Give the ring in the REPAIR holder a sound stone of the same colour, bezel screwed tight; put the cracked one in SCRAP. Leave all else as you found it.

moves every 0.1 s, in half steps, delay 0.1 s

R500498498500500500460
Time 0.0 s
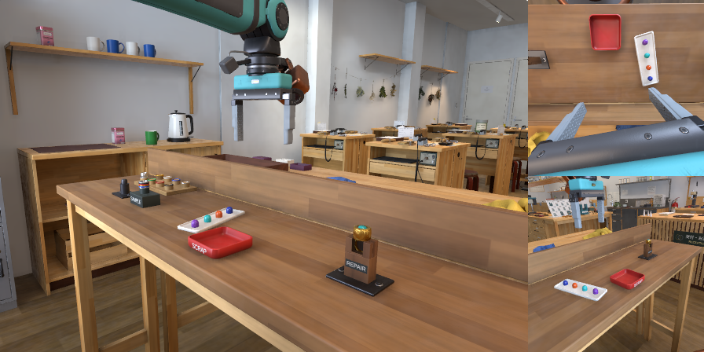C511 R499517429500600500417500556110

R503500492500510500460
R511502479500524500460
R525506452500536500460
R543510425500542500476
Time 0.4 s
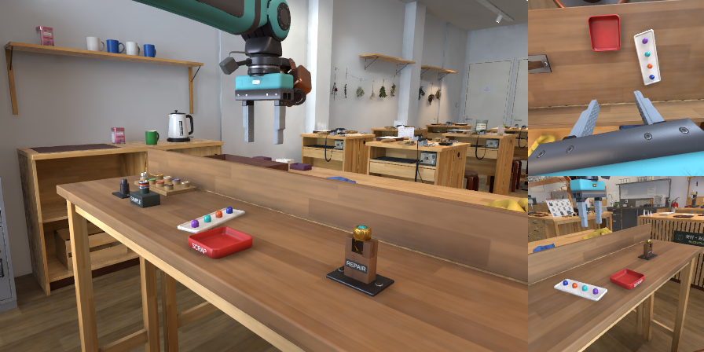C511 R500518427500600500422500562052

R558514400500544500500
R567516385500544500500
R570518379500544498500
R572520377500544498500
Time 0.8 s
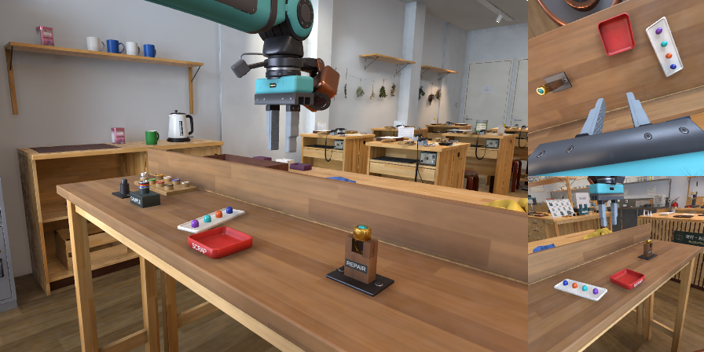C511 R510520411499600500440499580038

R572520377500544498500
R572520377498544500500
R572522377498544500500
R572524377498544498500
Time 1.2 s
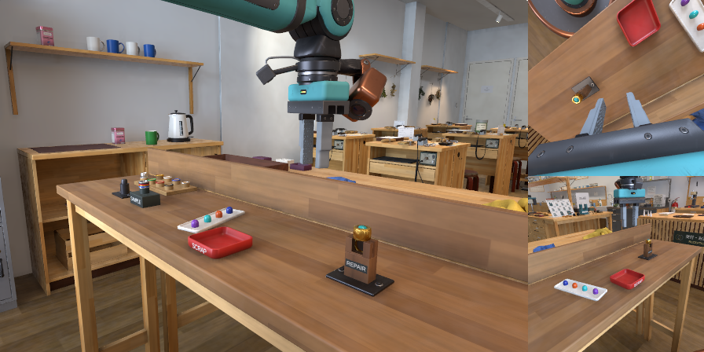C511 R522524391499600501463499593038

R565536388498544498500
R554548406498544498500
R536554438498544498500
R520548467498544498500
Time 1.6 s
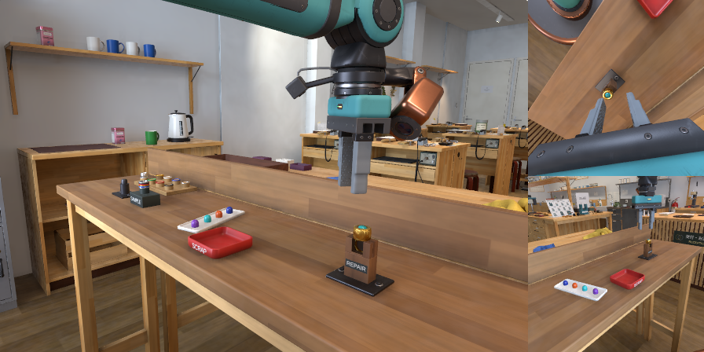C511 R533531373499600501488499599038

R505532488498536498500
hold
hold
hold
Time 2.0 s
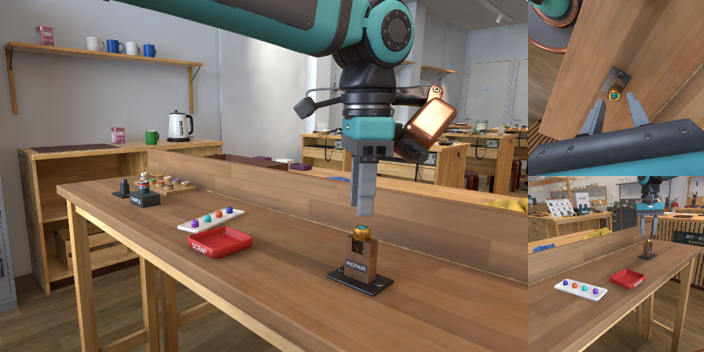C511 R535536370500600500507500600038

hold
hold
hold
R496496498
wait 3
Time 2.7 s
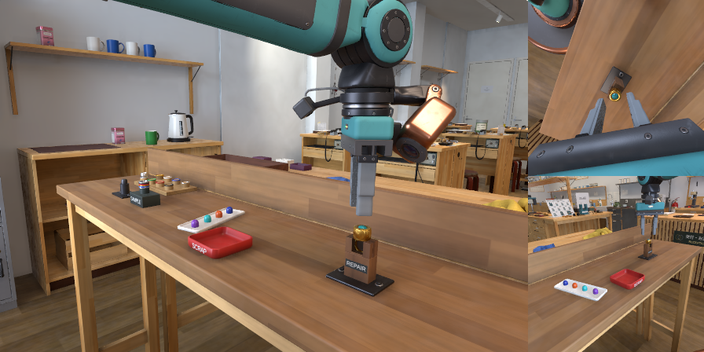C511 R534536370500600500507500600038

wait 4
R500504498500516500500
R500510496500534500500
R502518494500546500500
R500522496500550500500
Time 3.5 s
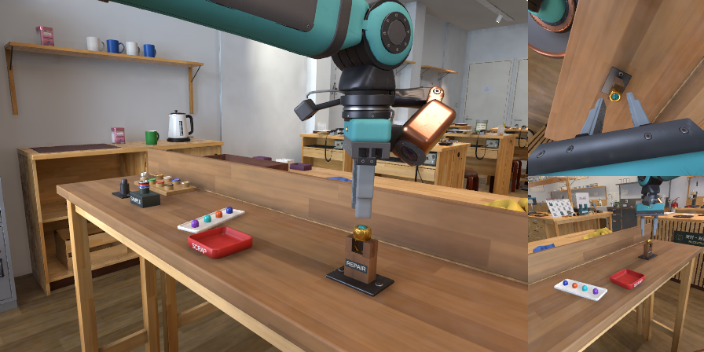C511 R535537370500600500518500598038

R500520496500550500500
R500516498500556500500
R498510498500576500500
R498506498500600500500
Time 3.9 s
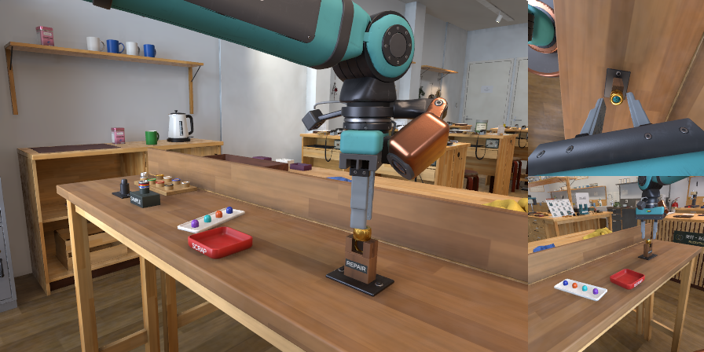C511 R535541370500600500547500588038

R498504500500620500500
R498502500500626500500
R498502500500628500500
R498502498500622500500
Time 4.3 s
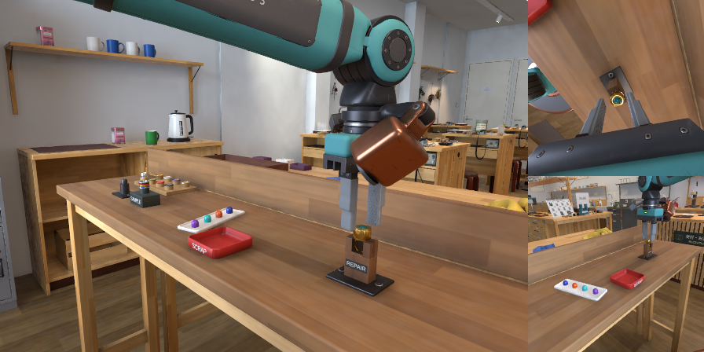C511 R535542370500600500592500539038

R498502498500588500500
hold
hold
hold
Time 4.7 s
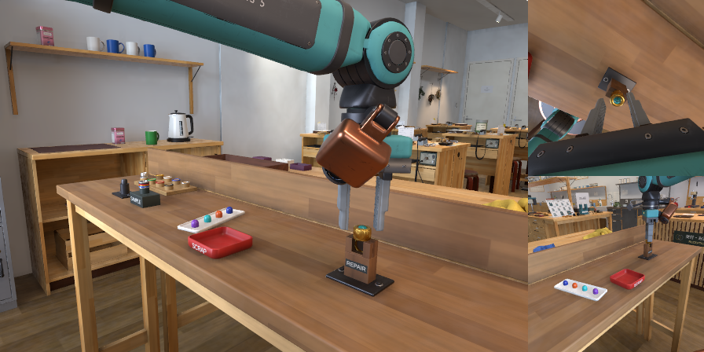C511 R535543370500600500600500493038

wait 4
R500502498
R500506498
R502510498
R502510500
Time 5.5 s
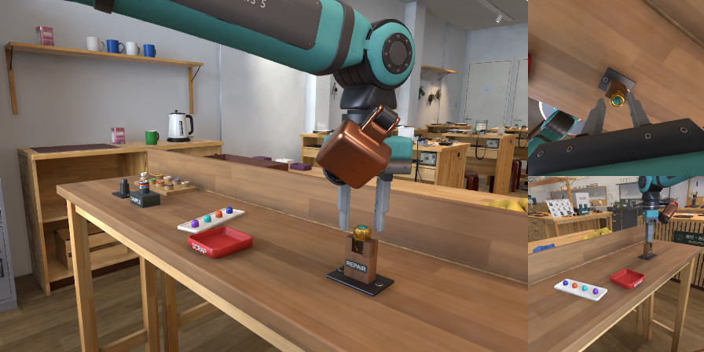C511 R535543369499600500600501493038

R500506500
hold
hold
R498498498500500498462
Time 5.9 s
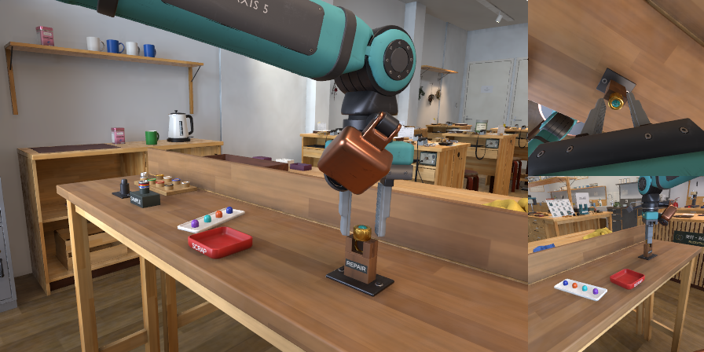C511 R535545370499600500600501493038

hold
hold
hold
R498498498500494500500
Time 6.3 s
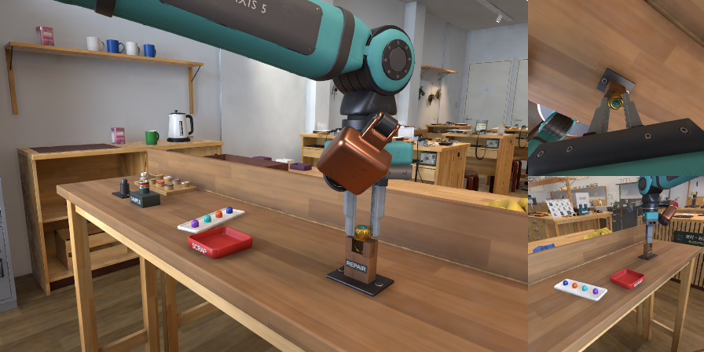C511 R535545369500600500600500493023

R498498498500454500500
R498498498500410500500
R498498498500374500500
R498498498500360500500
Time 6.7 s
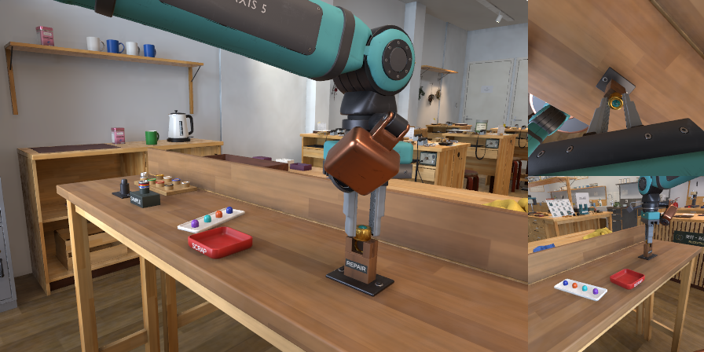C511 R535545369500600500599500514023

R498498498500356500500
R498498498500356500500
R498498500500358500500
R498498500500358500500
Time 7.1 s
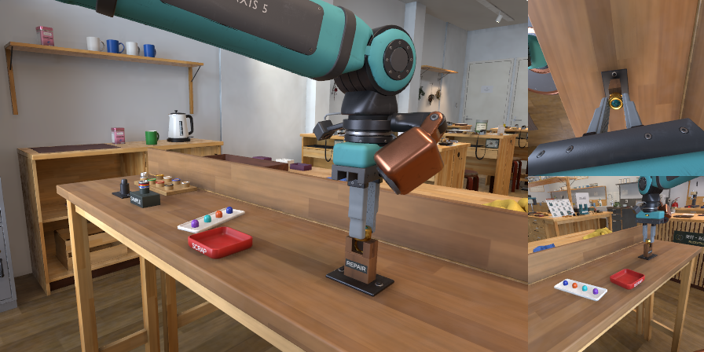C511 R535545369500600500557500582023

R498498500500358498500
R498498498500356498500
R498498498500356500500
R498498498500358500500
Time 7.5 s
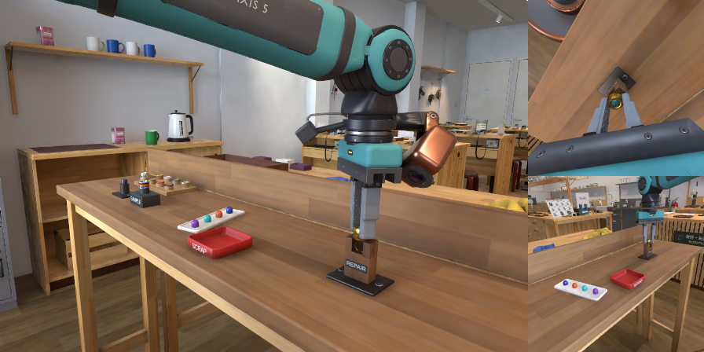C511 R535545370500600500478500598023

R498498498500358500500
R498498498502358500500
R498498498500356500500
R498498498500356500500
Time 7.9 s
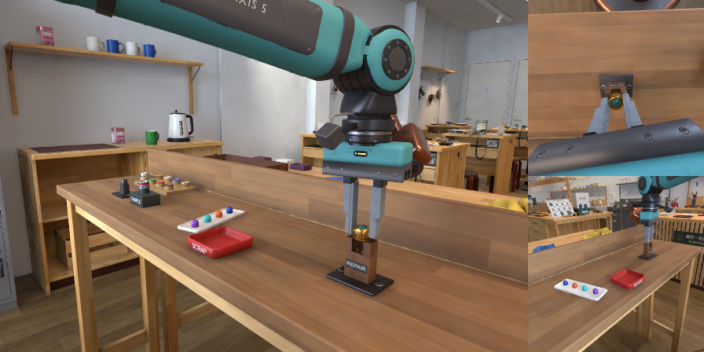C511 R535545369500600500413500549023

R498498498500358500500
R498498500500358500500
R498498500498358500500
R498498500498356500500
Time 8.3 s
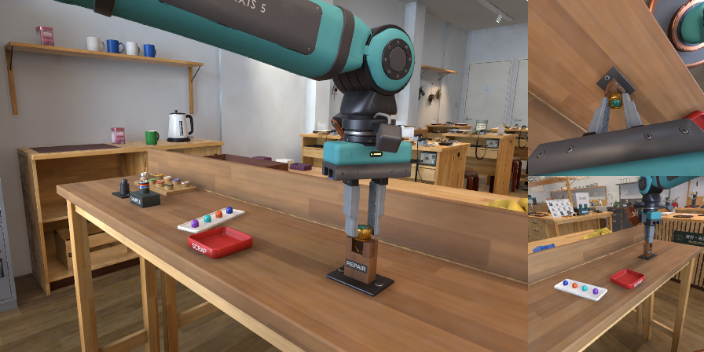C511 R535545369500600500405501468023

R498498498498356502500
R498498498500356502500
R498498498500358500500
R498498498500366500500
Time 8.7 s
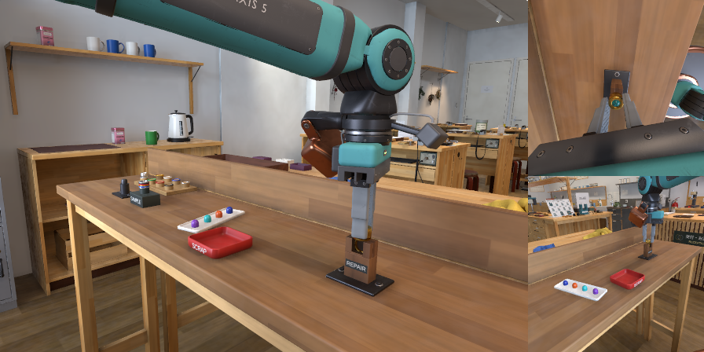C511 R535545370500600500460500408023

R498498498500404500500
R498498498498448500500
hold
hold
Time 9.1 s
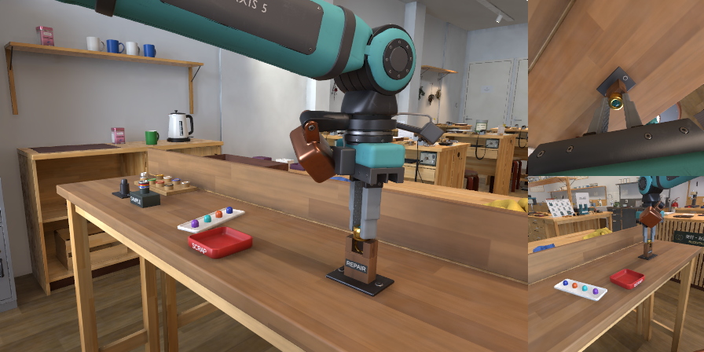C511 R535545369500600500522500402023

R498498500500500500500
R498498500500500500510
R498498500500504500507
R498498498500514500500
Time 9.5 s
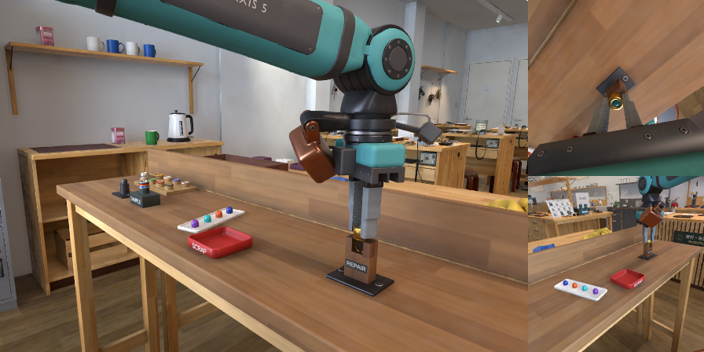C511 R535545369500600500523500403029

R498498498500552500500
R498498498500594500500
R498498500500626500500
R498498500500640500500
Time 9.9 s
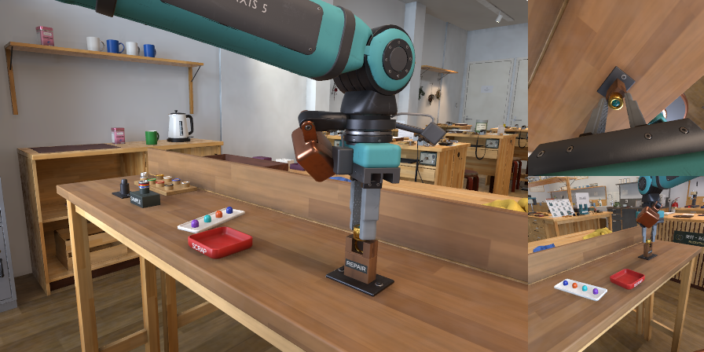C511 R535545369500600500499500400030

R498498500500642500500
R498498498500642498500
R498498498500642498500
R498498498500642498500
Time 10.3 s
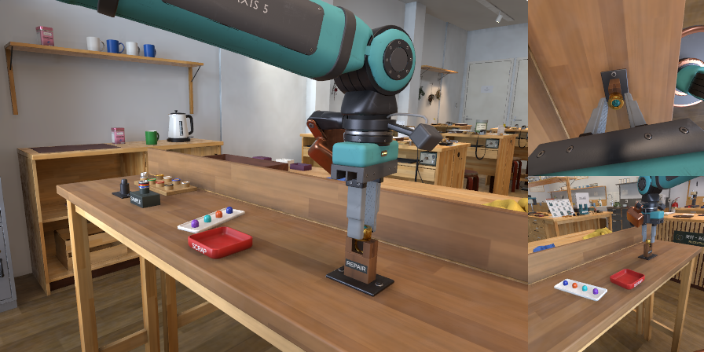C511 R535545369500600499420499441030

R498496498502642500500
R498496500502642500500
R498496500500642500500
R498498500500644498500
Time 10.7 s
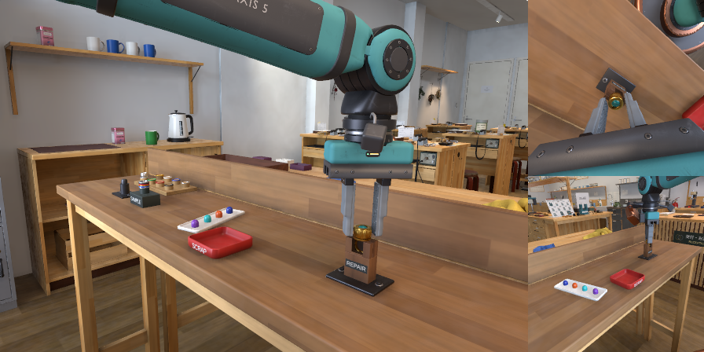C511 R535545369499600500400499509030

R498498498500642498500
R498498498500642498500
R498498498500642500500
R498498500500642500500
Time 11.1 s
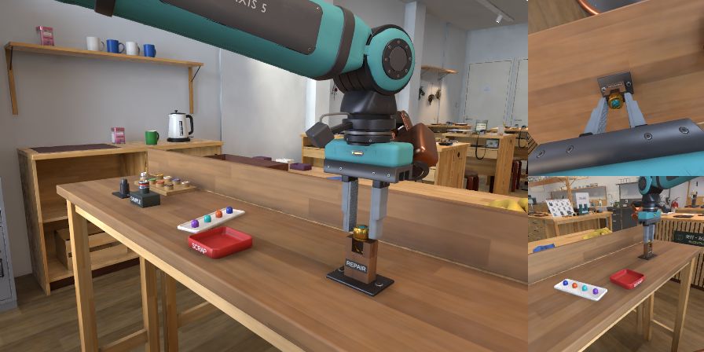C511 R535545369500600500448500586030

R498498500500642500500
R498498500500642500500
R498498498500642500500
R498498498500642500500
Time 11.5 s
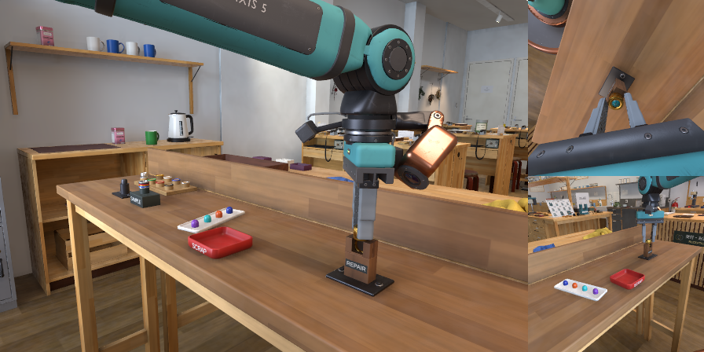C511 R535545370500600500518500598030

R498498498500642500500
R498498500500642500500
R498498500500644500500
R498498500500636500500
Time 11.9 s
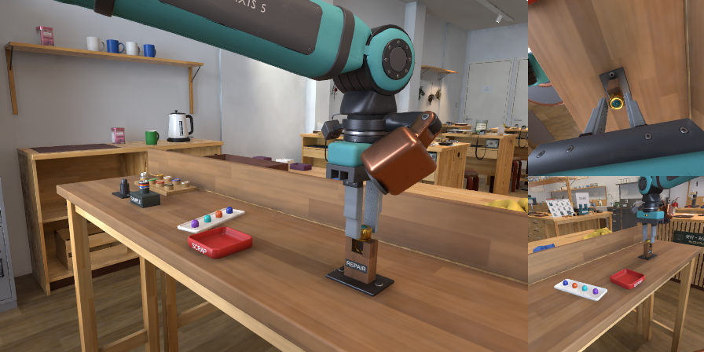C511 R535545369500600500585500553030

R498498498500596500500
R498498498500550500500
hold
R498498500500504500469
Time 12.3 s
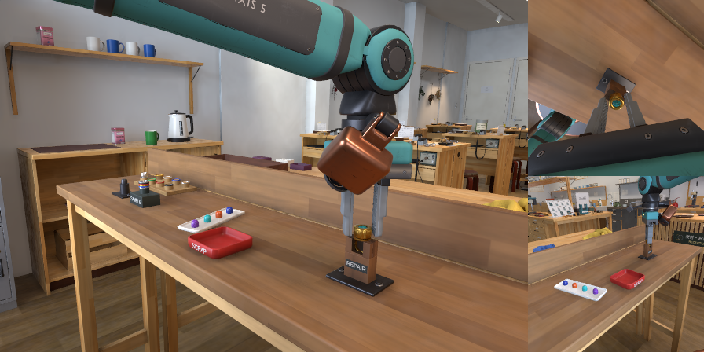C511 R535545369500600500600500493030

hold
hold
hold
R500498498500492500500
R500498498500452500500
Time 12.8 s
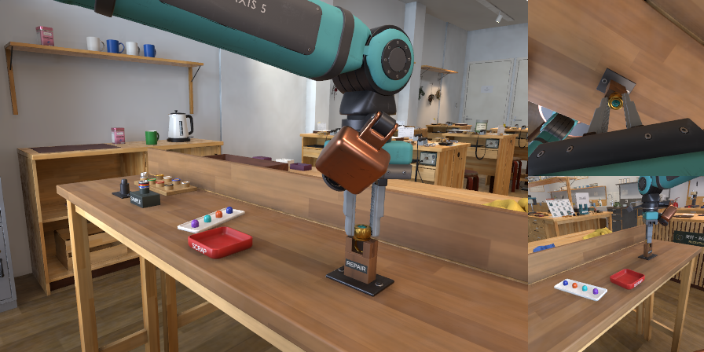C511 R535545370500600500600500491023

R498498498500408500500
R498496498500374500500
R498496500500362500500
R498496500500358500500
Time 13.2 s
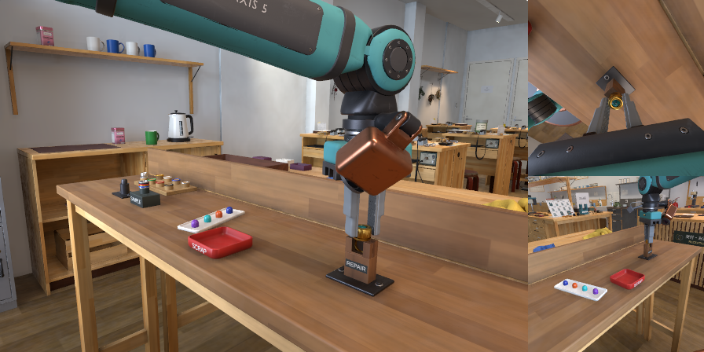C511 R535545369500600500595500532023

R498498500500356500500
R498498498500356500500
R498498498500358500500
R498498498500358500500
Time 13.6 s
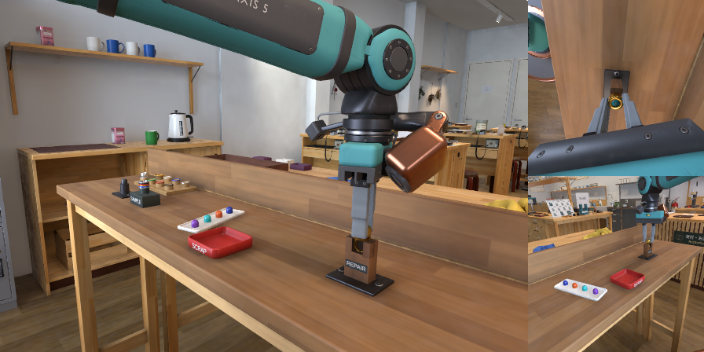C511 R535545370500600500530501595023

R498498498502358500500
R498496498502356500500
R498496498500356500500
R498498498500356500500
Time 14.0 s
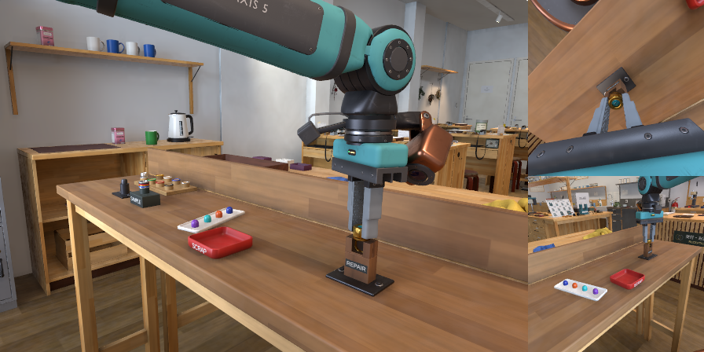C511 R535545370500600500459500591023

R498498498500358500500
R498498498500358500500
R498498498500358500500
R498496498500356500500
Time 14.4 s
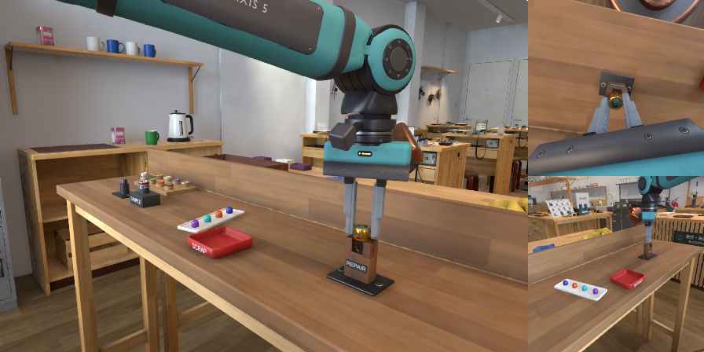C511 R535545369500600500405500531023

R498496498500356500500
R498496498500358500500
R498498498500358500500
R498498498500358500500
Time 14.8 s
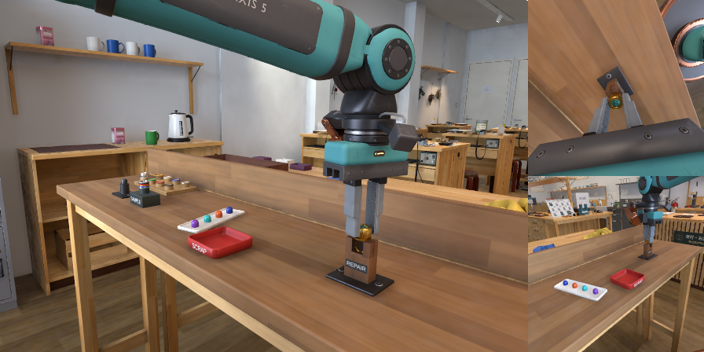C511 R535545369500600500414500450023

R498498498498356500500
R498498500498356500500
R498498500498364500500
R498498500500404500500
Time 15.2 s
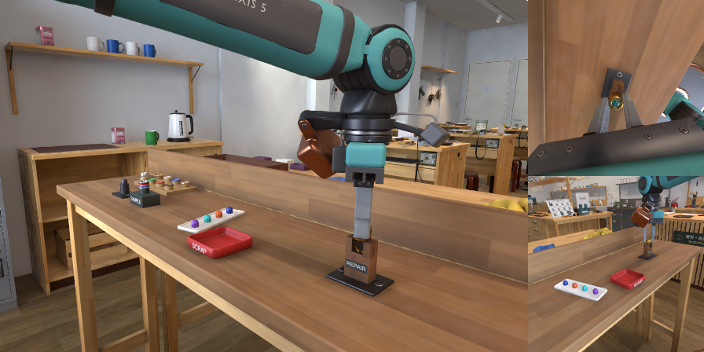C511 R535545369500600500479500402023

R498498498500450500500
R498498498500484500500
hold
hold
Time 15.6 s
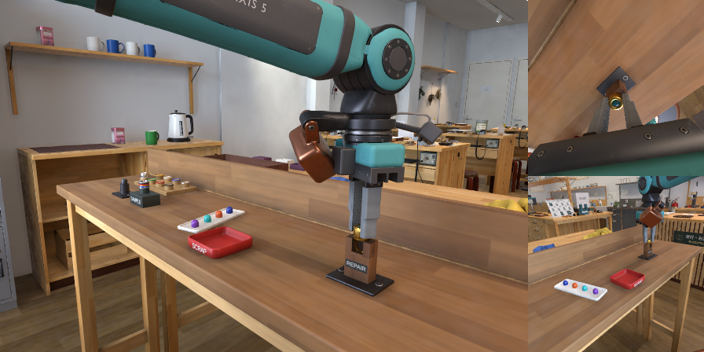C511 R535545369500600500522500402023

R498498498500504500510
R498498498500514500507
R498496500500552500500
R498496500500594500500
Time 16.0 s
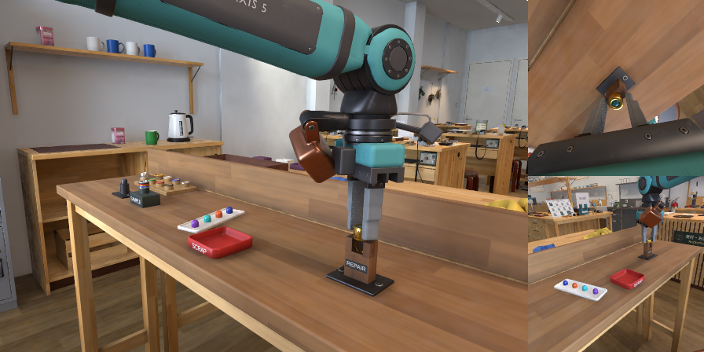C511 R535545369500600500518500402030

R498498500500626500500
R498498498500638500500
R500498498500642500500
R500498498500642498500
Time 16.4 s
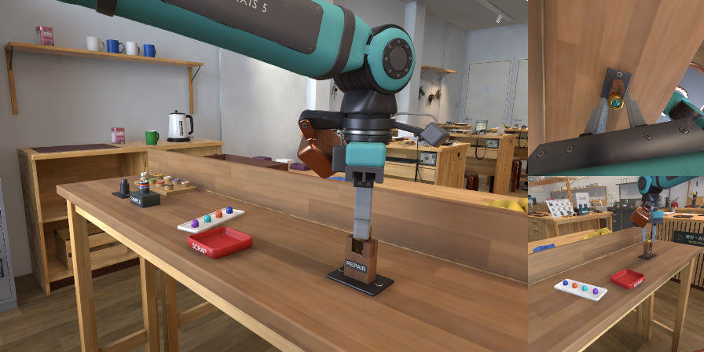C511 R535545369500600500459500409030

R498498500500642498500
R498498500500642498500
R498496500502642500500
R498498498502642500500
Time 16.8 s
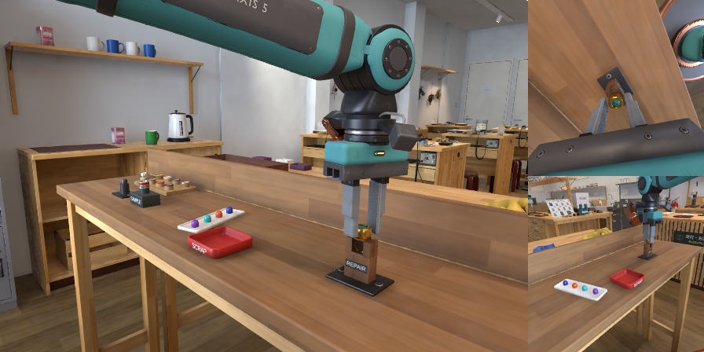C511 R535545370500600499402500479030

R498498498500642500500
R498498498500642500500
R498498500500642500500
R498498500500642498500
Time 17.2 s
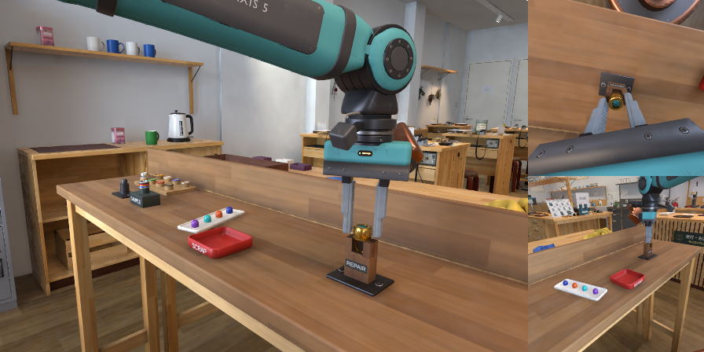C511 R535545369499600500418499558030

R498498500500642498500
R498498498500642500500
R498498498500642500500
R498498498500642500500
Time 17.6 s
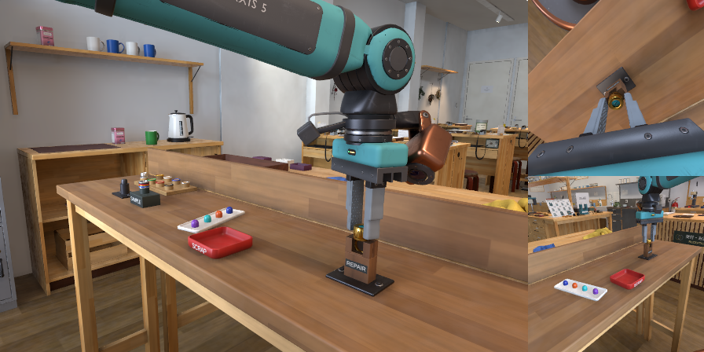C511 R535545370500600500478500597030

R498496500500642500500
R498496500500642500500
R498496500500642500500
R498498498500642500500
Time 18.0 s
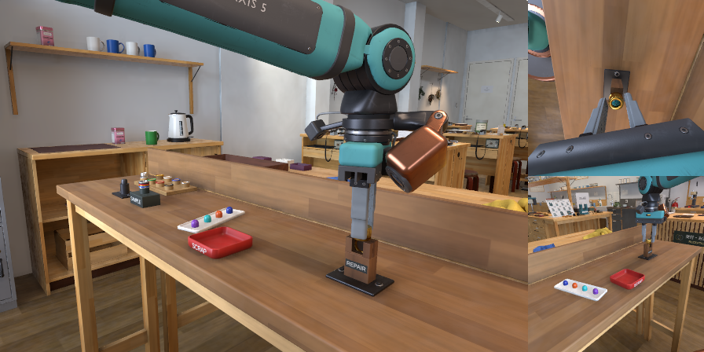C511 R535544369500600500557500582030

R498498498500642500500
R498498498500634502500
R498498500500596502500
R498498500500552500500
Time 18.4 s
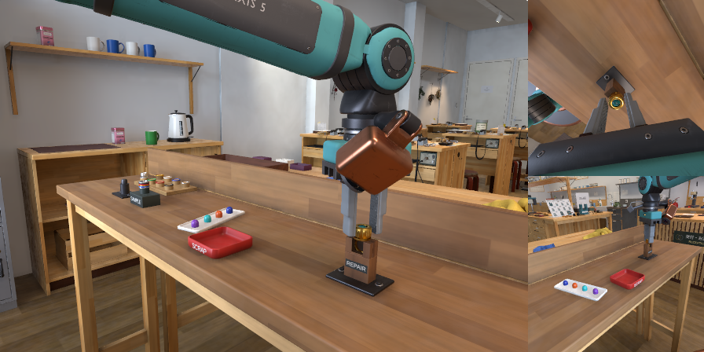C511 R535544369500600500599500514030

hold
R498498498500502500469
hold
hold
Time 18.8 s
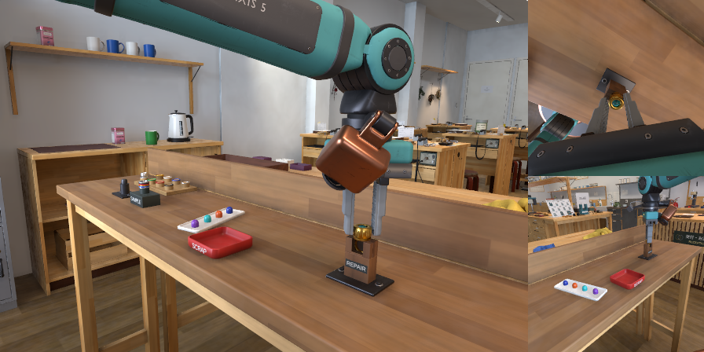C511 R535544369500600500600500491023

R498498498500500500500
R498498500500492500500
R498498500500454500500
R498498500500410500500
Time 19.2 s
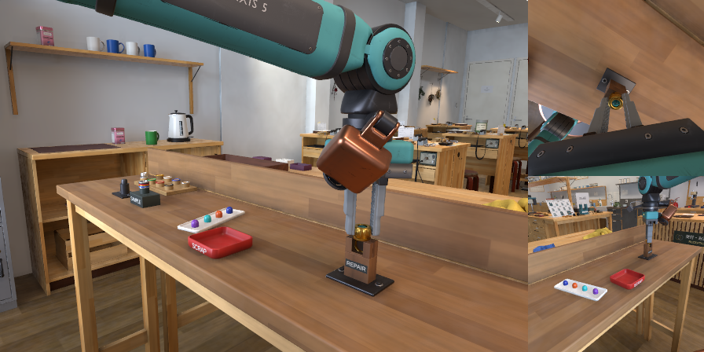C511 R535544369500600500600500492023

R498498498500374500500
R498498498500362500500
R498498498500358500500
R498498498500358500500
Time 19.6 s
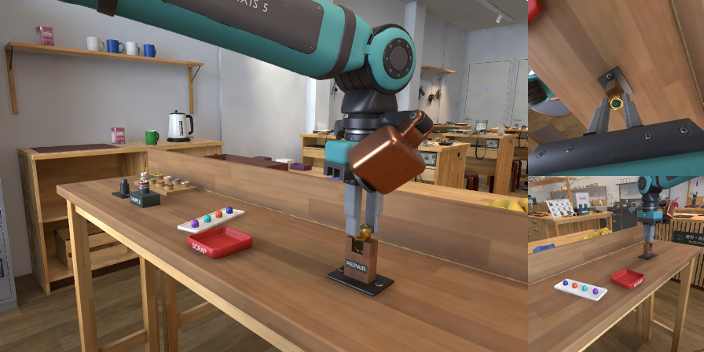C511 R535544370499600500586501551023

R498498498500356500500
R498498498500356500500
R498498498500356500500
R498498498502358500500
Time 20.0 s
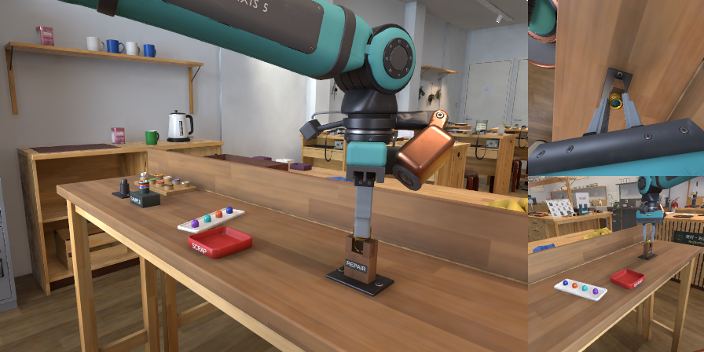C511 R535544370500600499510501600023

R498498498502358500500
R498498498500358500500
R498498498500356500500
R498498498500356500500
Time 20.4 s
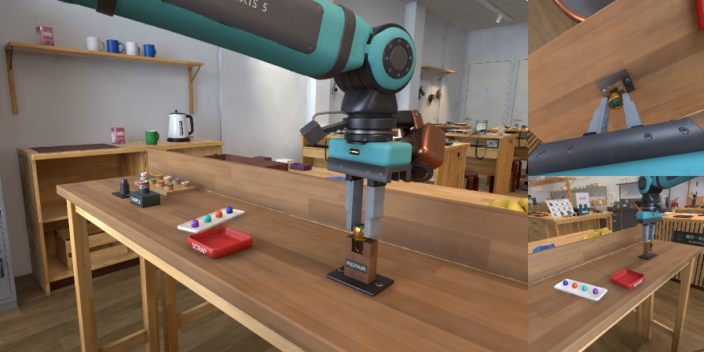C511 R535544370500600500441500581023

R498498498500356500500
R498498498500358500500
R498498498500358500500
R498498498500358500500
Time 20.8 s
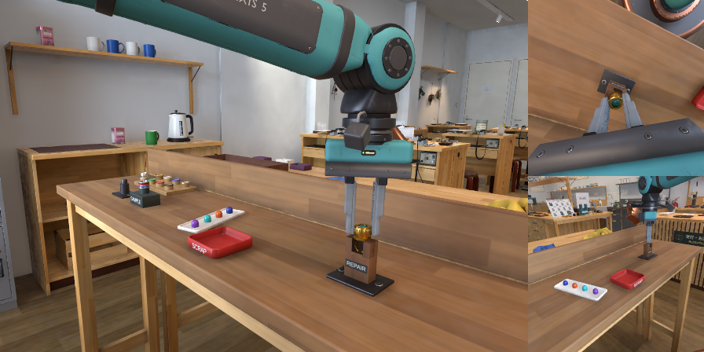C511 R535544370500600500400500510023

R498498498500358500500
R498498498500358500500
R498498498500356500500
R498498498498356500500
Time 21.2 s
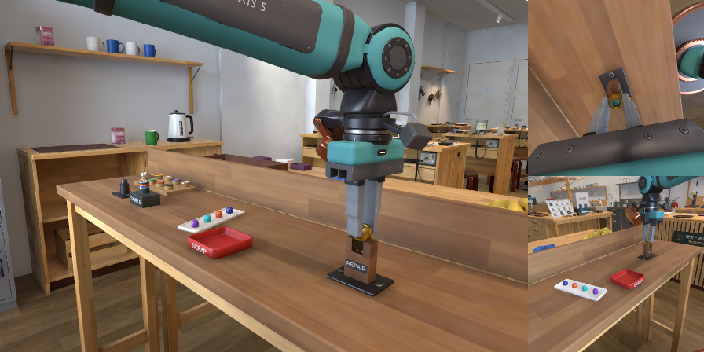C511 R535544369500600500426500433023

R498498498498356500500
R498498500498366500500
R498498500500404500500
R498498500500448500500
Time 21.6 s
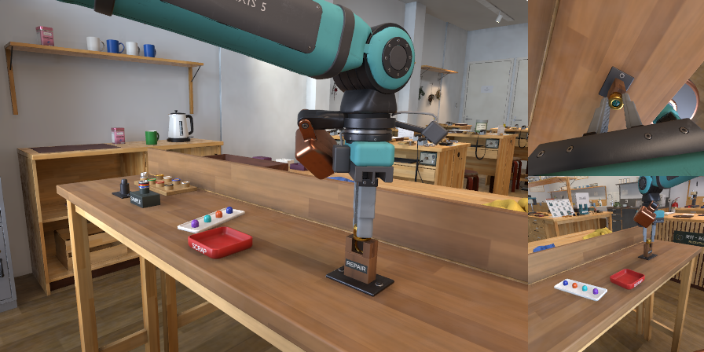C511 R535544369500600500499500400023

hold
hold
hold
R498498498500504500510
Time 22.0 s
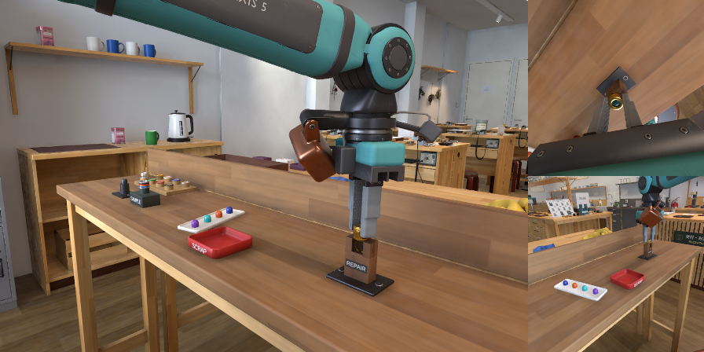C511 R535544369500600500522500402023

R498498498500514500507
R498498498500552500500
R498498500500594500500
R498498500500628500500
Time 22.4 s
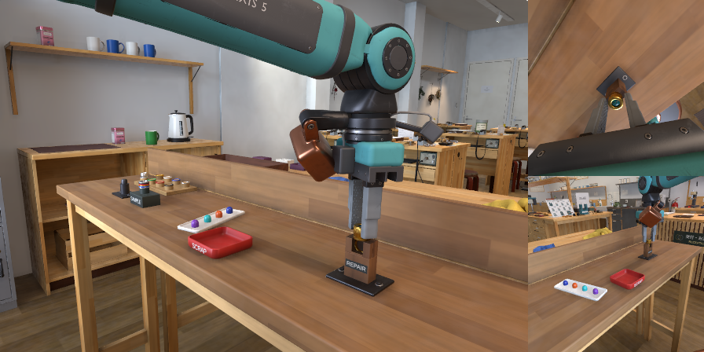C511 R535544369500600500513500401030

R498498500500640500500
R498498498500642500500
R498498498500642500500
R498498498500642498500
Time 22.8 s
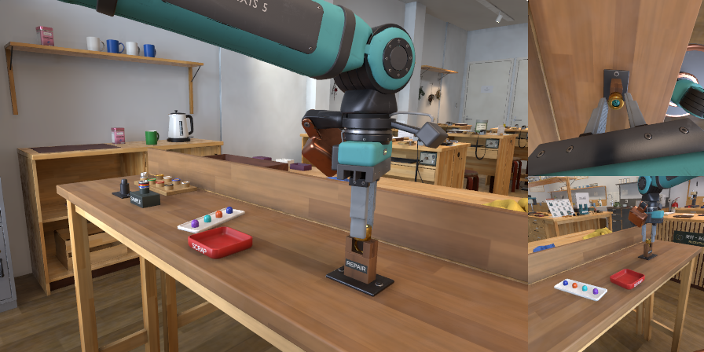C511 R535544370500600500441499419030

R500498498500642498500
R498496500500642498500
R498496500502642500500
R498498500502642500500
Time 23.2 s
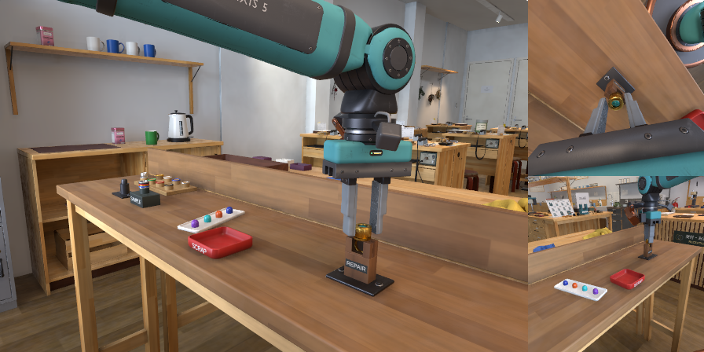C511 R535544369500600499401500489030

R498498498500642500500
R498498498500642500500
R498498498498642500500
R498498500500642498500
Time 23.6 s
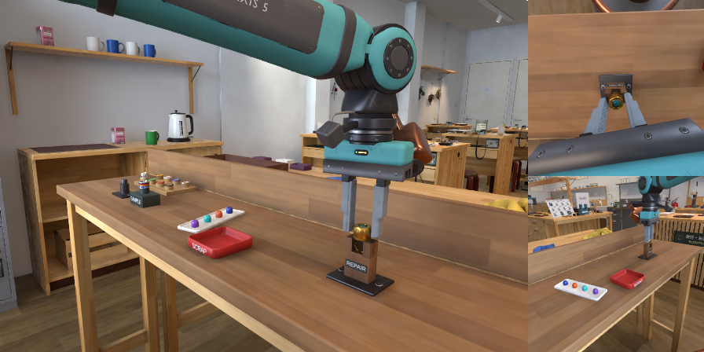C511 R535544369499600500425499566030

R498498500500642498500
R498498500500642498500
R498498498500642500500
R498498498500642500500
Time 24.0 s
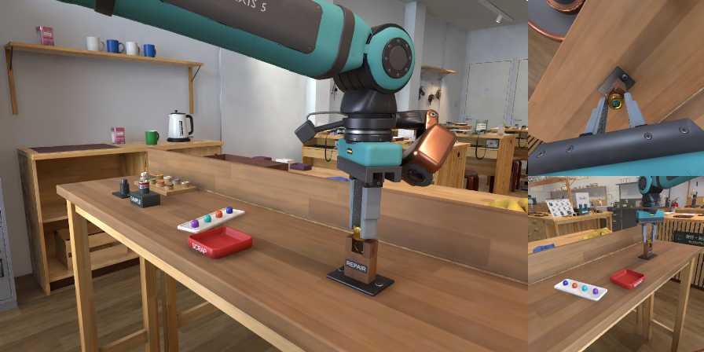C511 R535544370500600500499500600030

R498498498500642500500
R498496500500642500500
R498498500500642500500
R498498500500642502500
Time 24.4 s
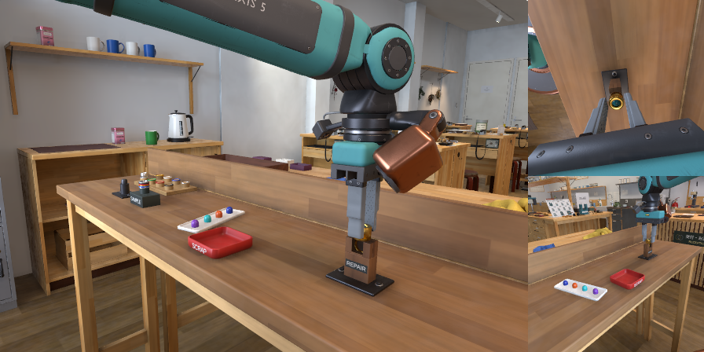C511 R535544369500600500573500568030

R498498498500634500500
R498498498500596500500
hold
hold
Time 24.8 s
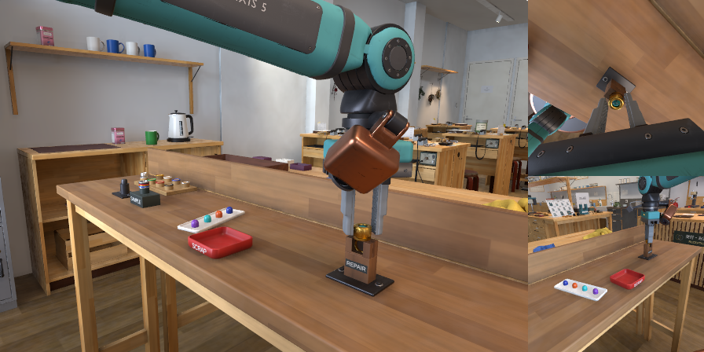C511 R535544369500600500600500498030

R498498500500502500470
hold
hold
hold
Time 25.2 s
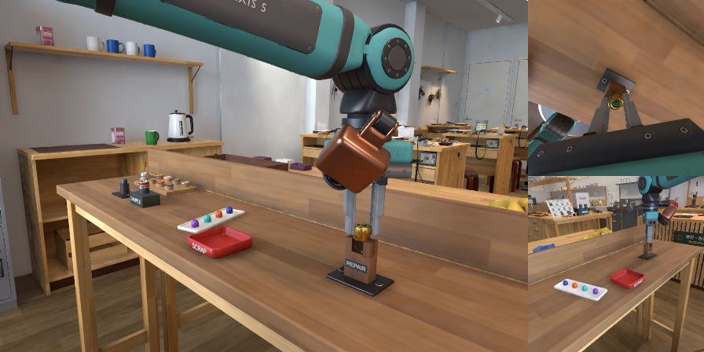C511 R535544369500600500600500491023

R500496498500492500500
R500496498500454500500
R500496498500410500500
R498498500500374500500
R498498500500362500500
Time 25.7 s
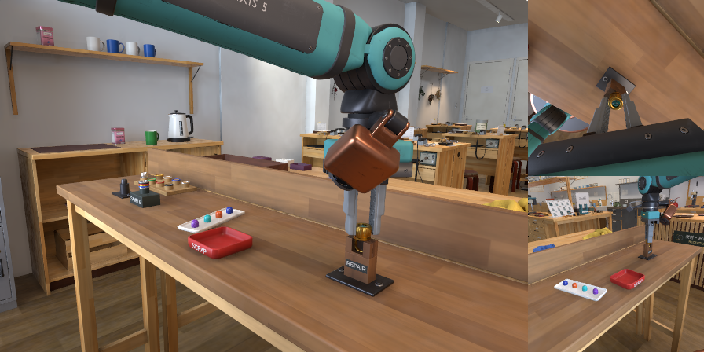C511 R535544369500600500599500513023

R498498500500358500500
R498498498502358500500
R498496498502356500500
R498496498502356500500
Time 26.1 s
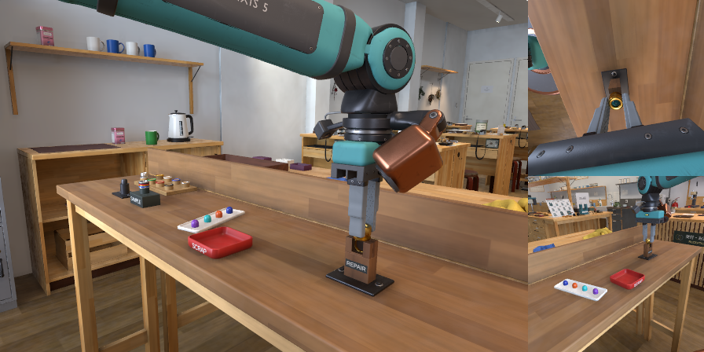C511 R535544370500600499558501581023

R498496498500356500500
R498498498500358500500
R498498498500358500500
R498498498500358500500
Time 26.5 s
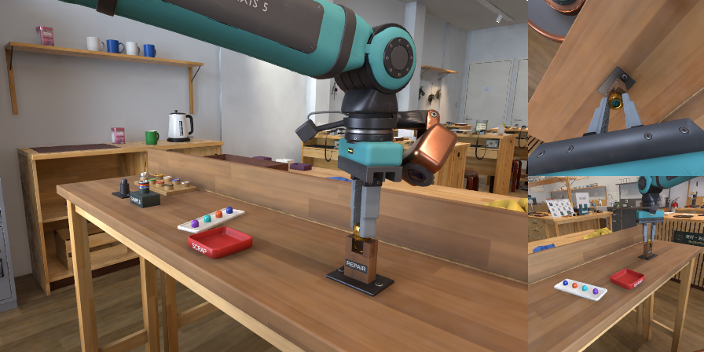C511 R535544370500600500479500598023

R498498498500356500500
R498498498500356500500
R498498498500356500500
R498496498500358500500
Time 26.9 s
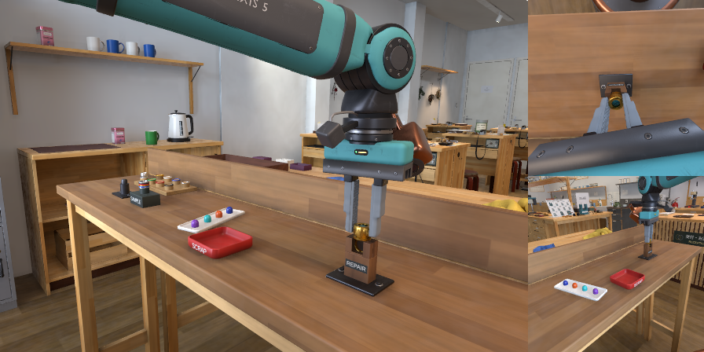C511 R535544370500600500413500550023

R498496498500358500500
R498496498500358500500
R498496498500358500500
R498498498500358500500
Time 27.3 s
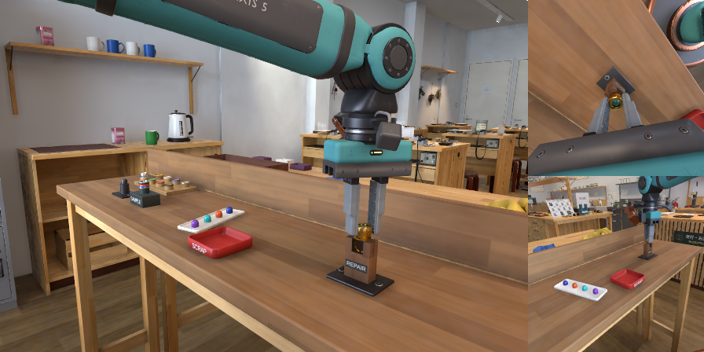C511 R535544370500600500405500469023

R498498498500356500500
R498498498500356500500
R498496500500356500500
R498494500498366500500
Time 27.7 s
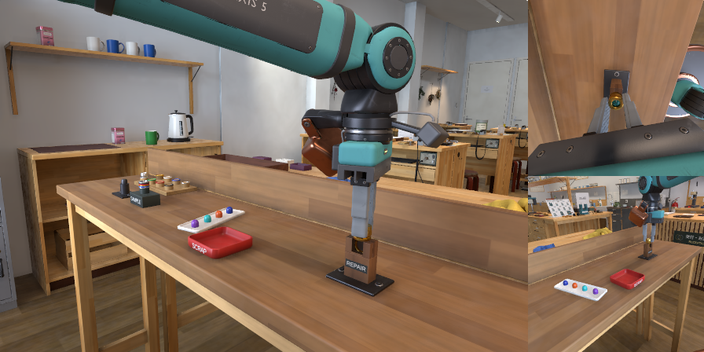C511 R535544369500600500459500409023

R498492500498404500500
R498488500500448500500
R498484498
R498480498
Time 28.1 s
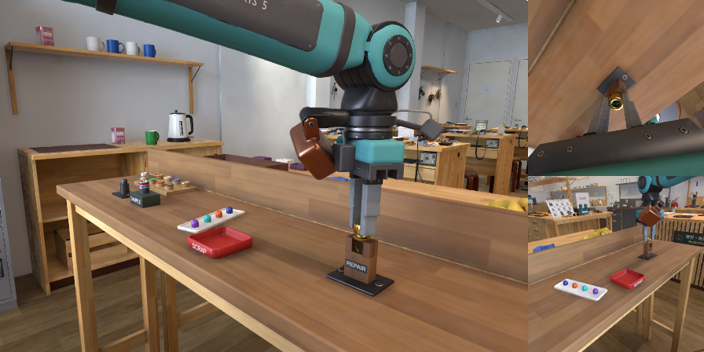C511 R535543370500600500520500402023

R498476498
R498476500
R498482500
hold
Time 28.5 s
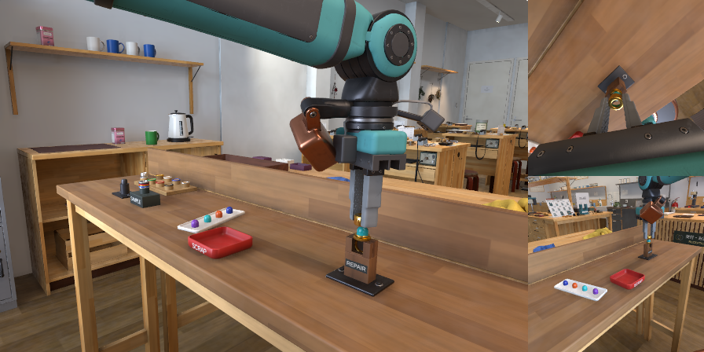C511 R535540369500600500522500402023

hold
hold
R482498495
R459498491
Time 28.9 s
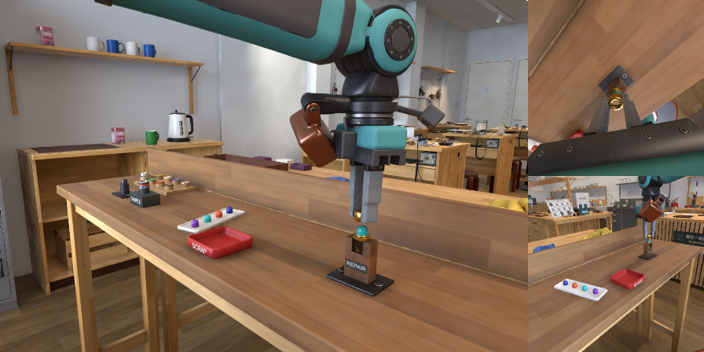C511 R535539370500600500522500402023

R429506483
R410518478
R419552481
R441582486
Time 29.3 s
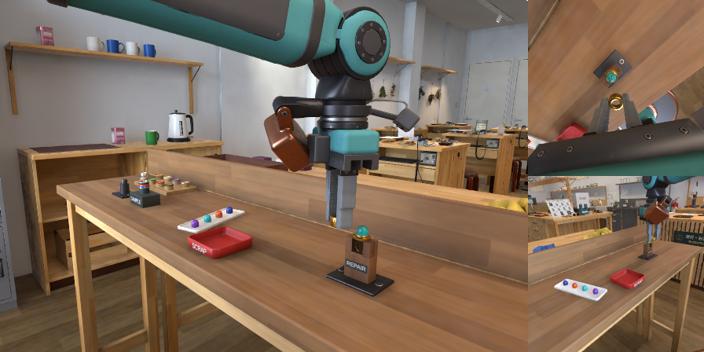C511 R524541367500600500522500402023

R470598494
R488592497
R496570498
R498548498
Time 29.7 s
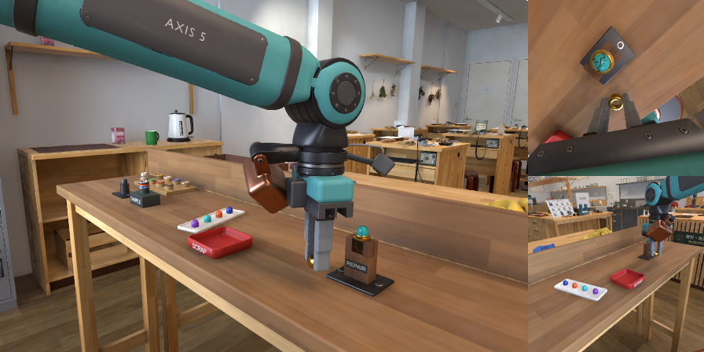C511 R519558366500600500522500402023

R498528498
R498514498
R498506498
hold
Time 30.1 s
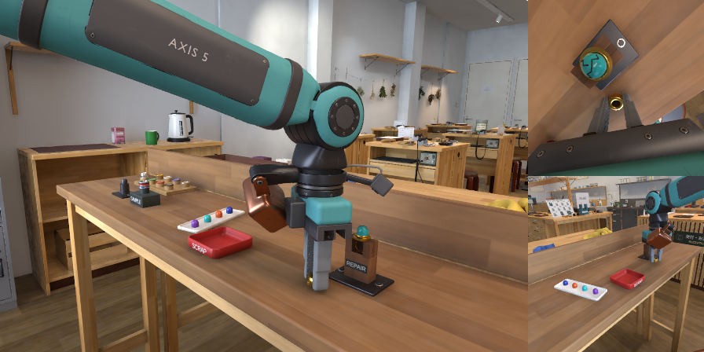C511 R519562366500600500522500402023

hold
R500500500500500500510
R500500500500500500507
hold
R498498498
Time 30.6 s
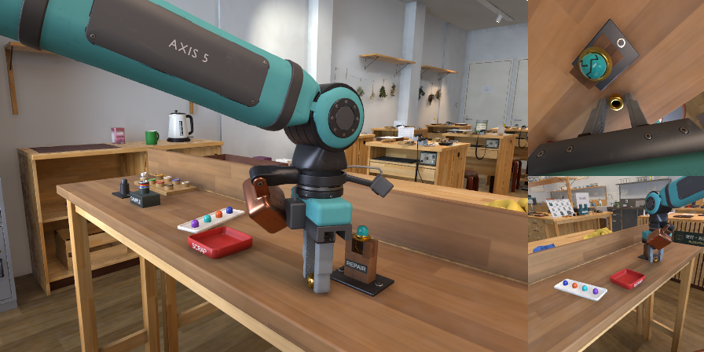C511 R519562366500600500522500402031

hold
hold
hold
R500484500
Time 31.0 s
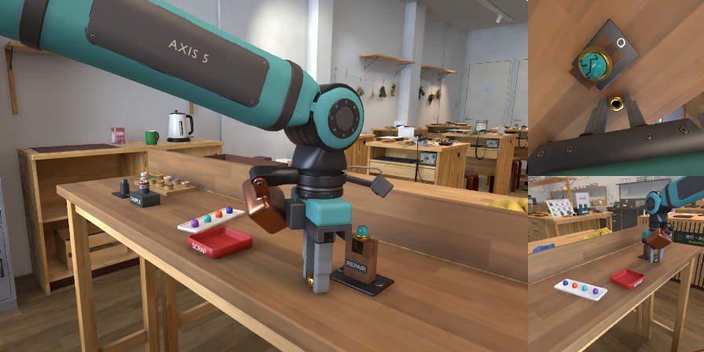C511 R519562366500600500522500402030

R498466500
R498432498
R500406498500500500495
R516386503
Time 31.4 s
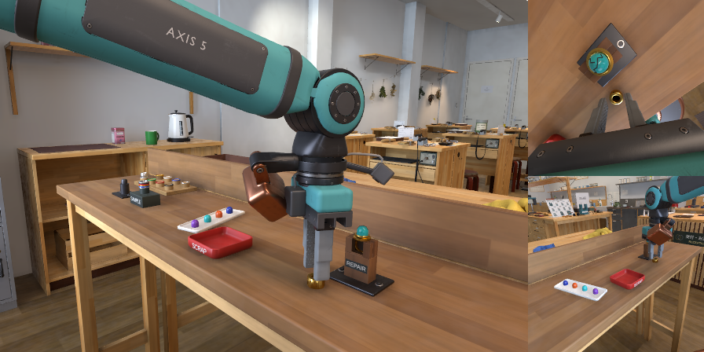C511 R519556366500600500522500402030

R535388508
R569420516
R592460520
R585504516
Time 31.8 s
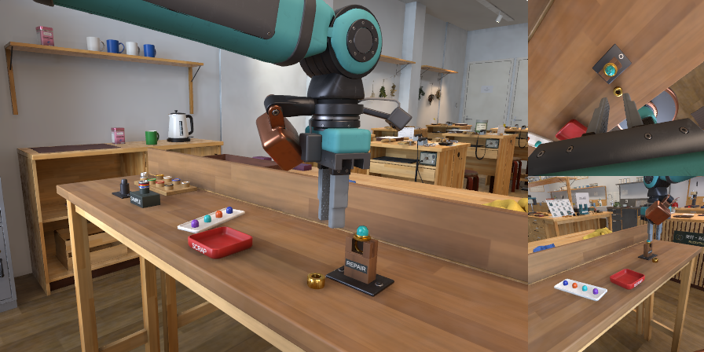C511 R525539367500600500522500402025

R557528510
R524530502
R506522500500500498500
R500512500
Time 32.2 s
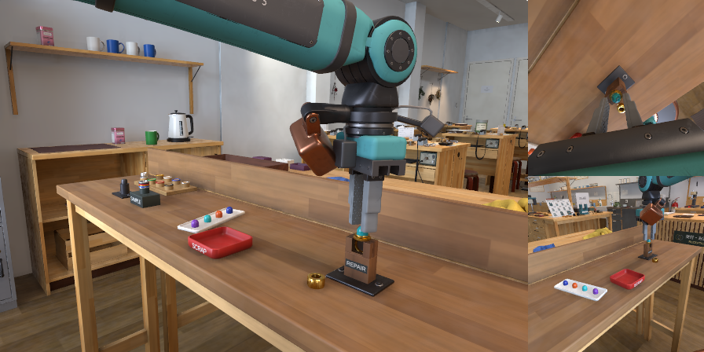C511 R535543369499600500522500402025

R498504500
hold
hold
R498498500500500500475
hold
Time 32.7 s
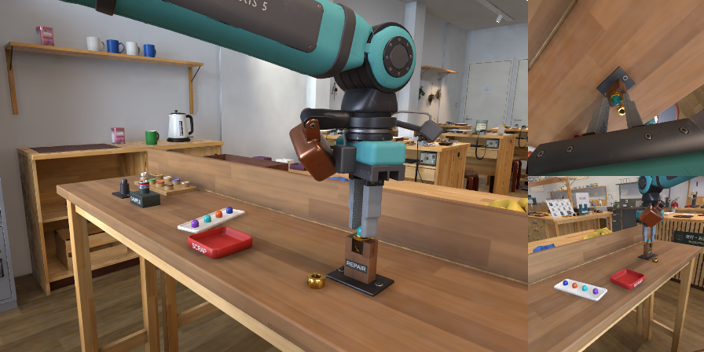C511 R535544369500600500522500402025

hold
R498498498
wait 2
R498494498500498500500
R498486500500496500500
R496476500
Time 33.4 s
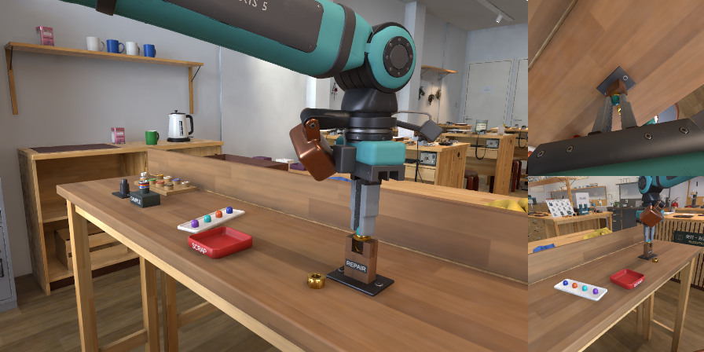C511 R535544369500600500522500402014

R488468505500496498500
R463476518500492500500
R432488537500486500500
R407502552500484500500
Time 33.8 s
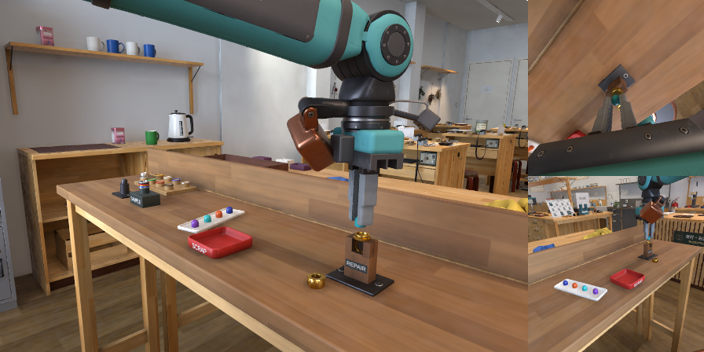C511 R534540370500600500525500403014

R392510559500486500500
R388512561502490500500
R386516562502490502500
R386514564502490502500
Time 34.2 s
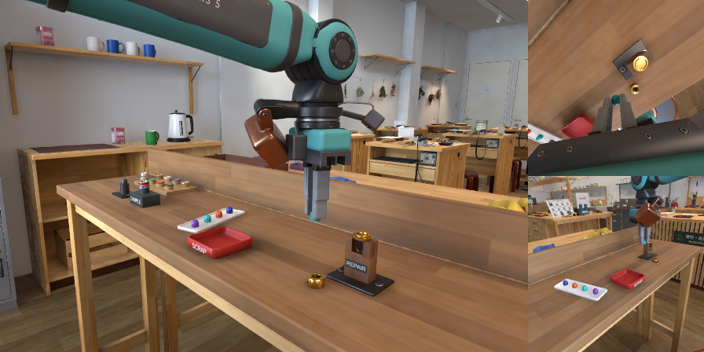C511 R517541380500600499533499405014

R386516564500490502500
R386514564502490502500
R386518562502490502500
R392524559502490502500
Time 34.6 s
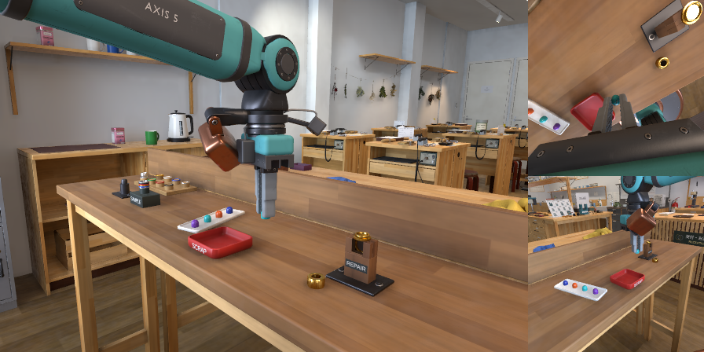C511 R499544391500600499538499407014

R401532553500490502500
R432538537500490502500
R461540521502490502500
R484530507
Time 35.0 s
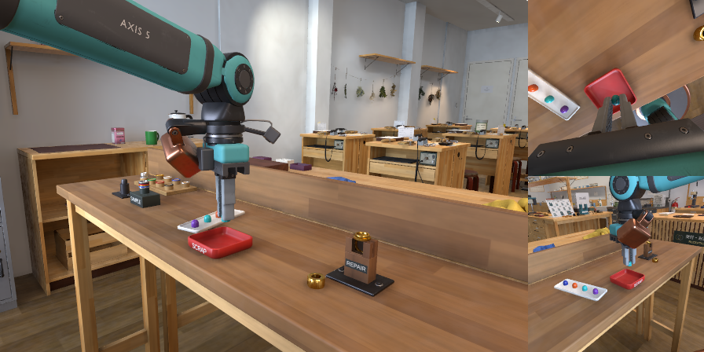C511 R482549400500600499543499410014

hold
hold
hold
hold
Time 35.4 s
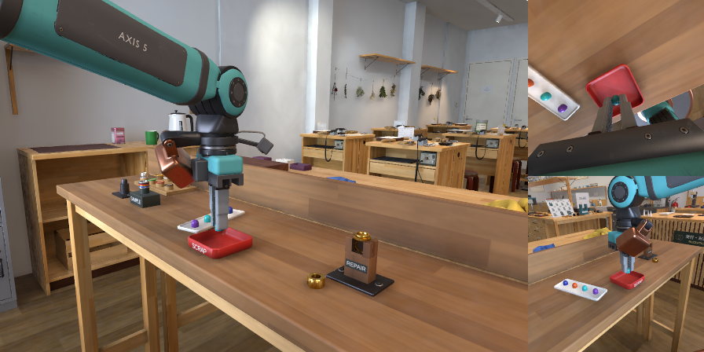C511 R480553401500600500546500411014

R500514498
R500528498
R500538498
R500534500
R500524498
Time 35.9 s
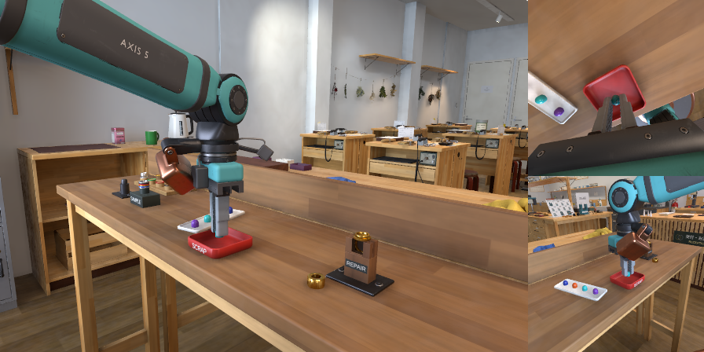C511 R480557401500600500546500411014

R498516498
hold
hold
hold
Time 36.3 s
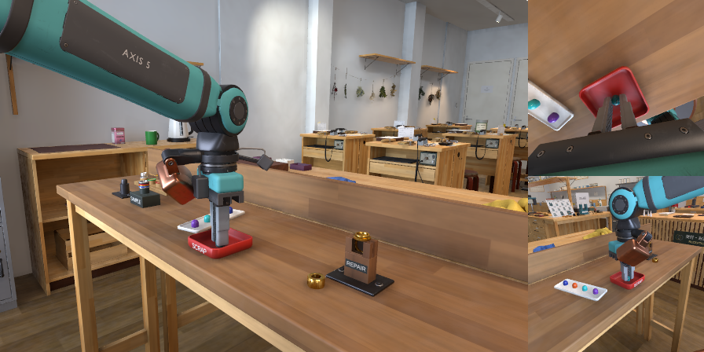C511 R480560401500600500546500411014

R500502500500500500512
hold
hold
hold
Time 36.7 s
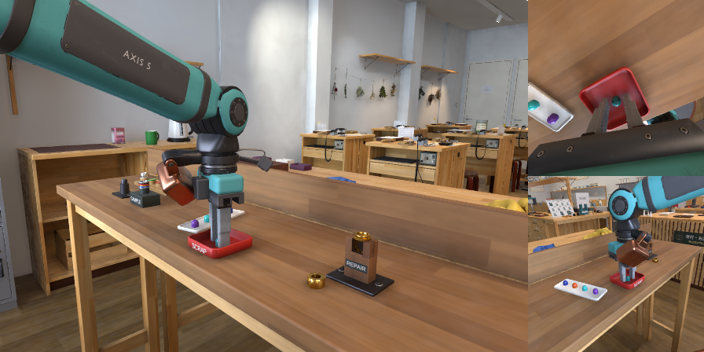C511 R480561401500600500546500411026

R498496498
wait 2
R500484498500496500504
R498470500500490500500
R493450516500486500500
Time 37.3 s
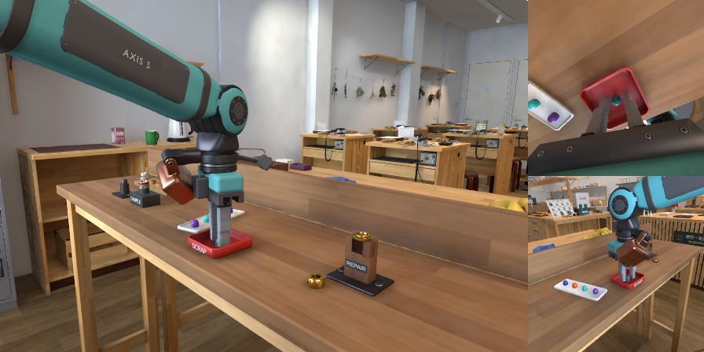C511 R480560401500600500547500412030

R485442541500486500500
R475454574500486500500
R467472602500486500500
R462490619500484500500
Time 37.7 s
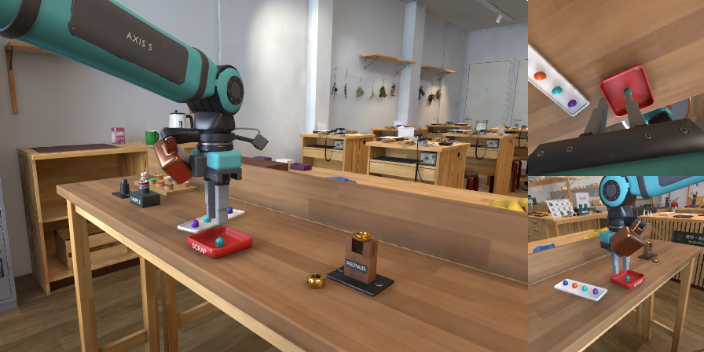C511 R478551409500600500554500416030

R460496623500486500500
R461500613500486500500
R468504594502486500500
R478512564502484500500
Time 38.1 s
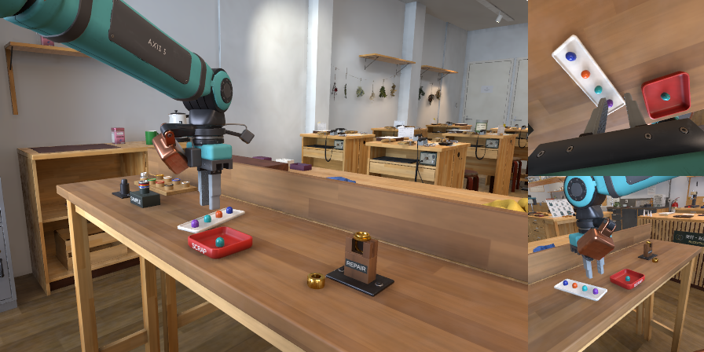C511 R472551429500600499561499421030

R488518533502486500500
R495514510502490502500
hold
hold
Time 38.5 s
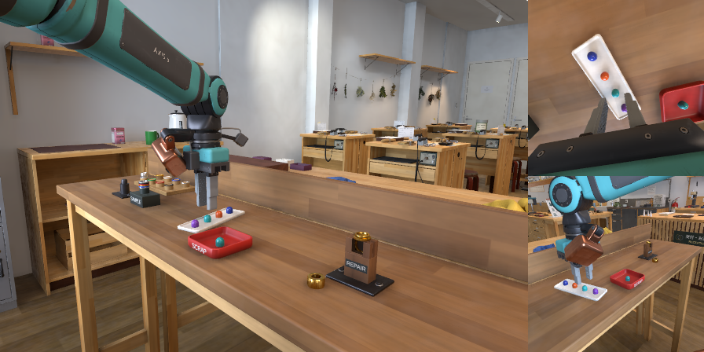C511 R469554435500600500567500425030

R500498500500500500500
hold
hold
hold
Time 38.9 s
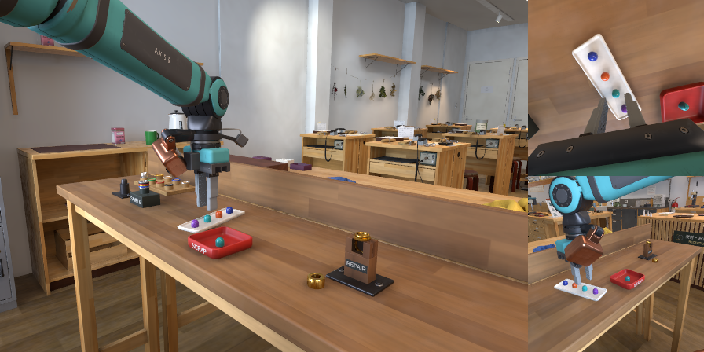C511 R469554435500600500567500426030

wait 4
R500498496
R502498496
hold
hold
hold
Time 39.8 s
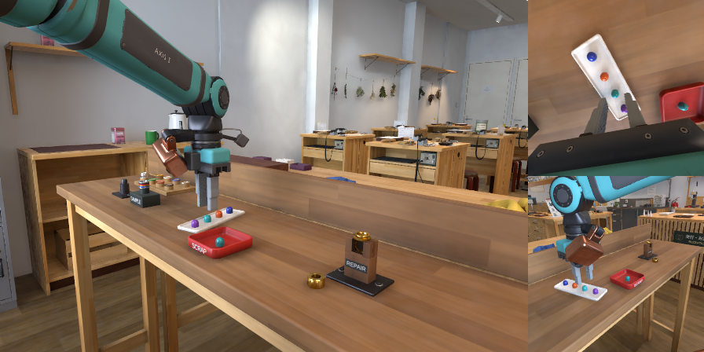C511 R470554435500600500567500426030

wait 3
R498506500
R498516502
R498526502
R500528500
R500524498
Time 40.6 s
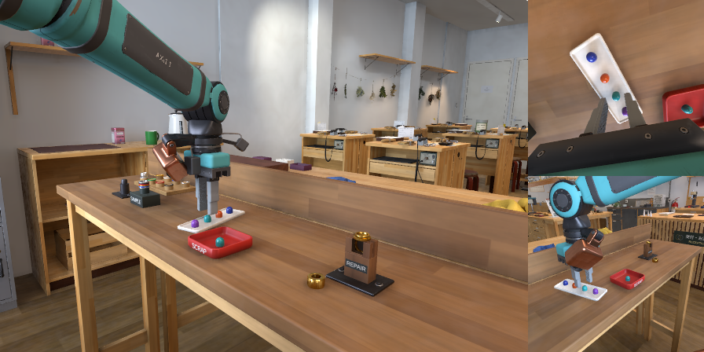C511 R470557436500600500567500426030

R500518498
hold
hold
hold
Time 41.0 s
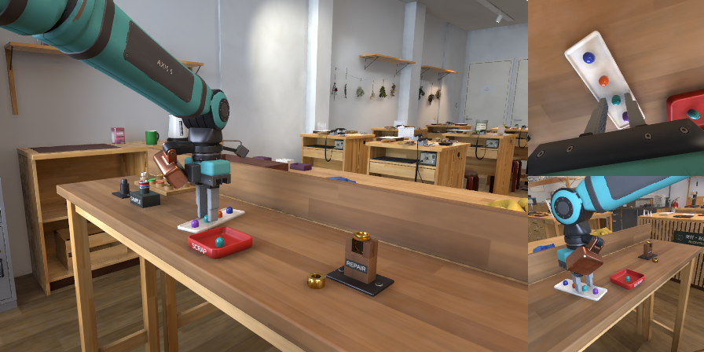C511 R470560436500600500567500426030

R500498498
hold
R500498498500500500470
hold
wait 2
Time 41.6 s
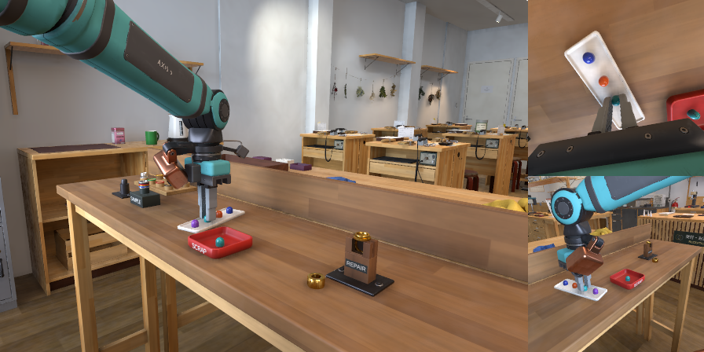C511 R470560436500600500567500426014

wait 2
R500488498500504500500
R500474496500510500500
R507450489500514500500
R521432477500516500500
R547434451500516500500
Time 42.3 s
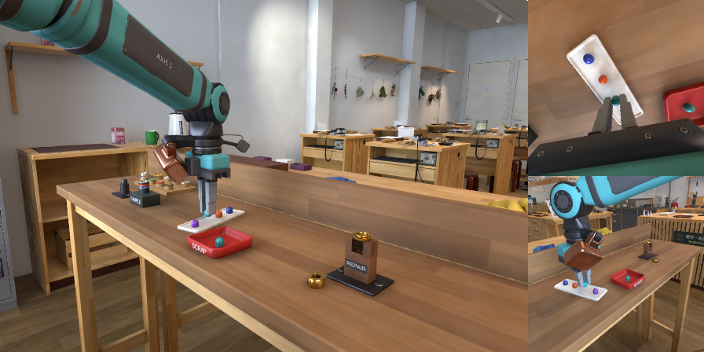C511 R470555435500600500563500422014

R573448425500516500500
R590462408500516500500
R598470399500516498500
R598472399500516498500
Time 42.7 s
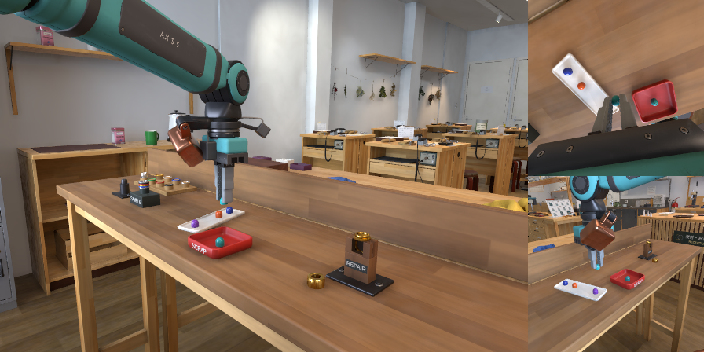C511 R482547423499600500555501417014

R597472397498516498500
R598472399498516498500
R600472399498516498500
R600472399498516498500
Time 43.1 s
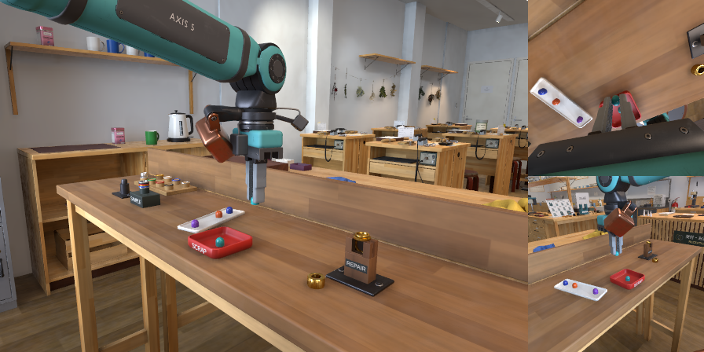C511 R498542407499600500547501412014

R598472399498516498500
R598472399498516498500
R598472399498516498500
R598472399498518498500
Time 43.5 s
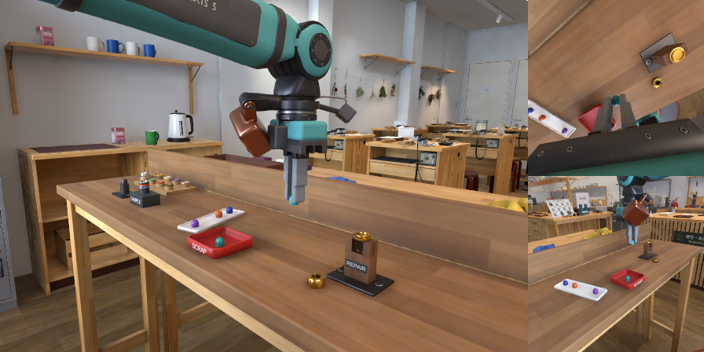C511 R515538390499600500539501408014

R596474402498520498500
R586480412500520498500
R573488425500520498500
R547504449498516498500
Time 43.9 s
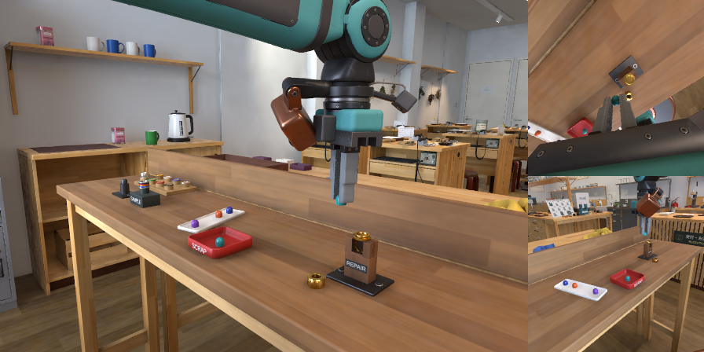C511 R531534374499600501528501404014

R526512472498512498500
R509512489
hold
hold
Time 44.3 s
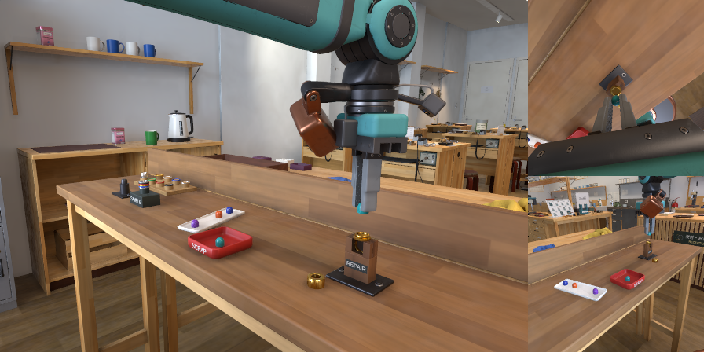C511 R535535369500600500522500402014

hold
hold
hold
R496498500
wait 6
R500508500
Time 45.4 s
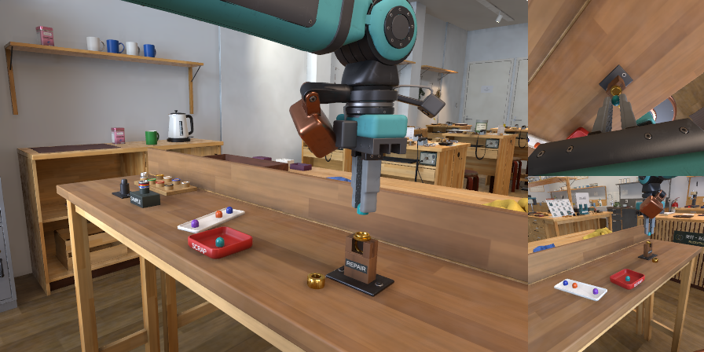C511 R535536369500600500522500402014

R500518498
R500530498
R500534498
R498532500
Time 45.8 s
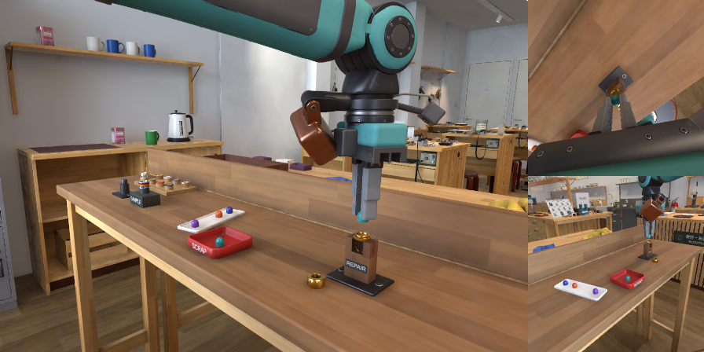C511 R536540369500600500522500402014

R498524500
R498516498
R498508498
hold
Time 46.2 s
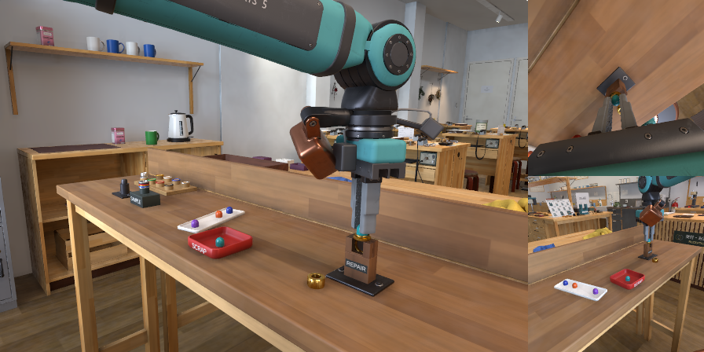C511 R536544369500600500522500402014

R498500500
hold
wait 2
R498498498500500500512
hold
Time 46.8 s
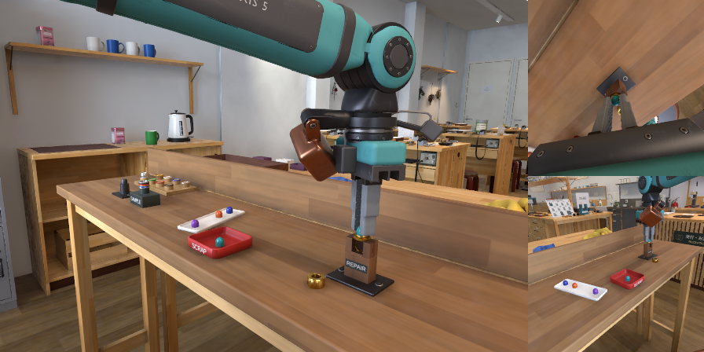C511 R536544369500600500522500402014

hold
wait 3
R498490500500500500510
R498482500
R490468499
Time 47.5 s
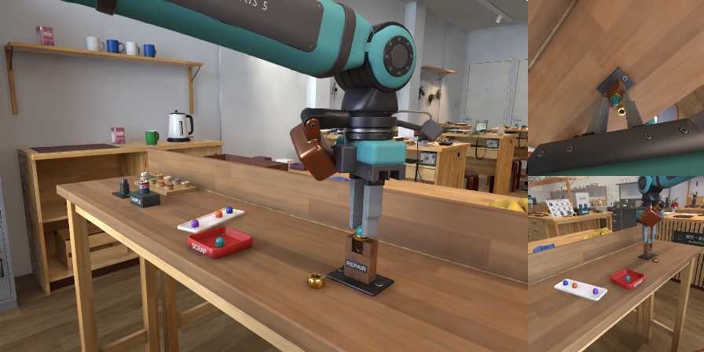C511 R536543369500600500522500402035

R476464494
R443472486
R414492480
R408530480
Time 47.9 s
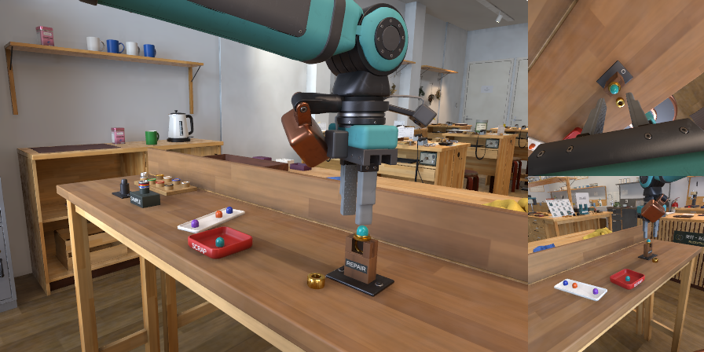C511 R531539368500600500522500402036

R423564483
R455582491
R480580495
R494560498
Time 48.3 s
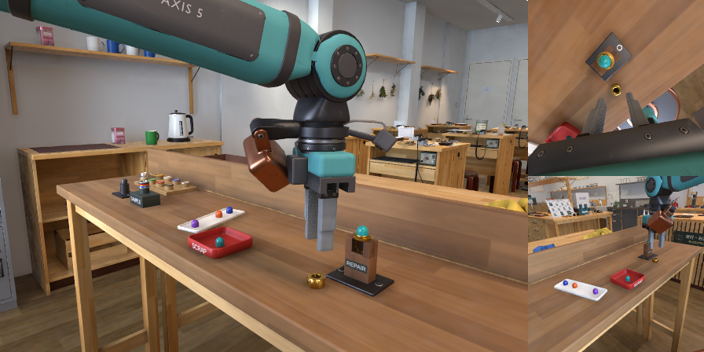C511 R519549366500600500522500402036

R498542498
R498522498
hold
hold
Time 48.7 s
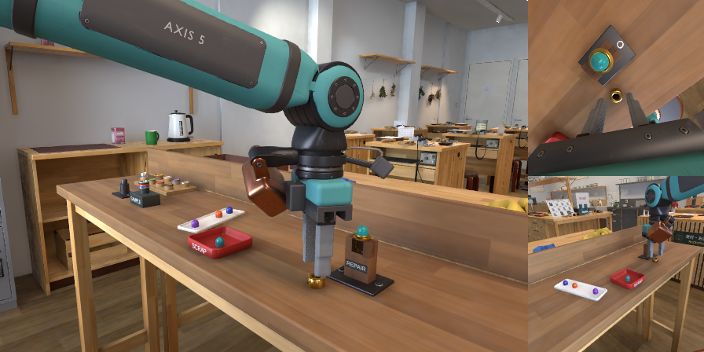C511 R519556366500600500522500402036

hold
R498504498
R500514498
R500522498
R500526500
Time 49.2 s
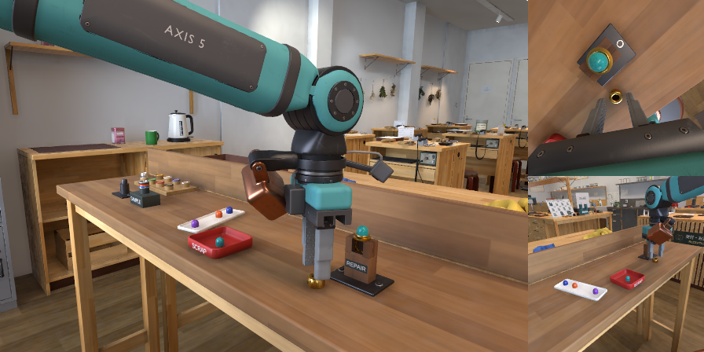C511 R518558366500600500522500402036

R498522500
R498516500
R498508498
hold
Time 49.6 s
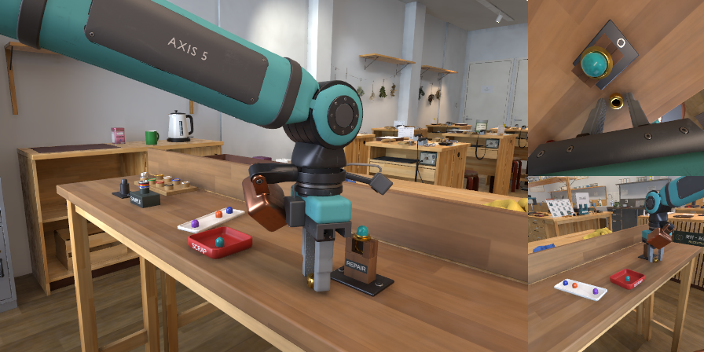C511 R519562366500600500522500402036

hold
hold
R498498498500500500464
hold
hold
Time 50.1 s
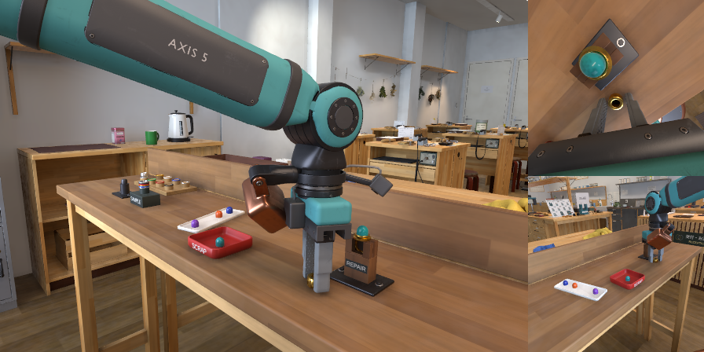C511 R518562366500600500522500402024

hold
R500498500
hold
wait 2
R498486498
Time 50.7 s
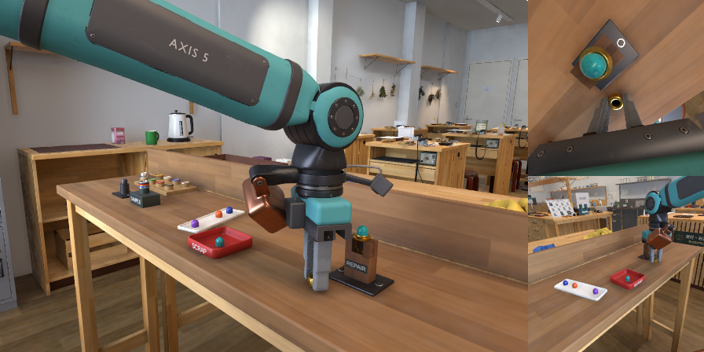C511 R519562366500600500522500402023

R498472498
R498442498
R500416500
R510390501
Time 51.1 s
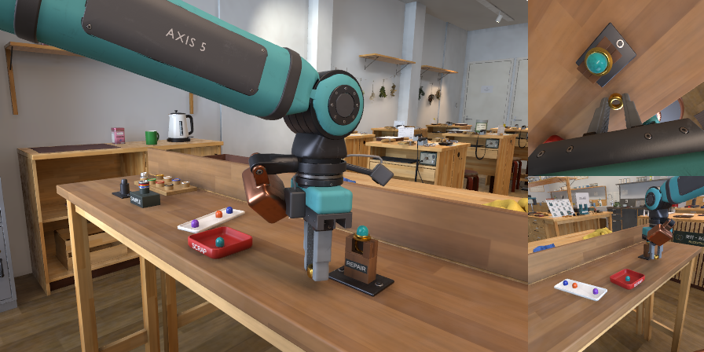C511 R519554366500600500522500402023

R526384506
R559412512
R585448518
R587484516
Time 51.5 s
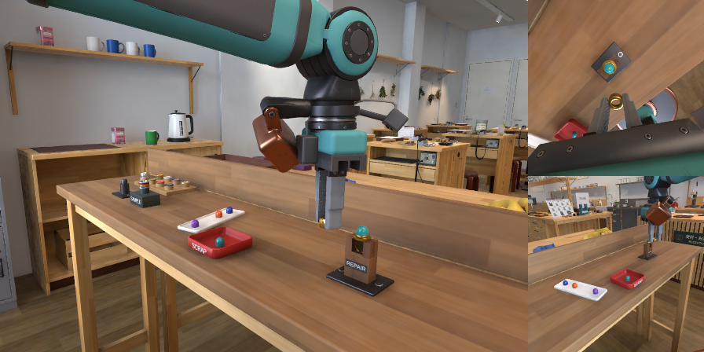C511 R524539367500600500522500402023

R567500514
R534504506
hold
hold
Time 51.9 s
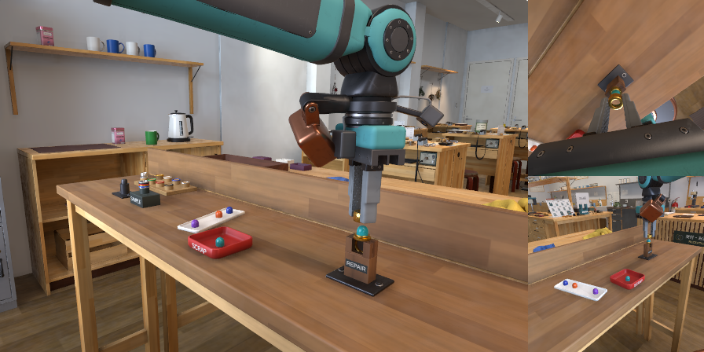C511 R535539369499600500522500402023

hold
R498506500
R498514500
R498520500
R498520498
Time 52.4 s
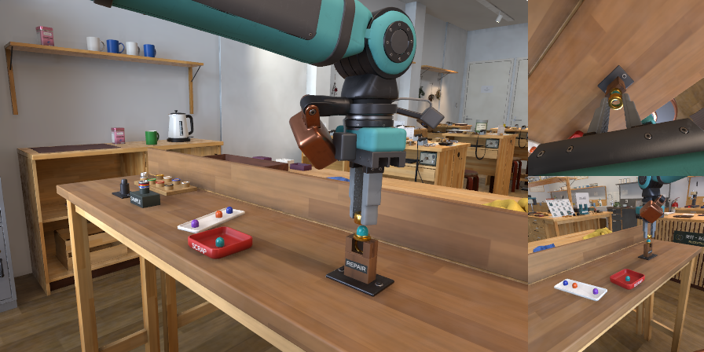C511 R535540369500600500522500402023

R498516498
R498512498
R498508500
hold
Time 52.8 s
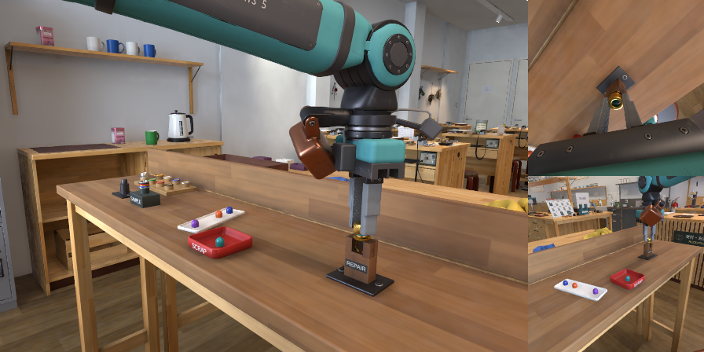C511 R535544369500600500522500402023

hold
R498500498
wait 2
R500500498500546500500
R500500500500594500500
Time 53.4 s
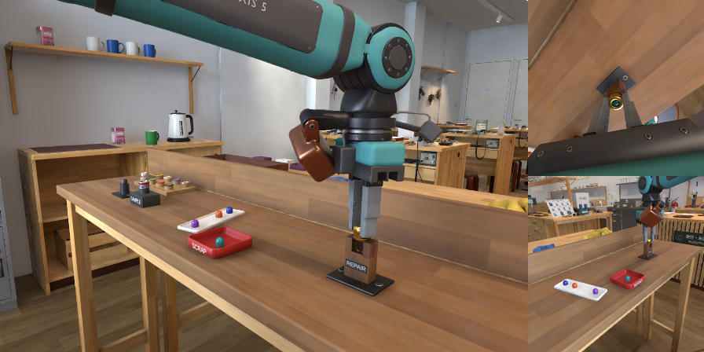C511 R535544369500600500522500402023

R498500500500632500500
R498500500500642500500
R498500500500644498500
R500500500500644500500
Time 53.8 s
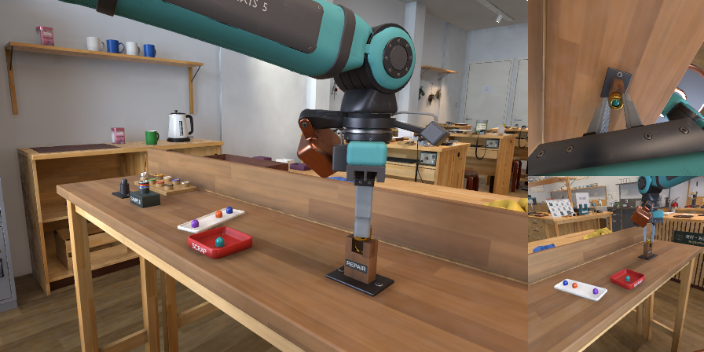C511 R535544370500600500452499412023

R500500498500644498500
R500500498502644500500
R500500498500644498500
R500500498500644500500
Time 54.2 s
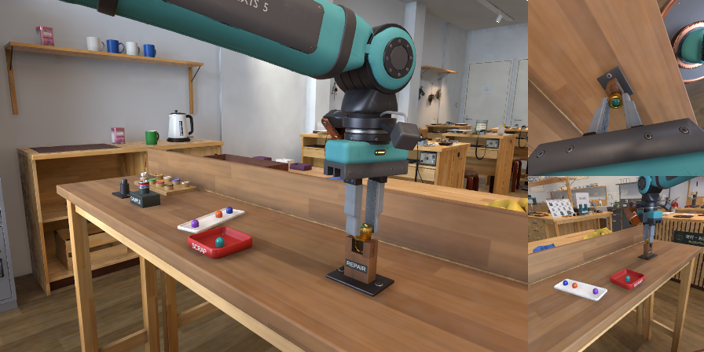C511 R535544370500600500406500467023

R500500498500644500500
R500500498500644500500
R500500498500644498500
R500500498498644498500
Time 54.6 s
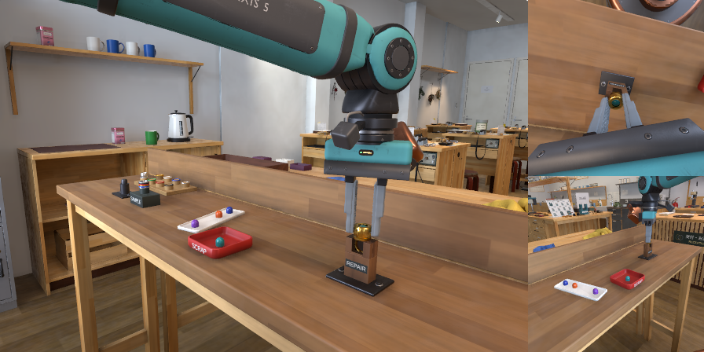C511 R536544370499600501412499547023

R500500498498644500500
R500500498500644500500
R498500498500644500500
R498500498500644500500
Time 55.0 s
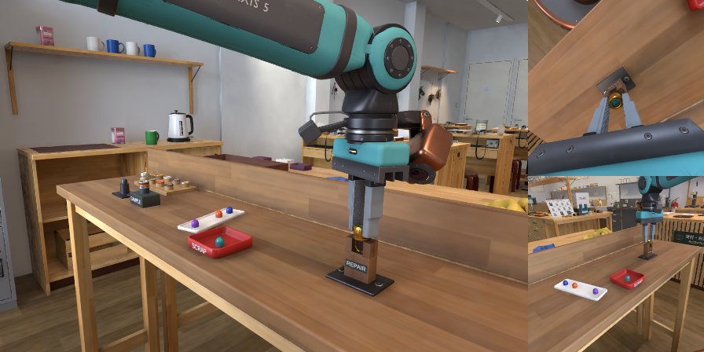C511 R536544369499600500476500597023

R498500498498644500500
R498500498500644500500
R498500498500644500500
R498500498500644500500
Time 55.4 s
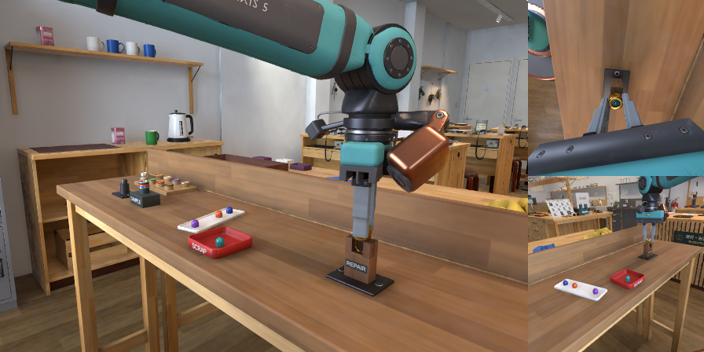C511 R536544369500600500556500583023

R498500498500642500500
R498500498500636500500
R498500498500596500500
R498500498500552500500
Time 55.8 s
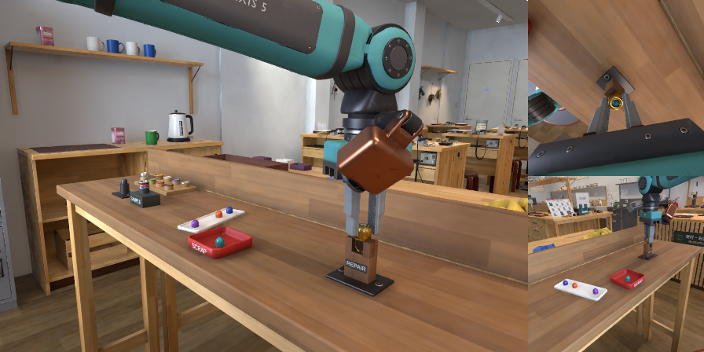C511 R535544369500600500599500514023

hold
R498500498500504500500
hold
R498500498500500500510
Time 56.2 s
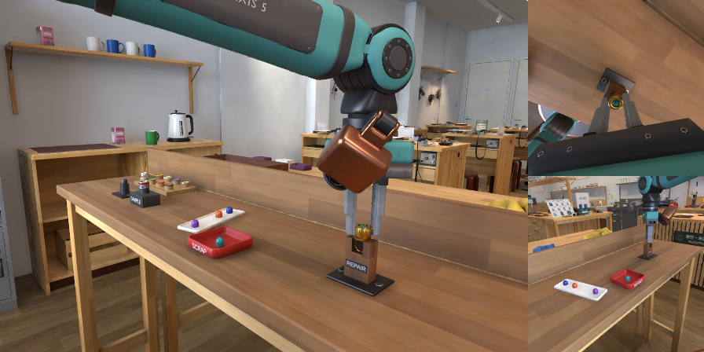C511 R535544369500600500600500491023

R498500498500496500507
R498500498500486500500
R498498498500448500500
R498496500500406500500
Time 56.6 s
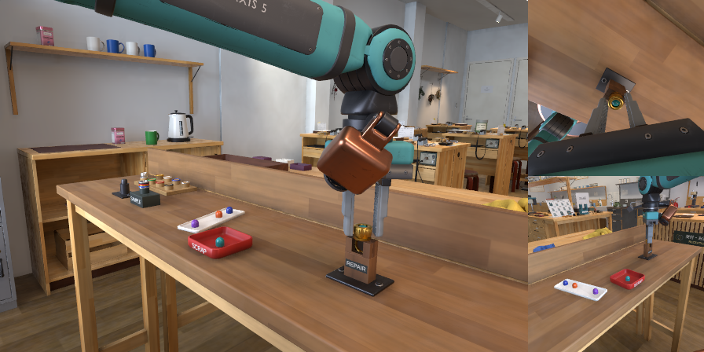C511 R535545369500600500600500493030

R498496500500372500500
R498498500500360500500
R498498498500358500500
R498498498500358500500
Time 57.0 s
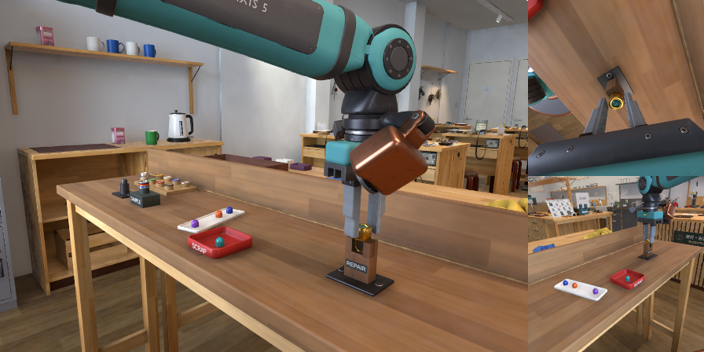C511 R535545369500600500585500553030

R498496498500358500500
R498496500500358500500
R498498500500358498500
R498498500502358498500
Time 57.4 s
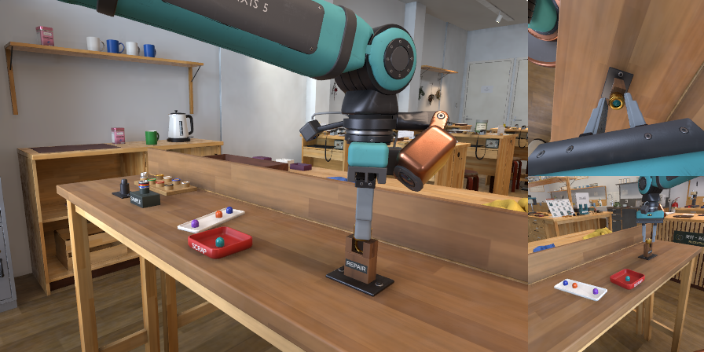C511 R535544369499600500518501598030

R498498498502358500500
R498496498500358500500
R500498498500358500500
R498498500500358500500
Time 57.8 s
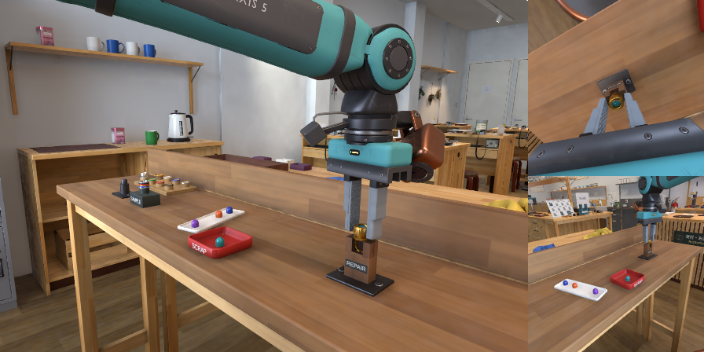C511 R535544369500600500439500580030

R498498500500358500500
R498498500500358500500
R498496498500358500500
R498496498500358500500
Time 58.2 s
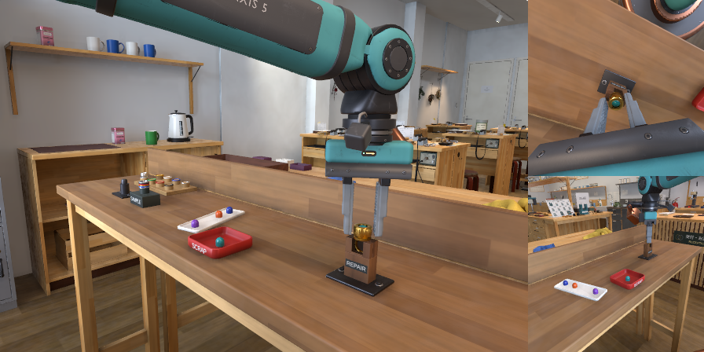C511 R535545369500600500400500498030

R498496498500358500500
R498498500500358500500
R498498500500358500500
R498498500500358502500
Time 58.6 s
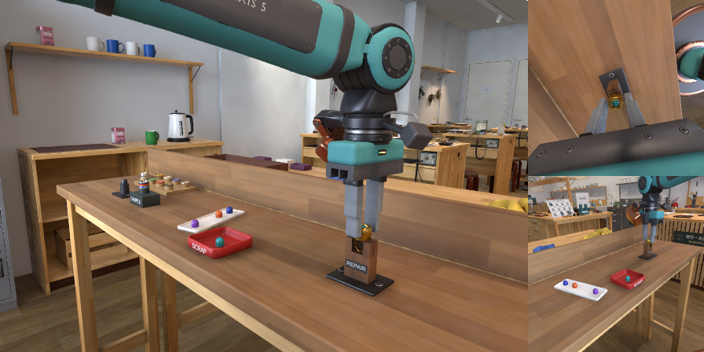C511 R535544369500600500426500432030

R498498498500358502500
R500498498500366500500
R500498498500404500500
hold
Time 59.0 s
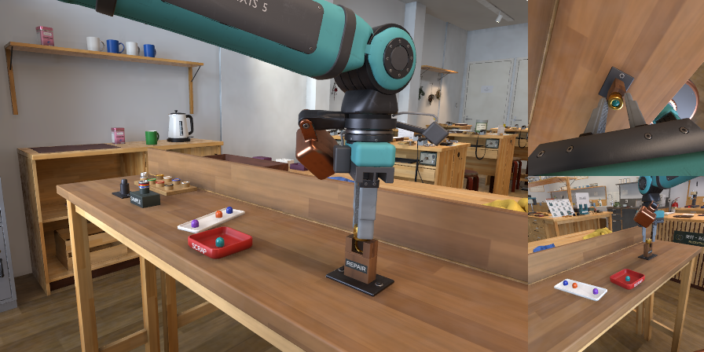C511 R535544369500600500500500400030

R498498500
R498498500500498500470
hold
hold
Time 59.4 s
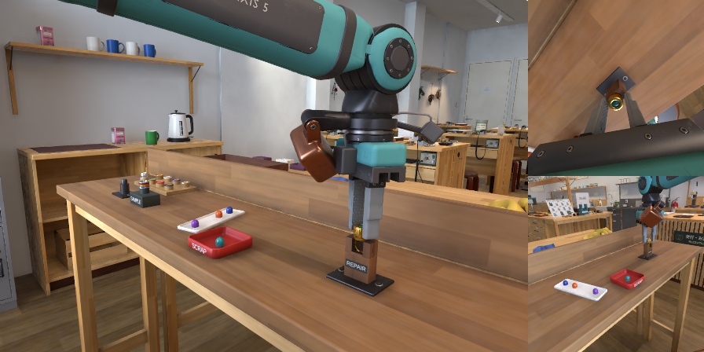C511 R535544369500600500522500402027

hold
R498498498500508500500
R498498498500546500500
R498498498500592500500
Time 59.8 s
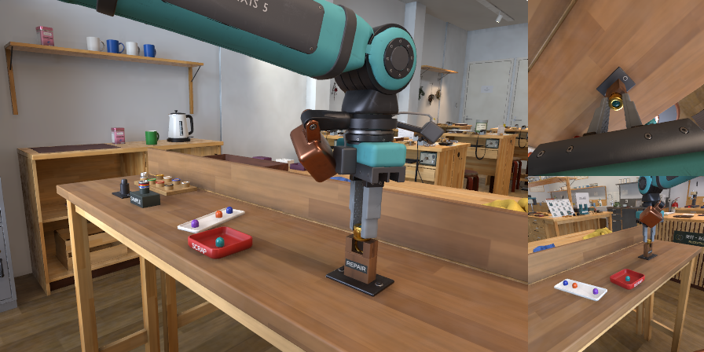C511 R535544369500600500519500402023

R498498500500626500500
R498498500500638500500
R498498500500642500500
R498498498500642500500
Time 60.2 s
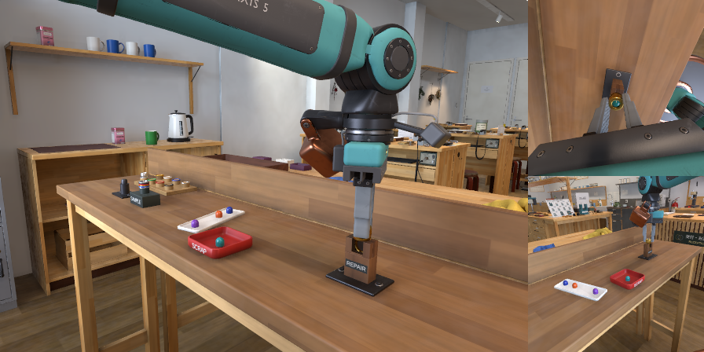C511 R535544369500600500452500412023

R498498498500644498500
R498498498500642498500
R498498500500644498500
R498498500500642500500
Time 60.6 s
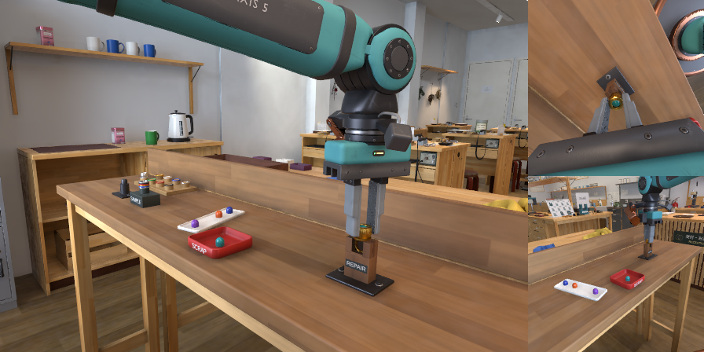C511 R535544369500600500403500477023

R498498500500644500500
R498498500500642500500
R498498498500644498500
R498498498500642498500
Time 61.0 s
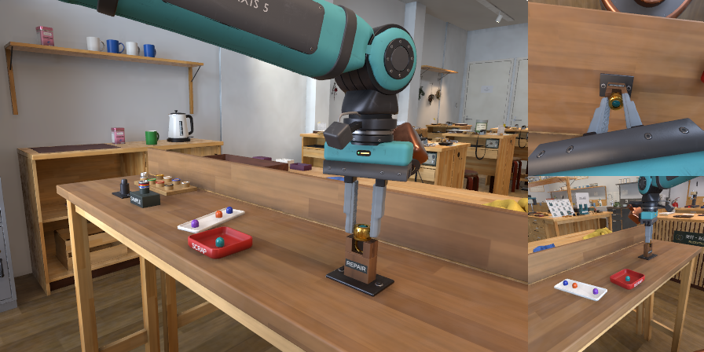C511 R535544369499600500418499557023

R500498498500642498500
R500498498500642500500
R500498498500644500500
R500498498498644500500
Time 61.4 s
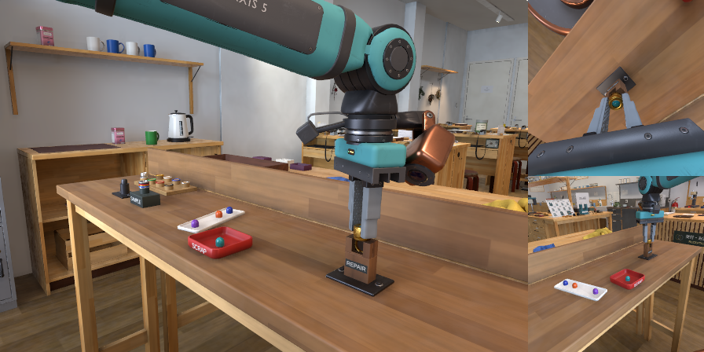C511 R535545369500600501487499599023

R500498498498644500500
R498498498498642500500
R498498498498642500500
R498498498498642500500
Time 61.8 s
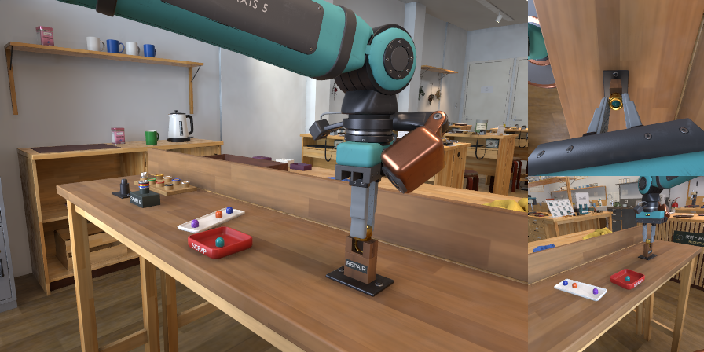C511 R535545369500600500565500576023

R500498498500642500500
R500498498500636500500
R498498498500598500500
hold
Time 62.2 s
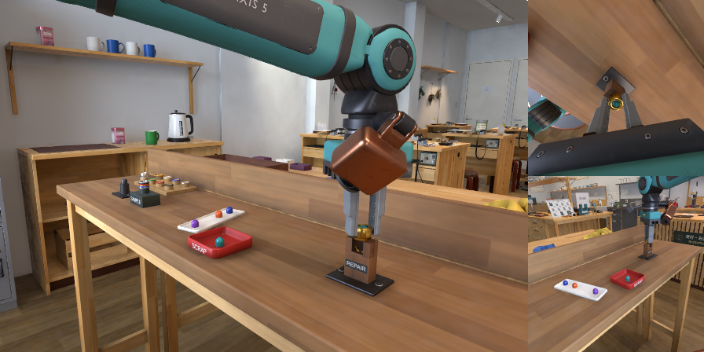C511 R535545369500600500600500505023

hold
hold
hold
R498498498500496500510
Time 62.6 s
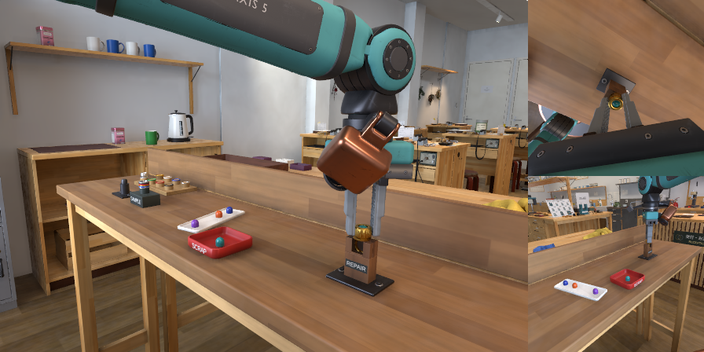C511 R535545369500600500600500492023

R498498498500486500507
R498498498500448500500
R498498500500406500500
R500498500500374500500
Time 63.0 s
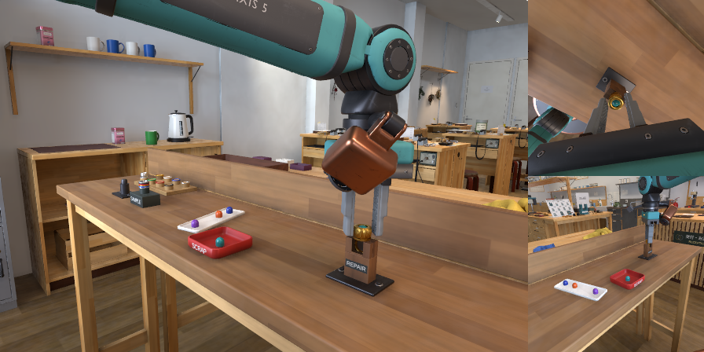C511 R535545369500600500600500507030

R500496500500362500500
R498496498500358498500
R498498498500358498500
R498498498500358498500
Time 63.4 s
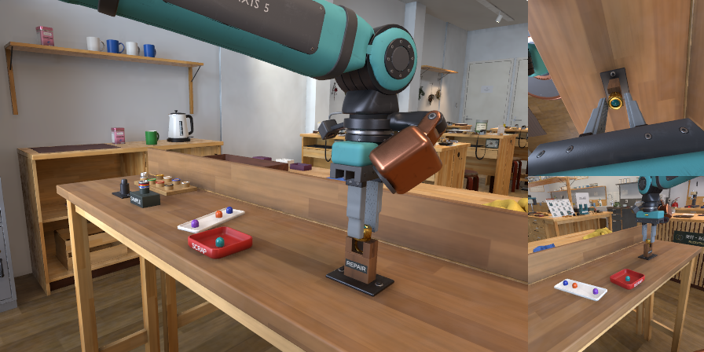C511 R535544369500600500556500583030

R498498500500358500500
R498498500500358500500
R498498500500358500500
R498498498500358500500
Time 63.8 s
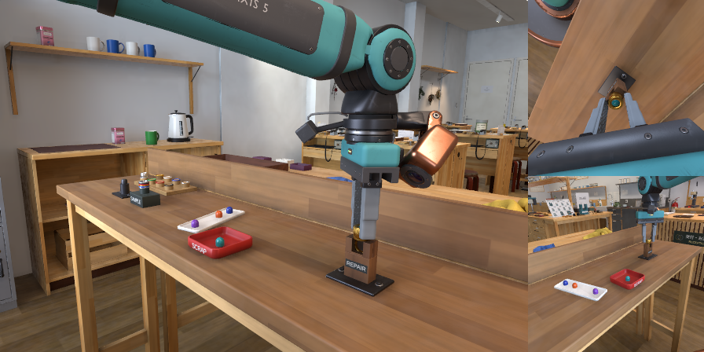C511 R535545369500600500487500599030

R498498498500358500500
R498498498500358500500
R498498498502358500500
R498496500502358500500
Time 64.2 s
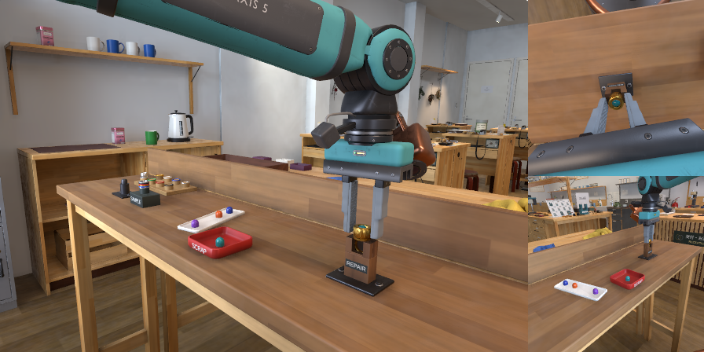C511 R535545369500600499418500557030

R498496498500358500500
R498498500500358500500
R498498498500358500500
R498498500500358500500
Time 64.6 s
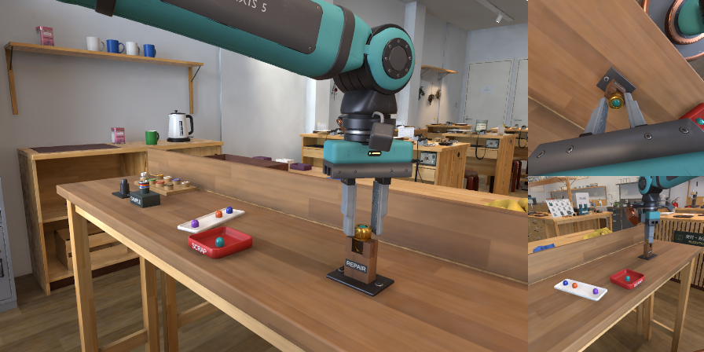C511 R535545369500600500402500478030

R498498498500358500500
R498498500500358500500
R498498498500358500500
R498498498500358500500
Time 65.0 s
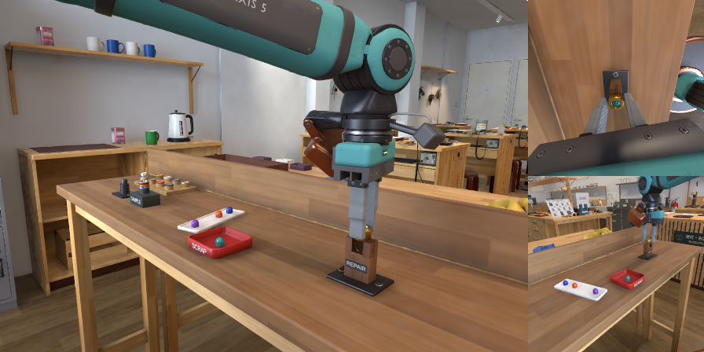C511 R535545369500600500451500413030

R498498498500366500500
R498498500498404500500
hold
R498498500498484500500
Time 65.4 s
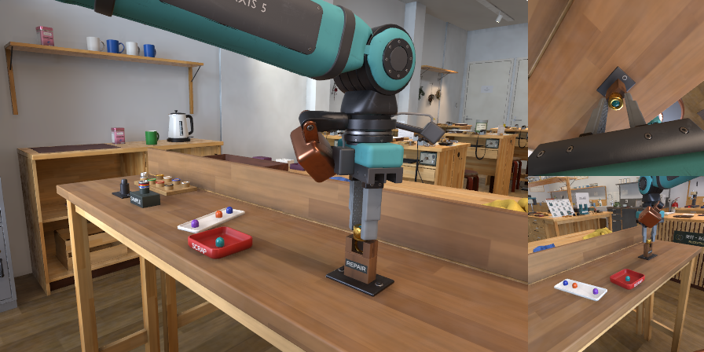C511 R535545369500600500519500402030

R498498498500498500470
hold
hold
hold
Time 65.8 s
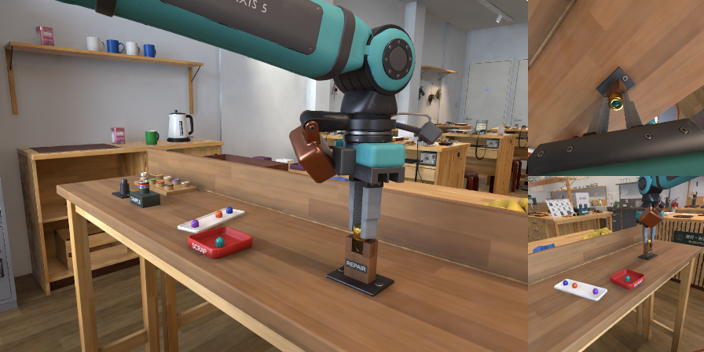C511 R535545369500600500522500402023

R498496498500508500500
R498498498500546500500
R498498498500590500500
R498498500500626500500
R498498500500640500500
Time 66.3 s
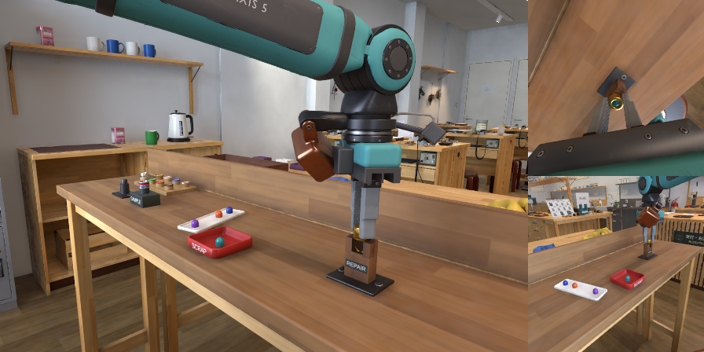C511 R535545369500600500500500400023

R498498500500642500500
R498498498500642500500
R498498498500642500500
R498498498500644498500
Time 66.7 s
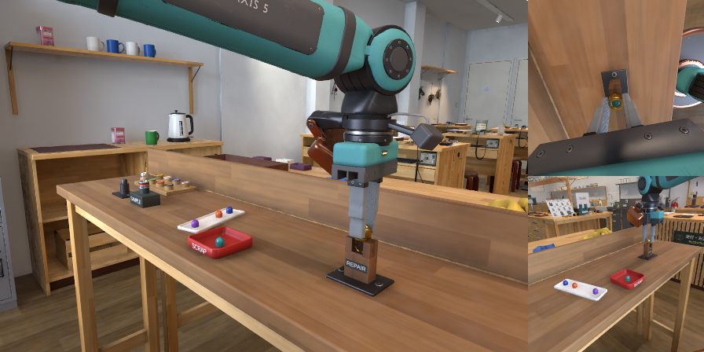C511 R535545369500600499427499431023

R498498498500644498500
R498498498500642498500
R498498498500642500500
R498498498500642500500
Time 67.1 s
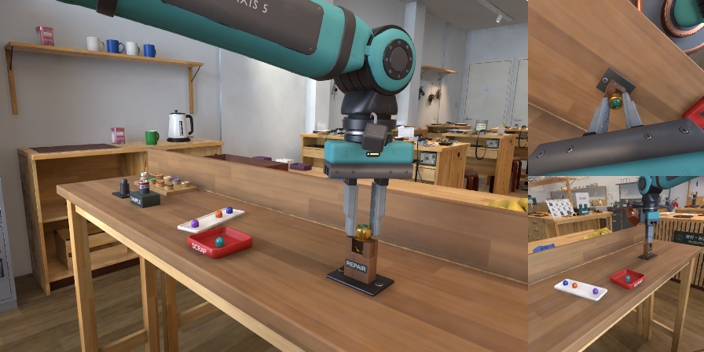C511 R535545369500600500400500508023

R500498498500644500500
R500498500500644498500
R498498500498642498500
R498498498498642498500
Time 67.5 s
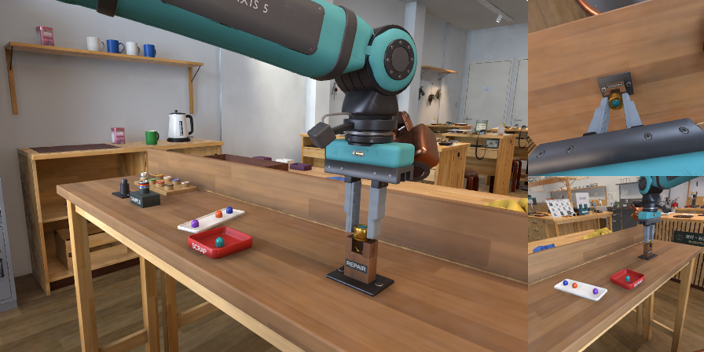C511 R535545369499600501439499580023

R498498498500642500500
R498498498500644500500
R498498498500644500500
R498498498498642500500
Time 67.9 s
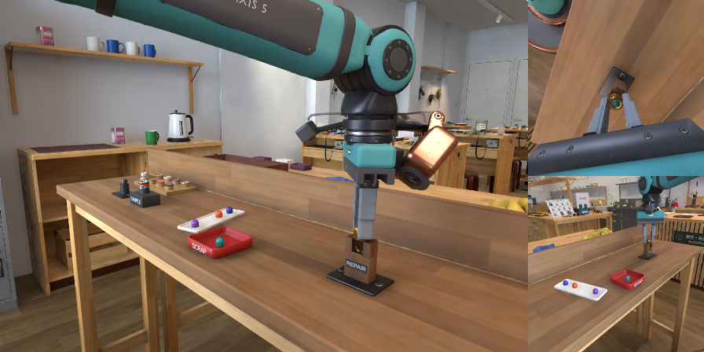C511 R535545369500600500518500598023

R498498498500642500500
R500498498500642500500
R500498498500644500500
R500498498500636500500
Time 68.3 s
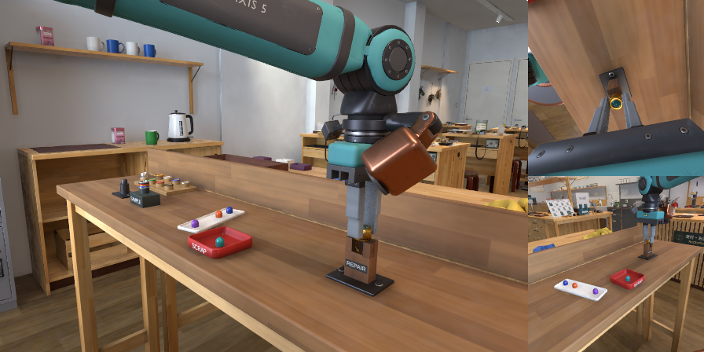C511 R535545369500600500585500553023

R498498498500596500500
R498498498500552500500
hold
hold
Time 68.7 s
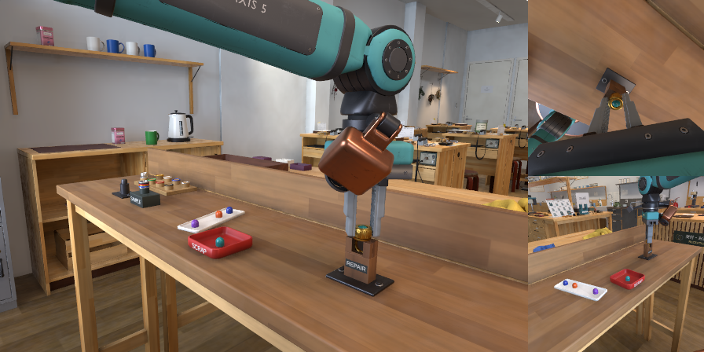C511 R535545369500600500600500493023

hold
R498498498500496500510
R498498498500486500507
R498498498500448500500
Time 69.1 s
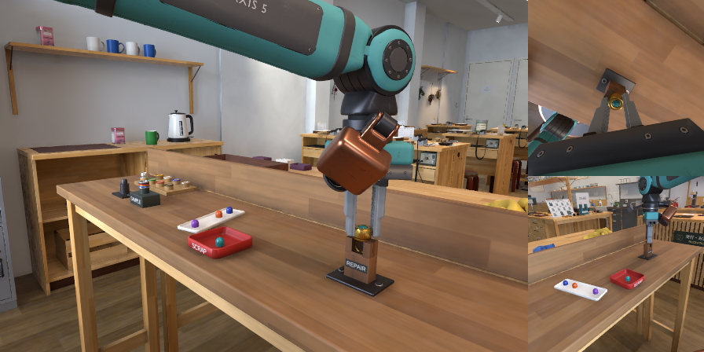C511 R535545369500600500600500492024

R498496500500406500500
R500496500500372500500
R500498500500360500500
R498498500500358498500
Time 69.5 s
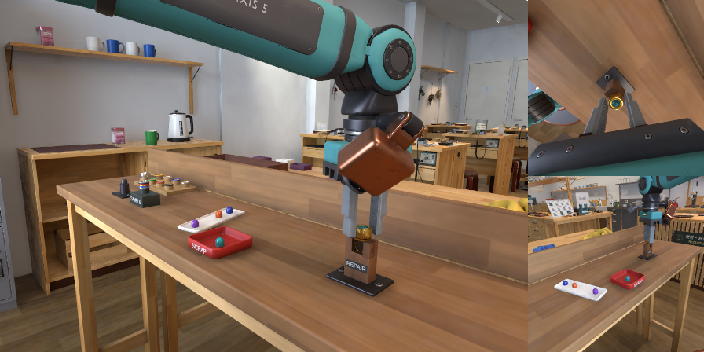C511 R535545369500600500594500534030

R498498498500358498500
R498496498500358498500
R498498498500358500500
R498498500500358500500
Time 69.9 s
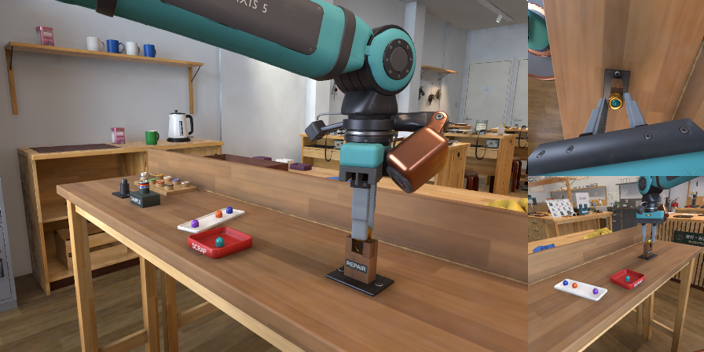C511 R535545369500600500538500593030

R498498500500358500500
R498498500500358500500
R498498498500358500500
R498498498500358500500
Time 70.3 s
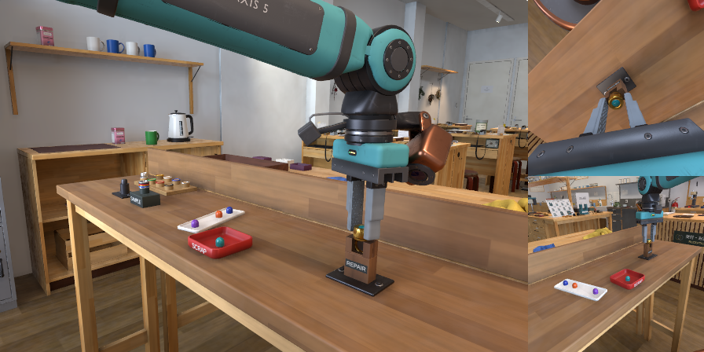C511 R535545369500600500457500590030

R498498498502358500500
R498498498502358500500
R498498500502358500500
R498498500500358500500
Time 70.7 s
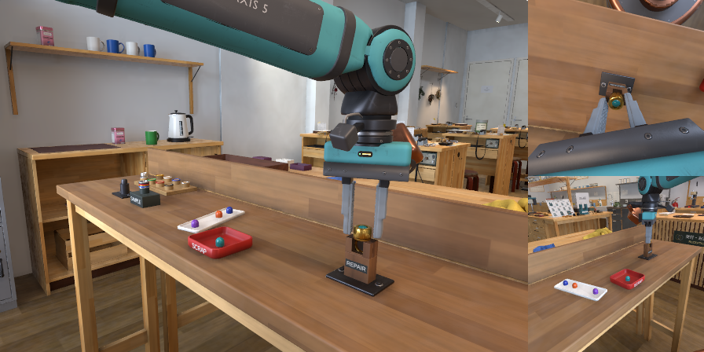C511 R535545369500600500404500529030

R498496500500358500500
R498498498500358500500
R498498498500358500500
R498498498500358500500
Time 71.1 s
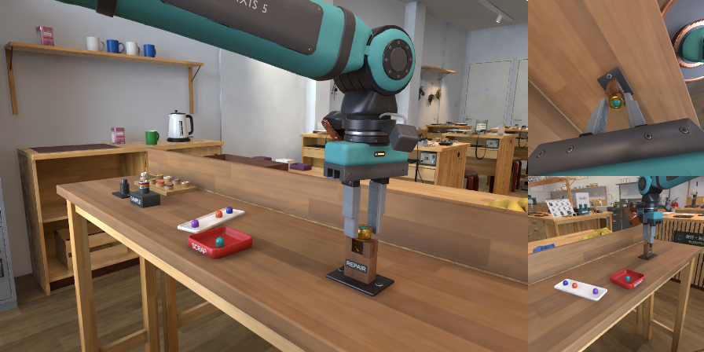C511 R535545369500600500414500449030

R498498500500358500500
R498498500500358500500
R498498498500366500500
R498498498500404500500
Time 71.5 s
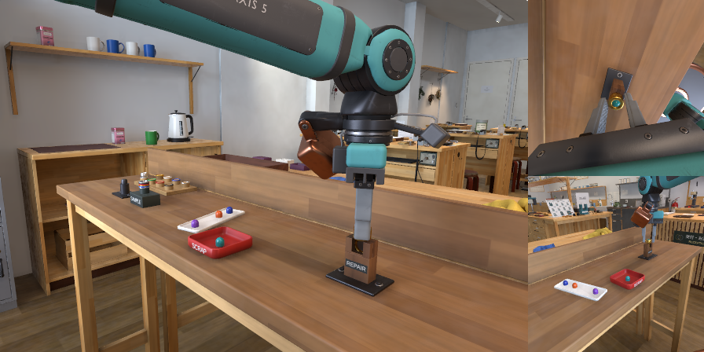C511 R535545369500600500480500402030

hold
hold
R500496500500498500470
hold
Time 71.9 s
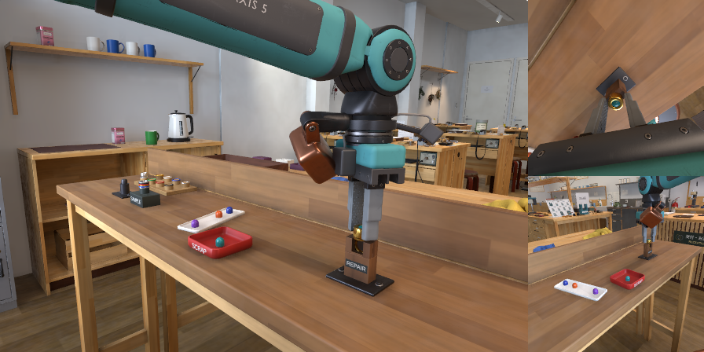C511 R535545369500600500522500402030

hold
R498498498
R498498498500508500500
R498498498500546500500
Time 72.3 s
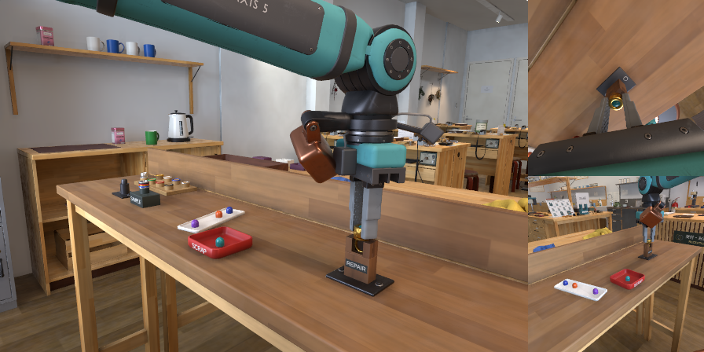C511 R535545369500600500521500402023

R498498498500590500500
R498498498498626500500
R498498498500640500500
R498498498500642500500
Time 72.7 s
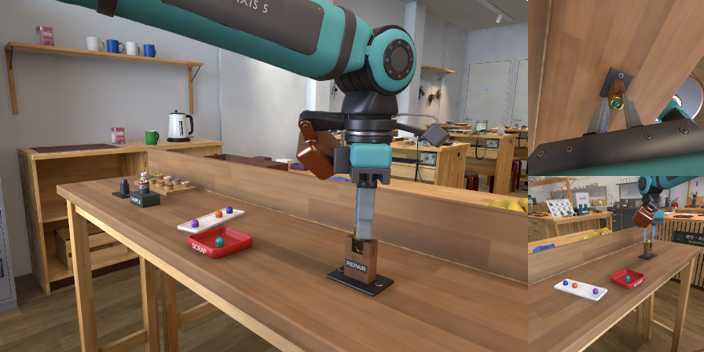C511 R535545369500600500471500404023

R498498498500642498500
R498498498500642500500
R498498500500644500500
R498498500500644500500
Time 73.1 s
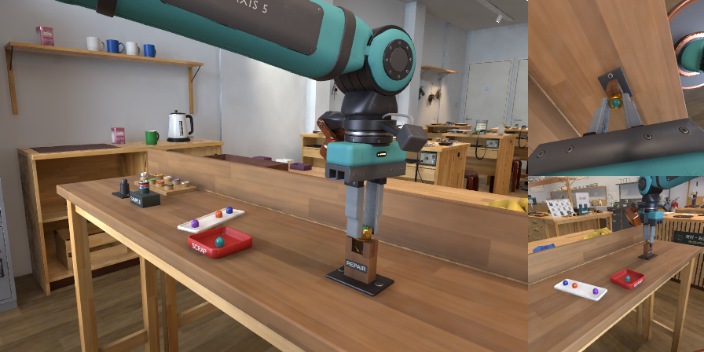C511 R535545369500600500410500457023

R498498500500644500500
R498498498500642498500
R498498498500642498500
R498498498500642500500
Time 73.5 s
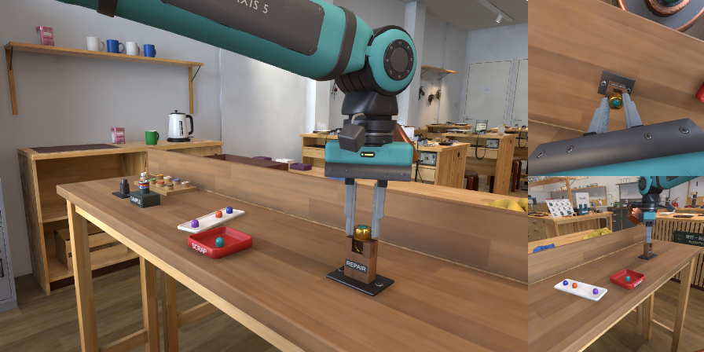C511 R535545369500600500408500538023

R498498498500642500500
R498498498500644500500
R498498498498644500500
R498498498498644500500
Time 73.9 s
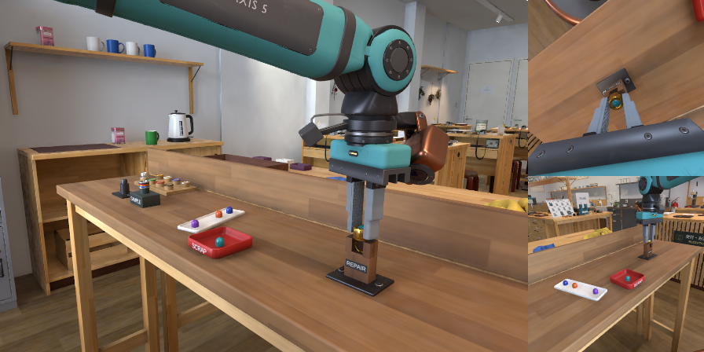C511 R535545369500600501467499594023

R500498498498642500500
R500498500500642500500
R498498498500642500500
R498498498500644500500
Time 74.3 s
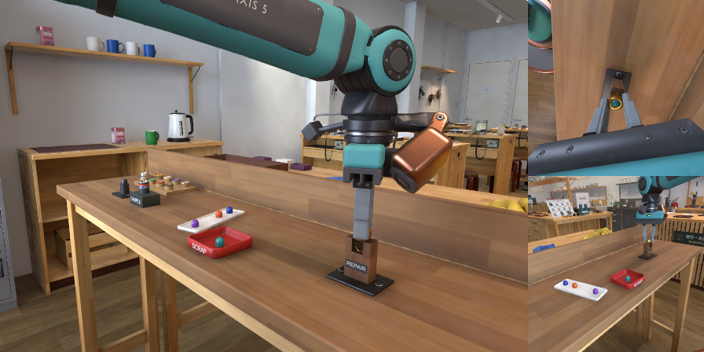C511 R535545369500600500547500588023

R498498498500644500500
R498498498500644500500
R498498498500636502500
R498498500500598502500
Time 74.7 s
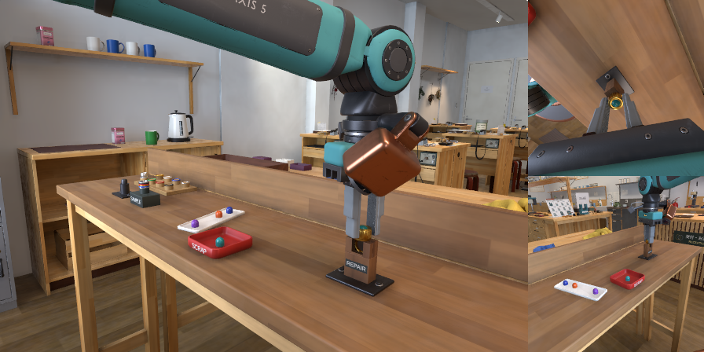C511 R535545369501600500597499524024

hold
R498498500500518500500
hold
hold
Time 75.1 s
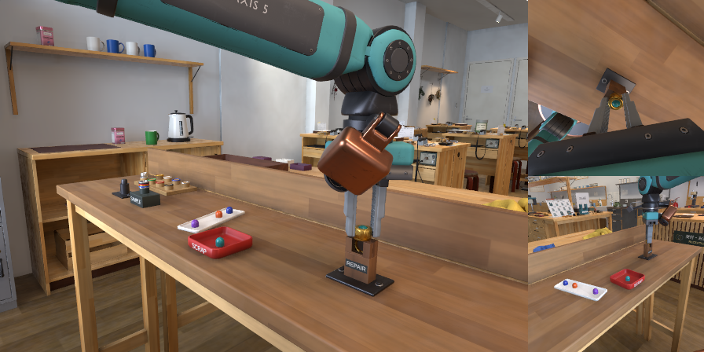C511 R535545369500600500600500492024

R498498498500502500513
hold
hold
hold
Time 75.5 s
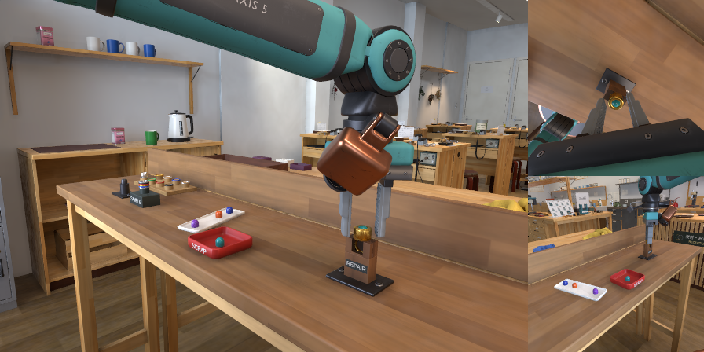C511 R535545369500600500600500491037

R498496500500500500540
R498484500500500500540
R498468500500500500522
R498438498
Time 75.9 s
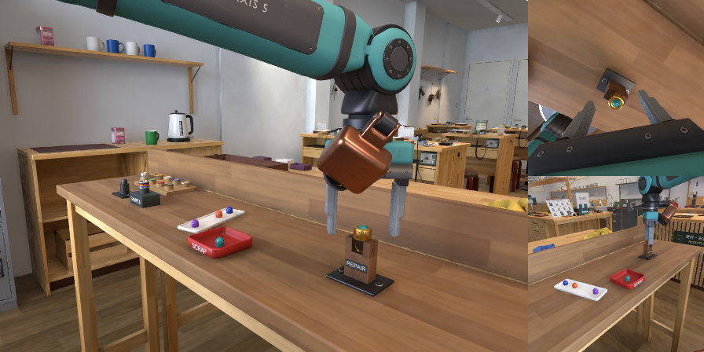C511 R535544369500600500600500491078

R500414498
R498396498
R498394500
R498412500
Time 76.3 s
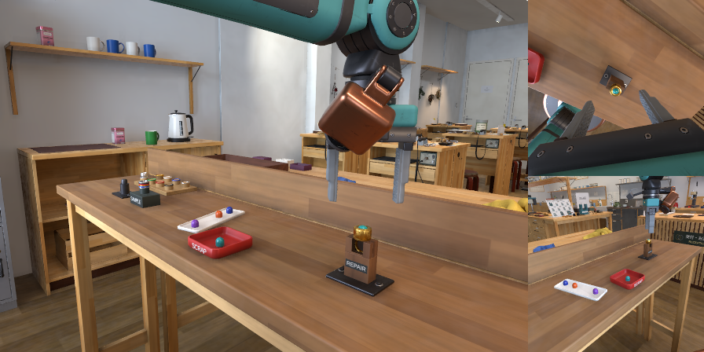C511 R535530369500600500600500491079

R498438500
R498466498
hold
R498494498
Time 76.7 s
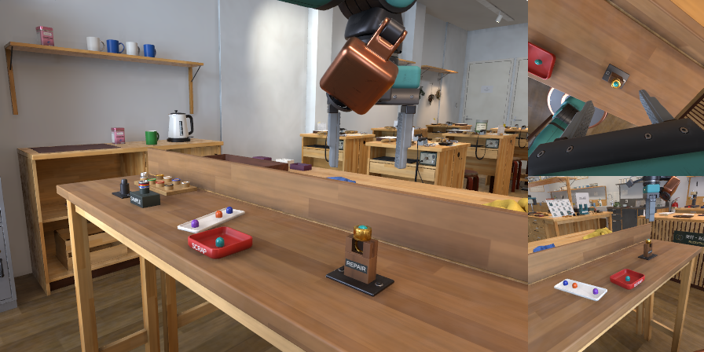C511 R535520369500600500600500491079

hold
hold
hold
hold
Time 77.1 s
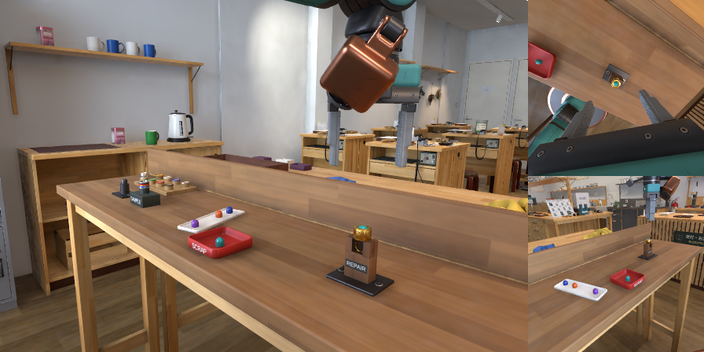C511 R536520369500600500600500491079

hold
hold
hold
hold
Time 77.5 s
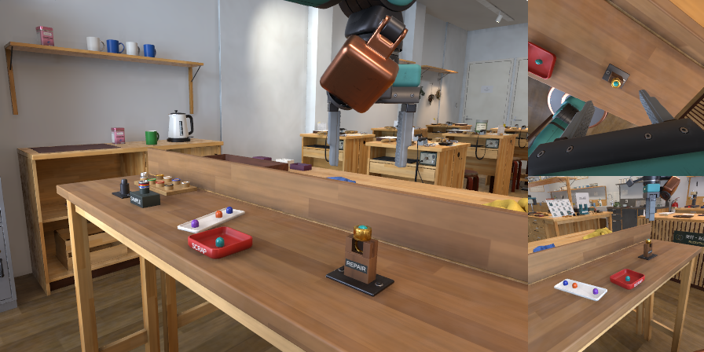C511 R536520369500600500600500491079

done
